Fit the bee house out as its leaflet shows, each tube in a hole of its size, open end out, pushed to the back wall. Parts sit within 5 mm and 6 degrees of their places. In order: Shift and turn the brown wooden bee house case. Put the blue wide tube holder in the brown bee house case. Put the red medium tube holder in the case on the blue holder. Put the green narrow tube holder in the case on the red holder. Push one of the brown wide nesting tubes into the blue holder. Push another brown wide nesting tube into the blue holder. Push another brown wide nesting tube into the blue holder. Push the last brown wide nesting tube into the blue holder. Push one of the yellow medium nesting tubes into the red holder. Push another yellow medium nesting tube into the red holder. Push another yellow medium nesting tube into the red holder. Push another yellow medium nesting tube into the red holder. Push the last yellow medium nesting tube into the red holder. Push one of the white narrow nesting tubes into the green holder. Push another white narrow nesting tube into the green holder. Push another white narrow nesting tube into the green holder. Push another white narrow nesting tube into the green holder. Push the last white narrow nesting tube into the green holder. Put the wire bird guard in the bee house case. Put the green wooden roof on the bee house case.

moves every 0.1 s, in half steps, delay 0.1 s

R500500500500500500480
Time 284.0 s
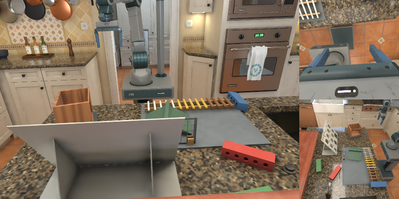C524 R444548529500600501400500499110e473488611

R492506486500498500500
R477514465500496500471
R462524441500494500500
R449532424500494500488
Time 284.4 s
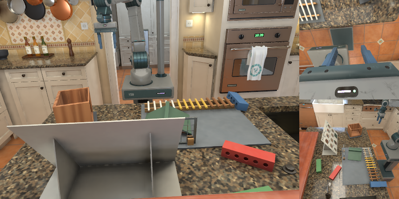C524 R441550524500600501400500497064e473487607

R445534416500492500500
R443536414500492502500
R443536414498492502500
R443536416498492502500
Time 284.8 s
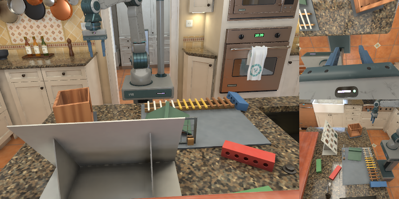C524 R430557507500600502400501492051e475486584

R443536414498490502500
R443536414498490500500
R443536414498492500500
R443534414498492500500
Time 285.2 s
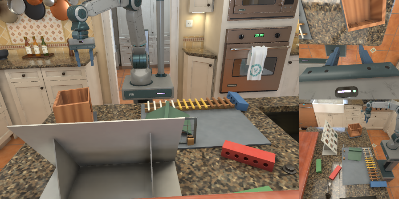C524 R418565490500600501401501485051e474491558

R445534414498492500500
R445536414498492502500
R445536414498492502500
R445536414498490500500
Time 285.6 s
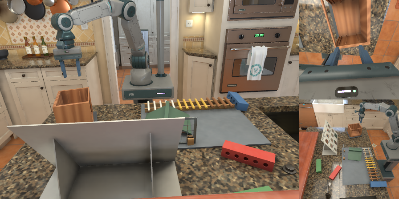C524 R406572472500600500402500479051e467502538

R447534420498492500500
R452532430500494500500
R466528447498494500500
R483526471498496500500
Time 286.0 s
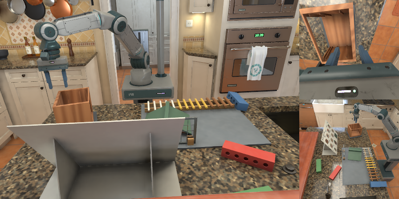C524 R396579456500600501403500474051e455517523

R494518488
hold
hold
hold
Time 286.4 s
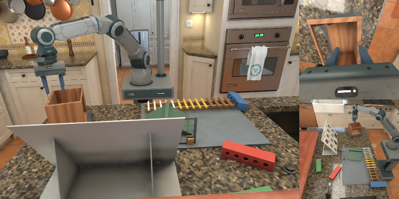C524 R394582454500600500404500473051e452522520

hold
hold
R480508505500502500493
R458516511500502500486
R443526516500502500500
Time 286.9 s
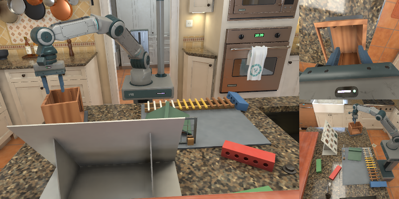C524 R393582454500600500404500473044e451522520

R442534514500504500500
R460546509
R478560505e494522486
R494564500
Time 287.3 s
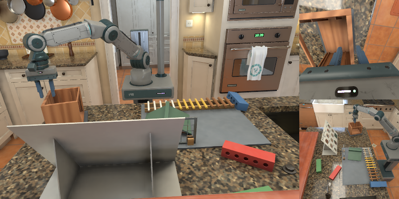C524 R382589457500600500403500476037e444527519

R500560500
R500546500
R500530500
R502516500
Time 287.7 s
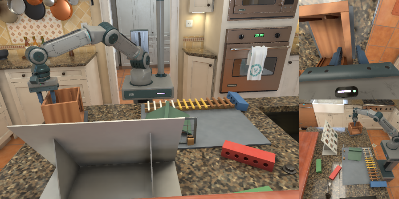C524 R381601457500600500403500476037e445530517

hold
hold
hold
R498500500500500500463
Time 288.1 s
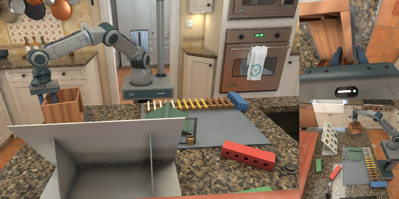C524 R381603457500600500403500475037e445530516

hold
hold
hold
R502498500
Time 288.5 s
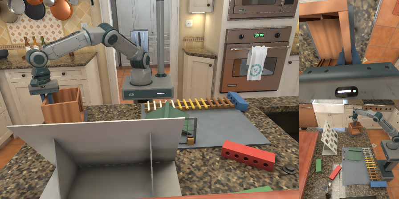C524 R381603457501600500403501476012e444531516

R502488500
R504476500
R516456497500494502500
R532440495500488500500
R564446492502476494500
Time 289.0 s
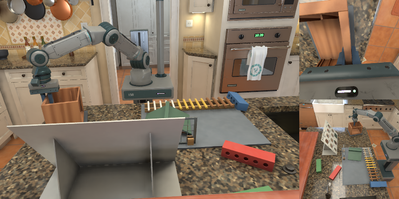C524 R382602456497600500403497474012e446529517

R590456489502468492500
R602472486502462494500
R604478484502462492500
R602486486504462492500
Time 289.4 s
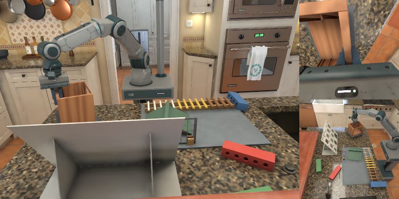C524 R397595453496600499412496453012e456520520

R600486485504464494500
R602486486504464494500e540484505
R602486488506462492500
R592488489506466494500
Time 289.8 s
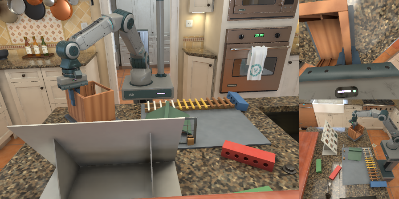C524 R418595449497600498428496431012e466514522

R578492491506470496500
R552500496504482496500
R524508501508492492500
R502504504
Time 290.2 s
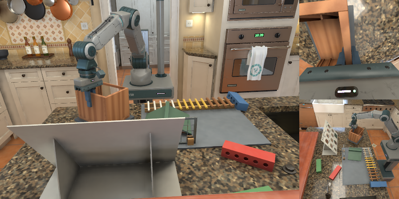C524 R434597447498600498445497417012e472512524

R498496506508500496500
hold
R504484506
R502486504508500494500
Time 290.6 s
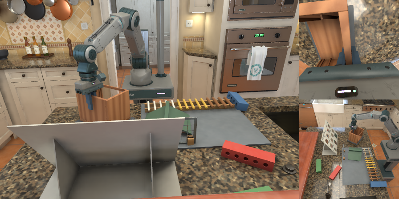C524 R434599446498600498445498417012e472513523

hold
R502490504
R502494506
R502498506
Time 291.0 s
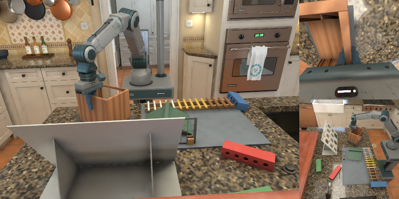C524 R434599446499600499445499416012e472514522

R502498506508500496500
R502498506
R502498506
R502500506
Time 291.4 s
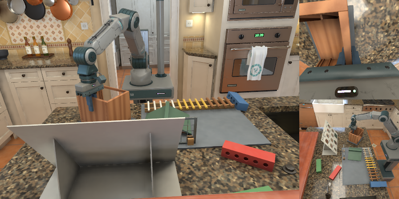C524 R434601446500600500445500416012e472514521

R502500506
R502498506508500494500
R502500504
R502502504
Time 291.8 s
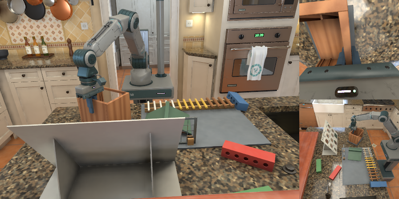C524 R434603447501600501445501416012e471515520

R502506504
R502508504
R500488500
R500488502
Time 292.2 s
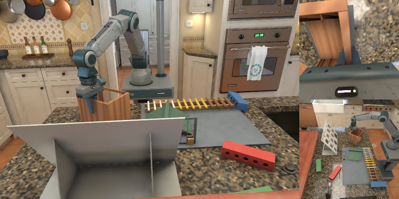C524 R434603447501600501445501416012e471515520

hold
hold
R502488504
hold
R502500504498500502522
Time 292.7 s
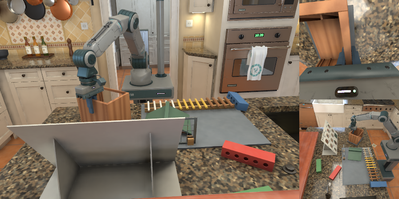C524 R434603447501600501445501416012e471515521

hold
hold
R500504502
R500498502
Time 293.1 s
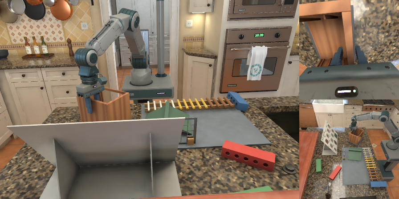C524 R434603447499600499445499416034e471514521

R502476502
R500454500
R500436502
R500428502
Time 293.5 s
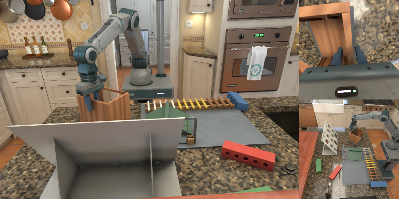C524 R434599447500600500445500416034e471513522

R500432500
R500444500
R500460500
R500474500
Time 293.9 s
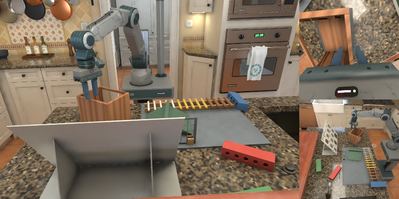C524 R434585447500600500445500416034e471510525

hold
R500498500
hold
hold
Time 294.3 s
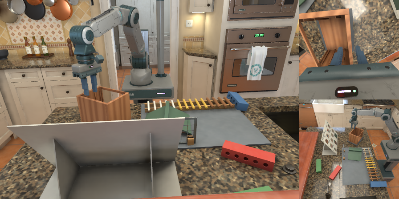C524 R434582447500600500445500416034e471510526

B499500501
B495500508
B487500521
R502498502 B478499536
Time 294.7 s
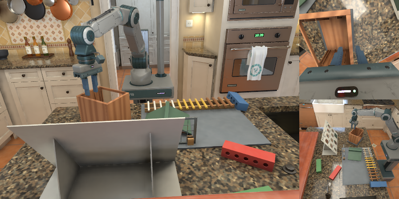C524 R436582448500600500446500416034e471510527

B470499549
R504498502 B463498558
B458497566
R502498502 B453497574
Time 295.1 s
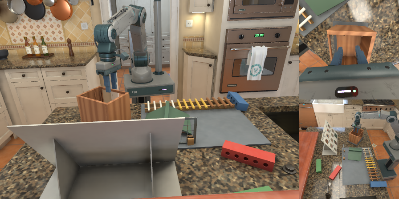C524 R458582456500600500459500409034e480510538

B450496577
B449496579
B449496580
B451496576
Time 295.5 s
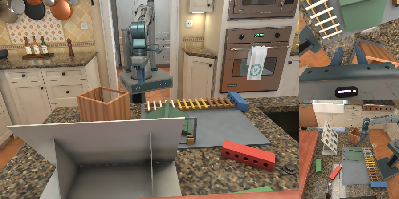C524 R490582476500600500480500402034e493510560

B454497571
B458497564
B463498555
B470498546
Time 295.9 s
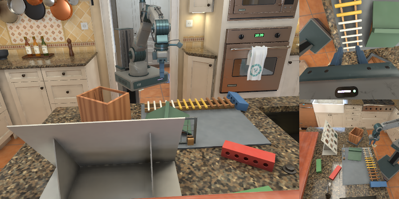C524 R513582499500600500501500400034e500510583

R498500498 B478499533
B487499520
R498502496 B496499508
R498502496 B505499509
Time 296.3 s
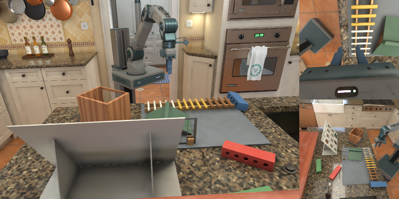C524 R521581511500600500509500400034e501510595

B514500521
R504500500 B523500539
B532501555
B539502565
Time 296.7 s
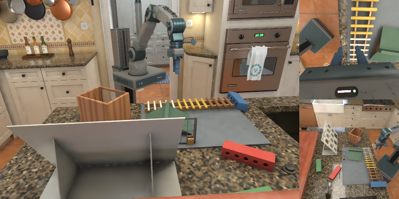C524 R535582509500600500515500401034e507510593

R504502500 B545503574
B548503579
R502500502500498500500 B551504582
B551504582
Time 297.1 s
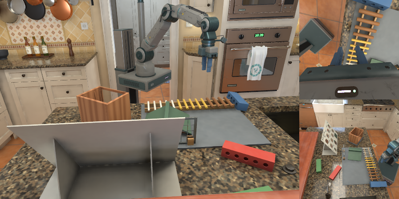C524 R577582514500600500535500406034e532510591

B550504580
B546504573
B541503565
B534503553
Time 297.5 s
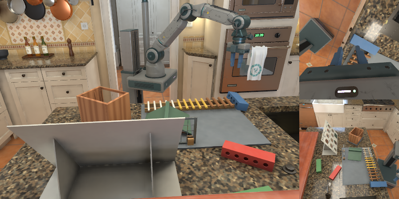C524 R621582530500600500555500417034e560510594

B526502540
R496498498 B517502525
R496498498500502500500 B508501509
R496498496 B503501497
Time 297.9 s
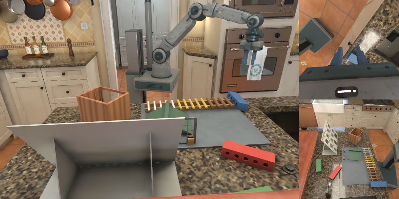C524 R641582540500600500564500423034e576510599

B503501487
B507501479
R500502498 B510501470
B513501462
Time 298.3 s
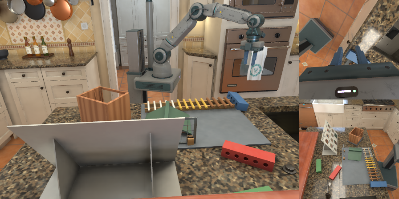C524 R639582534500600500560500420034e577510596

R498500498 B516501454
B519500446
B522500438
R498500498 B524500430
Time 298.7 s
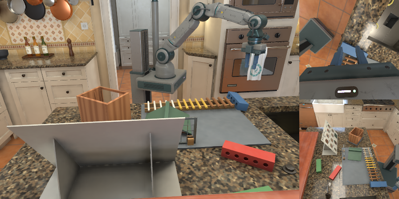C524 R632582516500600500550500413034e578510586

B526499424
R498500498 B527499417
B529498412
B530498409
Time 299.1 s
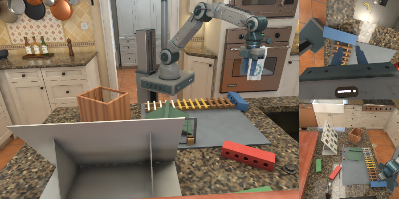C524 R616582488500600500532500405034e577510569

B531497406
B532497406
B532497405
B532497407
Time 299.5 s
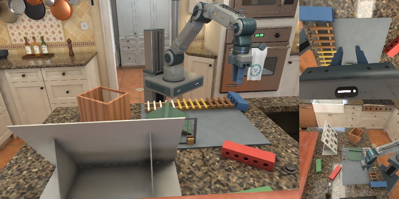C524 R589582460500600500507500400034e572510548

B532497407
B531497410
B530497413
B529497418
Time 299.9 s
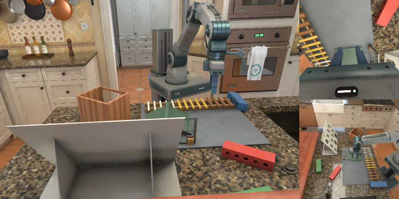C524 R556582439500600500482500402034e561510528

B528497424
B525497430
B523497437
B520498445
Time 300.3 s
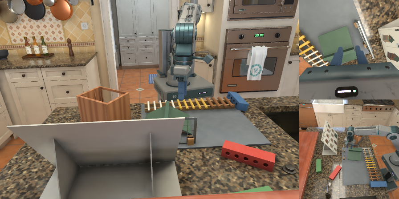C524 R524582429500600500461500408034e547510514

R502500500 B518498453
B515498461
R502498500 B512498468
B509499477
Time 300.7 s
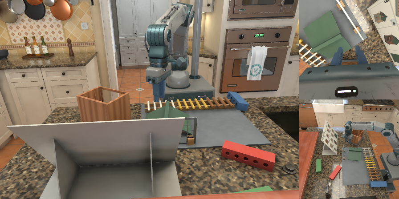C524 R503582425500600500449500414034e537510506

B506499485
R504500500 B503499493
hold
hold
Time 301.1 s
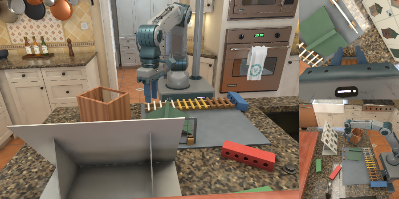C524 R497582424500600500446500416034e533510504

hold
hold
R523504515502488500500 B500500500
R545508530502476500500
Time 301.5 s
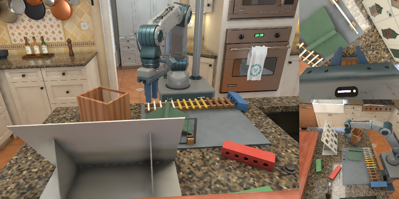C524 R498582425500600500446500416034e534510504

R563510542502468502500
R570512546504466502503
R572514546504464502500
R572514546504462500505
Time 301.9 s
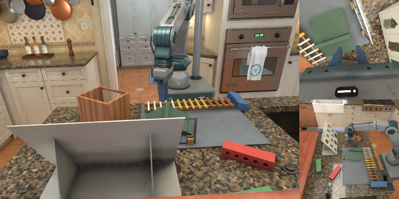C524 R511584433499600502467502406037e539504511

R570514548504462500500
R570514548504464502508
R572514546504464502500
R572512546502462502510
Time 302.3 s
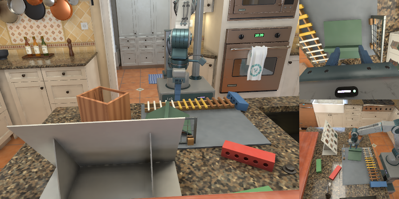C524 R526587443497600504494504400050e543498520

R570514546502462502500
R570514548504464502510
R572514548504464502500
R572512546502464502507
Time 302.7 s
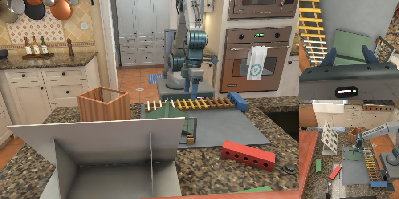C524 R541590452494600505520506402070e546494528

R572512546502464504500
R570514546502464504505
R570514546502462502500
R570514546502462502500
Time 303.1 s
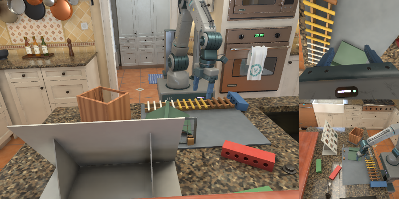C524 R555593462490599504545508411082e549492534

R570514546502464504500
R572514546502464504500
R572514546502462504500
R572514546502462502503
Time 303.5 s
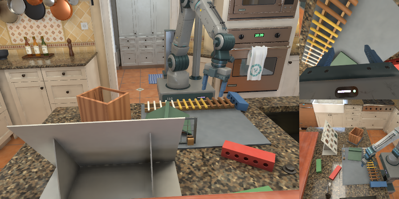C524 R570596471487599502567511427082e552490539

R572514544500464502500
R572514546500464502500
R570512546500464504500
R570514546500464504500
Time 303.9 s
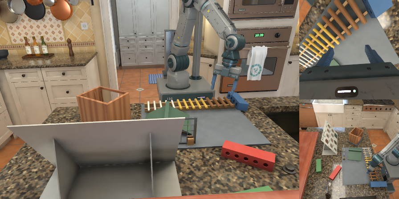C524 R585599481485599499584512447085e555490542

R572514544500464504500
R572514546500462502500e528504505
R572514546500462502500e530504505
R572514546500464502500
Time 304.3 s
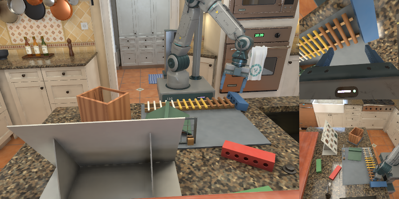C524 R600602490483598494595515472085e560491542

R569514542500466504500
R563514538498468502500
R543518527498478502500
R521520515500488500500
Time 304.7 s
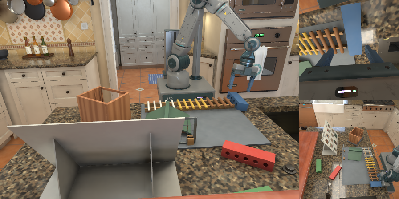C524 R613605498483598489598517495085e566492542

R506514504
hold
hold
R500500500
R500504500500500500485
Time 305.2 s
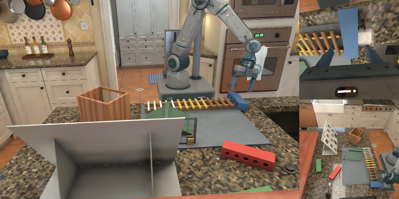C524 R615607499483598489598517498085e568493541

R498524498
R496546496500498500483
R494558494
R494556496
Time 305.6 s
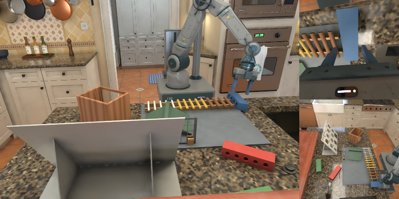C524 R615612499483598489598517498066e571494539

R494544498
R496532498498500498500
R498518500
hold
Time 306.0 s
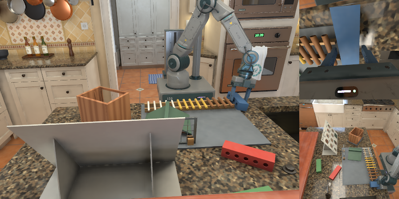C524 R614622498483598489599517499066e575497535

R500500500
hold
R500500500500500500464
hold
hold
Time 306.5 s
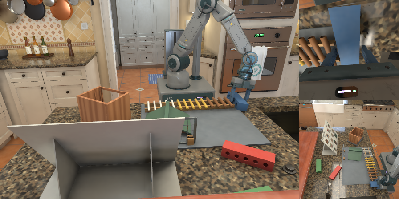C524 R613623498483598488599517499053e575498534

hold
R500498500
R500488500
R498474498
R488458496500504500500
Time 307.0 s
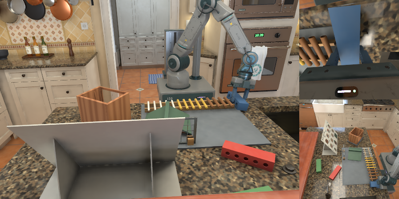C524 R614622498483598488599517499050e575497535

R472448495500510500500
R446444490500522498500
R417446483502532498500
R403448479502536498500
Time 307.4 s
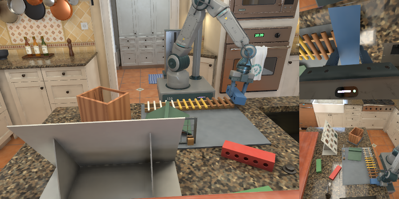C524 R608612497483598489598516491050e567493540

R401450479500536498500
R403450479500536498500
R403454479500536498500
R399458477500538498500
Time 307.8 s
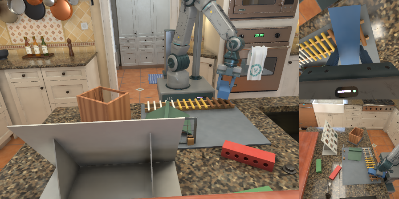C524 R588602493483598494593514466050e554488549

R397462478500538498500
R397466480500536498500
R397472478500536498500
R395476478498536498500
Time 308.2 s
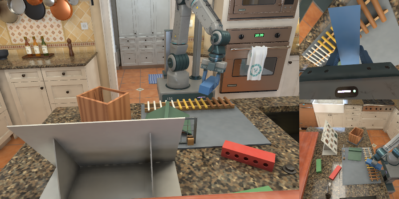C524 R567594489485599499581512442050e547486556

R393478478498536498500
R393478478498536498500
R393478476498536498500
R395480476498536498500
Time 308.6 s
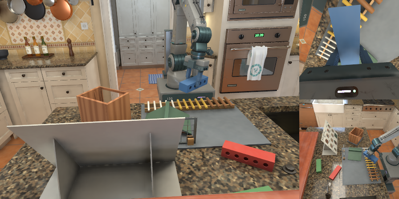C524 R545589484487599501563509423050e543486558

R395480478498538500500
R393480478498536500500
R393480476498536498500
R393480476498536498500
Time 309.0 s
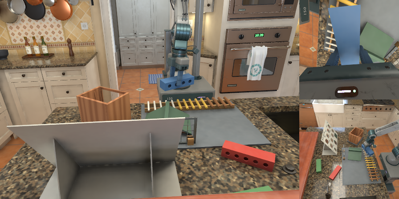C524 R523585480489599503541508409050e541486555

R395480478498536500500
R395480478498536500500
R395480478498536500500
R393482476496536498500e484516445
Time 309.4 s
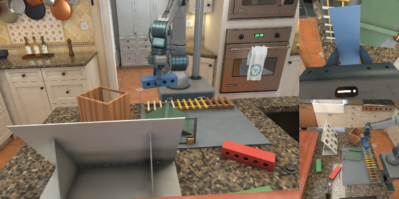C524 R501581475491599505516506401050e538488546

R393484476496536500500
R395486476496536500500
R393490478498536500500
R391494478498536500500
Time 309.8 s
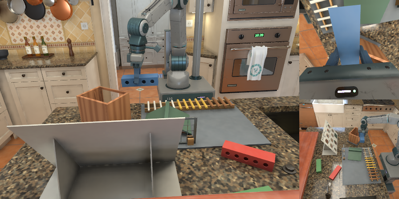C524 R479577470493600505489504401050e533492534

R393496476496536500500
R393498476496536500500
R395500478496536500500
R403502479496534502500
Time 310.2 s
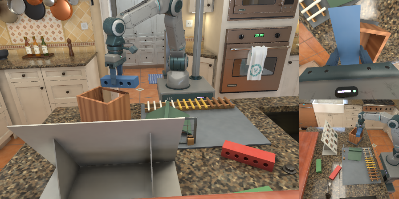C524 R457576465495600504464502407050e523500521

R417504481496528502500
R448512488498518500500
R474520495500508500500
R494514498
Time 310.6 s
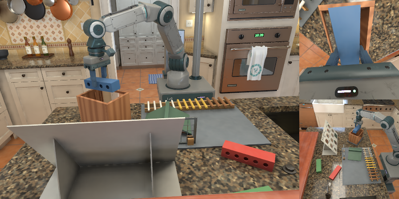C524 R440578461496600504446501416050e512509512

R500504500
hold
hold
R502502500e506502496
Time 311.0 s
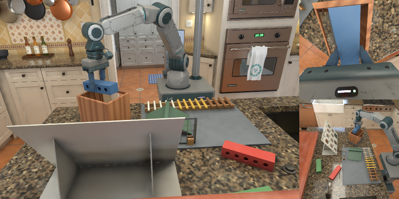C524 R439580461495600504445500416050e511510512

R504506500
R504510498498500500500
R504510500498500502500
R504510500
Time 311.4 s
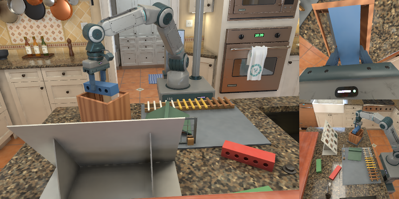C524 R439582461495600503445500416050e512510511

R504508500
R500510500
R498510500
R498508502
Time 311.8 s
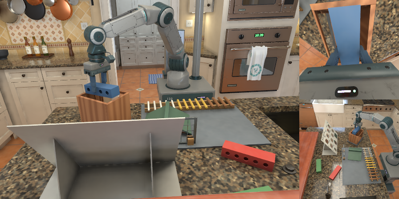C524 R440584461494600503445499416050e513509511

R500508502500500502500
R500508500502500504500
R500508498502500506500
R500510500502500504500
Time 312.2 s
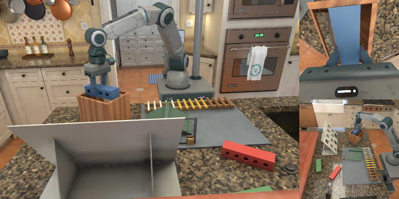C524 R440586461492600504445499416050e513510511

R502512502502500502500
R500512502
R500510498
R500506500
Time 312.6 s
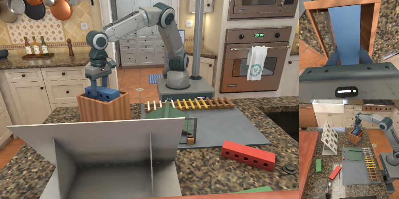C524 R440588461491599505445499416050e514510510

hold
hold
hold
R500524500
R500548500502500502500
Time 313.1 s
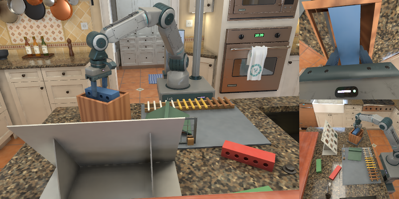C524 R440589461491599505445499416050e514510510

R500566500
R502568500
R502570500
R500566500e495522478
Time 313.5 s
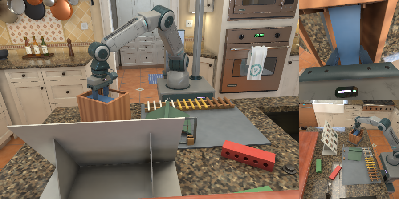C524 R440601461490599506445499416050e513513507

R500560500
R500550500
R500538502
R500528502
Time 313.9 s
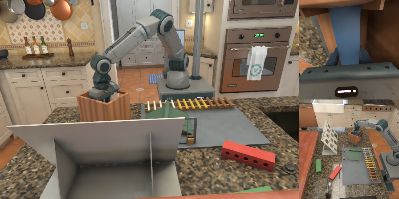C524 R440614461490599506445499416050e511518503

R502514500
hold
hold
R500500500500500500514
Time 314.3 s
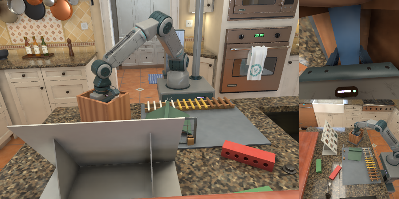C524 R440617461490599506445499416050e510519502

R500500500500500500510
hold
R500494500
R500468500
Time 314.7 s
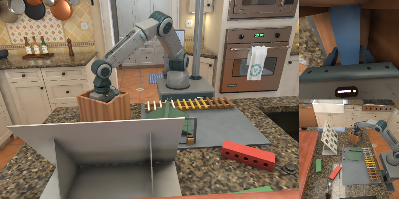C524 R440617461490599506445499416060e510519502

R500438500
R502412502
R500400502
R500396502e517472523
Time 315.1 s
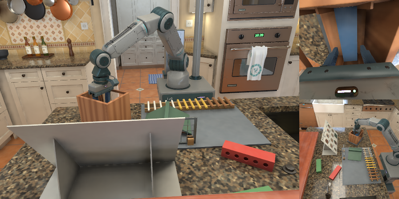C524 R440604461490599505445499416060e512515505

R506400498
R537424481500500498500
R569454466
R592480455498498496500
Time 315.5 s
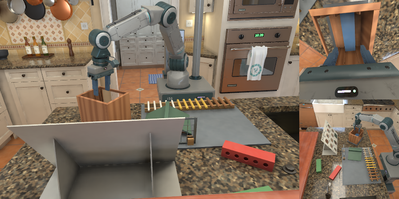C524 R444586459491599505445499416060e516509510

R602492450498498496503
R604498450498500494500
R606502448498500494506
R606506448498500496500e546498492
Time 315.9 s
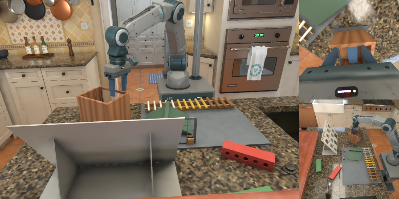C524 R465584449493600504446499416067e525506510

R606510448498500496507e546502490
R604512448498500496500e542504489
R604516448498500494505e538506489
R604516448498500494500e538508487
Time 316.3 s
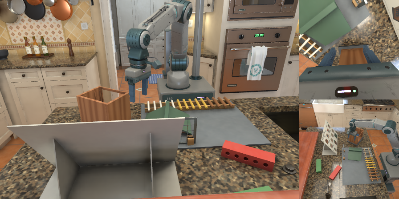C524 R487586438496600502446499416079e535506509

R604516450498500496503e537512485
R604516450496498496500e535512485
R604516448496498494500e535516483
R604516448
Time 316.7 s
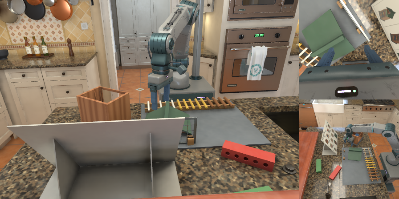C524 R509589427499600500446499416082e542508506

R604516448498500496500
R604516450498500494500
R604516450496500494500
R602520450
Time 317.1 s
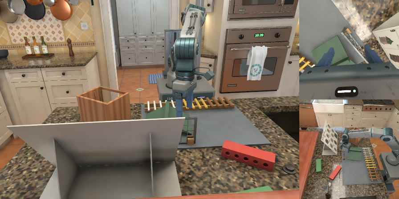C524 R530593416502600499446500416082e550513501

R604522450498500496500
R602524450498500494500
R600528450496500494500
R602530450496498496500
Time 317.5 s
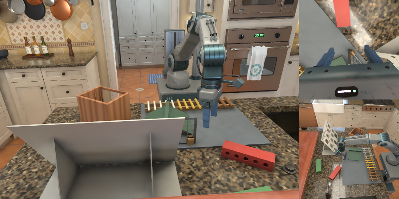C524 R552597406505600497446500416082e556521494

R600532450498498496500e537568463
R592532455498500494500
R579532461
R553528474
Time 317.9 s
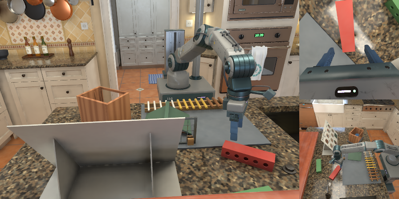C524 R572604396508600496446500416082e563534487

R528526487498500498500
R510516496
hold
hold
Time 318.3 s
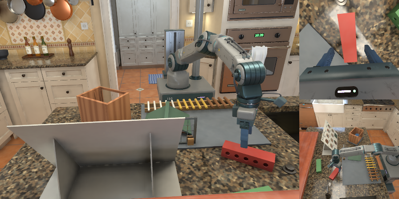C524 R577608393509599495446500416082e565541484

hold
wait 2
R500524498500498500493
R502546498502498500490
R502562498
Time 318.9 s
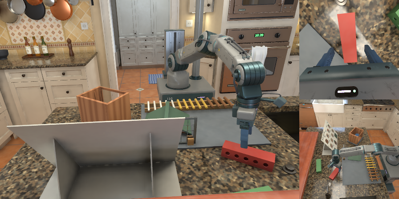C524 R577610393509599494447500415077e565541483

R502558500
R500548502
R500532500
R500516500
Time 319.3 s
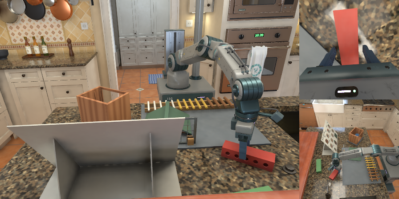C524 R577622393509600496447501415072e566546482

hold
hold
hold
R500500500500500500460
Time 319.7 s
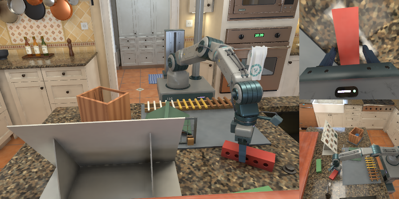C524 R578624393509600495447501415072e566547481

R500500500500500500460
R500500500500500500475
hold
R498498500
R498488500
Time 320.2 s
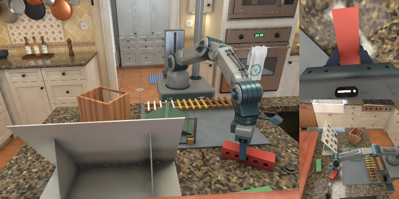C524 R578624393509600496447501415050e566547481

R500474500
R500452500
R500432500
R494410502
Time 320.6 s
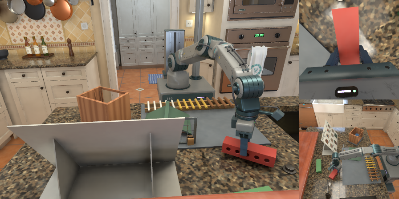C524 R577617393509600495447501415050e566545482

R488400506
R471398515
R453406524e483446525
R431422532e479436533
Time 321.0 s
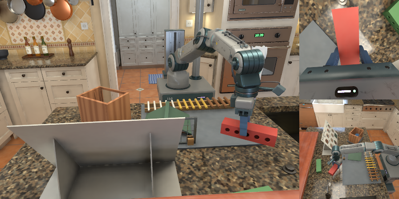C524 R573597395509600495447501415050e563537485

R419438539
R409450543
R408458545
R406466547500502500500
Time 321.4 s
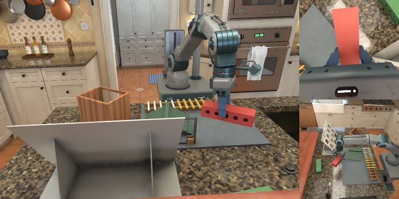C524 R557585403509599495447501415050e558524493

R406472549
R404476551
R404482553500500500500
R404490553e469464535
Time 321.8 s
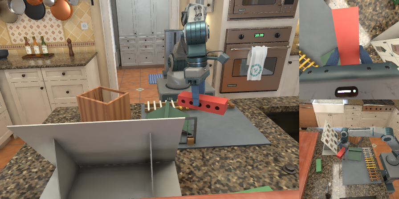C524 R537579414509599495446501416050e550512501

R404494553e471470533
R404494553500500500500e469474531
R402494555e465478529
R402494555500502498500e465480527
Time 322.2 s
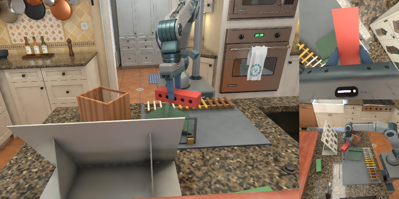C524 R517578425510599494447500415050e543506509

R404494553
R404494553
R404496555
R404494555
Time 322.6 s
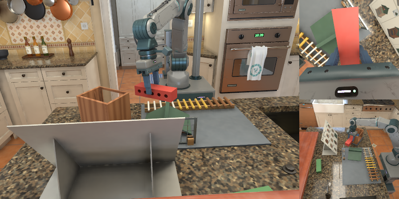C524 R497577436511599494446501416050e536502514

R404494553
R402496551
R400500548498500500500
R397502544
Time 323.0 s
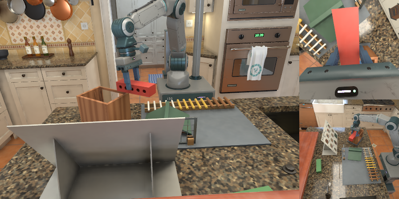C524 R477576448511599494446501416050e528501517

R397502540e454520490
R397504536500502500500e449526482
R397506532
R403506527
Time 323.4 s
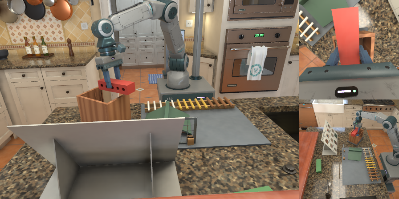C524 R456577456511599493445501416050e518505515

R417508523
R448516514500500500500
R476522507
R494516502
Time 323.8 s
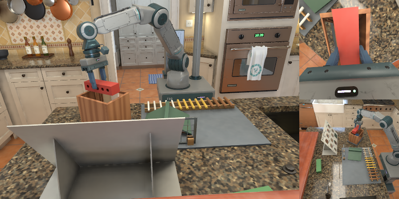C524 R441580460512599493445501416050e507510513

hold
hold
hold
R500500500498500498500
R500504502
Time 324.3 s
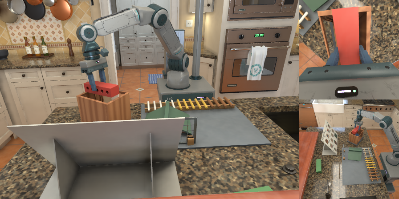C524 R441581460511599493445500416050e506511513

R500508504498500498500
R502510502
R500508502
R498508502
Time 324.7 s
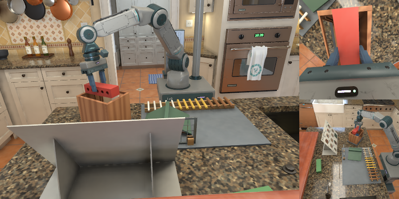C524 R441583460513599492445500416050e506511513

R498508502502500502500
R500508500504500504500
R500510498
R500512498502500504500
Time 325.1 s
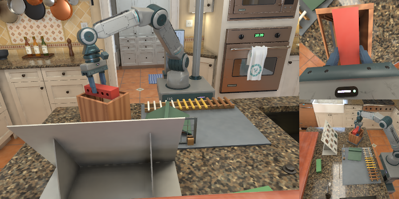C524 R440585461511599493445500416050e506511513

R500512500
R502510500
R502510502
R500508502
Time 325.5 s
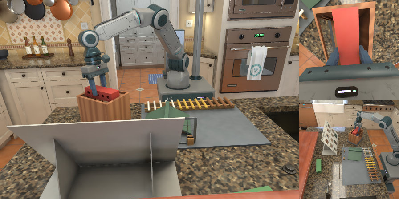C524 R441587460510599494445500416050e507512512

R500502500
hold
hold
R500522502
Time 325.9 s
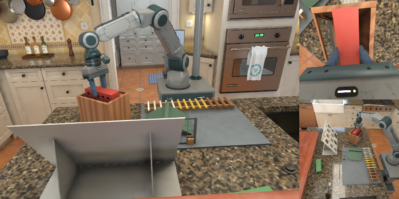C524 R441588460510599494445500416050e507512512

R500544502502500502500
R500558500
R500558500e499516482
R500552502
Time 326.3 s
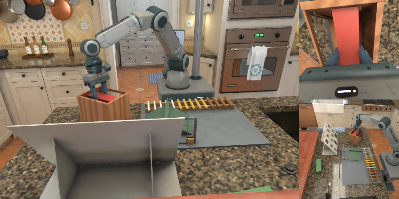C524 R441597460509599495445501416050e506513510

R500544500
R500532500
R500522500
R500512500
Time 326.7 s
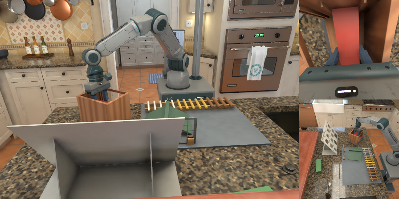C524 R440606460509599495445501416050e505516507

hold
hold
R500500502500500502500
hold
hold
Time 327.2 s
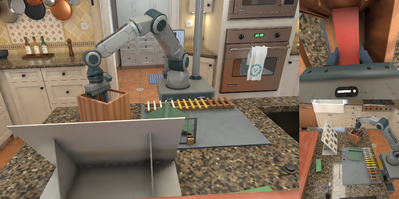C524 R441607460509599495445501416050e505517507

R500502500500500500514
R500500500500500500510
hold
R500494500
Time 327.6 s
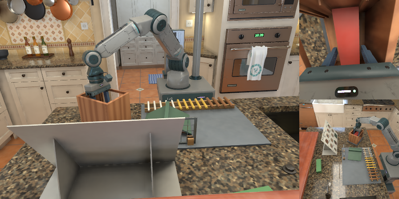C524 R441607461509599495445500416064e505517507

R500470500
R500440500
R502412500
R506402496500498502485
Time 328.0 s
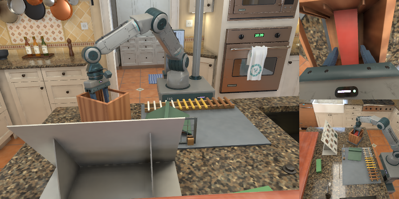C524 R440601460509599495445500416060e506515509

R525420475496496504500
R548444450490494506480
R570468430486492508500e554476502
R579482421482490511485e558478500
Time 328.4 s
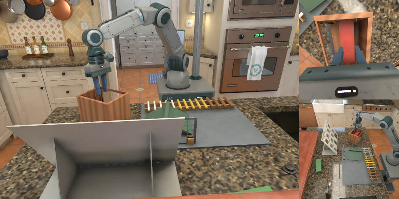C524 R445585456506599492447496415025e511509512

R583492417482488513500
R583496417482488513490
R583502417480490511500
R583506417480490511500
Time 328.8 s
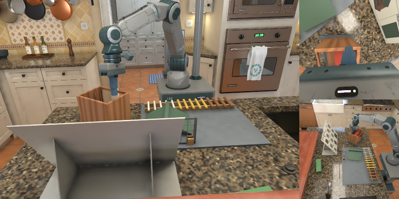C524 R462582439499598480455481413000e522505512

R583512417480490511500
R583516417480490509500
R583520419480490509500
R583520419480490509500
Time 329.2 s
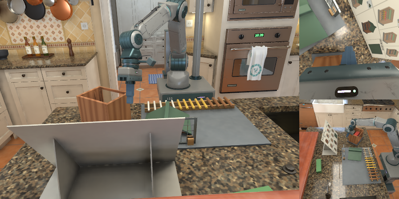C524 R479585421493594466463466413000e530505511

R583518419480490509500
R583518419480488509500e537518475
R583520419478488509500
R585520417478490507500
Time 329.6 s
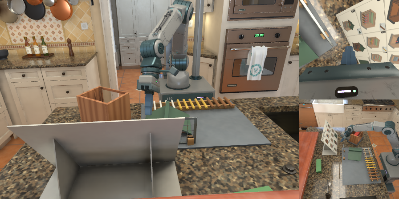C524 R496589404491588453472452416000e537507507

R583518419478490507500
R583518419478490507500
R585520419478490507500
R585520419480490505500
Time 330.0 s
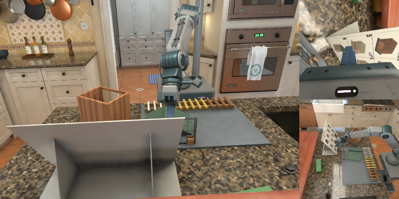C524 R514593387490579440481439423000e543513500

R583520419480488505500
R581522421478488505500
R583526421476490505500
R583528421478490505500
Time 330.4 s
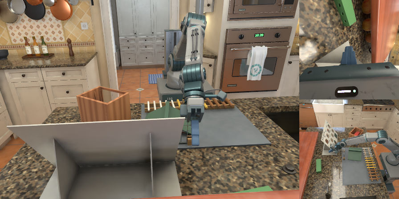C524 R531597370493569428490428431000e549522492

R583530421478490505500
R581530423478490503500
R576530429478490503500
R566526438482490503500
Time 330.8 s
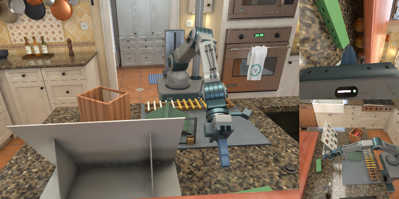C524 R548603354496558418496418443000e555537483

R542526454488494502500
R521522471
R506514488496498500500
hold
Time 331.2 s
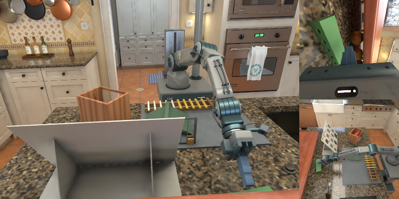C524 R558609343499550414500414450000e559552478

R496500500
hold
R500502496
R499508480490500500500
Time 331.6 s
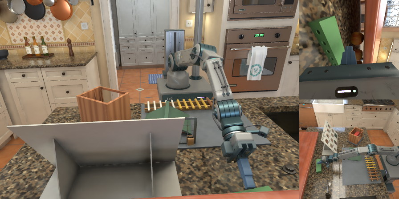C524 R558610343500549413501413451000e558553477

R501516462480500499500
R500524456478500499500
R499522462482500499500
R501520476488500500500
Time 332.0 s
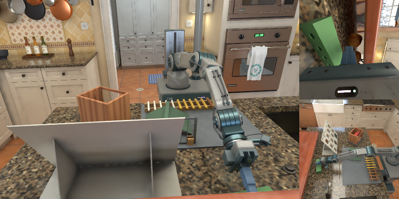C524 R558613337500540408500408460000e556563475

R502520486
R504512494
hold
R500500500
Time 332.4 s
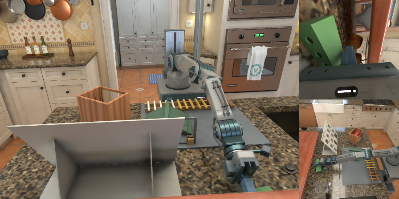C524 R558616333500535406500406465000e556573473

hold
hold
R500500500500500498500
R500502500
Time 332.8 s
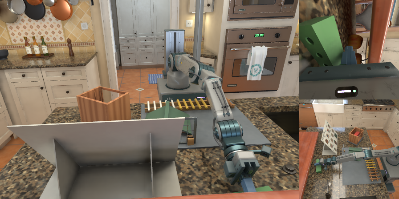C524 R558617333500535406500406465000e556574473

R498504500
hold
R500504500
R500504500
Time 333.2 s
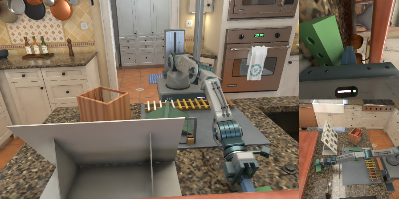C524 R558617333500535406499406465000e555574473

hold
R500502502
R500504502
R500506500
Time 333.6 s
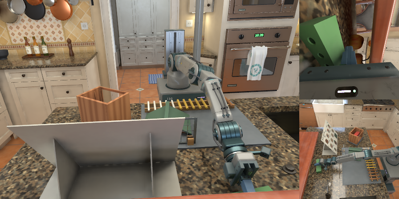C524 R558618333500535406500406465000e555574473

R500508500500500500500
R500500500
hold
hold
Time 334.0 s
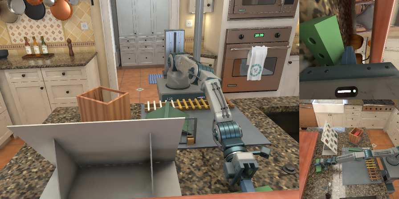C524 R558618333500535406500406465000e555574473

hold
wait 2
R499502516510500500500
R499504532522500501500
R502508546530500501500
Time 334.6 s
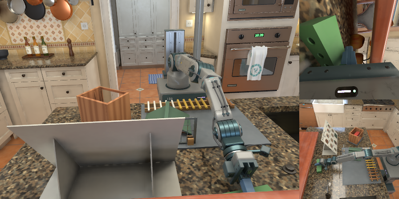C524 R558618335500539408499408461000e556572473

R502510552534500501500
R498512554538500501500
R498512556540500501500
R500514558538500501500
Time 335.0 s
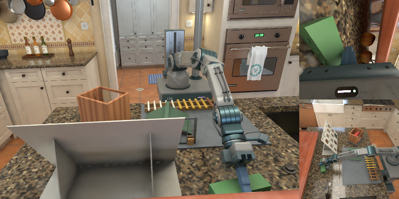C524 R558619346500560420500420440000e559558476

R500514564538502501500
R498516570538502501500
R499516576538500499500
R499516582536500499500
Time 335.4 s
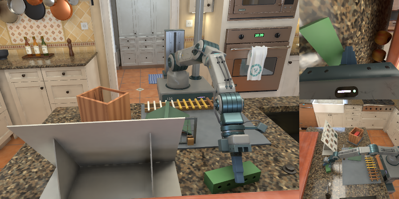C524 R558619359499579438500438421000e561550479

R499516584534500499500e513460520
R503516586534500501500
R501510578532500501500
R498506562526500499500
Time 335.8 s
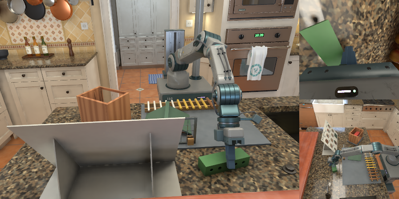C524 R559622376500591459500459409000e563541483

R498504544518500499500
R501500522
R502500508504500500500
hold
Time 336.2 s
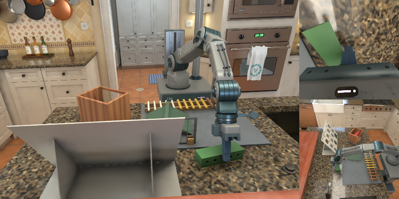C524 R559622384500595468500468405000e563537485

hold
hold
hold
R498478500
R498456504502498500527
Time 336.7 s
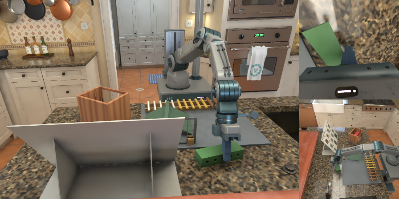C524 R559622384500595469500469405000e563537485

R494450512510492502500
R489462520520484501540
R485470523526480503540
R483472527528478503540
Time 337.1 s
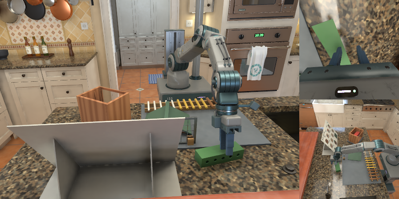C524 R558614386501597476505476403040e561535486

R485472529528478503517
R485476527526480503500
R487490520518486503500
R492506512512492504500
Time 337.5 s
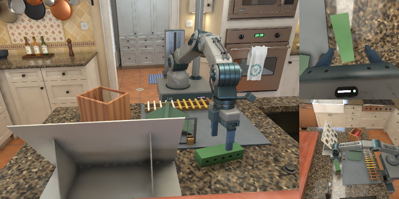C524 R554608392501600495521495402084e556540482

R498508506506496502500
hold
hold
hold
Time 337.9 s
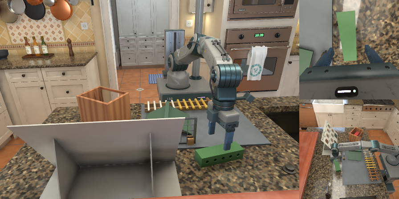C524 R553609393500600501525501403084e555542481

R500524500500500500491
R498548502500500500488
R498560502
R500556500
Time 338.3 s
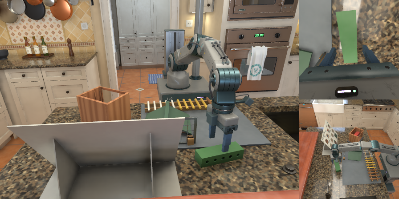C524 R553613394500600501525501403072e555543480

R500546500
R500534500
R500516500
hold
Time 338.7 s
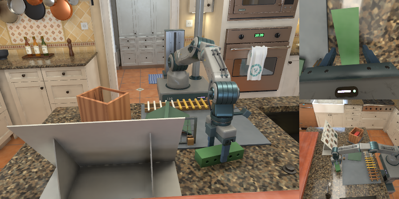C524 R553623394500600501525501403072e556546479

hold
hold
R498498500500500500460
R498500500500500500460
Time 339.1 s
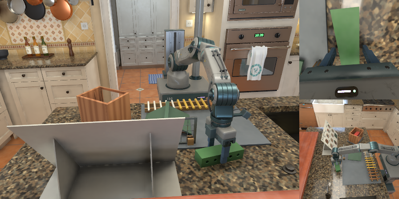C524 R553624394500600500525501403071e556546479

R500500500500500500473
hold
R500494500
R500482500
R500462500
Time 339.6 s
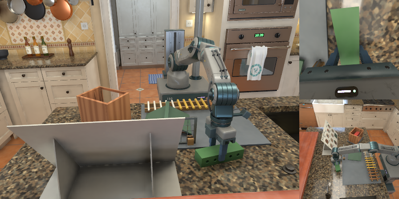C524 R553623394500600501525501403050e556546479

R500444500
R488428502500502500500
R468416505500506500500e488474510
R444414506500510500500e476474509
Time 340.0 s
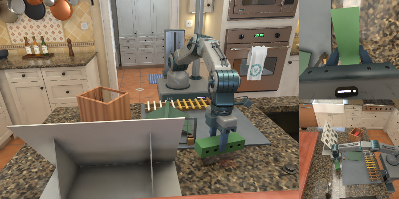C524 R552611394500600501524501403050e555543481

R426426509500514500500
R412438511500518500500
R407444517500520498500
R407446525500520498500
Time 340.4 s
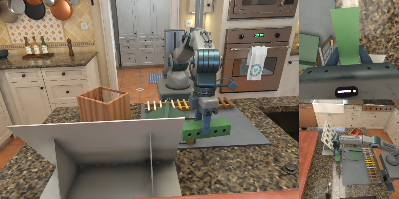C524 R536596396500600500513500401050e548537483

R409452535502518500500
R410460545502518500500
R414466555500518500500
R414472561500518498500
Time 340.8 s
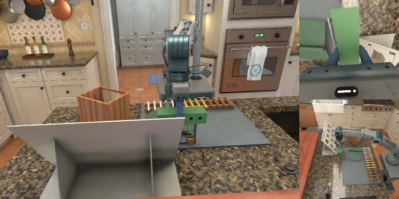C524 R517587404501600501499501400050e540528487

R416474565500518500500e483450541
R416476565500520500500e483456539
R418476567500518500500e479458539
R416476569500518500500e475462537
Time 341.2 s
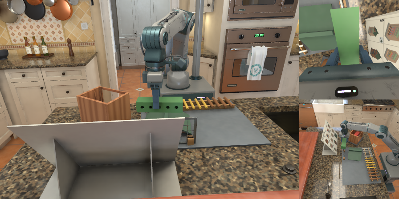C524 R500582417502600500486500401050e536517496

R414476567500518500500e475468535
R416476567502518498500
R418476567502518498500
R416478567500518500500
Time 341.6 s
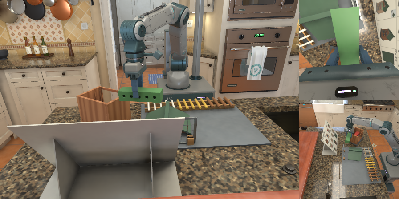C524 R483577432503600500473501404050e530511504

R416482567500518500500
R414488565500518500500
R410496561500520500500
R408504559500520500500
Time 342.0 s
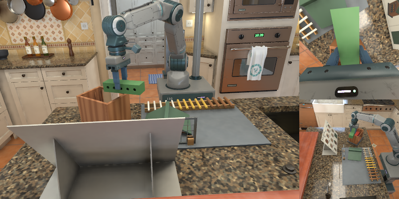C524 R465574445503600500461501408050e524507510

R408512557500518500500e460510501
R412516553500516500500e460514497
R422516545500516500500
R441518534500512500500
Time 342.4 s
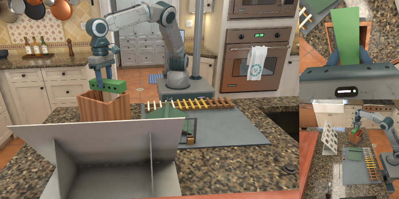C524 R447577457503600499449501414050e515509511

R469524519500506500500
R490522506500502500500
hold
hold
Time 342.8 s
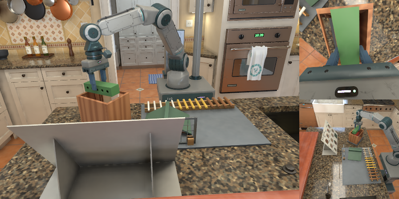C524 R441581460503600499445501416050e511511510

R500498500
hold
R500502500
R500506500498500500500
R500510500
R500510500498500498500
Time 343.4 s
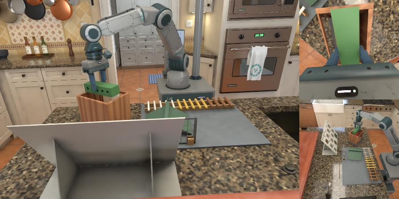C524 R441582460503600498445500416050e511511510

R498510502
R498508502
R498508502500500502500
R500508500502500504500
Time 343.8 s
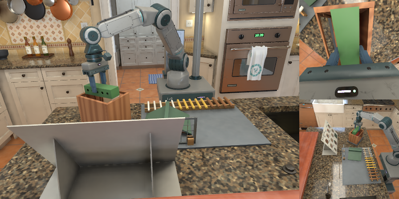C524 R440584460504600498446500416050e510511510

R502508500504500506500
R502510500
R500512500
R500512500
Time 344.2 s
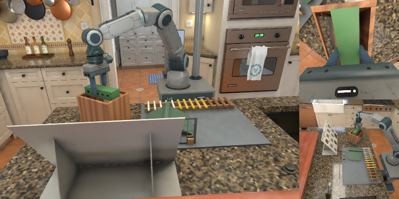C524 R440586460501600500446500416050e511511510

R500512500502500502500
R502508500
hold
hold
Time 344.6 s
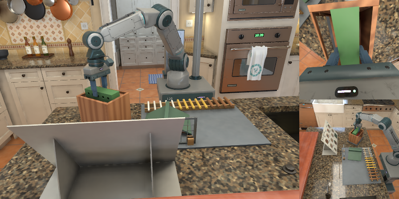C524 R441588460500600500446500416050e512512509

R500500500
R500514500
R500528500
R500532502500502500500
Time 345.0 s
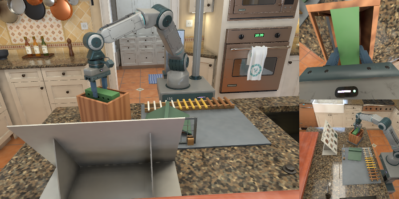C524 R440590460500600500446500416050e512512509

R500528502
R500522500
R500518500
hold
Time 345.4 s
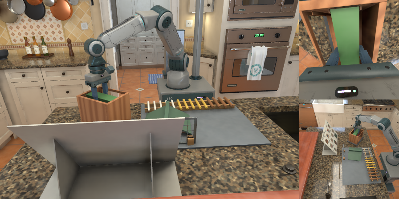C524 R440596460500600500445500417050e511513507

R500502502
hold
hold
R500500500500500500514
R500500500498500500510
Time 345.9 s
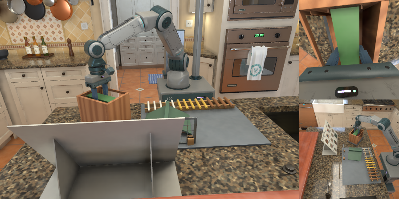C524 R440597461500600500445500417050e511513507

hold
R500494500
R500472500
R500448500e508492506
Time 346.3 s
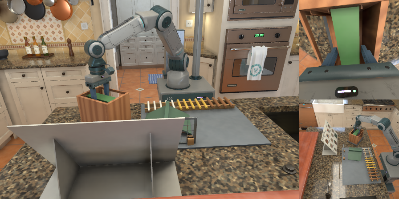C524 R440597461500600500445500417062e511513508

R500430500
R502428498
R502442500
R500460502
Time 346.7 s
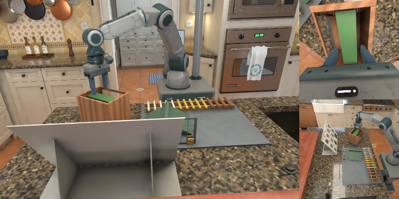C524 R440584460500600499445499417060e512511510

R500480500
hold
hold
hold
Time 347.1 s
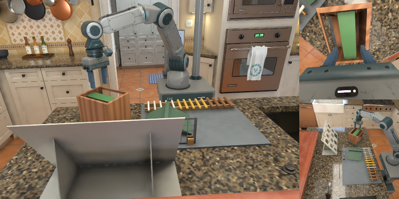C524 R440579460500600500445499417060e512510511

hold
B494500503
B483500507
B470500513
R500496506500500500500 B459499517
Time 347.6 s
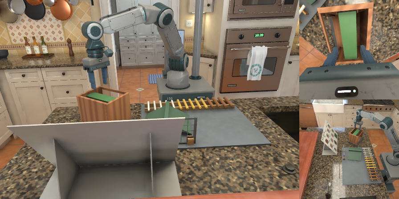C524 R441579462500600500446500416060e513510513

B450499522
R502500500 B442499525
B436498526
B432498529
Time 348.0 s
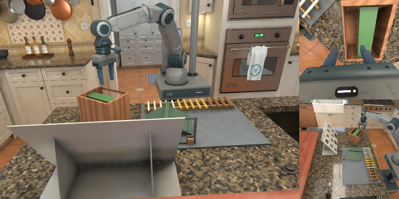C524 R447579476500600500450500413060e516510531

B432498528
B434498526
B438498525
B444499523
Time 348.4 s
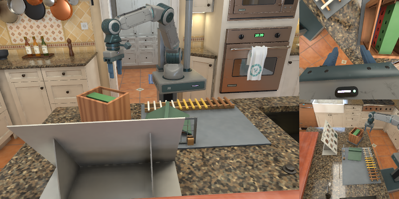C524 R455579497500600500458500409060e518510557

B452499519
B462499515
R500502498 B474500511
B486500504
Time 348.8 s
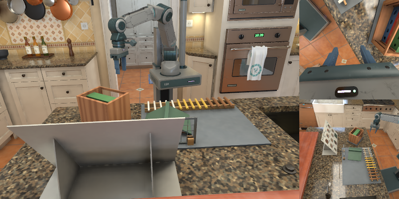C524 R459579513500600500463500407060e519510577

hold
hold
hold
hold
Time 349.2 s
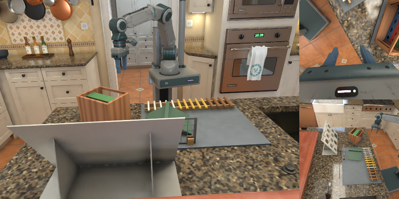C524 R459579516500600500464500407060e518510580

hold
hold
R504502496498500500500
R512506488496500500500
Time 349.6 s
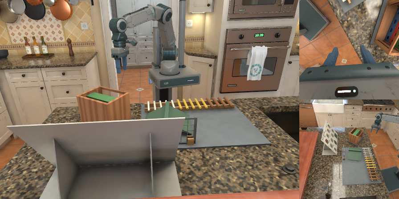C524 R459579515500600500464500407060e518510580

R519512479492502500500
R527516471490502500500e504492510
R537518467486502500500e502488514
R547520460484502499500e506486514
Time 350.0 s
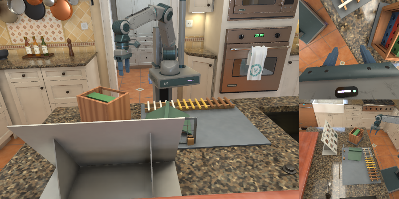C524 R464582511500600494463494407060e519509580

R558522452480502499500e510486514
R570522446478504497500e513484516
R584518443476504497500e515482520
R602514440472504495500e517480523
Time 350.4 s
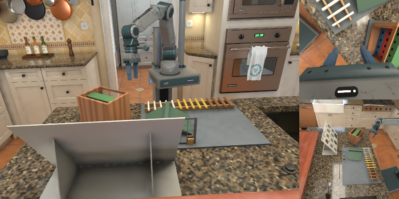C524 R476586500501598480461482410060e521507583

R620512440470504493500e517478527
R634506445468504491500e519478529
R648496451466504489500e519476533
R667488458466504487500e521476535
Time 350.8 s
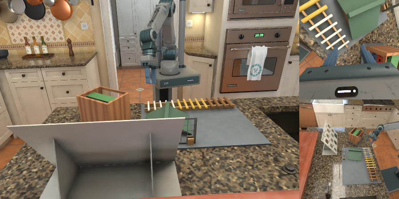C524 R502589488504591459457465417060e525502588

R679474470463504483500e521474537
R685456480459504479500e522474543
R680428488455508474500e520472551
R666392492449516466500
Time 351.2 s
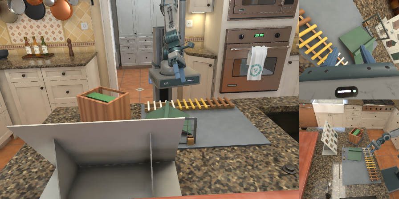C524 R539582482513575435449449431060e530497596

R644362499446522456500
R626348512448526450500
R619372524458530443500e510482546
R623448530480526443500e504498506
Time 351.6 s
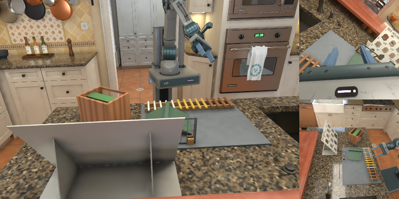C524 R568554483518542411423449461060e534491609

R617544528510520448500e494516456
R609612528534514453500e485532420
R605634540547510458500e479542407
R600628555549508466500e477550407
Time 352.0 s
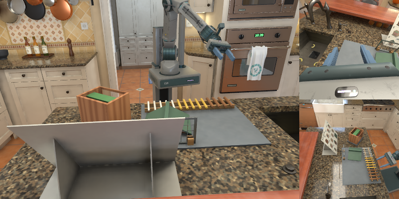C524 R592564489519544412405484471060e534494603

R584608559543508474500e473554413
R562582554532508487500e471558419
R538556543520508497500e469558427
R519534531512508504500e468560433
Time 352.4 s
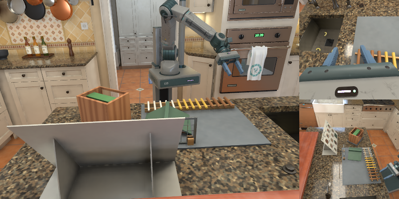C524 R608585501522563425403506476060e529505585

R505518522506508508500e468560439
R497506516504510508500e468560445
R490498514504510506500e470558453
R486494512504510504500e471556459
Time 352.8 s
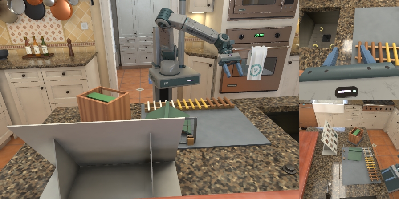C524 R609588505514567427401503483060e522517572

R482490511502510504500e475554465
R480488509502512502500e477550469
R478488507502510502500e479544475
R478488505504508502500e483538481
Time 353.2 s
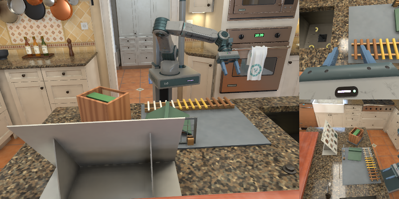C524 R605585507508569428400501491060e516528564

R480490503504508502500e485532484
R482492503502508502500e490526486
R486494502e492518490
R490496502500502500500e494514494
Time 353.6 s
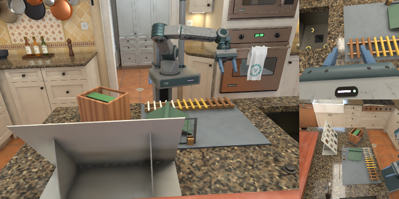C524 R601583508503570429400500496060e513535561

hold
hold
hold
R500528502500502500467
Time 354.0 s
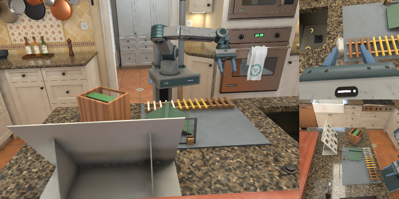C524 R601583508503571429400500496060e512537560

R500562504500502500464e506526486
R502592506e505542478
R500604508e507548476
R498602508500502500500e509548478
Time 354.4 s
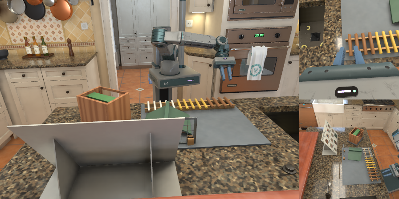C524 R601597509502571429400500497024e513542558

R500592506e511546480
R500568502e510534486
R500544498e506524490
R498520498e502516494
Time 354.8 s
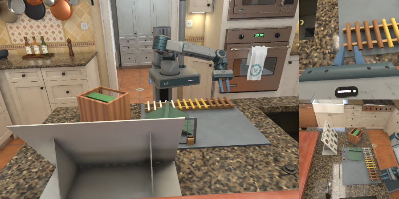C524 R601614510501571429400500498024e515550553

Re502506498
R500500500
hold
R500502498
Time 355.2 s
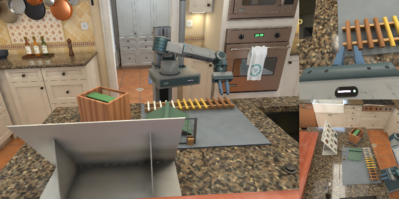C524 R601615510501571429400500498024e515552553

R498514488500498502500
R497528480500496502500
R497534482500496500500
R498528490e496524494
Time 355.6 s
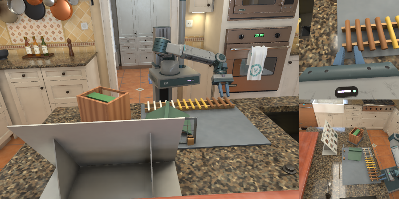C524 R600619507502571429400499497024e515554552

R500518498e498516496
Re500506498
hold
hold
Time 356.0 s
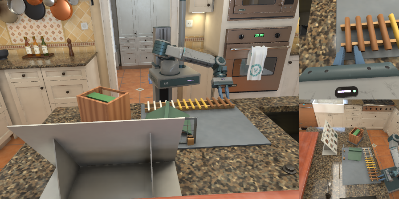C524 R600622506503571429400500496024e514557551

R500500500500500500487
hold
hold
hold
R500496500
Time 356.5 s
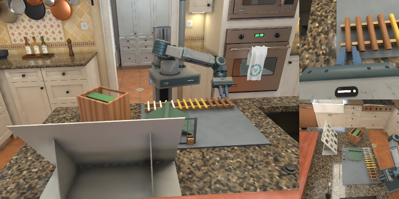C524 R600622506503571429400500496015e514557551

R500484500500500500496
R496472500
R480464501500502500500
R460464503502506500500e465476517
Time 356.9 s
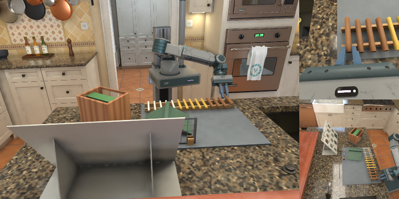C524 R600618506503571429400500496015e514554552

R428468504502510500500e441480524
R404476505500512500500e425480533
R392480506498514500500e417478541
R390480506500516500500e420480545
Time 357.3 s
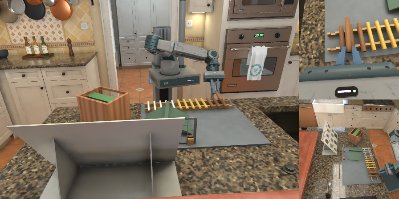C524 R584612507498571429400500503015e503550557

R392482506500516500500e422482549
R390484504500516500500e424482553
R392484504500514500500e426486557
R392484504502514500500e428488561
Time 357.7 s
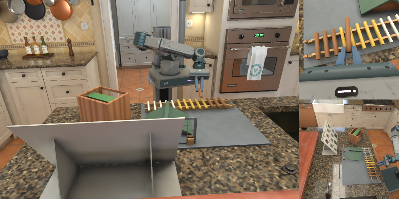C524 R561609509490571430401500514015e486546568

R390484504500514500500e434492564
R390484504500516502500e434488568
R388484504500516500500e440490572
R390484502500514500500e444492572
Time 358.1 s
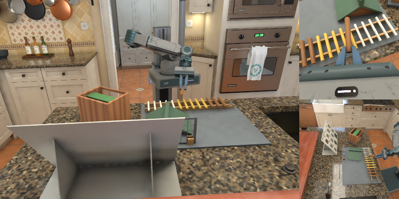C524 R539605510483571432403500524015e472544581

R390486502500514500500e450498570
R390490500500516500500e456502566
R392498490500516500500e462506557
R393508480500516502500e469512543
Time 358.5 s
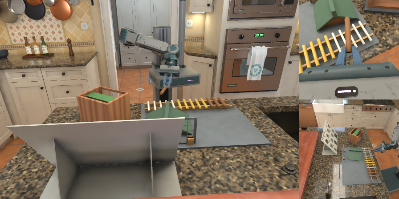C524 R516603510476571434406500535015e461543596

R401522467500516502500e477522523
R408536457500516500500e484532505
R418546447500516500500e492538486
R424550441500516500500e495542476
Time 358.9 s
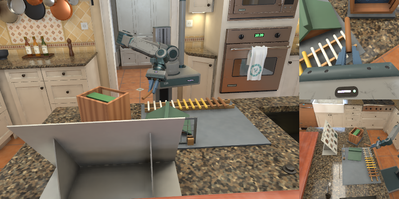C524 R495608502468571438411500545015e455547602

R430550438498514500500e501542470
R434546440498514502500e503542470
R442534442e507536470
R454520442500504500500e509526472
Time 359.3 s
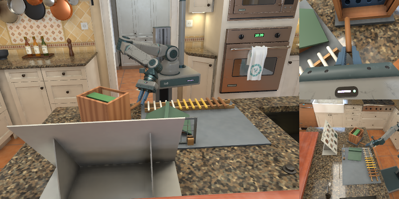C524 R481618490462571441416500554015e455556596

R466506453e509514478
R479502469e507510484
R491498484
hold
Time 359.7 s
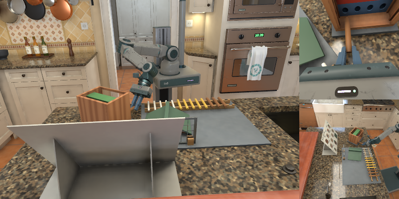C524 R474620481461571441416500555015e457560592

hold
hold
R496496490
R493492482
R493492482
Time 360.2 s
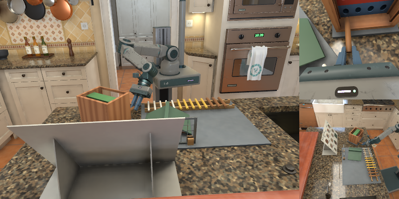C524 R474620480461571441416500555015e457560591

R496494488498500500500
hold
hold
R500500500
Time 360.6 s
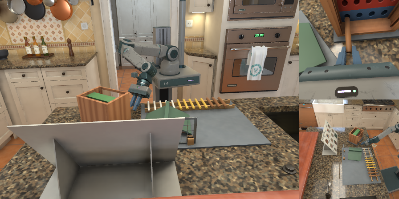C524 R473618478461571441416500555015e458560590

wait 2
R498500498
R498500496
R494500488
R487500480500498500500
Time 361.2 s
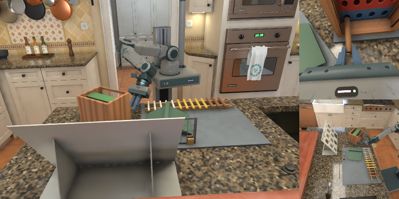C524 R472618477461571441416500555015e458560590

R479500469
R475500461e511516478
R477500463e511516478
R483500473e509512482
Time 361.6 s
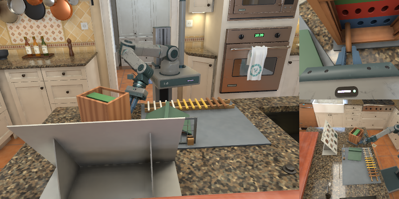C524 R468619470462571440416500554015e460561587

R490498486
hold
hold
hold
R500500500500500500514
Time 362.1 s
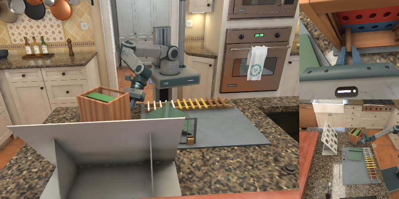C524 R466618468462571440416500554015e461563585

R500500500500500500506
hold
R502500498
hold
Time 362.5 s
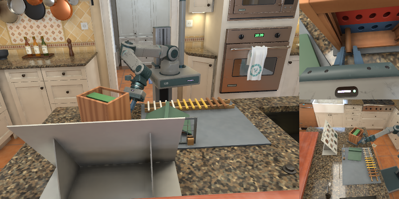C524 R466618467462571440416500554021e461563585

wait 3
R506500510
R517500527
R519498533
R511498524500502502500
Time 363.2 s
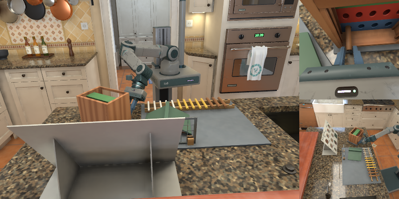C524 R468619470462571440416500554021e460562586

R502500510500502502479
R500502500
R494500490
R485500477e508510486
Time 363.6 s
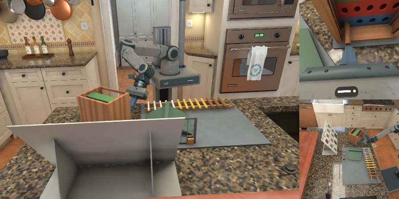C524 R469618473461570440416499554000e459560588

R479500467e509516482
R475500461e513516478
R477498465e513516478
R483500473e511510482
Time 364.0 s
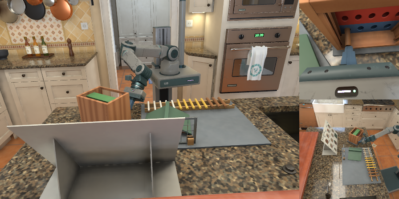C524 R465618467461570441416499555000e461563584

R487500482500500500500
hold
hold
hold
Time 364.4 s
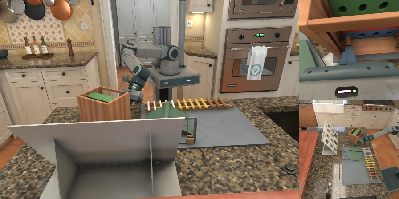C524 R463618463461571441416499554000e463564581

R513500522
R534498545
R564488554500494500500e483480529
R590478545500488500500e493476518
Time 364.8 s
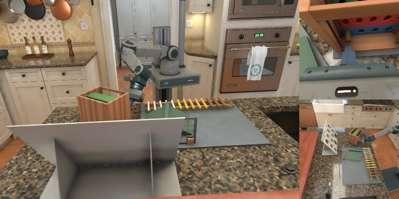C524 R466618467461571441416499554000e461562584

R605476536500486500500e502472508
R611474534500486500514e510470500
R611476534500484498507e512474496
R611482534502484498500e514478492
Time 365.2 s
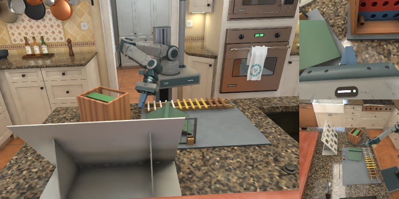C524 R486613476466570437412500547012e461557587

R609486534502484500500e518482485
R611490534500484500504e521484481
R611494534500484500500e525486477
R609494536500484500508e527488475
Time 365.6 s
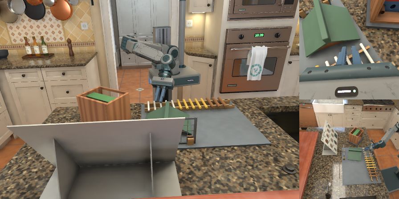C524 R509610483474570434407500536014e464553584

R609494534500484500500e531490471
R609494534500486498500e537490467
R609496534502486498500e541492465
R611496536502484500500e545492462
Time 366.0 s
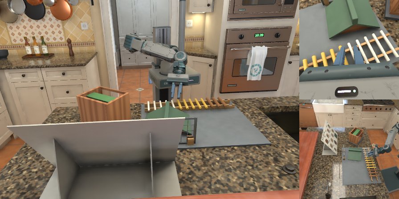C524 R532609490482570431403500526022e471550578

R611496536500484500500e549494460
R611496536500484500500e553494460
R609500536500484500500e559498458
R609504536500484500500e563500458
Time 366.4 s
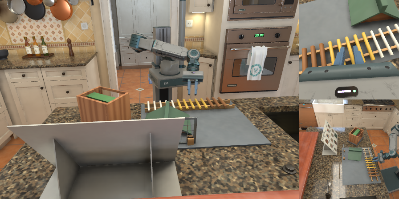C524 R555608497490571430401500515022e481549570

R609510536500484500500e567504458
R609516534500486500500e571508458
R601516533500486500500e569510462
R587514529500488500500e561514468
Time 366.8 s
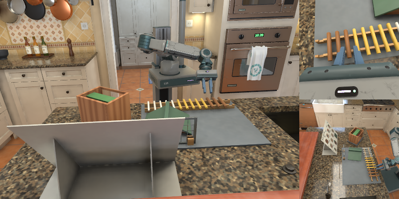C524 R578610505497571429400500504022e495549561

R559516518500492498500e541512479
R532520505502496498500e524512487
R512514500
R504504500500498500500
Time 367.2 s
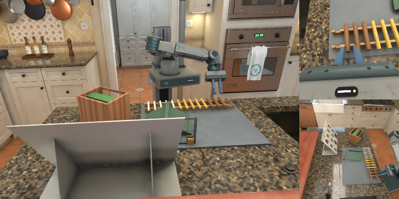C524 R591614509502571429400500498022e505552556

hold
hold
R500518492
R502536486
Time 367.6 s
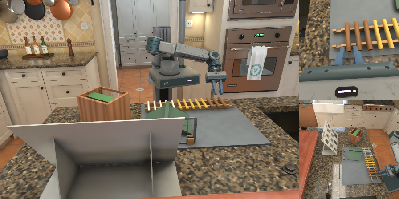C524 R591614509502571429400500497022e505552556

R502540486500500502500e506526490
R502532492e504522492
R502518498e502516494
R502506500e500504498
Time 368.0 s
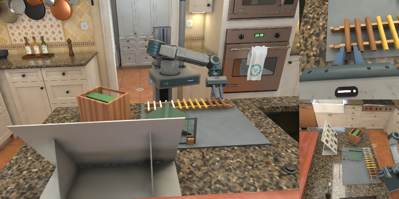C524 R592621506502571429400500497022e506557554

hold
hold
R500500500500500500488
hold
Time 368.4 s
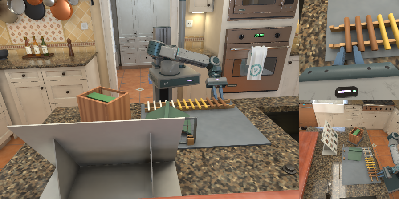C524 R592622506502571429400500497022e506557554

R498500500
hold
R500496500
R500484500
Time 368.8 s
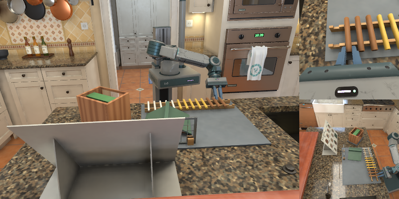C524 R592622506502571429400500497015e506557554

R496470500
R480464499500502500500
R460464495500506500500e463478519
R428468491500510500500e443484528
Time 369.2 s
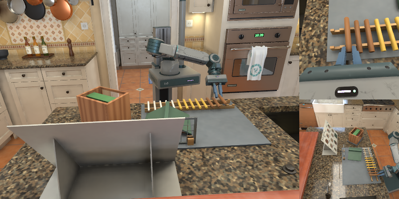C524 R590617506502571429400500497015e505553555

R403474485500514500500e427484537
R389480484500516500500e424482545
R389484486500516500500e424484549
R389488486500516500500e428490551
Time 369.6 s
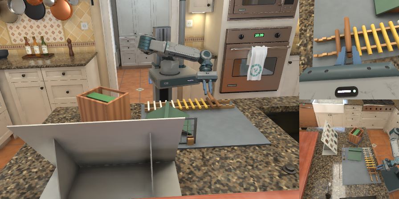C524 R572612504496571429400500506015e491550563

R389490486500516500500e432494550
R389494486500516500500e436494552
R389496486500516500500e440498552
R387498486500516500500e444502552
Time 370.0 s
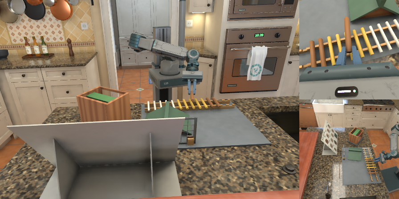C524 R549610501488571430402500517015e477548573

R387498486500516500500e450502552
R387498486500516500500e452502554
R388498488500516502500e458502551
R388498488500516500500e462502549
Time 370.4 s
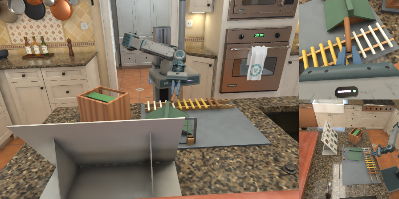C524 R526609498480571432404500528015e466549585

R387500486498516500500e466504547
R389506486498516500500e469510541
R390512488500516500500e471514537
R392520488500516500500e475518531
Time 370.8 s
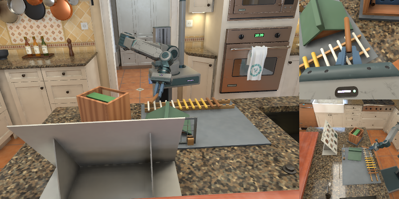C524 R503610495472571435408500539015e458550595

R394526488500516500500e477522527
R395532486500516502500e481526521
R399532483500516502500e484528513
R417524471e492526500
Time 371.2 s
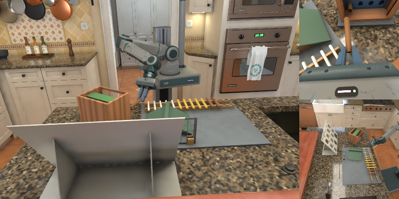C524 R480615492465571439413500550015e454554600

R437514458500506500500e500520488
R459506459
R477502469
R489500484
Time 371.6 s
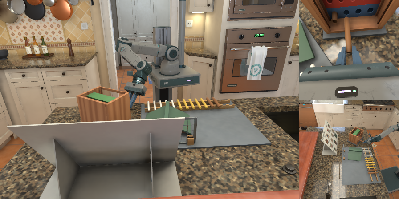C524 R466618485462571441416500554015e453559598

hold
hold
hold
R500498498498500500500
R498496494
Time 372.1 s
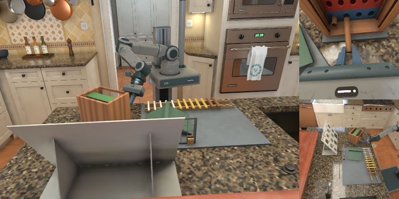C524 R465618483461571441416500554015e454559597

R494498488
R487498478
R479500465
R470500451e511518476
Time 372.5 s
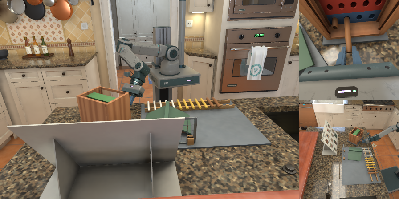C524 R463618481461570440416500554015e454559596

R464500439498498500500e515524467
R460500437e519524463
R466498449
R477498463
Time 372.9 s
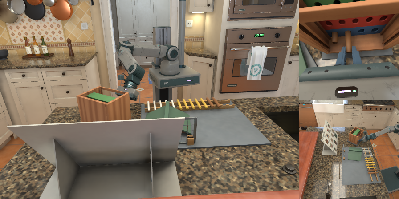C524 R456618469462570440416501554015e458563589

R489498482
R496498494
R500498500500500500500
hold
hold
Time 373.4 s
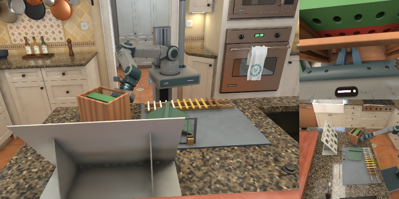C524 R453618464462570440416501554015e460565585

hold
R500498498500500500514
R498498498500500500506
hold
R502502504
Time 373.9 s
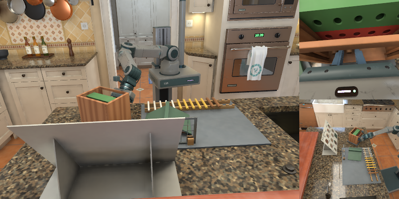C524 R453618464462570440416501554021e460565585

R517502525
R534498547
R556492558500496500500e477480541
R578486555500492500500e483478535
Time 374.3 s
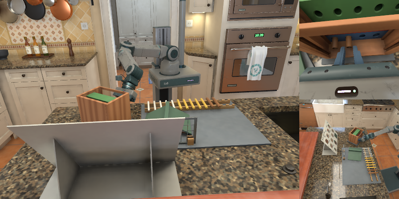C524 R456618469462570440416501554021e458562589

R598480545500488500500e495472520
R609474536500486500500e504470508
R613476530502484500500e510472498
R615482530502484498500e514474492
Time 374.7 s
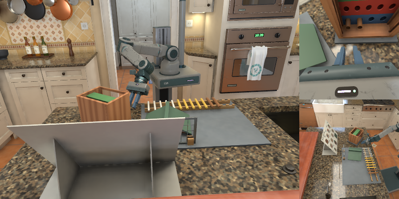C524 R475614479466570437412501547021e456557594

R615488530500484498500e514482488
R613494532500484500503e515488483
R613500532500484500500e519492477
R613504532502484500500e523492471
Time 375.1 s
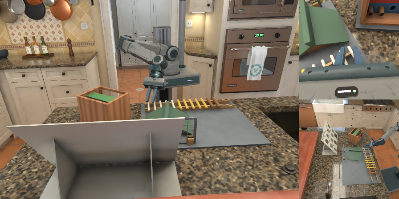C524 R498611485474570433407501537024e459553591

R615504530502484500500e527494465
R613504530500484500500e531496463
R613506532500484500500e535498461
R613504532500484500500e539500457
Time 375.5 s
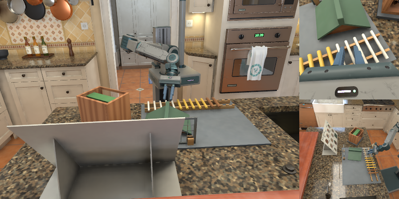C524 R522612492482570431403501526024e465552584

R613504532502484500500e542498454
R615504532502484500500e552498450
R613504532500484500500e554498452
R615502534500484500500e558498452
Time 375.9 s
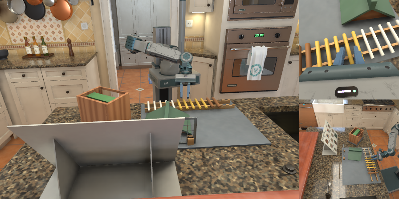C524 R545613498490571430401500515024e474551575

R613498534500484500500e564500452
R613496532502484500500e568498454
R605496530502486500500e567498460
R591498525500488500500e561500466
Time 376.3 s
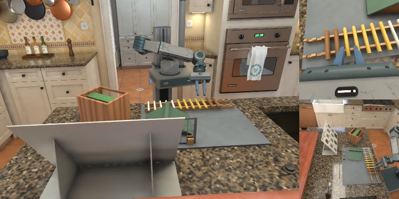C524 R569613505498571429400500503024e487551565

R563504516500490500500
R534510505
R512510500
hold
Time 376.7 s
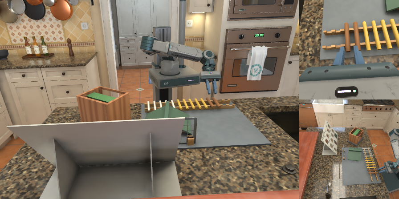C524 R583614509502571430400500497024e497551559

hold
hold
hold
R502518492
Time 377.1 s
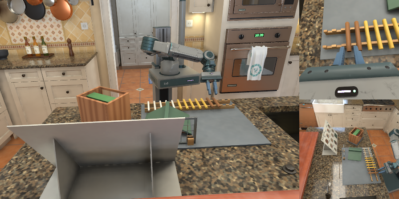C524 R583614508502571430400500497024e497552559

R502536486500498498500e502530490
R502540486
R500532492
R500518498
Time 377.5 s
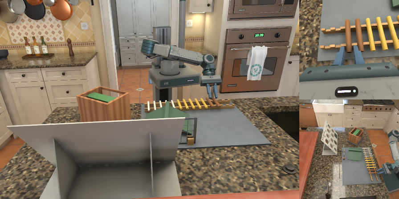C524 R584620506503571430400501496024e497556558

R502508500
hold
hold
R500498500500500500487
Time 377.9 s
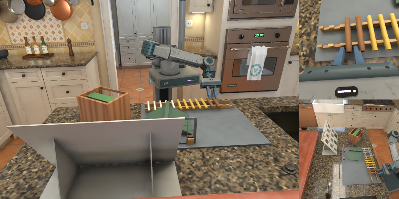C524 R584622506503571430400501496024e498557557

hold
hold
R500500500
R500498500
R500486500
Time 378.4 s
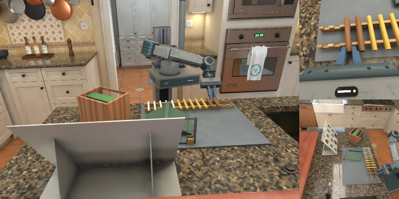C524 R584622506503571430400501496015e498557557

R498472500e496486506
R480462499498502500500e482480515
R458462495500506500500e469478523
R428468495500510500500e451480534
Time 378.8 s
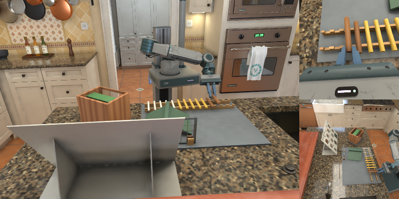C524 R581616506503570429400501497015e496554559

R404476491500514500500e435480544
R390480490500516500500e426484553
R388484490500516500500e430488554
R390490492500516502500e436492554
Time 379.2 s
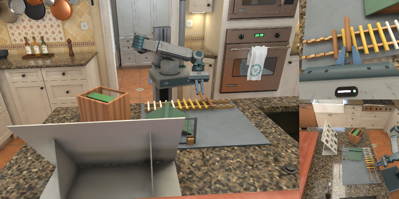C524 R561611504496571430400501507015e484550567

R390494492500516502500e440494556
R390500492500516500500e444498556
R388502492500516500500e446500558
R388502492500516500500e452502556
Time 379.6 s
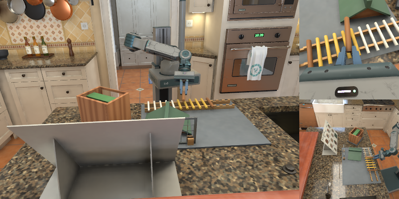C524 R539610502488571430402501518015e470549579

R388502492500516500500e454506556
R388502490500518500500e458504553
R388504490500518502500e462506551
R390504492498516502500e466506551
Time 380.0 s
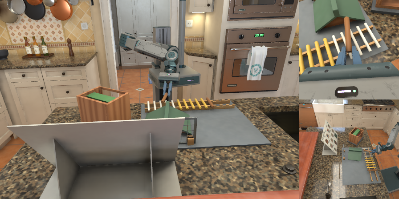C524 R515611501479571433405500530015e460550591

R390504492498516500500e468506551
R390506492500516500500e474506545
R390510492500516500500e475512541
R392516494500516500500e477516537
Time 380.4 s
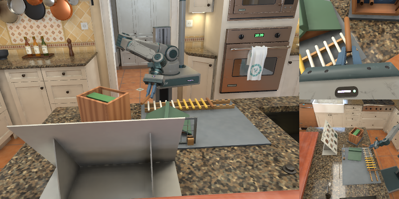C524 R492612499471571435409500540015e454551601

R392518494500516500500e481518531
R394522490500516502500e483520525
R397524486500514502500e487522516
R415518473500510500500e494520500
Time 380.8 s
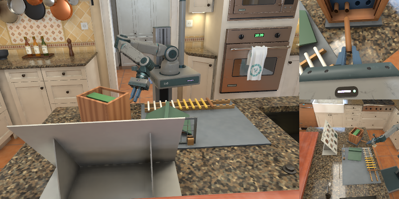C524 R470616497464571439414500551015e450555608

R437510462500506500500e502514486
R461502459e505512478
R479500469
R491500484
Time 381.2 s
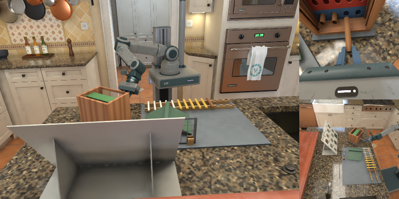C524 R457618490462571440416500554015e450558606

R496500494
hold
hold
R500498500498502498500
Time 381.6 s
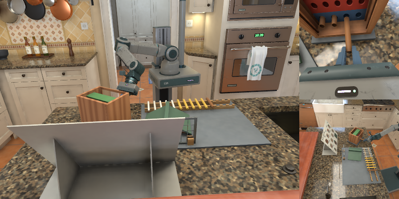C524 R456618488462571440416500554015e450559605

R500498496
R496500488
R489500478
R477500465
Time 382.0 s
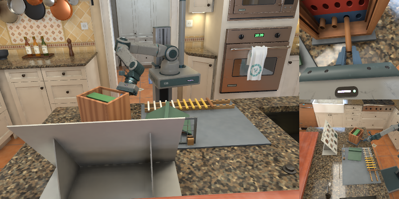C524 R456618487462570440416501554015e450559604

R468500451e513516466
R462500441e517522457
R462500437e520520453
R468498449e519516459
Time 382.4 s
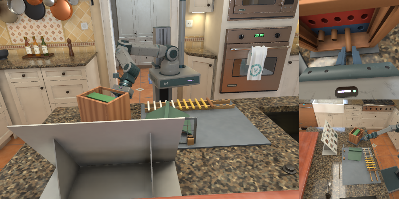C524 R449618476462571440416501554015e453562597

R477498463e515512469
R487500482e507508484
R496500494e502506494
hold
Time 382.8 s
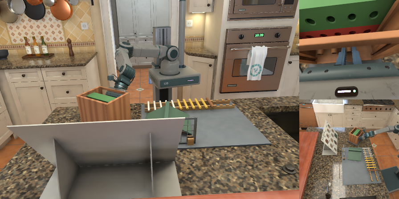C524 R445618470462570440416501554015e456564591

hold
hold
R500498500500500500514
R500498500500500500506
R500500500
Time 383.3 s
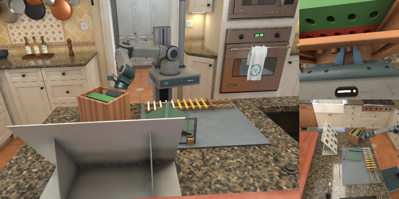C524 R445618470462570440416501554029e456565591

hold
hold
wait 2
R510500514
R525500537
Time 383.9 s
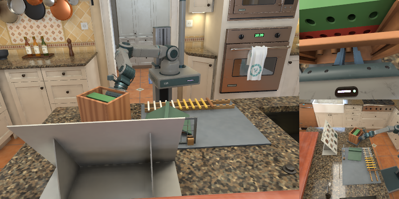C524 R445618470462570440416501554021e456565591

R548494554500498500500
R570488558500494500500e485474537
R590480547500490500500e491474528
R605476534500486500500e500474512
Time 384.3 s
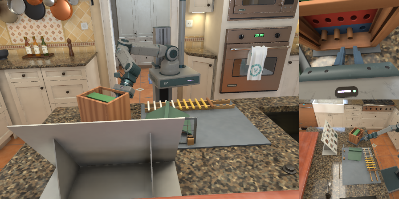C524 R454617479463570439415501553021e453560598

R611476526502484500500e508470502
R615480524502484500500e512476494
R613486526502484500500e512480490
R613492526500484500503e514482486
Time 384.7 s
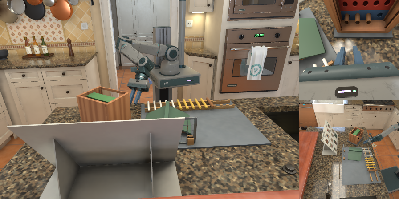C524 R476613486469570436410500544021e454555599

R613496526500484500500e515488479
R613502526500484500500e517494475
R613504526502484500500e521494469
R613504526502484500500e525494463
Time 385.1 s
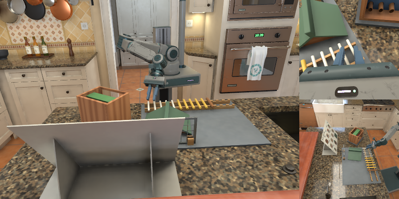C524 R499612491476570433406500533024e457552595

R615504526500484500500e527494461
R613506528500484500500e531498457
R613504528500484500500e538498453
R613504526502484500500e542498451
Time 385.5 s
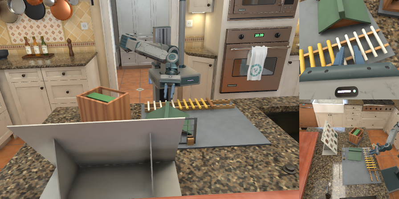C524 R523613497484570431402500522024e463551587

R615504526502484500500e546498448
R615502528500484500500e550498448
R613498528500484500500e556498448
R613496528500484500500e562498448
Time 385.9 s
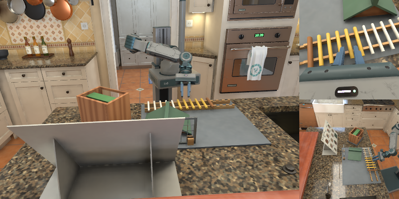C524 R547613502492571430401500511024e473551576

R607496526502484500500e562498452
R599496525500484500500e559498458
R575500515500490500500e547504466
R546510506500494498500e531506479
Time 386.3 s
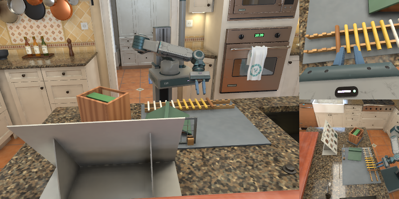C524 R569613508500571430400499500024e485550566

R520512499e514506490
R506506500500498500500e504504496
hold
hold
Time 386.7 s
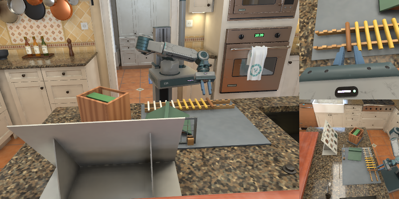C524 R575614508502571429400500497024e490551563

R498502498
R500518492
R499534484500498500500
R501540484
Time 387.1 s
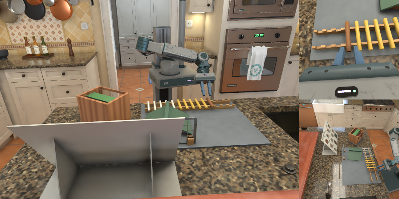C524 R575617508502571430400500496024e490552563

R500532492e500526492
R502518498
hold
hold
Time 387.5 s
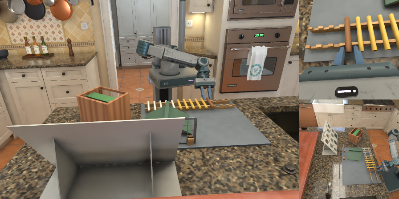C524 R575622506503571430400500496024e490557561

hold
R500500500500500500487
hold
hold
hold
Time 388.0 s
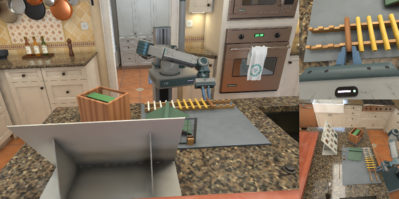C524 R575622506503571430400500496015e490557561

R500492500
R500478500500500500496
R490466500500502500500
R472462499500504500500e477478521
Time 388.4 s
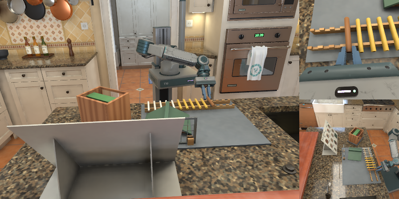C524 R575619506503571430400500496015e490555561

R444464498500508498500e457480534
R414472497500512498500e442484546
R396478496500516500500e434484554
R390484496500516500500e434486560
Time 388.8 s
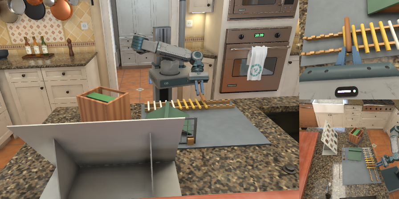C524 R562613505499571430400500502015e482551568

R390486496500516500500e438488562
R388492496500516500500e440492564
R388498496500516500500e446498562
R390500496500516500500e448502562
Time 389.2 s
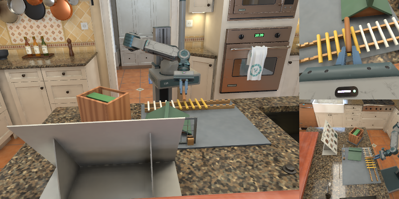C524 R539610504491571430401501514015e469548581

R392502496500516500500e454504560
R390502496500518500500e458502559
R388502496500518502500e462506557
R388502498500516502500e464506557
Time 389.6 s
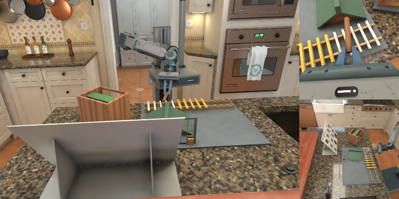C524 R516611504482571432403501526015e459549594

R388504498500516500500e468506557
R388504496498516500500e472506553
R390506496500516500500e476508549
R390508498500516500500e479510543
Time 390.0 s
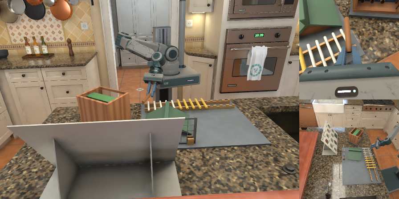C524 R493612503475571434407501536015e452550606

R390512498500518500500e481512539
R392518498498516500500e483518533
R394522496500516500500e485520527
R396522496500516500500e487522520
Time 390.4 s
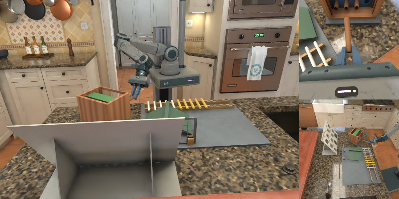C524 R470615502467571437412501547015e448553614

R405520485500514500500e492520506
R425514467e498520488
R449506460500504502500e503516476
R471502463
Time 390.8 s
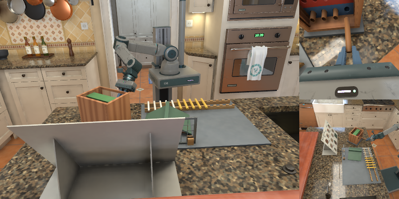C524 R452618498463571440416501554015e447557615

R485500477
hold
R498498498
hold
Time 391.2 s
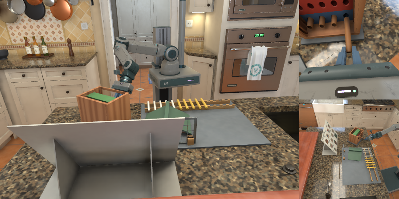C524 R449618494462571441416500554015e448559611

hold
R500498496
R500498492
R496500486
R489500480
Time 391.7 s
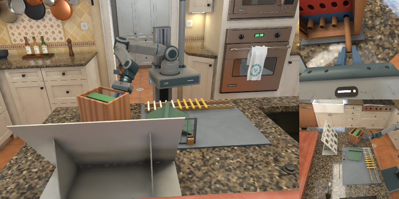C524 R448618493462571440416500554015e448559611

R479500469
R475500461
R477500463
R483498473e505514480
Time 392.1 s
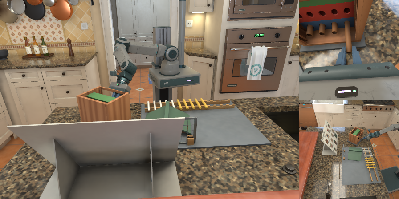C524 R445618487462571441416500554015e449560606

R492498486
R496500494
hold
hold
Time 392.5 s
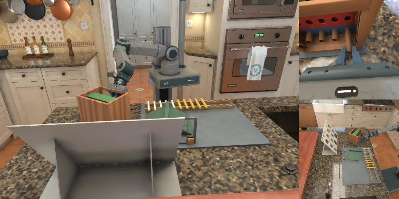C524 R442618483462571440416501554015e450562603

hold
R500500500500498500514
R500498500500498500506
hold
hold
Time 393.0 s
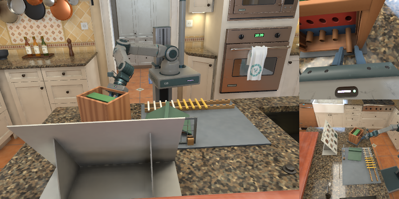C524 R442618483462571440416500554020e450562604

hold
R508500514
R519500529
R521500531
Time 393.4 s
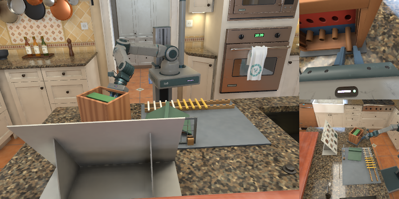C524 R443618485462571440416501554021e450561604

R517500519500500500479
hold
R500500498
R494500486
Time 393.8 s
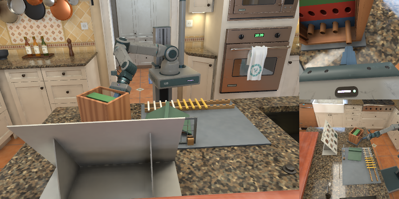C524 R446618488462571440416500554000e449559607

R485500475
R479500465e507516474
R475500461
R479502465
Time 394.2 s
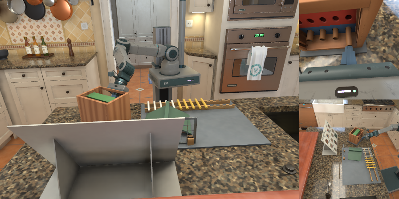C524 R443618483462571440416500554000e450561604

R483500475
R492498486
R496498494
hold
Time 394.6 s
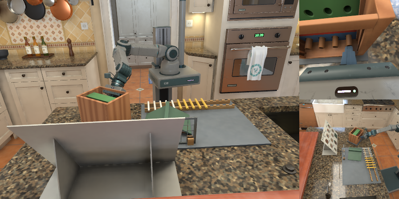C524 R440618478462571440416500554000e452563599

hold
hold
R513500522
R534496543e487486534
R562480548500494502500e489476536
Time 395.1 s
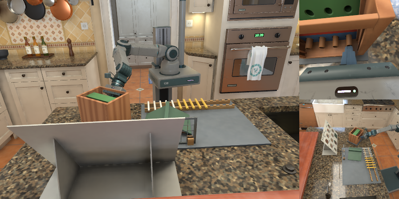C524 R440618479462571440416500554000e451562601

R585464535500490500500e497468526
R599458525500486500500e504462514
R605458520500484500514e508462508
R607464520500484500507e510466502
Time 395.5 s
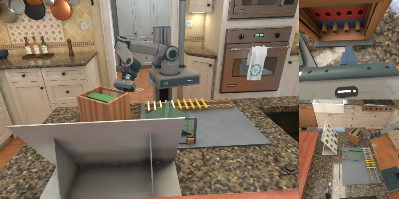C524 R456612487466570438412500548000e450556606

R609474520500484500504e512472496
R609488520502484500500e512480490
R609498520502484500506e511490482
R611508520500484500500e513494476
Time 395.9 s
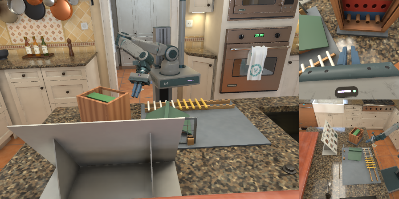C524 R479607492473570434407500538010e452550606

R611514520500484500503e515498471
R611514522500486500500e517500465
R611514522500486500500e519502461
R611514522500484498500e525502457
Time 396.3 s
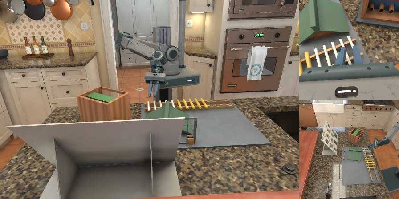C524 R501609496480570432404499528019e456549600

R611516520502484500500e528500453
R609514522502484500500e532502449
R611512522500484500500e536506447
R611510522500484500500e540506445
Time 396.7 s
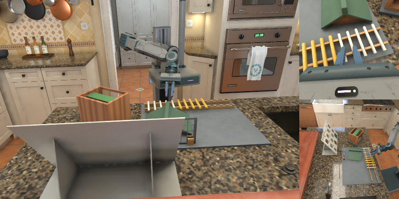C524 R524612501488571430401499517019e461550590

R613508522500484500500e548502442
R611502522500486500500e554498442
R609500522500486500500e556498444
R601496521500486500500e554498450
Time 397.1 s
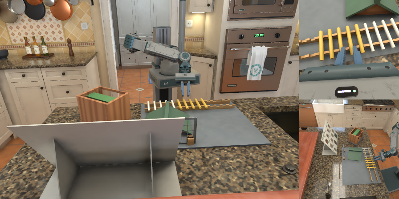C524 R547613505495570429400499506019e471550578

R587498517500488500500e551498458
R558504510500492498500e535504471
R532512501e519510481
R512510498500498500500e508510490
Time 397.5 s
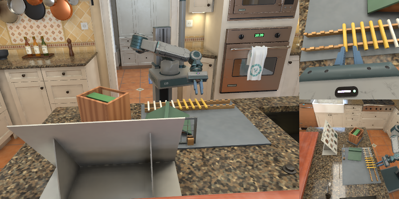C524 R565613509501570429400500498019e481550569

Re502504496
hold
hold
R502520492502498500500
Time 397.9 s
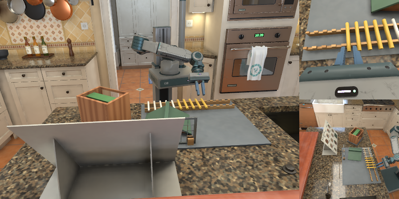C524 R567614508502570429400500497019e483551568

R503536484
R501540484502498498500
R500532492e496526494
R500518500e498520496
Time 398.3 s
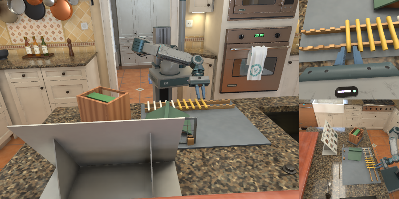C524 R567620506503571430400500496019e483554566

hold
R502500500
hold
R500500500500500500490
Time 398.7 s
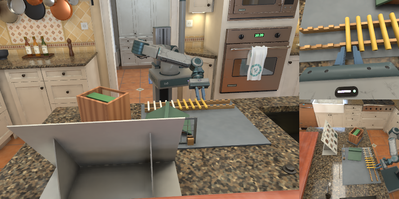C524 R567623506504571430400501496019e483557566

hold
hold
hold
R500498500
R500486500
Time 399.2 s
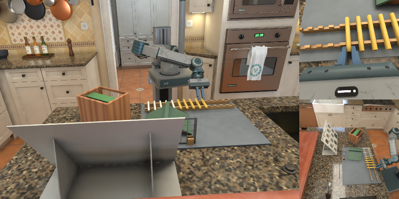C524 R567623506504571430400501496012e483557566

R496470500
R480458497500504500500e489474518
R458454493500510500500e477474527
R425456487500518500500e463472539
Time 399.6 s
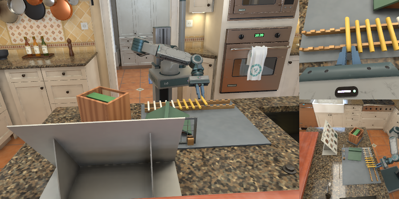C524 R566617505503571430400501496012e482553567

R401460481500522500500e454474550
R387472480500524500500e450482554
R383482478500524500500e452490552
R383494478500524502500e456498548
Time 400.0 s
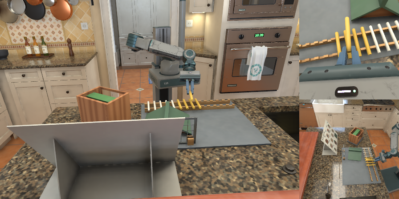C524 R547610502493571430401501511012e473548577

R381502480500524502500e460502545
R381506482500524500500e463504543
R381504480500526500500e465506541
R383502480500526500500e471508535
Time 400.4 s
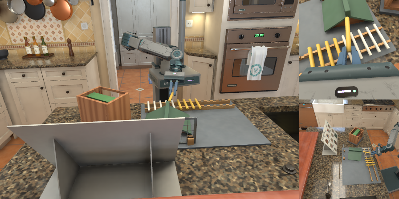C524 R523609498481571433404500528012e464548587

R383502480500524502500e475506533
R383498482500524502500e477504531
R385494480500524500500e481504527
R397492470500520500500e488506514
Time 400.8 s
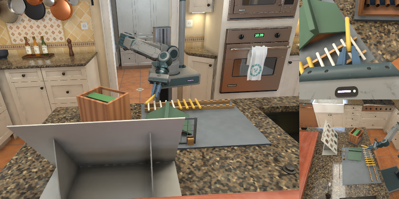C524 R498610494469571437410500544012e459550594

R409494459498514502500e496510502
R430496448498508502500e504514486
R446498442500504500500e507516478
R464500449
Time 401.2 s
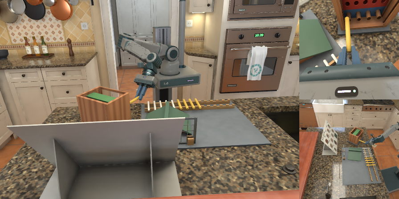C524 R479608486462571441416500554012e457552595

R477500465
R491498482
R498498494
hold
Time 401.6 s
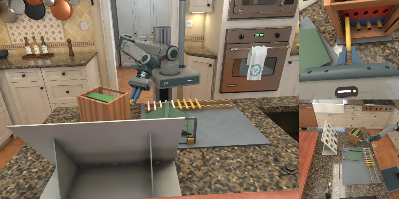C524 R473608478462571441416500554012e459553591

hold
R500500498498500500500
R498502492
R492502486
R487500480500498500500
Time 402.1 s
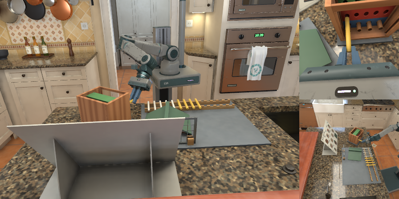C524 R473608477462571441416500554012e459554591

R481500469
R475500461
R477502463e509520478
R483500473
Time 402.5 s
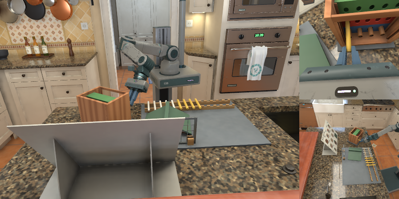C524 R469609471462571441416500554012e461555588

R489498484
hold
hold
hold
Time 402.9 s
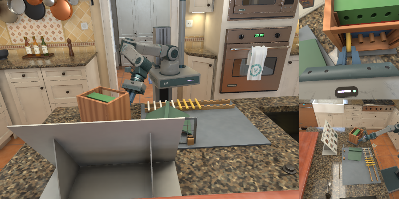C524 R467608467462571440416500554012e462558585

hold
R502500502500500500506
R502500500
hold
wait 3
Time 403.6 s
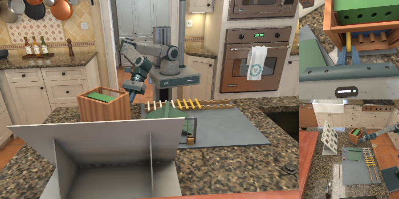C524 R467609467462571441416500554012e462558585

hold
hold
R500500502
R509500516
R519498533
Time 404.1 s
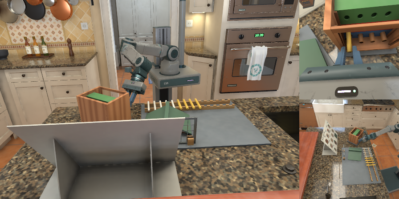C524 R467609468462571440416500554018e462558585

R517498531
R509498518500502500482
R502500504
R498500498
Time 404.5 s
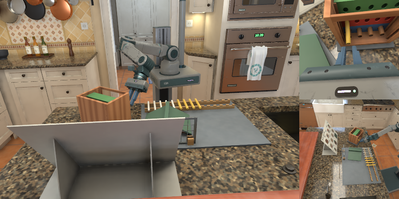C524 R470608473462571440416500554001e460555589

R490500486500500502500
R483500473
R479500463
R475500461e511520478
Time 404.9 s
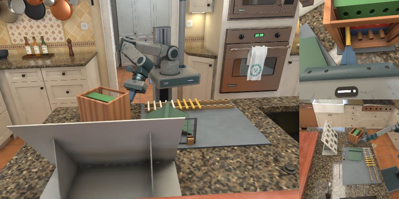C524 R467608469461571441416499554000e461556587

R479500467
R483500477
R492498488
R498498496
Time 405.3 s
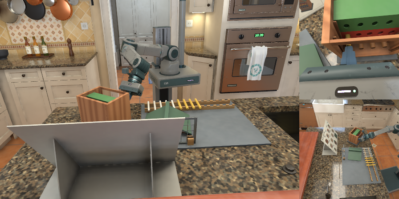C524 R463608463461571441416499554000e464559582

hold
hold
hold
R513500522
R532500543
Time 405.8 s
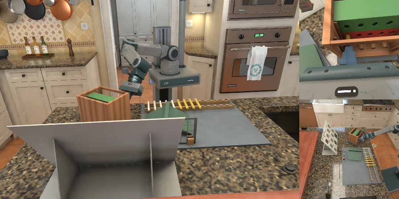C524 R464608463461571441416499554000e464559582

R558500554498494500500e479486533
R580502551500486500500e483488529
R596506547500482498500e491486520
R602504544500482498514e498484510
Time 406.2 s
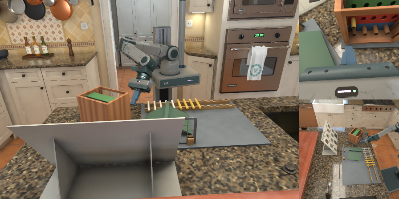C524 R477609473465570438413500549000e460556588

R602504543502482500509e500488506
R600506543502480500513e502490502
R600506543500480500500e504490500
R600504543500480500504e508492494
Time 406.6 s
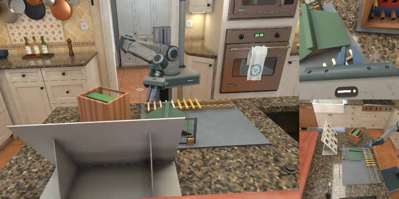C524 R498610482474570434407500536015e460553590

R600504543502480498500e510494490
R600504543502482498500e512494486
R600506543500482500500e515494481
R600506543500480500500e521496477
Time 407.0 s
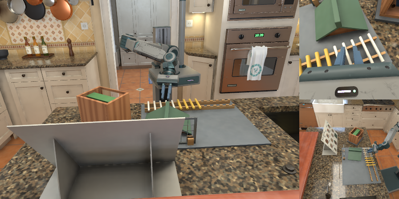C524 R518611491483571431403500524019e462551588

R600506543500480500500e521496475
R600504545502480498500e525498471
R600504545502480498500e529498469
R598506543500482500500e533500465
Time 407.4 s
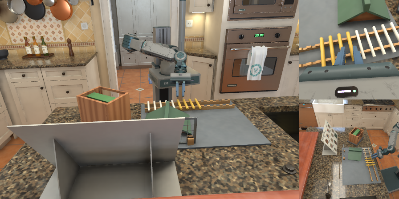C524 R539612500494571430400501510019e467550583

R589504539500484500500e535500465
R577504531500486500500e533502467
R551510520500490500500
R528516507500494500500
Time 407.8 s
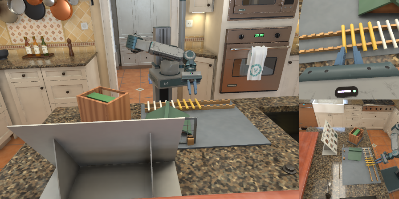C524 R557613508501571429400500498019e474550575

R510512502
R504504500
hold
hold
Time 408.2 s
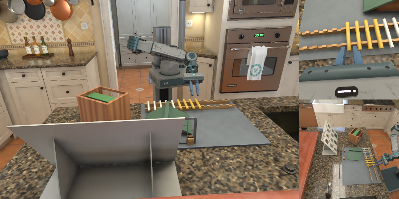C524 R559615508502571429400500497019e476551573

R500518490502498500500
R499534482
R501540482e502530486
R502530490e498526490
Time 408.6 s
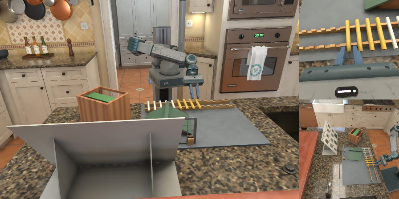C524 R559619506503571430400500496019e476553572

R500518498
R500506500
hold
hold
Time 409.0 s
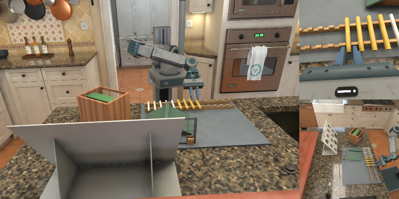C524 R559622505503571430400500496019e476557571

R500500500500498500489
hold
R498500500500500500500
hold
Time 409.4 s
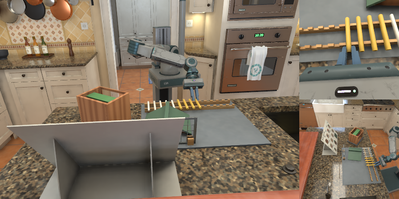C524 R559622505504571430400500495012e476557571

R500498500
R500484500
R498470500
R484460497500504500500e491476516
R464456493500508500500e481476527
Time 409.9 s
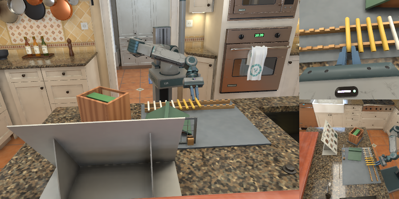C524 R559620505503571430400500496012e476554572

R431458486500514500500e469474541
R407460483500520500500e460474551
R393470480500522500500e458484553
R389482480500522500500e460490551
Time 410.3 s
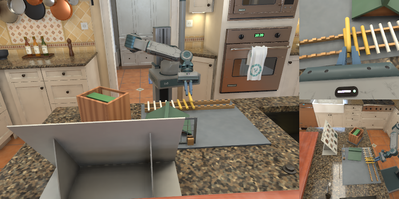C524 R546611503497571430400501505012e470549579

R389492480500522502500e464498545
R389500480500524502500e467500541
R389504480498524500500e469506539
R389504480498522500500e471508537
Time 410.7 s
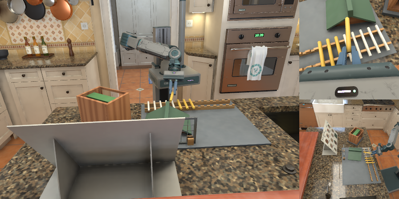C524 R523609499485571432402500521012e462548589

R387504482500522500500e475508535
R387504482500522502500e479508531
R389502482500524502500e483504527
R389498482500522500500e485506523
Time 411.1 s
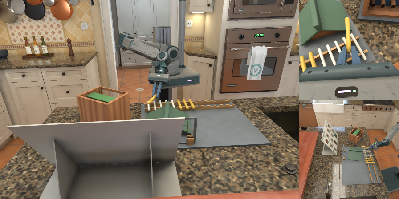C524 R500610495474571434407500536012e457550597

R391496480500522500500e487508518
R395494476500520500500e492506510
R415494465500514502500e500508496
R436494456498508502500e503514484
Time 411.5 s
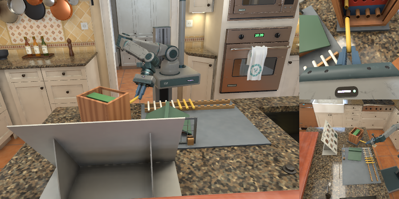C524 R477609490465571439414500550012e454551600

R461498459498504500500
R477500469
R489500484
R498498494
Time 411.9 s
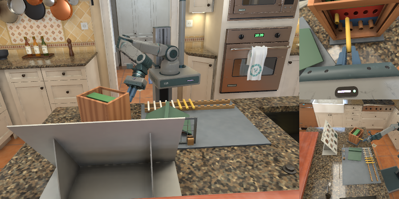C524 R467608482462571441416500554012e455554597

hold
hold
R500500498
R498500494502500500500
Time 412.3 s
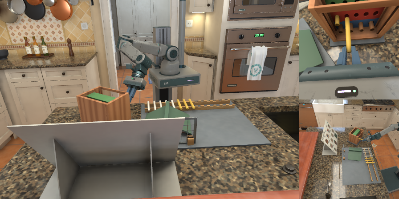C524 R467608482462571440416500554012e455554597

R494500488
R489500478
R479500465
R470500451
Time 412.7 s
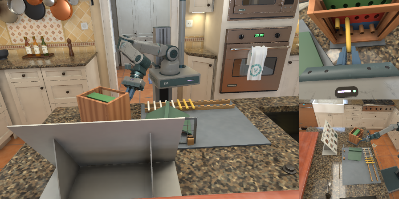C524 R465608478462571441416500554012e456554595

R462500441e517526461
R462500437
R468500447
R477500463
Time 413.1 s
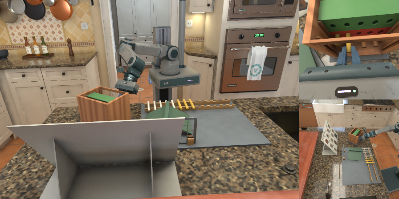C524 R457608466462572441416500554012e460558587

R487498482
R498500492
hold
R498500498
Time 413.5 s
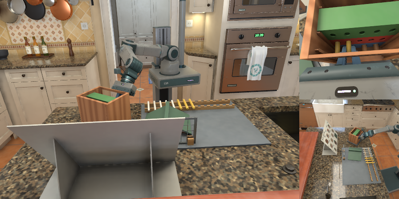C524 R455608463462571441416500554012e462560584

R500500498
R500500500500500500500
hold
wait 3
R500500498500500500514
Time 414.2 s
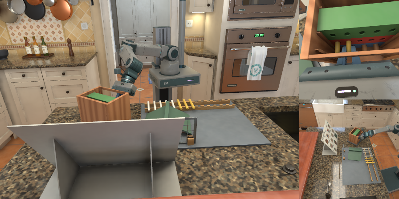C524 R455608463462572441416500554012e462560584

R500500498500500500506
hold
R500498500498498500500
hold
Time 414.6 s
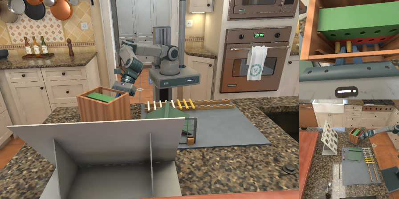C524 R455608463462571441416500554018e463560583

R498500500500500500500
R506500510
R519500531
R538498551500498500500
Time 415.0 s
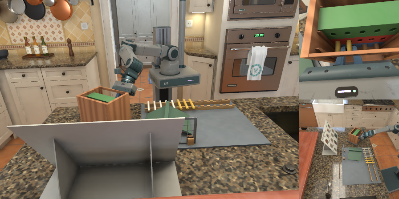C524 R456608464462571441416500554018e462560584

R558500560500494500500e477478541
R578504557500490500500e481482537
R590504549500486500500e489484526
R600504543500482500500e495486516
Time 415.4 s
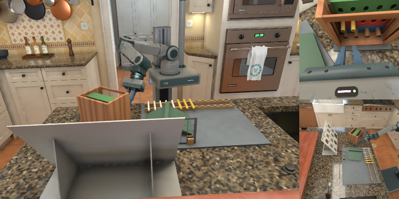C524 R469609476465571439413500549018e458555592

R603506540500480500500e496488512
R603506540500480500503e500490506
R601504541500480500500e502492502
R603504540502480498500e504492498
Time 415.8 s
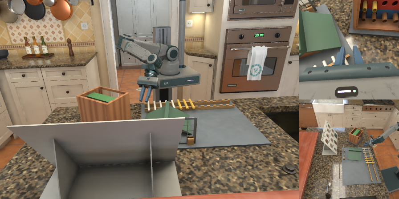C524 R490610484474570434407500537021e457553595

R601506541502480498500e506492494
R601506541500480500500e510494488
R601506541500480500500e511496484
R603506540500478500500e515496479
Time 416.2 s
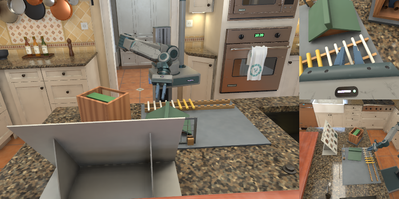C524 R511611493484571431403500523021e459551593

R603504540500478500500e519496475
R604504542500480500500e521498471
R602504543500480498500e525498469
R597506539500480498500e527498467
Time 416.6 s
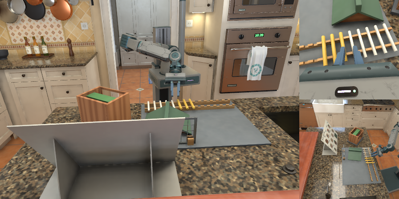C524 R533612501494570429400500508021e462550588

R587506535500482500500e529500465
R569508528500488500500e525504469
R543512515502492500500e517508477
R520514503
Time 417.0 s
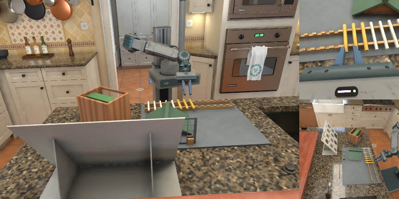C524 R549613508502570429400500497021e468550581

R506508498500498500500
hold
hold
R500518492
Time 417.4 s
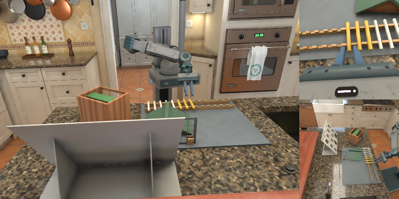C524 R551615508503571429400500496021e469551579

R501536484
R501540484502500500500e503530484
R500530492
R500518498
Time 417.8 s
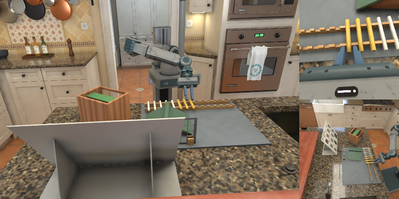C524 R551621505503571430400500496021e470555577

R500506500
hold
hold
hold
R500500500500500500488
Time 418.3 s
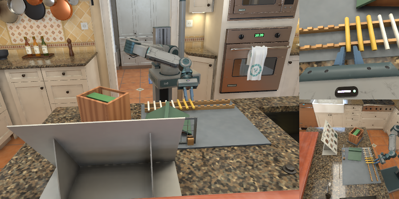C524 R551622505503571430400500496021e470557576

hold
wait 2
R500496500
R500484500
R498472500
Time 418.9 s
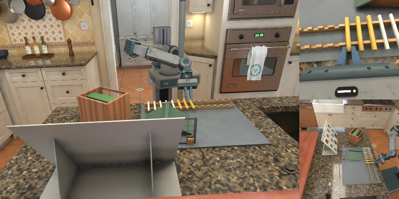C524 R551622505503571430400500496012e470557576

R484464499500504500500e493478516
R462462495500508500500e483480527
R432466490500514500500e471480541
R407472487500520500500e466482549
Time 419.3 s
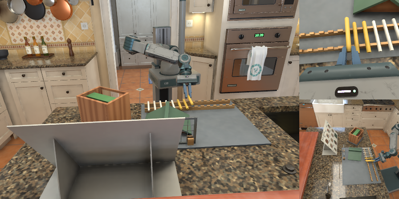C524 R547616505501571430400500499012e468552580

R395480486500522500500e464488553
R391486484498522500500e466492551
R389492486498524500500e468496549
R389496486500524502500e472498545
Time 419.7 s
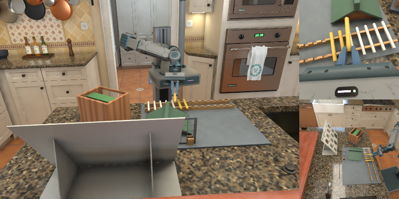C524 R527611502491571430401501513012e461549591

R391498486500522502500e475502541
R391498486500522500500e477502539
R392496488500522500500e479502537
R392496488500522500500e483502533
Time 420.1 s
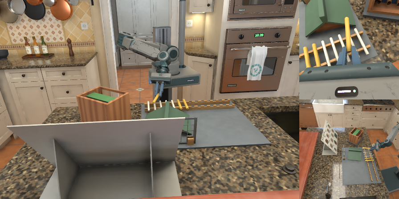C524 R504610499480571432404500529012e456550600

R391496486500524500500e487502526
R391494486500524500500e489502522
R395492486500522502500e491504516
R401492481498520502500e492506510
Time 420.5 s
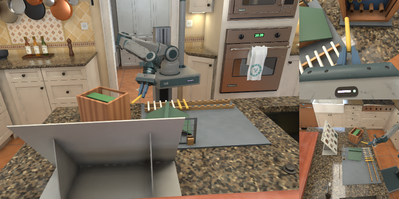C524 R481609496469571437410500545012e453550605

R419494469498514500500e500508494
R439496458500508500500e503512482
R461498461
R477500471
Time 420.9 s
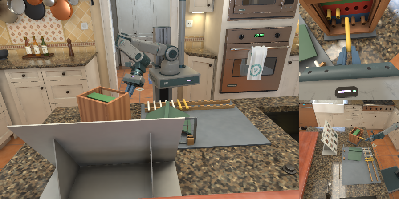C524 R464608490462571440416500554012e452552605

R489500484
hold
hold
hold
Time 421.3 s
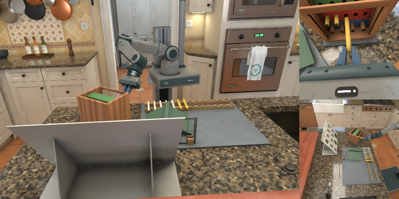C524 R461608486462571440416500554012e453553602

hold
R500498496
R500498492
R496500486
R489502478
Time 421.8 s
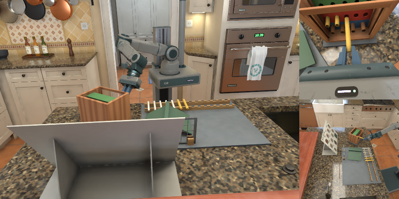C524 R460608485462571440416500554012e453553602

R477500465
R470500451e511522468
R462500439
R462502437
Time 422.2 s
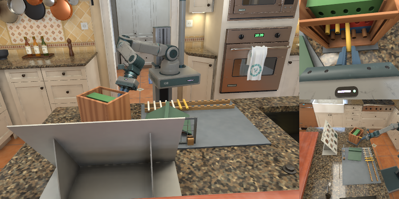C524 R456608478462571441416500554012e455555597

R468500449
R477500465
R487498480
hold
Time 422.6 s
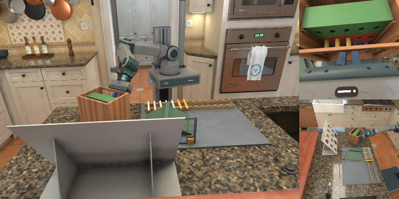C524 R449608468462571441416500554012e459559589

hold
R500498498498500500500
hold
hold
hold
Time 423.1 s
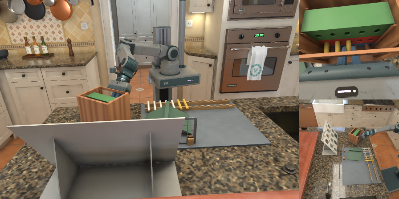C524 R449608467462571441416500554012e459559588

R498498498498500500514
R498498498498500500506
hold
hold
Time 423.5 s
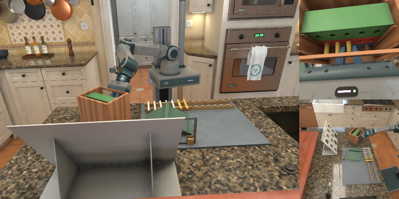C524 R449608467462571440416501554018e459559588

hold
hold
hold
R513500518
R527500541e483488531
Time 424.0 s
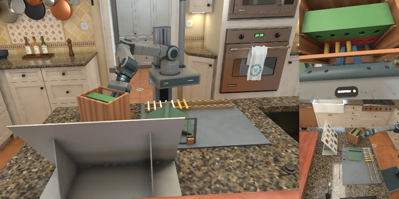C524 R449608467462571440416501554018e459559589

R550500558500496500500e477482543
R572502562500490500500e479482543
R592504553500484500500e487480534
R604504544502480500500e495484520
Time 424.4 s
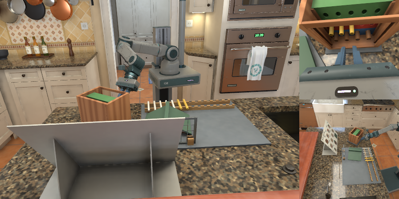C524 R461609478464570438414501550018e455556596

R611504540502478500500e498486512
R613506540500478500503e500488506
R611508540500478500500e502490502
R611506538500478500500e506490496
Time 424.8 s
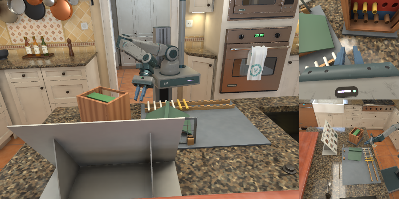C524 R483609487474570434407500537021e454553600

R611506538502478500500e508494490
R611506540502476500500e508496488
R611506540500476498500e511496484
R611506538500478498500e515496477
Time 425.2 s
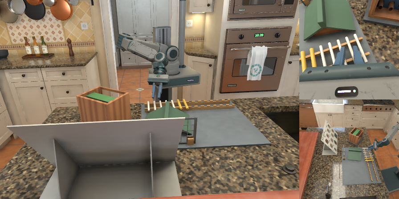C524 R506611495485570431402500521021e456551598

R611506538500478500500e519498469
R611506540500478500500e521498465
R603504538500478500500e523498465
R595504535502480500500e525500465
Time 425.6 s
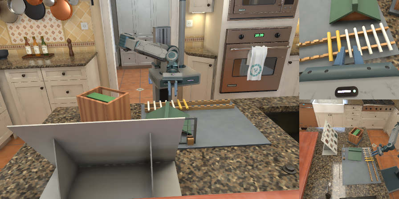C524 R530612504496570429400500505021e459550592

R569510524502486500500e521504469
R542516511500492500500e513512476
R518512501500496500500e504510488
R506506500e502504496
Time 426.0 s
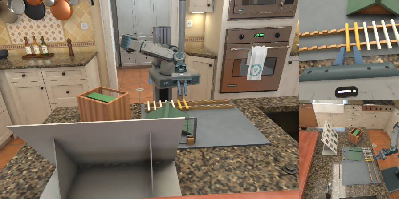C524 R542614508502570429400500497021e464551586

hold
hold
hold
hold
R500518492
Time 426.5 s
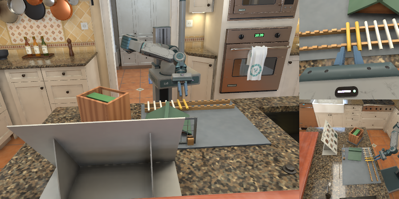C524 R542614507503571429400500496021e464552585

R501536484
R501542484502500498500
R502534492e500528488
R500518500500500500500e498520494
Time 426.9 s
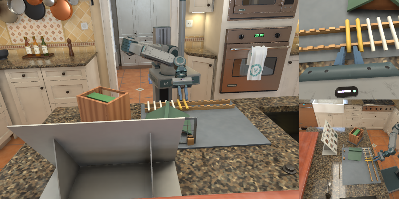C524 R543621505503571430400501496021e464555583

R500506500
hold
hold
R500500500500500500488
hold
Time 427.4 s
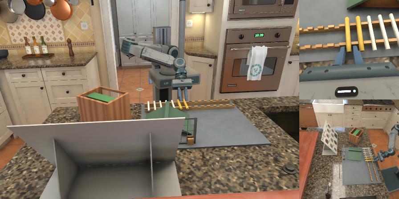C524 R543622505503571430400500496021e464558582

hold
hold
R500492500
R500478500
R488466498500502500500
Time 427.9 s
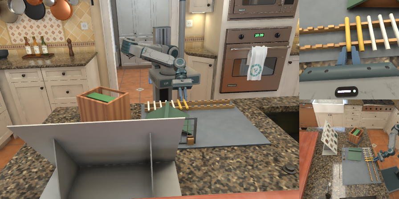C524 R543622505503571430400500496012e464557582

R466464497500506500500e489476526
R436470494500514500500e475484539
R406480491500520500500e466490551
R388488490500524500500e464492557
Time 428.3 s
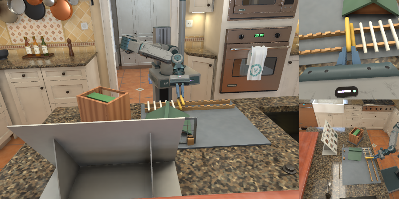C524 R536615504499571430400500501012e462553587

R382490490500524500500e468492557
R382490490500526500500e470494555
R382490490500526500500e474496551
R382490490498526502500e480496545
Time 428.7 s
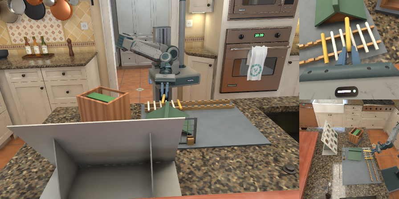C524 R512613502487571431402501518012e455551599

R382488492498526502500e483496541
R382490492500526500500e483500539
R382490492500524500500e487498534
R384490490500524500500e491498526
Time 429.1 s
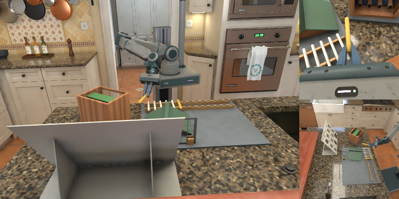C524 R487611500475571434407500536012e451551608

R386488490500524500500e493500520
R395490482500522500500e496504506
R413494467500516502500e502510486
R441498458
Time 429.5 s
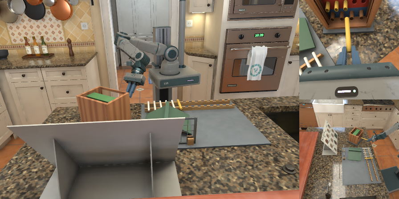C524 R464609498464571439414501551012e450551612

R465500461
R481498475
R494498488
hold
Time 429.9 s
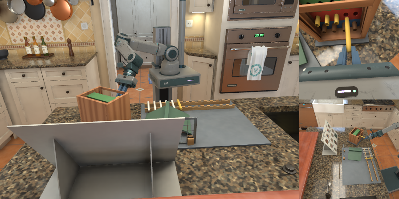C524 R454608490462571440416500554012e451553608

hold
hold
R500500498498502500500
R500500494498502498500
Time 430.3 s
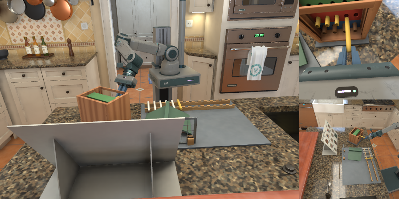C524 R454608490462570440416500554012e451553608

R496500486
R489500478
R479500465e505514478
R470500451e509520468
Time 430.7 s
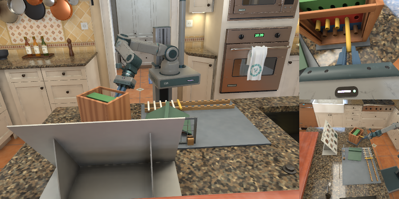C524 R453609487462570440416501555012e451553606

R462500441e514522455
R462500437e518522453
R466500447e517520459
R477500463
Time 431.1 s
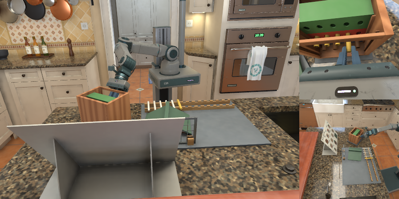C524 R445608474462571440416501554012e454558597

R487500480
hold
hold
hold
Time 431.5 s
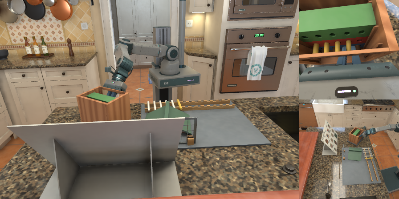C524 R443608471462570440416501555012e456560593

hold
R500500498500500500506
hold
hold
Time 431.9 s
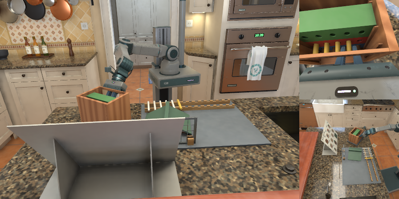C524 R443608471462570440416501555018e456560593

hold
hold
hold
R508498514
R521498535
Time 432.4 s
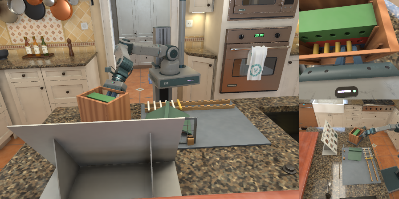C524 R443609471462570440416501555018e456560593

R542498553500498500500
R566502560500492500500e482480547
R586504553502486500500e485486539
R600504545502482500500e491488528
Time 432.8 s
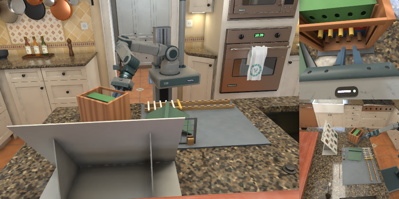C524 R453609482464570439414501551018e453556601

R607504536500478500500e497486516
R611506534500476500500e498488512
R609506534502478500503e502490504
R609506534502478500500e504492498
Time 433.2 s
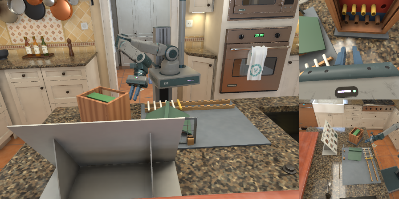C524 R475610490473570434407500538018e452553605

R611506532500476500500e506492494
R609506534500476500500e508492490
R609506534502478500500e508494486
R609504534502478500500e509498480
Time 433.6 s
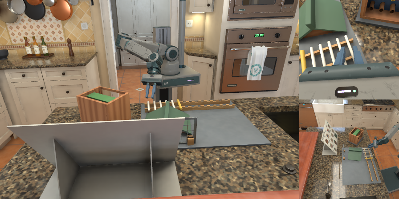C524 R498611497484570431402500522021e453551604

R609506534500476500500e513500476
R609506534500476500500e515498471
R605506532502478498500e519498467
R595504531502480500500e521498465
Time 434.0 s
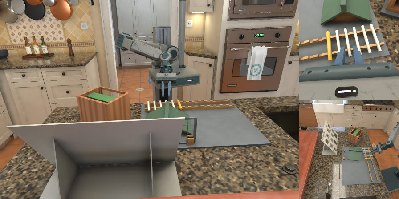C524 R521612504496571429400500506021e455551599

R573508523500484500500e517504469
R544512510e511508476
R520514501500496500500e506510486
R508508500
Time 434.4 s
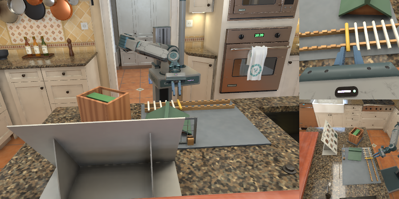C524 R534614508502571429400500497021e459551593

hold
hold
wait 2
R500518490500500498500
R499536482502500498500
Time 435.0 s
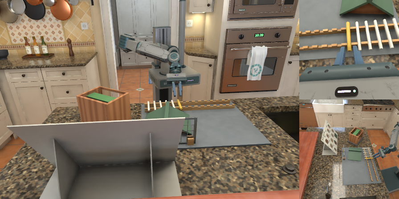C524 R534614508502571429400499496021e459552592

R499542482e497532484
R500534492
R500518498
hold
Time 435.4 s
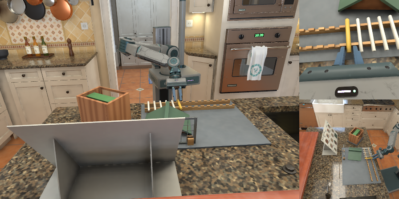C524 R534622505503571430400501496021e459557589

R500500500
hold
R500500500500500500488
hold
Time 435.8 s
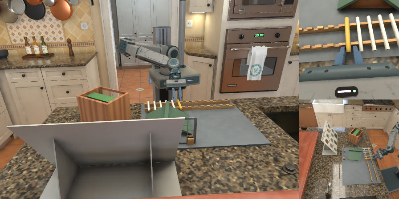C524 R534622504503571430400500496020e459558589

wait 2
R500498500
R500486500
R496472500
R480464501500504500500e493478520
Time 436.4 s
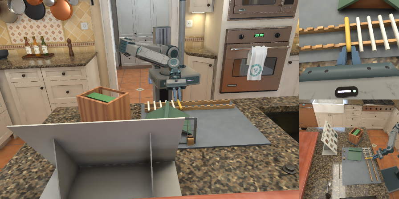C524 R534622504503571430400500496012e460557589

R456466500500510500500e483484533
R424476497500516500500e478486545
R396484496498522500500e474488555
R384488496498526500500e472488559
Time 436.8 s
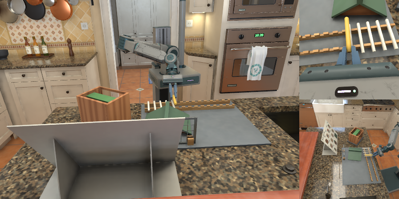C524 R526615504498571430400500502012e457553595

R384488496500526500500e476490555
R384490496500526500500e480496549
R384490496500526500500e482498547
R384490498500526500500e485496543
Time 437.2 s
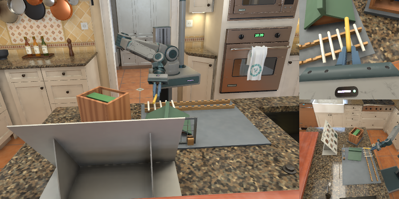C524 R502613503486571431402501521012e452551607

R384490498500524502500e487496538
R384490498500524502500e489500532
R384490498500526500500e491500528
R386490496500526500500e495500520
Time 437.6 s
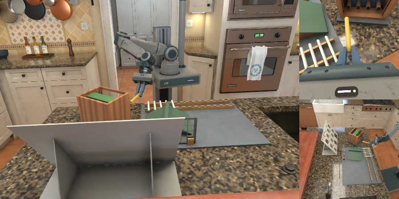C524 R477611503474571435407500538012e449551615

R392490492498524500500e496500514
R409494477498518500500e500506496
R429494462500510502500e501510482
R455498460500504502500
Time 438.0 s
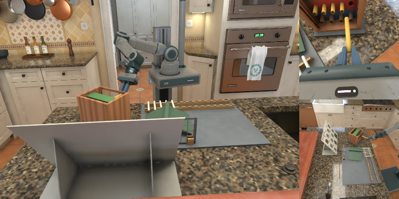C524 R455609501464571439415501552012e448551618

R475500467
R489500482
R498498494
hold
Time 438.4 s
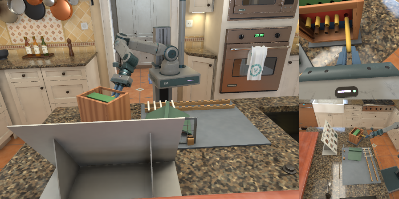C524 R448609494462571440416500554012e449553613

hold
R500498498
R500496494
R496496488502500500500
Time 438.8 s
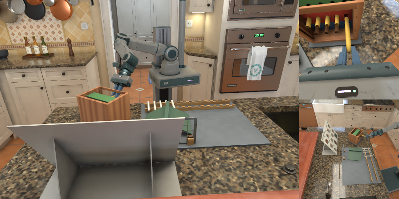C524 R448609494462571440416500554012e449553613

R489498480
R479500469
R475502459e505520472
R477500461498500500500
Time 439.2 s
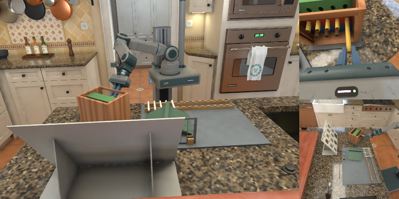C524 R446608490462571441416500554012e450553609

R483500473
R490498486
hold
hold
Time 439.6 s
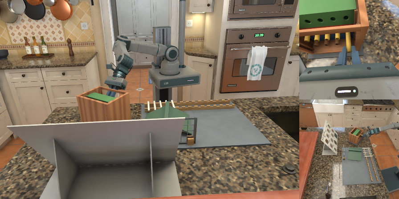C524 R442608484462571441416500554012e451556605

hold
hold
R500500500500500500506
hold
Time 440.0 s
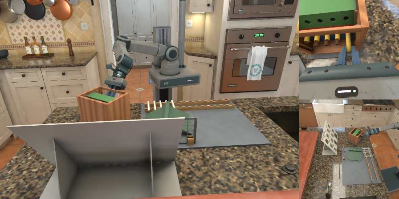C524 R442608484462571440416500554012e451556605

hold
hold
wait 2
R504500504
R513500520
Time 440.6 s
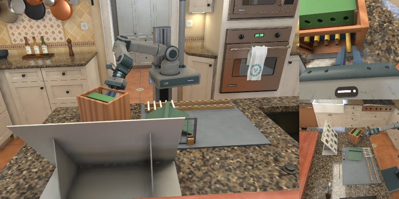C524 R442608484462571440416500554018e451556605

R521498533
R519498527
R510500514500500500482
R504502502
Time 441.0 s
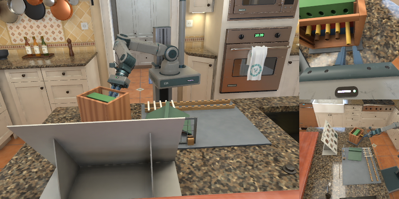C524 R445608489462571440416501554017e450554609

R498500496
R489500482
R481500469e505516474
R477502461
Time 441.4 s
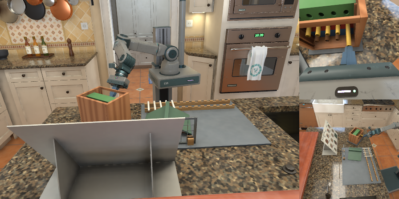C524 R444608486462571440416500554000e450554608

R477500463
R481500469
R487498478
R494500490
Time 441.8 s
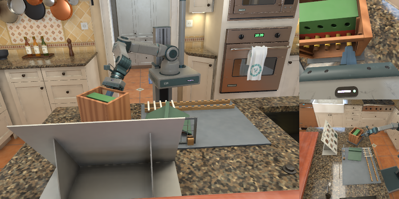C524 R439608479462571440416500554000e452557602

hold
R498500498
hold
hold
hold
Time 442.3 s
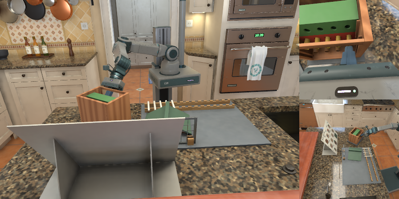C524 R439608479462571440416500554000e452557600

hold
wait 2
R515500523
R536500547e485486543
R570500554500492500500e485486543
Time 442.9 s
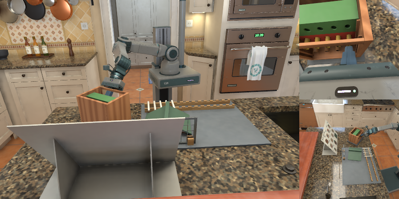C524 R440608480462571440416500554000e452557602

R597502541500482500514e491484532
R611508532500476500507e497482522
R615508532500476500513e498488514
R615506532500476500500e500492508
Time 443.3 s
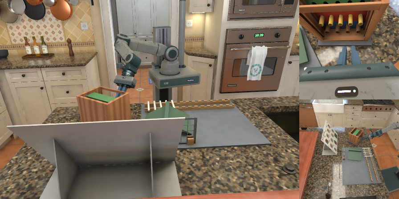C524 R458609489468571437411500545006e450553609

R615506530502476500504e502492502
R613506530502476500500e504494496
R615506530500476500500e504496492
R615508530500474500500e506498488
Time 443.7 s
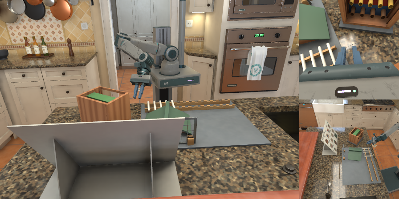C524 R482610496479571432404500529017e450552610

R615508530500474500500e507498482
R615506532502476498500e511498476
R613506532502476498500e513498472
R605506528500478500500e515500467
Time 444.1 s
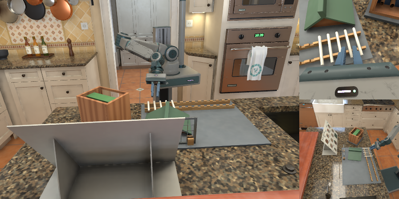C524 R505612502491571430401500512017e452551606

R591506525500480500500e515502467
R565512516500486500500e509510474
R536516505500492500500e507510480
R514512500
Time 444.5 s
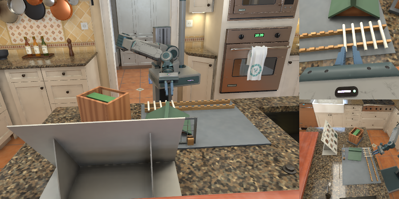C524 R524613507501571429400500498017e455552600

hold
hold
hold
hold
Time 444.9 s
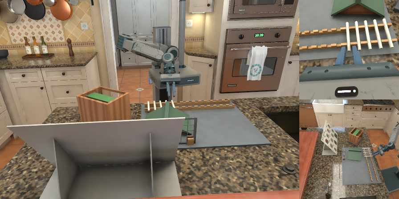C524 R526615507502571429400500497017e455552598

R502518490
R503536482502498498500
R503542482e497536482
R500532492
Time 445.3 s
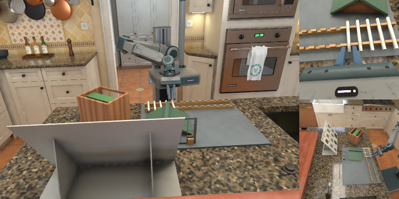C524 R526619505503571430400501496017e456554596

R500518498
R500508500
hold
hold
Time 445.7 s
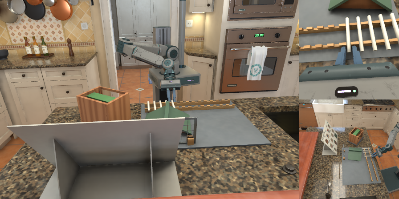C524 R526623504503571430400501496017e455559595

R500498500500500500490
hold
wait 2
R500498500
R500486500
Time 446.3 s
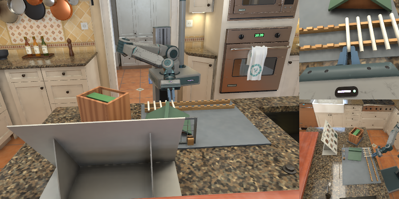C524 R526623504503571430400501496009e455559595

R498470500
R482460495500506500500e502474512
R459456485500516500500e501474516
R431456476500526500500e501474518
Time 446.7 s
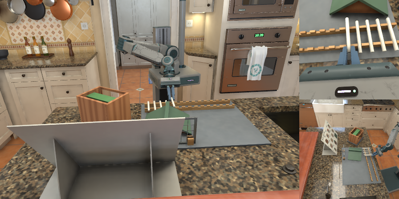C524 R525618504502571430400501497009e456554596

R411458469500534500500e501474516
R401460465498538502500e502480510
R399462465498540502500e504480506
R399462467500540500500e508480502
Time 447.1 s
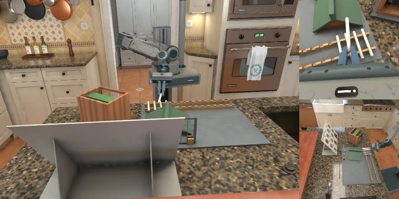C524 R508609498486571431402500520009e456549600

R399460467500538500500e510480498
R403464463500536500500e512486492
R411468459498532502500e513492484
R428480450500520502500e513502476
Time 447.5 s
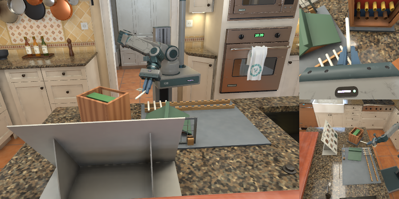C524 R487601491468571437411500546009e457546599

R446490444500510502500e511512472
R464498451
R479500465
R489498482
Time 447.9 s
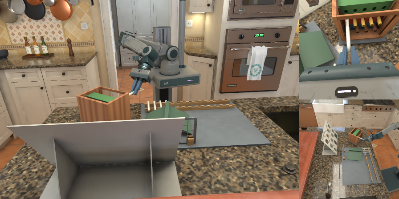C524 R475598480462571441416500554009e460547594

hold
hold
hold
R500500496498498498500
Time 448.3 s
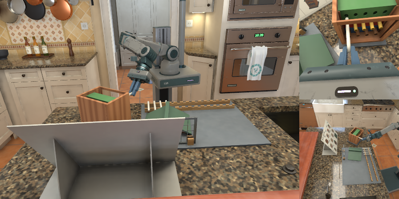C524 R473598478461571441416500554009e460548593

R496502492
R492502486
R487500480
R481500469
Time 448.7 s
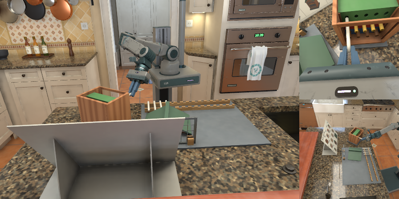C524 R472598476463571440416501554009e460549592

R475500461
R477500463e509518476
R483500473
R492500486
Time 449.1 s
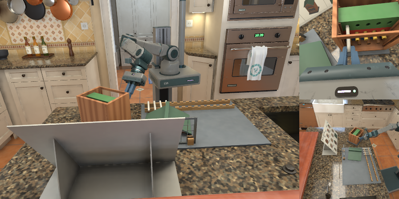C524 R467598469463571440416501554009e462551588

hold
hold
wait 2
R500498500500500500506
hold
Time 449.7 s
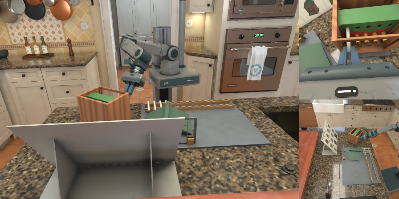C524 R467599468463571440416501554009e463552587

R500500498
hold
hold
hold
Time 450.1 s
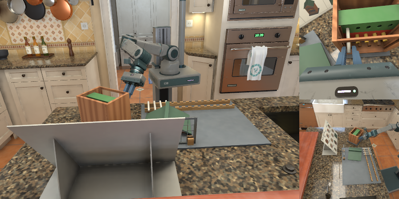C524 R467598467463571440416501554015e463552586

R504498506
R513500522
R519500533498500502500
R515502529492500506500
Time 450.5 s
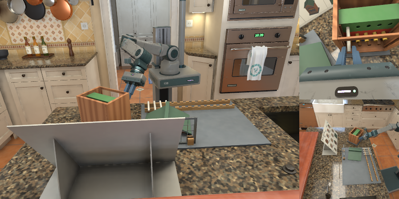C524 R468598469463571440416501554015e462551588

R506502514486500508485
R498500502482500511500e488508512
R494498492484500511500
R487498480
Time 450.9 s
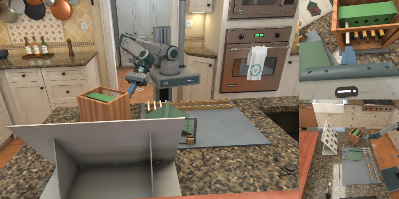C524 R469599473459563434416500554000e460551592

R481500469
R477500461
R475502461
R479502467
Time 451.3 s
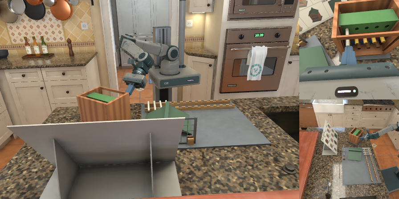C524 R466598467457559432416500554000e461552589

R487498478
Re502510494
hold
R498502498
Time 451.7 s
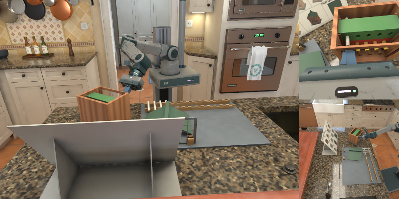C524 R463598462457560432416500554000e463554586

hold
hold
hold
R513500520
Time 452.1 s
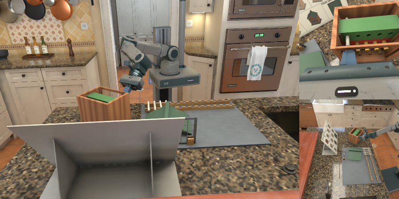C524 R463598462457560432416500554000e462555586

R530502543500498502500
R552506562502490500500e477482541
R568514566504482498514e475488543
R580522565506474498508e477488543
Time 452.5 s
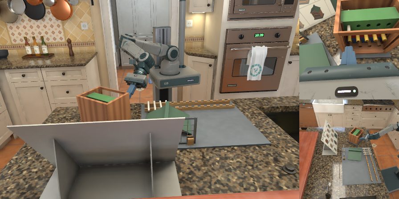C524 R471599472460560431413500550000e460552591

R584524563508472498503e481490539
R586524563508470498500e483494535
R584526563508470498500e485496531
R586526565508470498500e487494528
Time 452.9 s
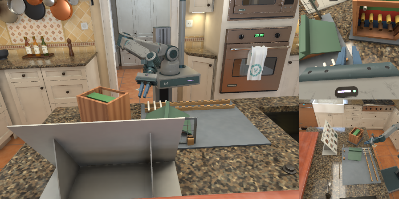C524 R488604485475564427405499531015e456550599

R586524565508470498500e491496522
R586524565508470498500e493496520
R582524563508472498503e493498516
R576522557508474498500e496498510
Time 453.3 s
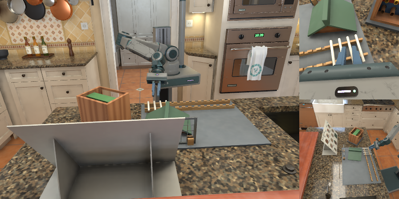C524 R506609498491568427401499511015e453549604

R564520548506478498500e496500506
R543520531504484498500e498506500
R522520513504492500500e498510494
R510514502502496500500e500508494
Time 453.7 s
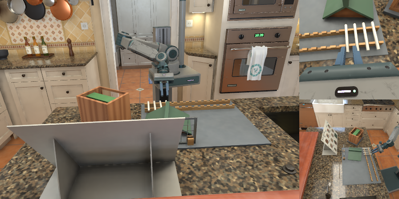C524 R517614507502570429400500497018e453550605

hold
hold
hold
R500518490
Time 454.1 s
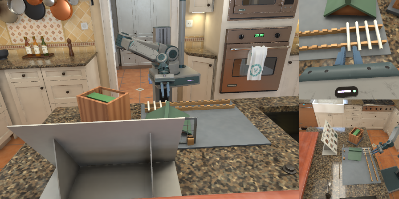C524 R518615507503571429400500496018e453551605

R501536484502500500500
R501542484e499532478
R502532492e498530486
R500518498
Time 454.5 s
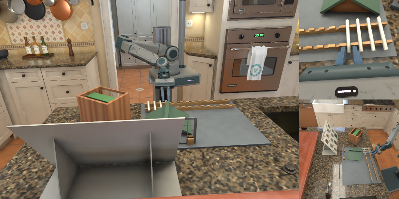C524 R518621504503571430400500496018e453554601

hold
R500500500
hold
R500500500500500500489
hold
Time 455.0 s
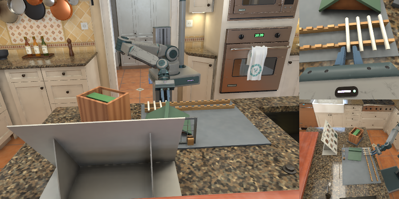C524 R518623504503571430400500496018e453557601

hold
hold
R500498500
R500484500
R498470500500502500500
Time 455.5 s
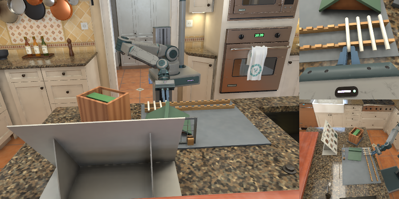C524 R518623504503571430400500496009e453557601

R484460495500506500500e502472512
R464458489500514500500e501474516
R435458480500524500500e501474518
R417460475500532500500e503474516
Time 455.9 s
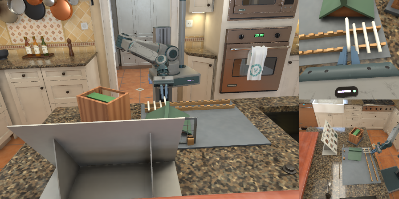C524 R514616503499571430400500501009e453551603

R407462471498536500500e502478512
R403464471498536500500e504482508
R403462471500536500500e506482504
R405462471500538500500e510484496
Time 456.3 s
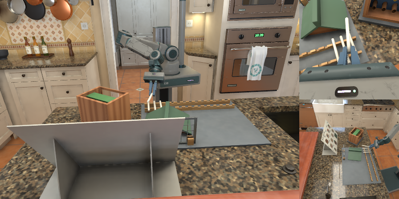C524 R496608497483571432403500525009e454547605

R409464469500536500500e512486490
R411468467500534500500e512490486
R425474461500524502500e511498478
R442486454500514502500e509510472
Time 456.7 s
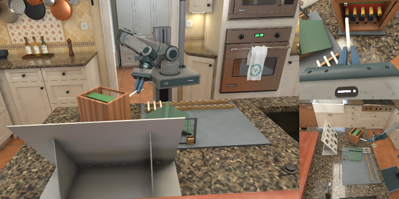C524 R476600491466571438413501549009e456544604

R462496457e507514474
R477498469
R491498484498500500500
hold
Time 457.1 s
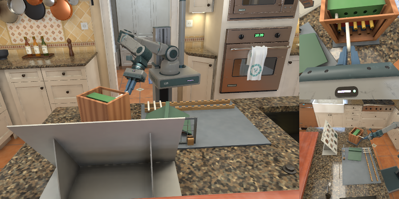C524 R467598483462571441416500554009e458546599

R500502500
hold
hold
hold
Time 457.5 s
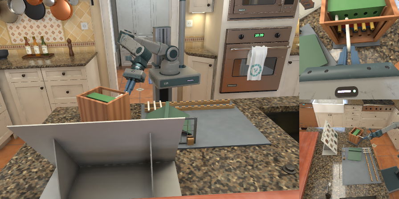C524 R467598482462571440416500554009e458546598

R498498496
R496498492500498500500
R492500486
R487500480
R483500471
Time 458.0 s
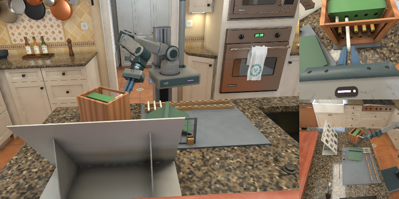C524 R466598480463571440415500553009e458547598

R479500463
R472500457
R470498455
R477500463
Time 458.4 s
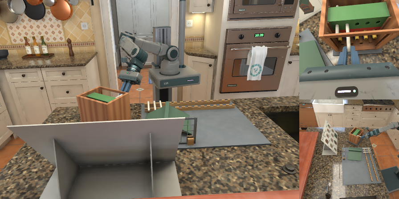C524 R461598473463571440415500553009e460549593

R485500475
R492498486
hold
hold
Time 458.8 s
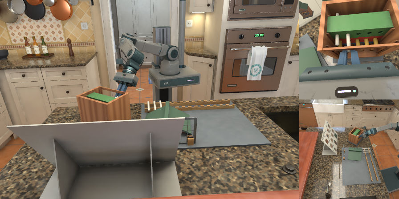C524 R458598467463571440415500553009e462551588

hold
hold
hold
hold
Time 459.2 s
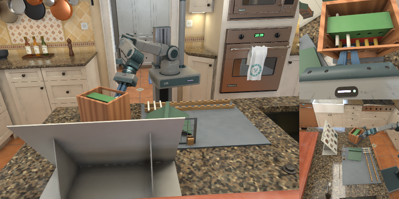C524 R457598467463571440415500553009e462551588

hold
hold
R500498500500500500506
hold
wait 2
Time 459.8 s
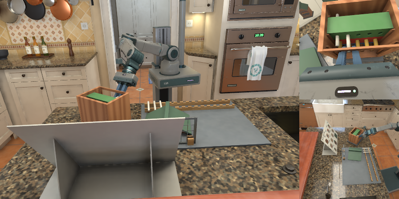C524 R457598467463571440415500553015e462551588

hold
hold
R504500506e496504502
R515500522e489500516
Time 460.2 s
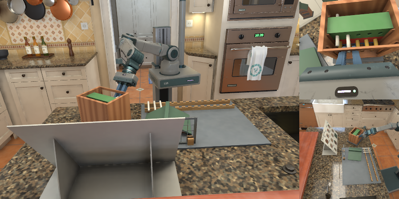C524 R457598467463571440415501553015e462551588

R519500533498500502500
R515502529490500506500
R507504516484500511485
R500502502482500513500
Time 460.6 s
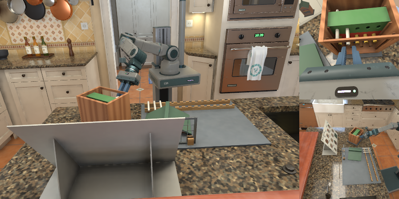C524 R461598472461568438415500553015e459550593

R494498490484500511500
R487498478490500506500
R481500471
R483500471
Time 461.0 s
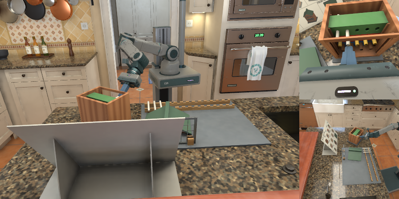C524 R459598471457559432415500553000e458551594

R487500478
hold
R498500498
hold
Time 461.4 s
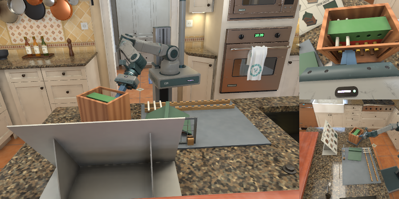C524 R457598467457559432415500553000e460552591

hold
hold
R515500523e491498516
R534502549500498500500e483488535
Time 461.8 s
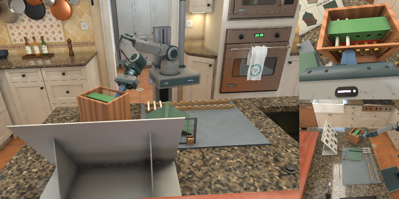C524 R457598467457559432415500553000e460552591

R560510566502488498500e480482545
R580518567506476498514e480484547
R592526565510468498511e482486545
R596530565510466498517e483490541
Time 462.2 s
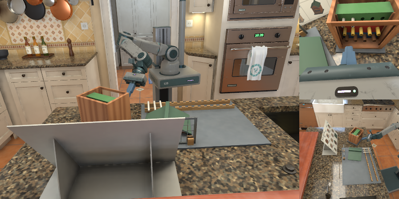C524 R470601480465561429410499544000e456549599

R596530567510466496500e485492537
R596530567510466496500e487494534
R596528567510466498500e491494528
R596528567510466498500e493494524
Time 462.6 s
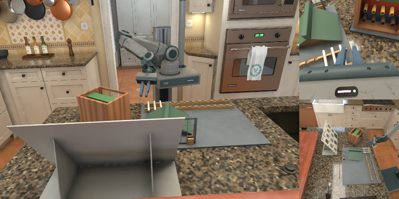C524 R490607494484566427402499521017e453547607

R588526563510468498500e495494518
R576524553508472498500e496496512
R553524534506480498500e496504504
R531522517504488498500
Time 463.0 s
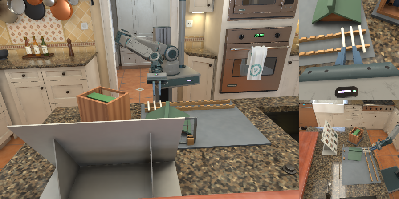C524 R507612505500570429400499500017e452546611

R512514504
hold
R500500500
hold
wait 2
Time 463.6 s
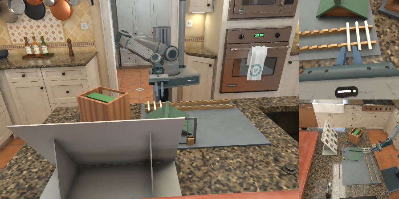C524 R510615507503571430400500497017e452548610

hold
R498502500
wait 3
R504518490
R503536482e499530474
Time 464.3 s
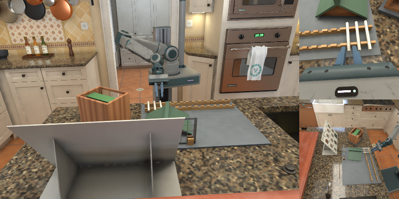C524 R509615507503571430400500497017e451548610

R503542484502500500500e497534476
R502532492e497528484
R500518498
hold
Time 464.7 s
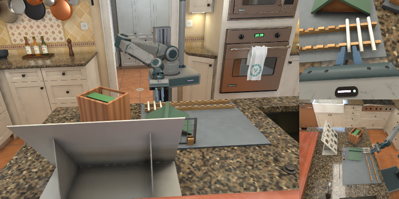C524 R510622504503572430400500497017e451554606

hold
hold
R502500502500500500490
hold
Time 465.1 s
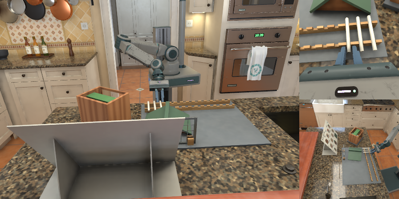C524 R510623504503571430400500497015e451554606

R500500500
hold
R500492500
R500478500
R492464498500502500500
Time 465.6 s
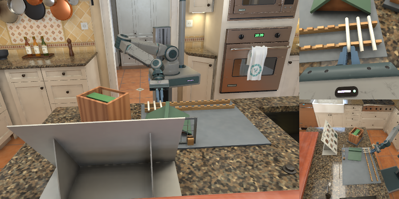C524 R510622504503571430400500497009e451554606

R476456495500508500500e506468514
R452456490500518500500e503474518
R427460483500528500500e503478516
R413462479498534500500e504478512
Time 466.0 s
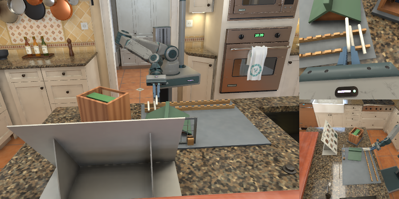C524 R503613502497572430400500505009e452548609

R409462479498536500500e506478508
R407462481500538502500e506480506
R407462481500538502500e508482502
R409464479500536500500e510484496
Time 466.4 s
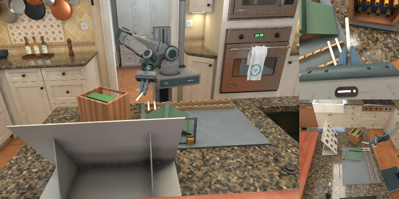C524 R484606498478571433405500531009e453543611

R411464479500534500500e510486492
R419470471500528500500e509494484
R435482458498518502500e509504474
R454492456498510502500e507512470
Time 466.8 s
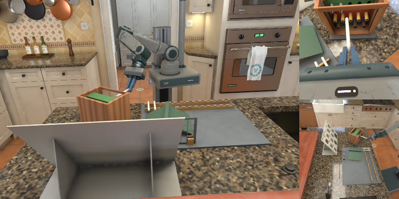C524 R466599493464571440414501551009e455541609

R471498463
R485498478
R496500490500500500500
R500500498
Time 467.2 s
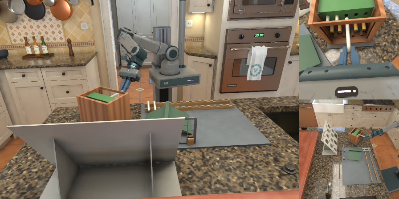C524 R461598486462571440416500554009e456543604

hold
hold
hold
R498500496
R496500492
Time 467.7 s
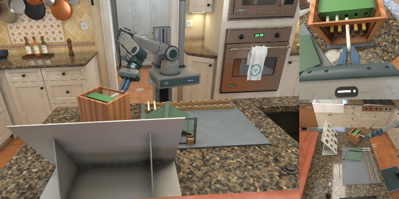C524 R461598486462571440416500554009e456543604

R492500486
R487500480
R481500471
R479500463
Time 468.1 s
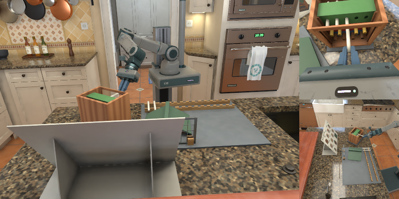C524 R458598483462571440416500554009e457544602

R474500457
R472500455e509526466
R475500463
R483500475
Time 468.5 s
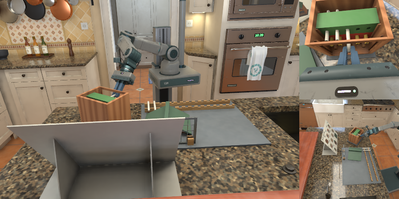C524 R453599474462571440416500554009e459548595

R490498486
hold
hold
hold
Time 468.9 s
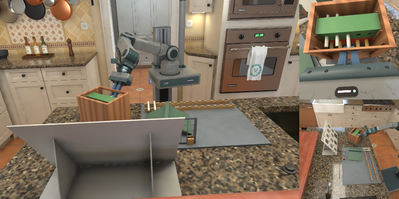C524 R451598471462571440416500554009e460550593

hold
hold
R500500500500500500506
hold
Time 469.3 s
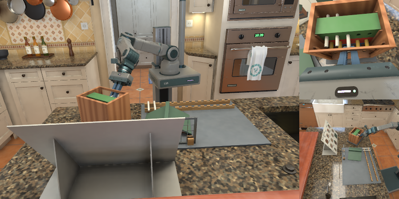C524 R451598471462571440416500554009e460550593

hold
hold
hold
hold
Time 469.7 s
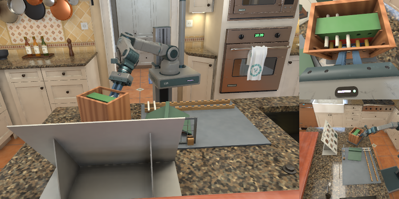C524 R451598471462571440416500554015e460550593

hold
R511500516
R521500531
R519500533494502504500
R511502520486502508485
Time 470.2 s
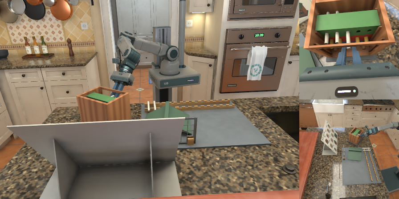C524 R453599474462571440416500554015e459548595

R504502504482500511500
R498498496482500511500
R491498484488500508500e496514496
R483500473e501518484
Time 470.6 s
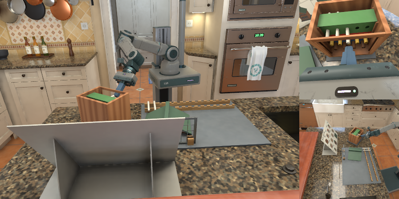C524 R454599476457561433416500554000e457547599

R481500469e505518478
R483500475e507510482
R492500486e506504488
Re502502496
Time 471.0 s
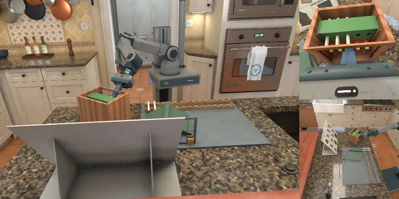C524 R451599471456559432416500554000e458550595

R496500498
hold
hold
hold
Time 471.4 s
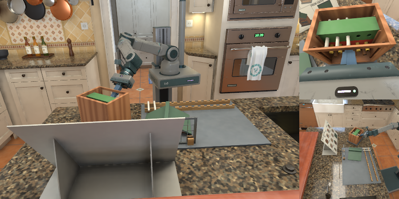C524 R451598470456559432416500554000e458550595

R513500520
R530502543
R556510560502488500500e482484545
R576518563506476498514e480486549
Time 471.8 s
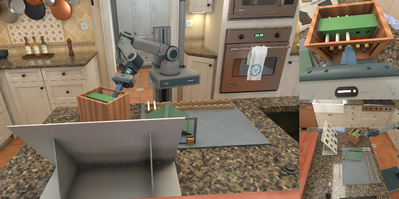C524 R454599474456559432416500554000e457548598

R588526561508468498511e482488549
R592528559510466498508e487488540
R594530559510464498500e489490538
R594528559510464496500e491490534
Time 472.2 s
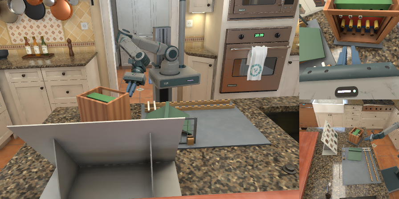C524 R471603487471563428407499537011e454545608

R594528561510464496500e491492532
R592528561510464498500e495490526
R584528555510468498500e497494518
R574524547508472498500e498496512
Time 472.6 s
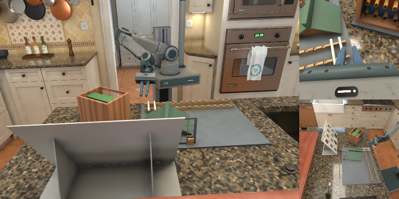C524 R490609500490568427401499512017e452544614

R551522528506480498500e498504502
R526520513504488498500e498508496
R510514502e498508496
R504506500e500504498
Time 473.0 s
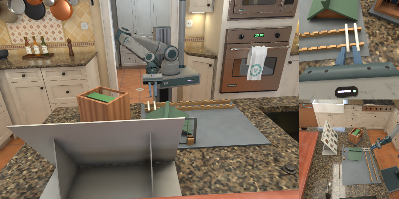C524 R501614506502571430400500497017e451544615

hold
hold
R500518492
R501536484
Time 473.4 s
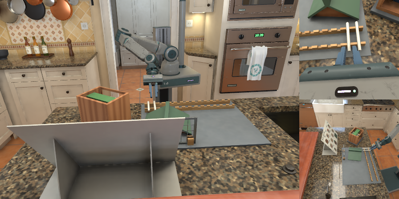C524 R501615506502571430400500497017e451545615

R501542484
R500534492e492532486
R500518498
hold
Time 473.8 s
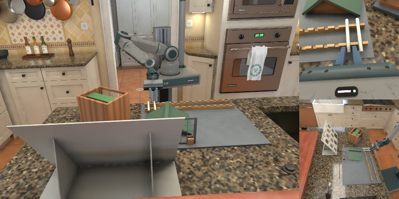C524 R501622504502571430400500497017e450550611

hold
hold
R500500500500500500490
hold
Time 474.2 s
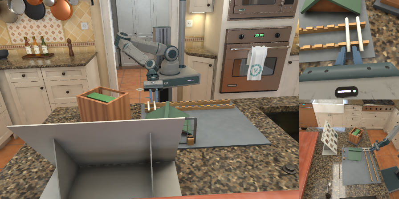C524 R501623504502571430400500497017e450551611

hold
hold
R500496500
R500484500
R498470500
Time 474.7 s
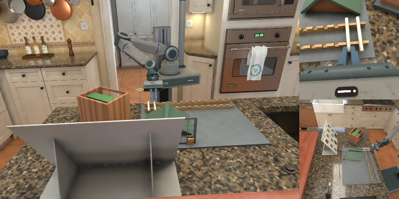C524 R501623503502571430400500497009e450551611

R484460499500506500500e506470514
R468456495500514500500e507472516
R442458492500524500500e507474516
R424462489498532500500e505476516
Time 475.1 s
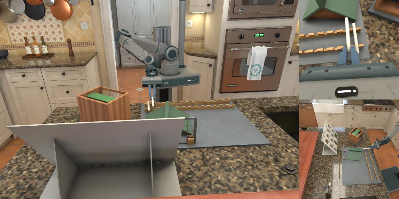C524 R498615503499571430400500501009e452545613

R414462489498536500500e506478512
R414464489500536500500e506480508
R414462489500536500500e508480504
R414462489500536502500e510482500
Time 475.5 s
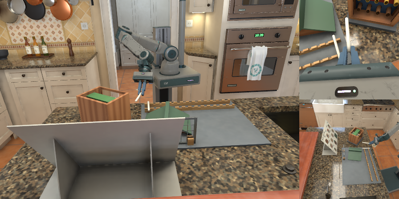C524 R481608501483571432403500525009e453541616

R416464489500536502500e510484496
R419466485500534500500e512486490
R429476470498524500500e509498478
R445488458500514502500e505510470
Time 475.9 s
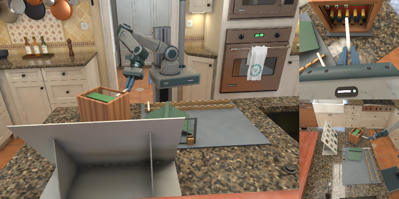C524 R464600498466571438413500549009e455537615

R463496459
R479498469
R489498484498500500500
hold
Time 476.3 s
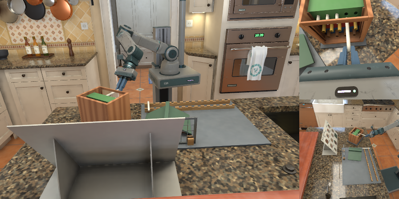C524 R455598491462571441416500554009e456540609

hold
hold
R500500498
R496500496
R492500488
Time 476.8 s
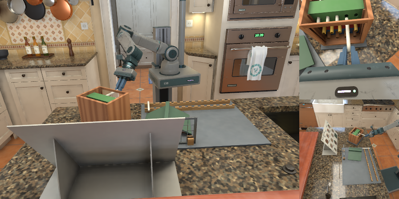C524 R454598490462570440416500554009e456540608

R487500480
R483500471
R479500463
R472500457
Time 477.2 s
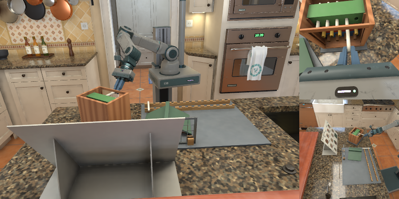C524 R452598486462570440416500554009e456541606

R470500455e507526464
R475500463e505524470
R483500473
hold
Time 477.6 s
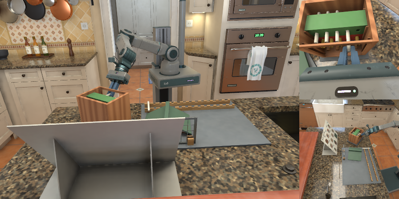C524 R446599477462571440416500554009e457546599

R498500496
hold
hold
hold
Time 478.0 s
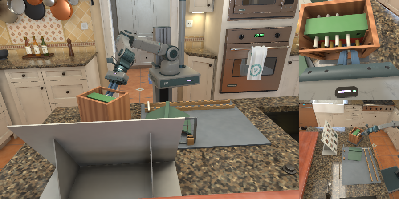C524 R445598476462570440416500554009e458547597

R500500500500500500506
hold
R500500498
hold
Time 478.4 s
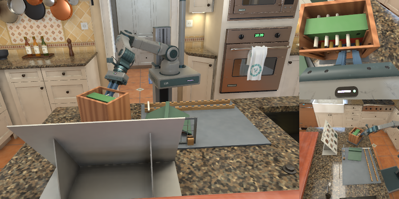C524 R445598476462570440416500554015e458547597

hold
hold
hold
R508500514
R519500531
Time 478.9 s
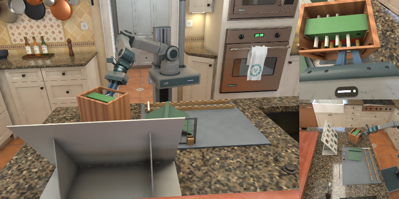C524 R445598475462570440416500554015e458547597

R519500531494500502500
R513502518488500506485
R506504504484502511500
R502500496482500511500e490510508
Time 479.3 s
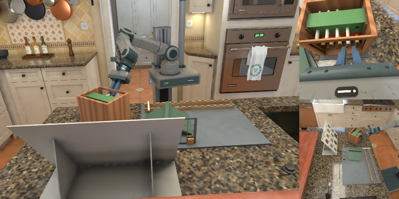C524 R448599480460567437416501554013e457544602

R493496484486500508500
R481498475
R481500469
R483500475
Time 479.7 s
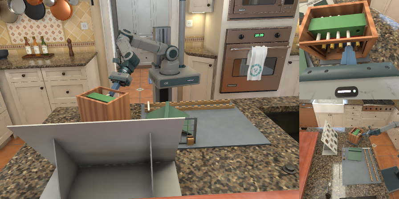C524 R447599478456559432416501554000e456546602

R489500484
hold
hold
hold
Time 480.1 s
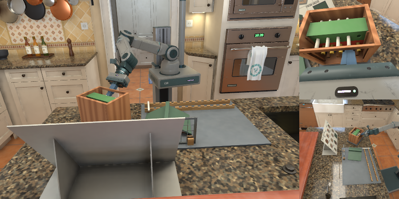C524 R445599474457559432416501554000e457547599

hold
R513500520
R529502541500498500500e489488534
R554508556504488500500e484486547
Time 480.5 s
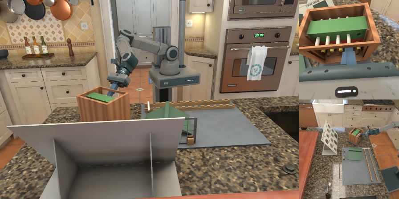C524 R446599477457559432416500554000e456546600

R574518555506476498514e486484549
R584526553508468498510e488484546
R588530551510466498504e489490540
R588528551510464498500e491490536
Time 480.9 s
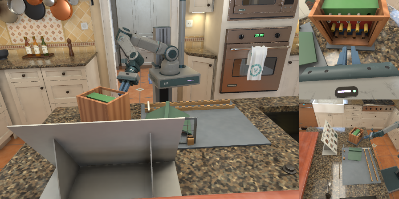C524 R461603488469562428408499539011e454543610

R590530551510464498500e493490532
R590530551510464496500e497488528
R588528551510464496500e499488524
R580526547510468498500e499490520
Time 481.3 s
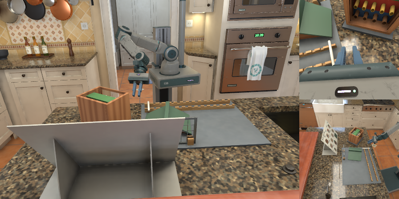C524 R480609499489568427401499515018e452541617

R571524542508472498500e500492512
R549524526506480498500e500500502
R526522511504488498500
R510514502
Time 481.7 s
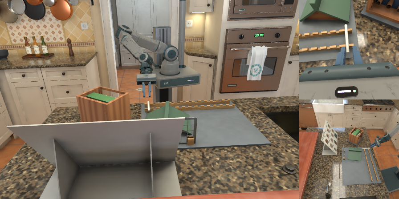C524 R492614506502571430400500497018e452540619

R504506500
hold
hold
R500518492
R499536484500500502500
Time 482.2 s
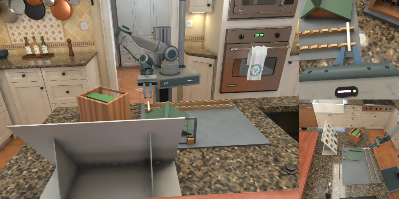C524 R493615506503571430400501496018e452541619

R501542484e489542476
R502532492
R500518500
R500506500
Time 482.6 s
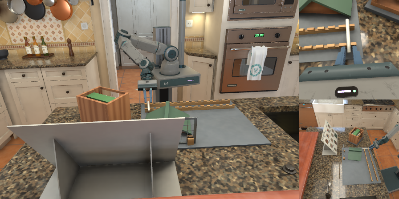C524 R493622503503571430400500496018e450548615

hold
hold
R500500500500500500489
hold
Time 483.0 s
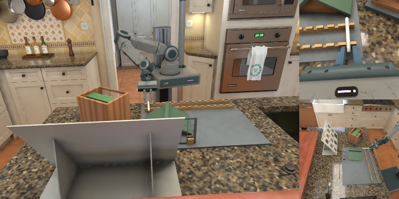C524 R493623503503571430400500496013e450548614

hold
hold
R500496500
R500484500
R498470500
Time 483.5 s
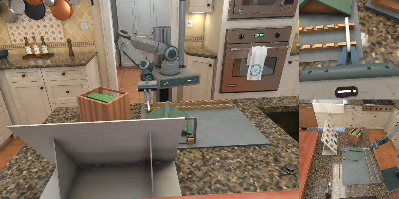C524 R493622503503571430400500496009e450548614

R486460500498506500500
R468456499498516500500e507474518
R444458498500526500500e505478518
R426462497500532500500e505478518
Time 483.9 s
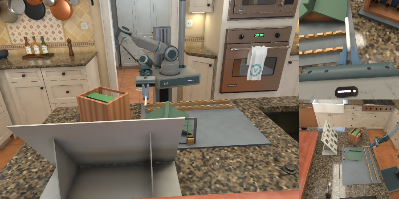C524 R489614503497571429400500503009e452542617

R420462497500534500500e506478514
R418464499500536500500e506480512
R418462499498538500500e508480508
R418464499498536500500e510480504
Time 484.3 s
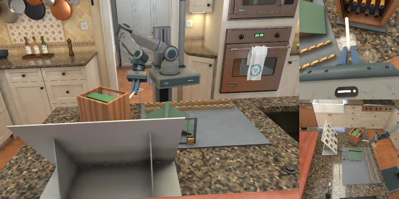C524 R472607503480571432404500528009e453538620

R420464497500536500500e510482500
R422466493500534500500e510486492
R433476476500524500500e507498478
R445486462500514500500e505510468
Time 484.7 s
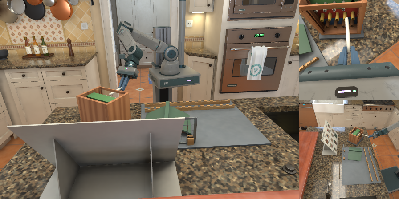C524 R456600501465571439414501551009e455534620

R461496461
R477498471
R491498484
R498500494
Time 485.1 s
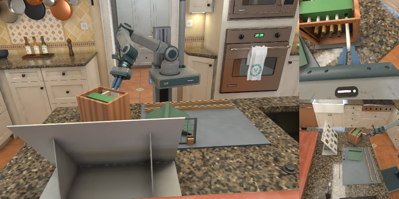C524 R448598494462571440416501554009e456537614

hold
hold
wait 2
R498500498
R496500494
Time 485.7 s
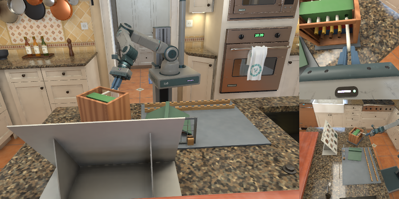C524 R448599494462571440416501554009e456537613

R492500488
R487500480
R481500469
R477500459
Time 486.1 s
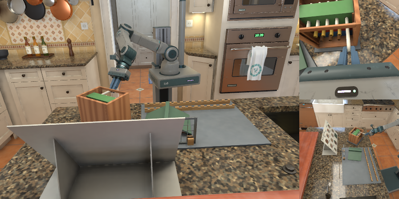C524 R446599491462571440416501554009e456538612

R477500463
R481500473
R490498486
hold
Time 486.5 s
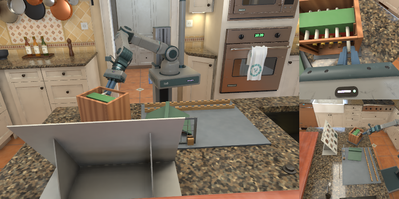C524 R441599484462571440416501554009e456541606

hold
R502500500
hold
hold
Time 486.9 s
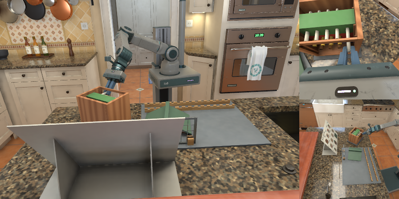C524 R441599484462571440416501554009e457541605

R500500500500500500506
hold
R500498500
Re496506500
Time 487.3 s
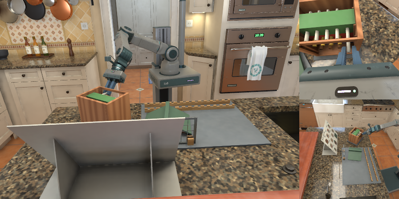C524 R441599484462571440416501554015e457541605

hold
hold
R504500506
R515500523
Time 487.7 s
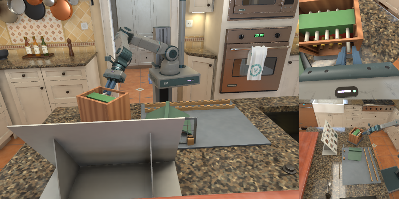C524 R441598484462571440416501554015e456542605

R521500533498500502500
R517502525490500506500
R508504508484500511485
R500502498482502513500
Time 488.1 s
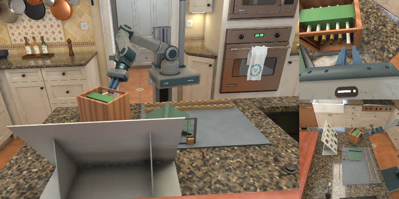C524 R445599489460567437416500554014e456539610

R496498490484500511500
R487496478490500506500e494520492
R479498467
R477500459
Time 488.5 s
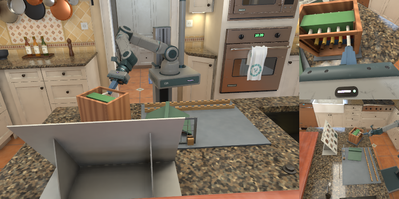C524 R443599486456558432416500554000e454541610

R477500461
R481500471
R487500480
R496500492
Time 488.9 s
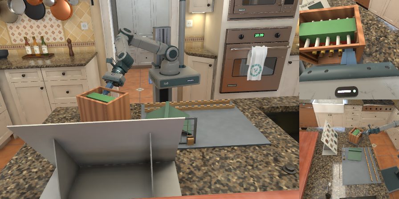C524 R439599479456558432416500554000e456544604

hold
hold
hold
hold
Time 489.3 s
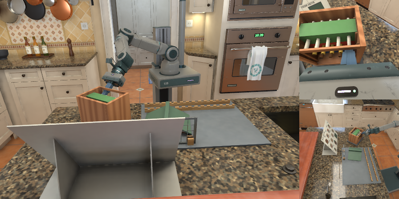C524 R439599478456558432416500554000e456544603

hold
hold
hold
hold
hold
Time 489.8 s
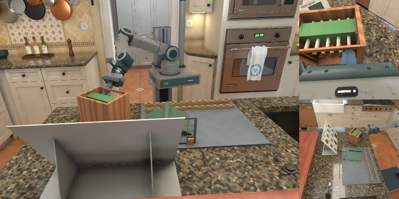C524 R439599478456558432416500554000e456544603

hold
hold
hold
hold
hold
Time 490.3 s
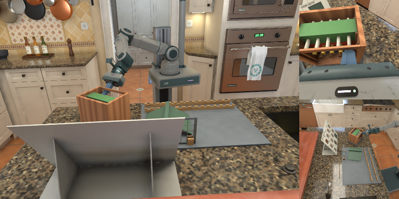C524 R439599478456558432416500554000e456544603

hold
hold
hold
hold
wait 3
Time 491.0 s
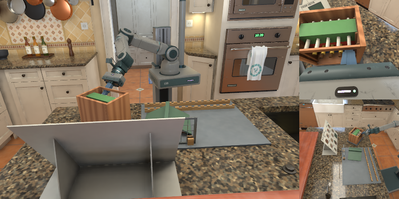C524 R439599478456558432416500554000e456544603

hold
hold
hold
hold
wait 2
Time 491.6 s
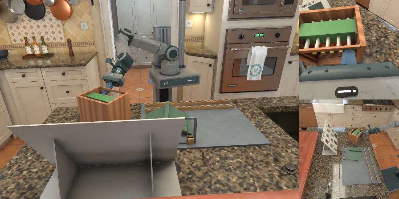C524 R439599478456558432416500554000e456544603

hold
hold
hold
hold
hold
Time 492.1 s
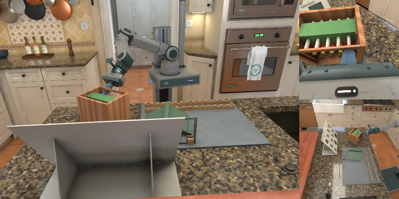C524 R439599478456558432416500554000e456544603

hold
hold
hold
hold
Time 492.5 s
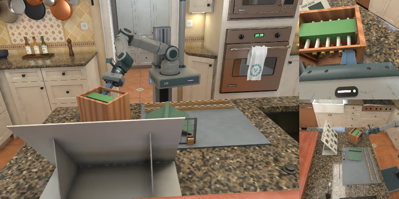C524 R439599478456558432416500554000e456544603

hold
hold
R513500522e493496520
R532500543502502498500e493484532
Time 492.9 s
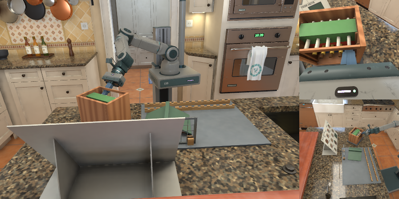C524 R439599478456558432416500554000e456544603

R565494540508508492500e510470508
R595490519516516487514e535460469
R614490500521522483507e548464442
R614488498523524481506e554472434
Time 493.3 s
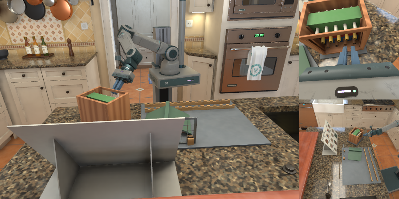C524 R453598485455566440420501561014e458539605

R614486500523524479500e554480434
R614488500523522479524e556488434
R616488498521522479500e556494434
R614488498519522479508e558498436
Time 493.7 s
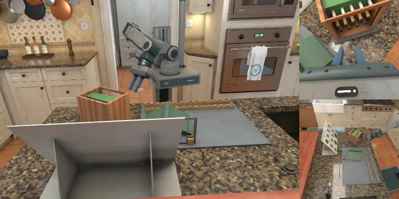C524 R477595484457580459432501573030e469535591

R614486498519522477500e558502438
R614486498519524475500e560506440
R616486498517524475500e560510442
R616486496515522475500e560514444
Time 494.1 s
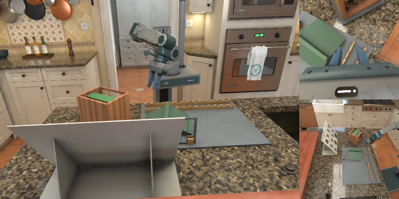C524 R501592484466591477445501584037e481535578

R616486496513522476500
R616486496513522476503
R618486496513522474500
R616486496511522474500
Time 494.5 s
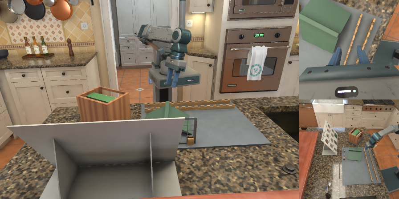C524 R525589483480598490460501591040e494537567

R606486496509522476500
R592486497507518478500
R568490498505512484500
R544496496504508490500
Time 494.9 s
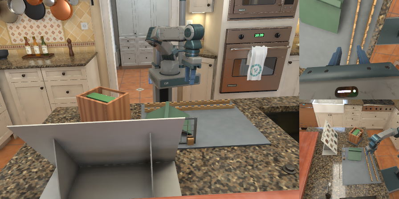C524 R546586482497600498473501596040e506540560

R520500499502504494500
R506500500
hold
hold
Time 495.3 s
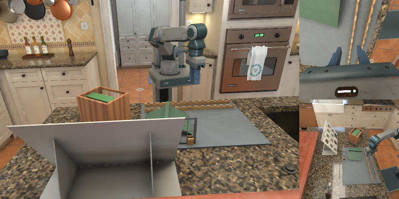C524 R550586482500600500476500597040e509541559

hold
R500500500 B506500497
B518500492
B531500486
B543499480
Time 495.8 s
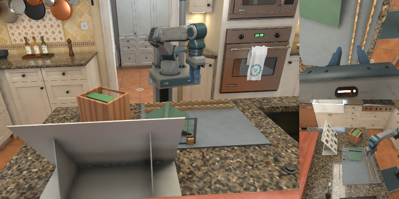C524 R549585480500600499476501597040e509541556

B553499475
R498500498 B560498472
R498502498 B565498472
B567498471
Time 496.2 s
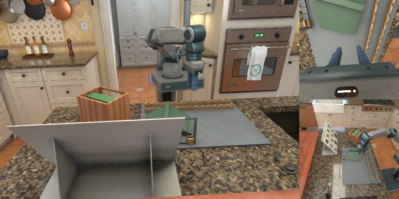C524 R542586458500600500483500598040e507541538

B567498472
B564498473
B558499475
B550499480
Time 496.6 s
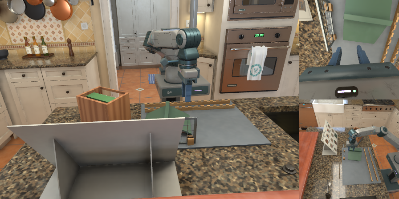C524 R531586431500600500491500600040e502541513

B539499483
R502498502 B527499488
B514500495
hold
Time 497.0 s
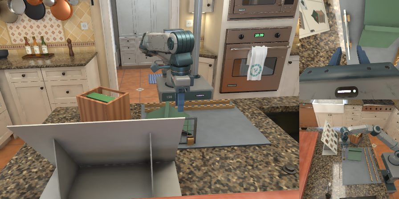C524 R522586414500600500496500600040e498541498

hold
hold
hold
hold
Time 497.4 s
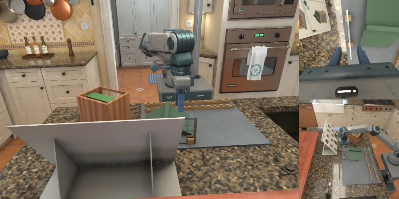C524 R523586413500600500496500600040e499541497

hold
R496518502500500500488
R494538504500500500484
R492546506
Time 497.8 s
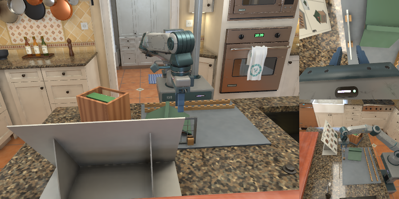C524 R523587413500600500496500600028e498542497

R496540504
R498532502
R500526500
R500514500
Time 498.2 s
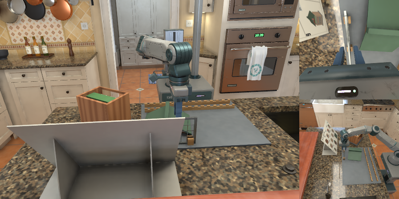C524 R521596414500600500496500600024e495544498

hold
hold
hold
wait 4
R502500500500500500475
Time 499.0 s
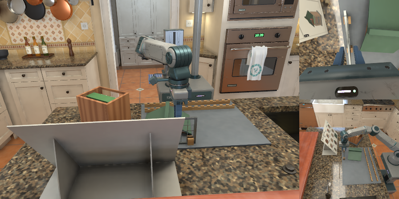C524 R521598414500600500496500600024e494545498

hold
hold
hold
R500492500
R500480500
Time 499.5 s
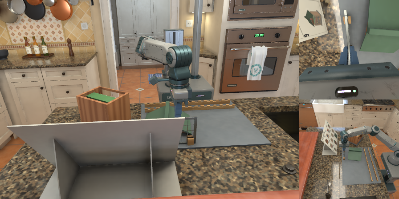C524 R522597414500600500496500600005e494545498

R500462500
R500450502
R494440506500502500500
R484436513500506500500
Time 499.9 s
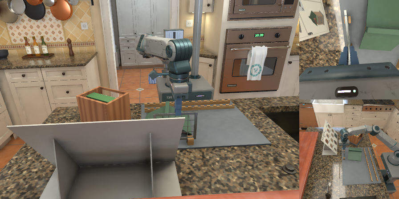C524 R522591414500600500496500600005e496542498

R471428523500512500500
R457420536500516502500
R447412544500518502500
R442412548500520502500
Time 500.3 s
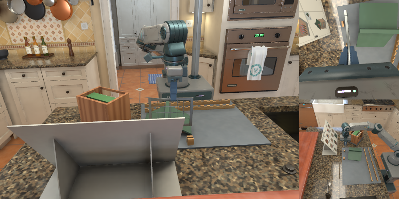C524 R516576419500600500504500600005e495535503

R434422552500520502500
R426436561500520502500
R420452567500520500500
R414464569502520500500e454480566
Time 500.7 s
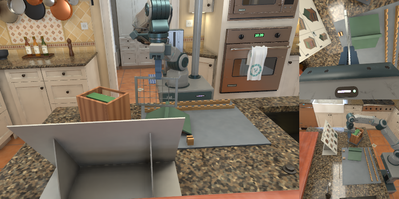C524 R503560430498600499518501598005e490526514

R414470569502520500500
R412470571502520502500
R414470573500520502500e477472573
R414474571500520502500e487468573
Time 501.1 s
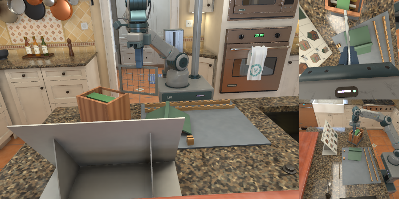C524 R485553444498600500532500595005e481521528

R412482571502520502500e486476569
R412494573502520500500
R416508569500518500500
R422516563500516502500
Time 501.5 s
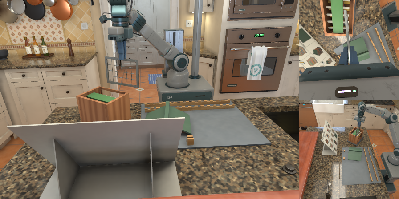C524 R467550460497600501545500589005e478517543

R442520548502512502500
R467524527502508500500
R486520510
R496510502
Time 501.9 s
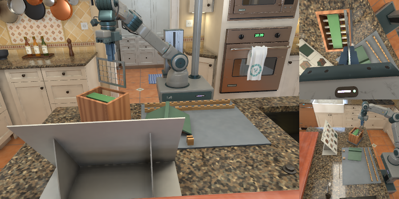C524 R455554470497600502553500585005e474517552

R500502500
hold
hold
R500502500
R500506498500502502500
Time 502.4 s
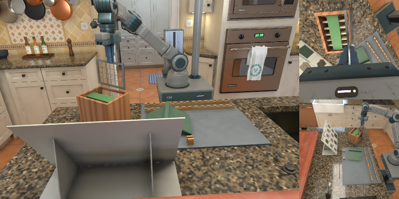C524 R454555470497600502554500584005e473518553

R498510498
R500510496
R500510498502502500500
R500510498
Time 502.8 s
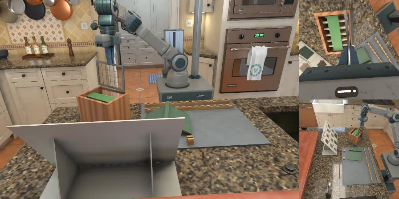C524 R454557469496600502554500584005e473518553

R500510498500500500500
R502508498
R502506500
R500506502498500498500
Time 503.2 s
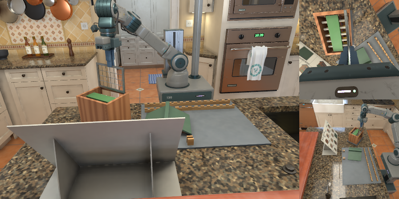C524 R454559469497600502555500584005e472519552

R498508504498500496500
R498508506498500494500
R500508506
R500510504
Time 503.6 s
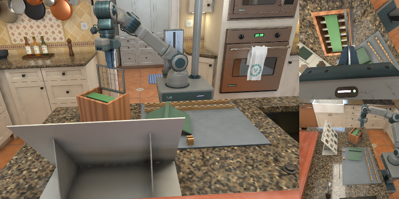C524 R454561470499600501555500584005e471519554

R500512502
R498512500
R500510500
hold
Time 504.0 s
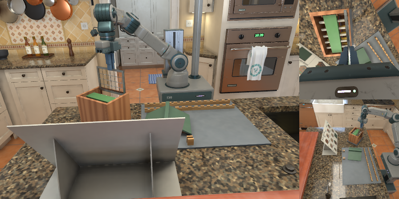C524 R453564470499600501555500584005e470520555

R500500500498500500500
hold
hold
hold
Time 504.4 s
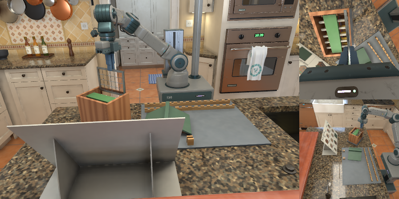C524 R454564470500600500555500584005e470520555

hold
hold
hold
hold
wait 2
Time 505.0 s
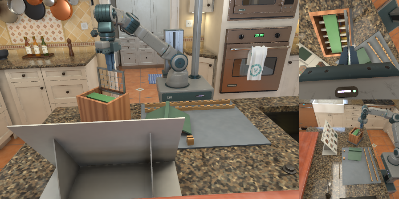C524 R454564470500600500555500584005e470520555

hold
R500526500
R500554500
R500574500
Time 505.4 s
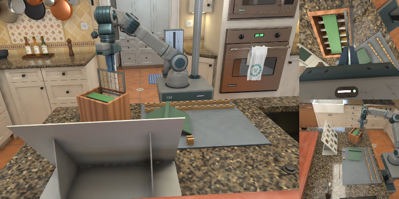C524 R454567470499600500555500584005e470520556

R500576500502500498500
R500570500
R500558500
R500542500
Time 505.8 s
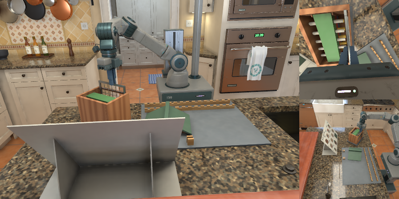C524 R453583470500600501555499584005e466525557

R500528500
R500514500
hold
hold
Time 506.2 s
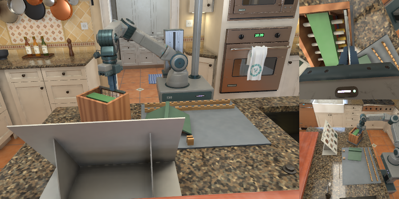C524 R453588470500600501555499584005e464527557

hold
hold
R500500500500500500514
R500500500500500500513
hold
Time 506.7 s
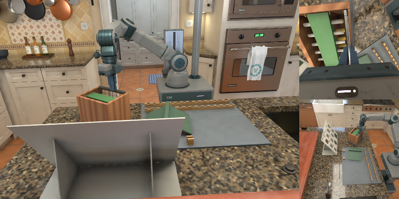C524 R453588470500600501555499584016e464527557

hold
hold
hold
R508490498500502500500
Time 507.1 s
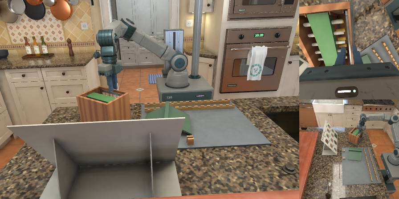C524 R453588470500600501555499584018e464527557

R518476493500508500500
R535472485500518500500
R555482474500528502500
R567494468500534500508e521482473
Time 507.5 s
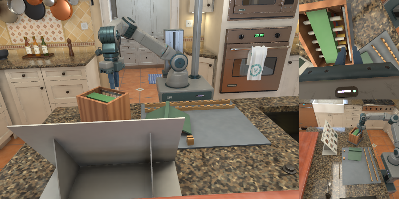C524 R457584469500600501560499580018e466525556

R569500468500536500500e521484471
R569504470500536500513e521484471
R569508470500536500500
R569510468498536500508
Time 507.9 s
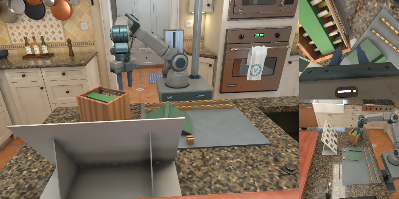C524 R471584462500600501578499563039e471521550

R567512468498536500500
R569512470500536500500
R569512470500536500500
R569512470500536500500
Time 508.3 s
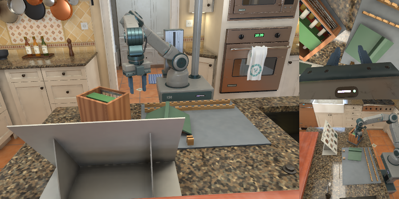C524 R485586456500600500592500540047e476518542

R567512470500536500500
R567514470500536500503
R567518468498536500500
R565520470498534500500
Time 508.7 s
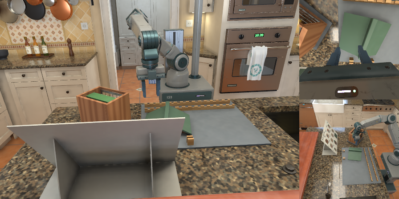C524 R499589449500600501599500515051e483516534

R563524472500534500500
R551524478500528500500
R530526487500516500500
R510520496
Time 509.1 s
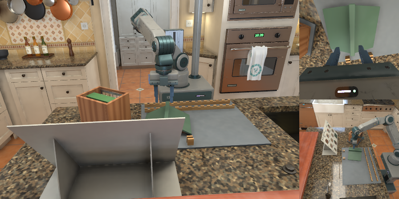C524 R512594443500600500600500491050e489516526

R502510498
hold
hold
hold
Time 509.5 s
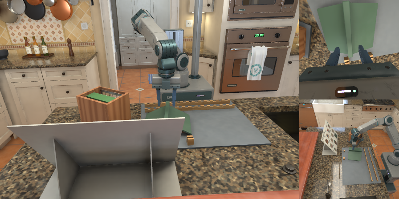C524 R513597443500600500599500489050e490517524

R500520502500502500488
R502538502500502502484
R502548502
R502546502e488518490
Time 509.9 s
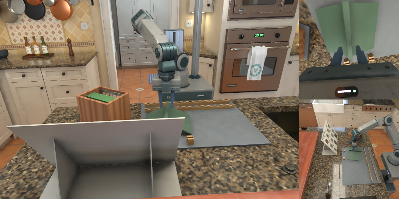C524 R513600443500600500599500488034e489517524

R500538502
R498526500
R500514500
hold
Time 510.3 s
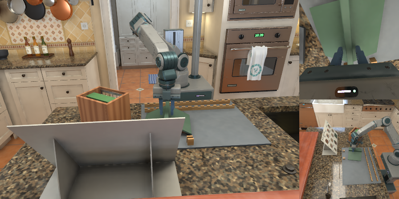C524 R514608443499600500599501488034e488521522

hold
hold
R500498500500500500466
hold
R500500500
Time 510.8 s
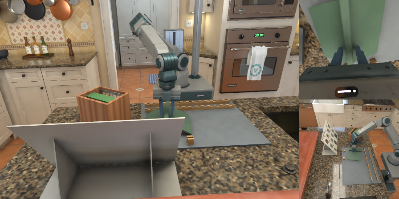C524 R514609443499600500599501488033e487521522

hold
R500494500
R500482500
R500462500
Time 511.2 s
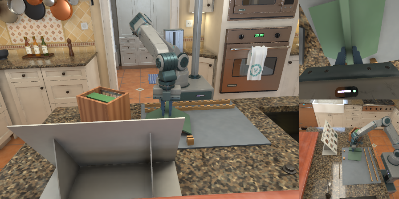C524 R514608443499600500599501488018e487521522

R498438502500502500500
R490416502500504500500
R474400503500508500500
R460396507500512500500
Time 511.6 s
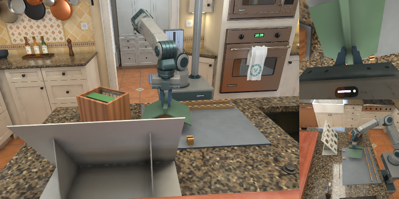C524 R512595443499600500599500486018e489516525

R450396508500514498500
R444400508500516500500
R436406508500516500500
R424424511500516500500
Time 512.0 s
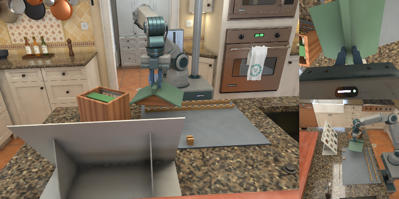C524 R501574445500600500597500476018e491511532

R406450513500518500500e480508515
R394474516500518500500
R388490516502516500500
R386498516502516500500
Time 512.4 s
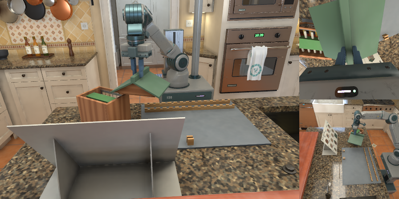C524 R482565447500600499593500464018e488511535

R388502516500516500500
R388500516500516500500
R389496518500516500500
R394496516500516500500
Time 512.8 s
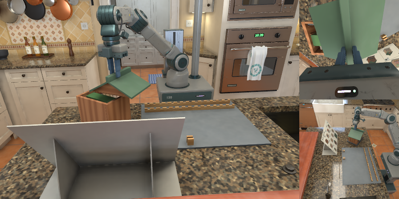C524 R458565451500600500589500454018e482516536

R402496513500514500500
R426502511500510500500
R460512505500506500500
R486514502
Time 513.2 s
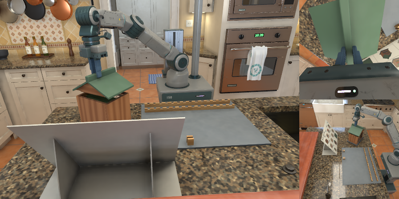C524 R440566453501600499584499446018e477523532

R498506502
hold
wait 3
R500498502502500500500
R500502502
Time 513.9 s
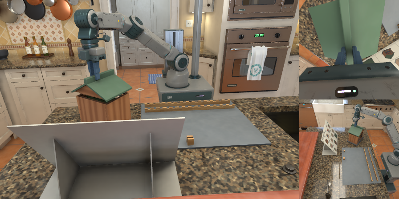C524 R439568453500600499584499445018e476524532

R502506502504502500500
R502508504
R502508504
R500508502
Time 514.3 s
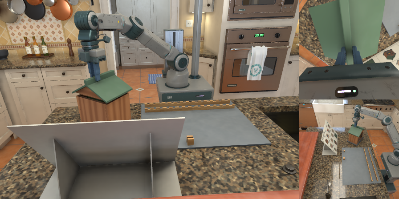C524 R439570454500600501583500445018e476525532

R502508502
R502510500
R500508502502500498500
R500508502
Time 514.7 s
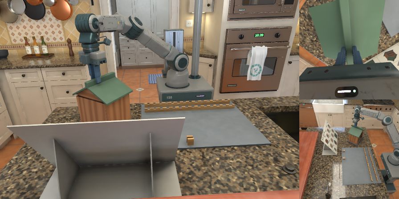C524 R439572454500600501583500445018e475525533

hold
hold
hold
hold
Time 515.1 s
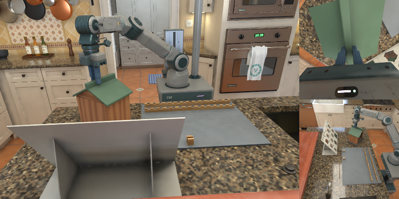C524 R439573454500600501583500445018e475525533

hold
hold
R500502500500500500522
hold
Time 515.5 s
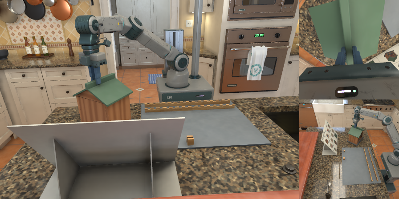C524 R439573454500600501583500445018e475525533

hold
hold
hold
hold
R500498500
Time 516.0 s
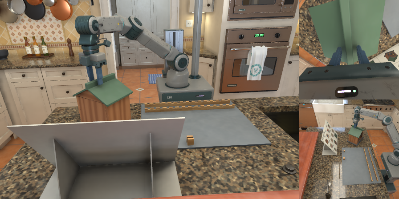C524 R439573454500600501583500445040e475525533

R502478500
R504450502500500500525
R512424514
R525412533500500500540
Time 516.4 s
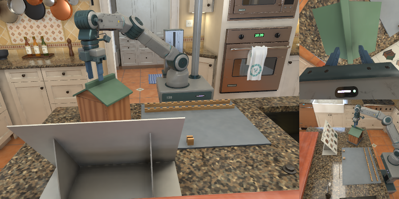C524 R440567454500600501583500445064e476525532

R536420551500500500533
R542440559500500500519
R538460551
R527474537
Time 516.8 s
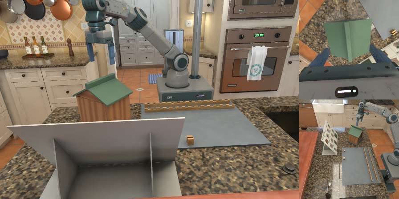C524 R447552464500600501583500445110e481515540

R515486520
hold
hold
hold
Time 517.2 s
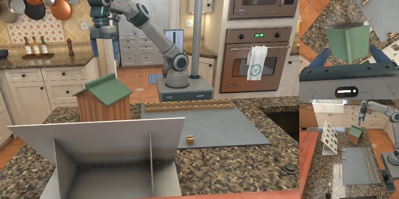C524 R450550468500600501583500445110e484510546

hold
hold
hold
hold
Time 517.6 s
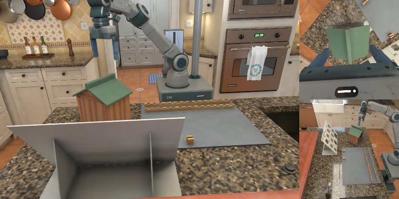C524 R450550468500600501583500445110e484510546

hold
hold
hold
hold
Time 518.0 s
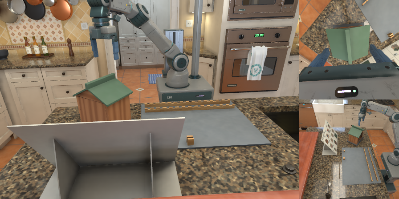C524 R450550468500600501583500445110e484510546

done
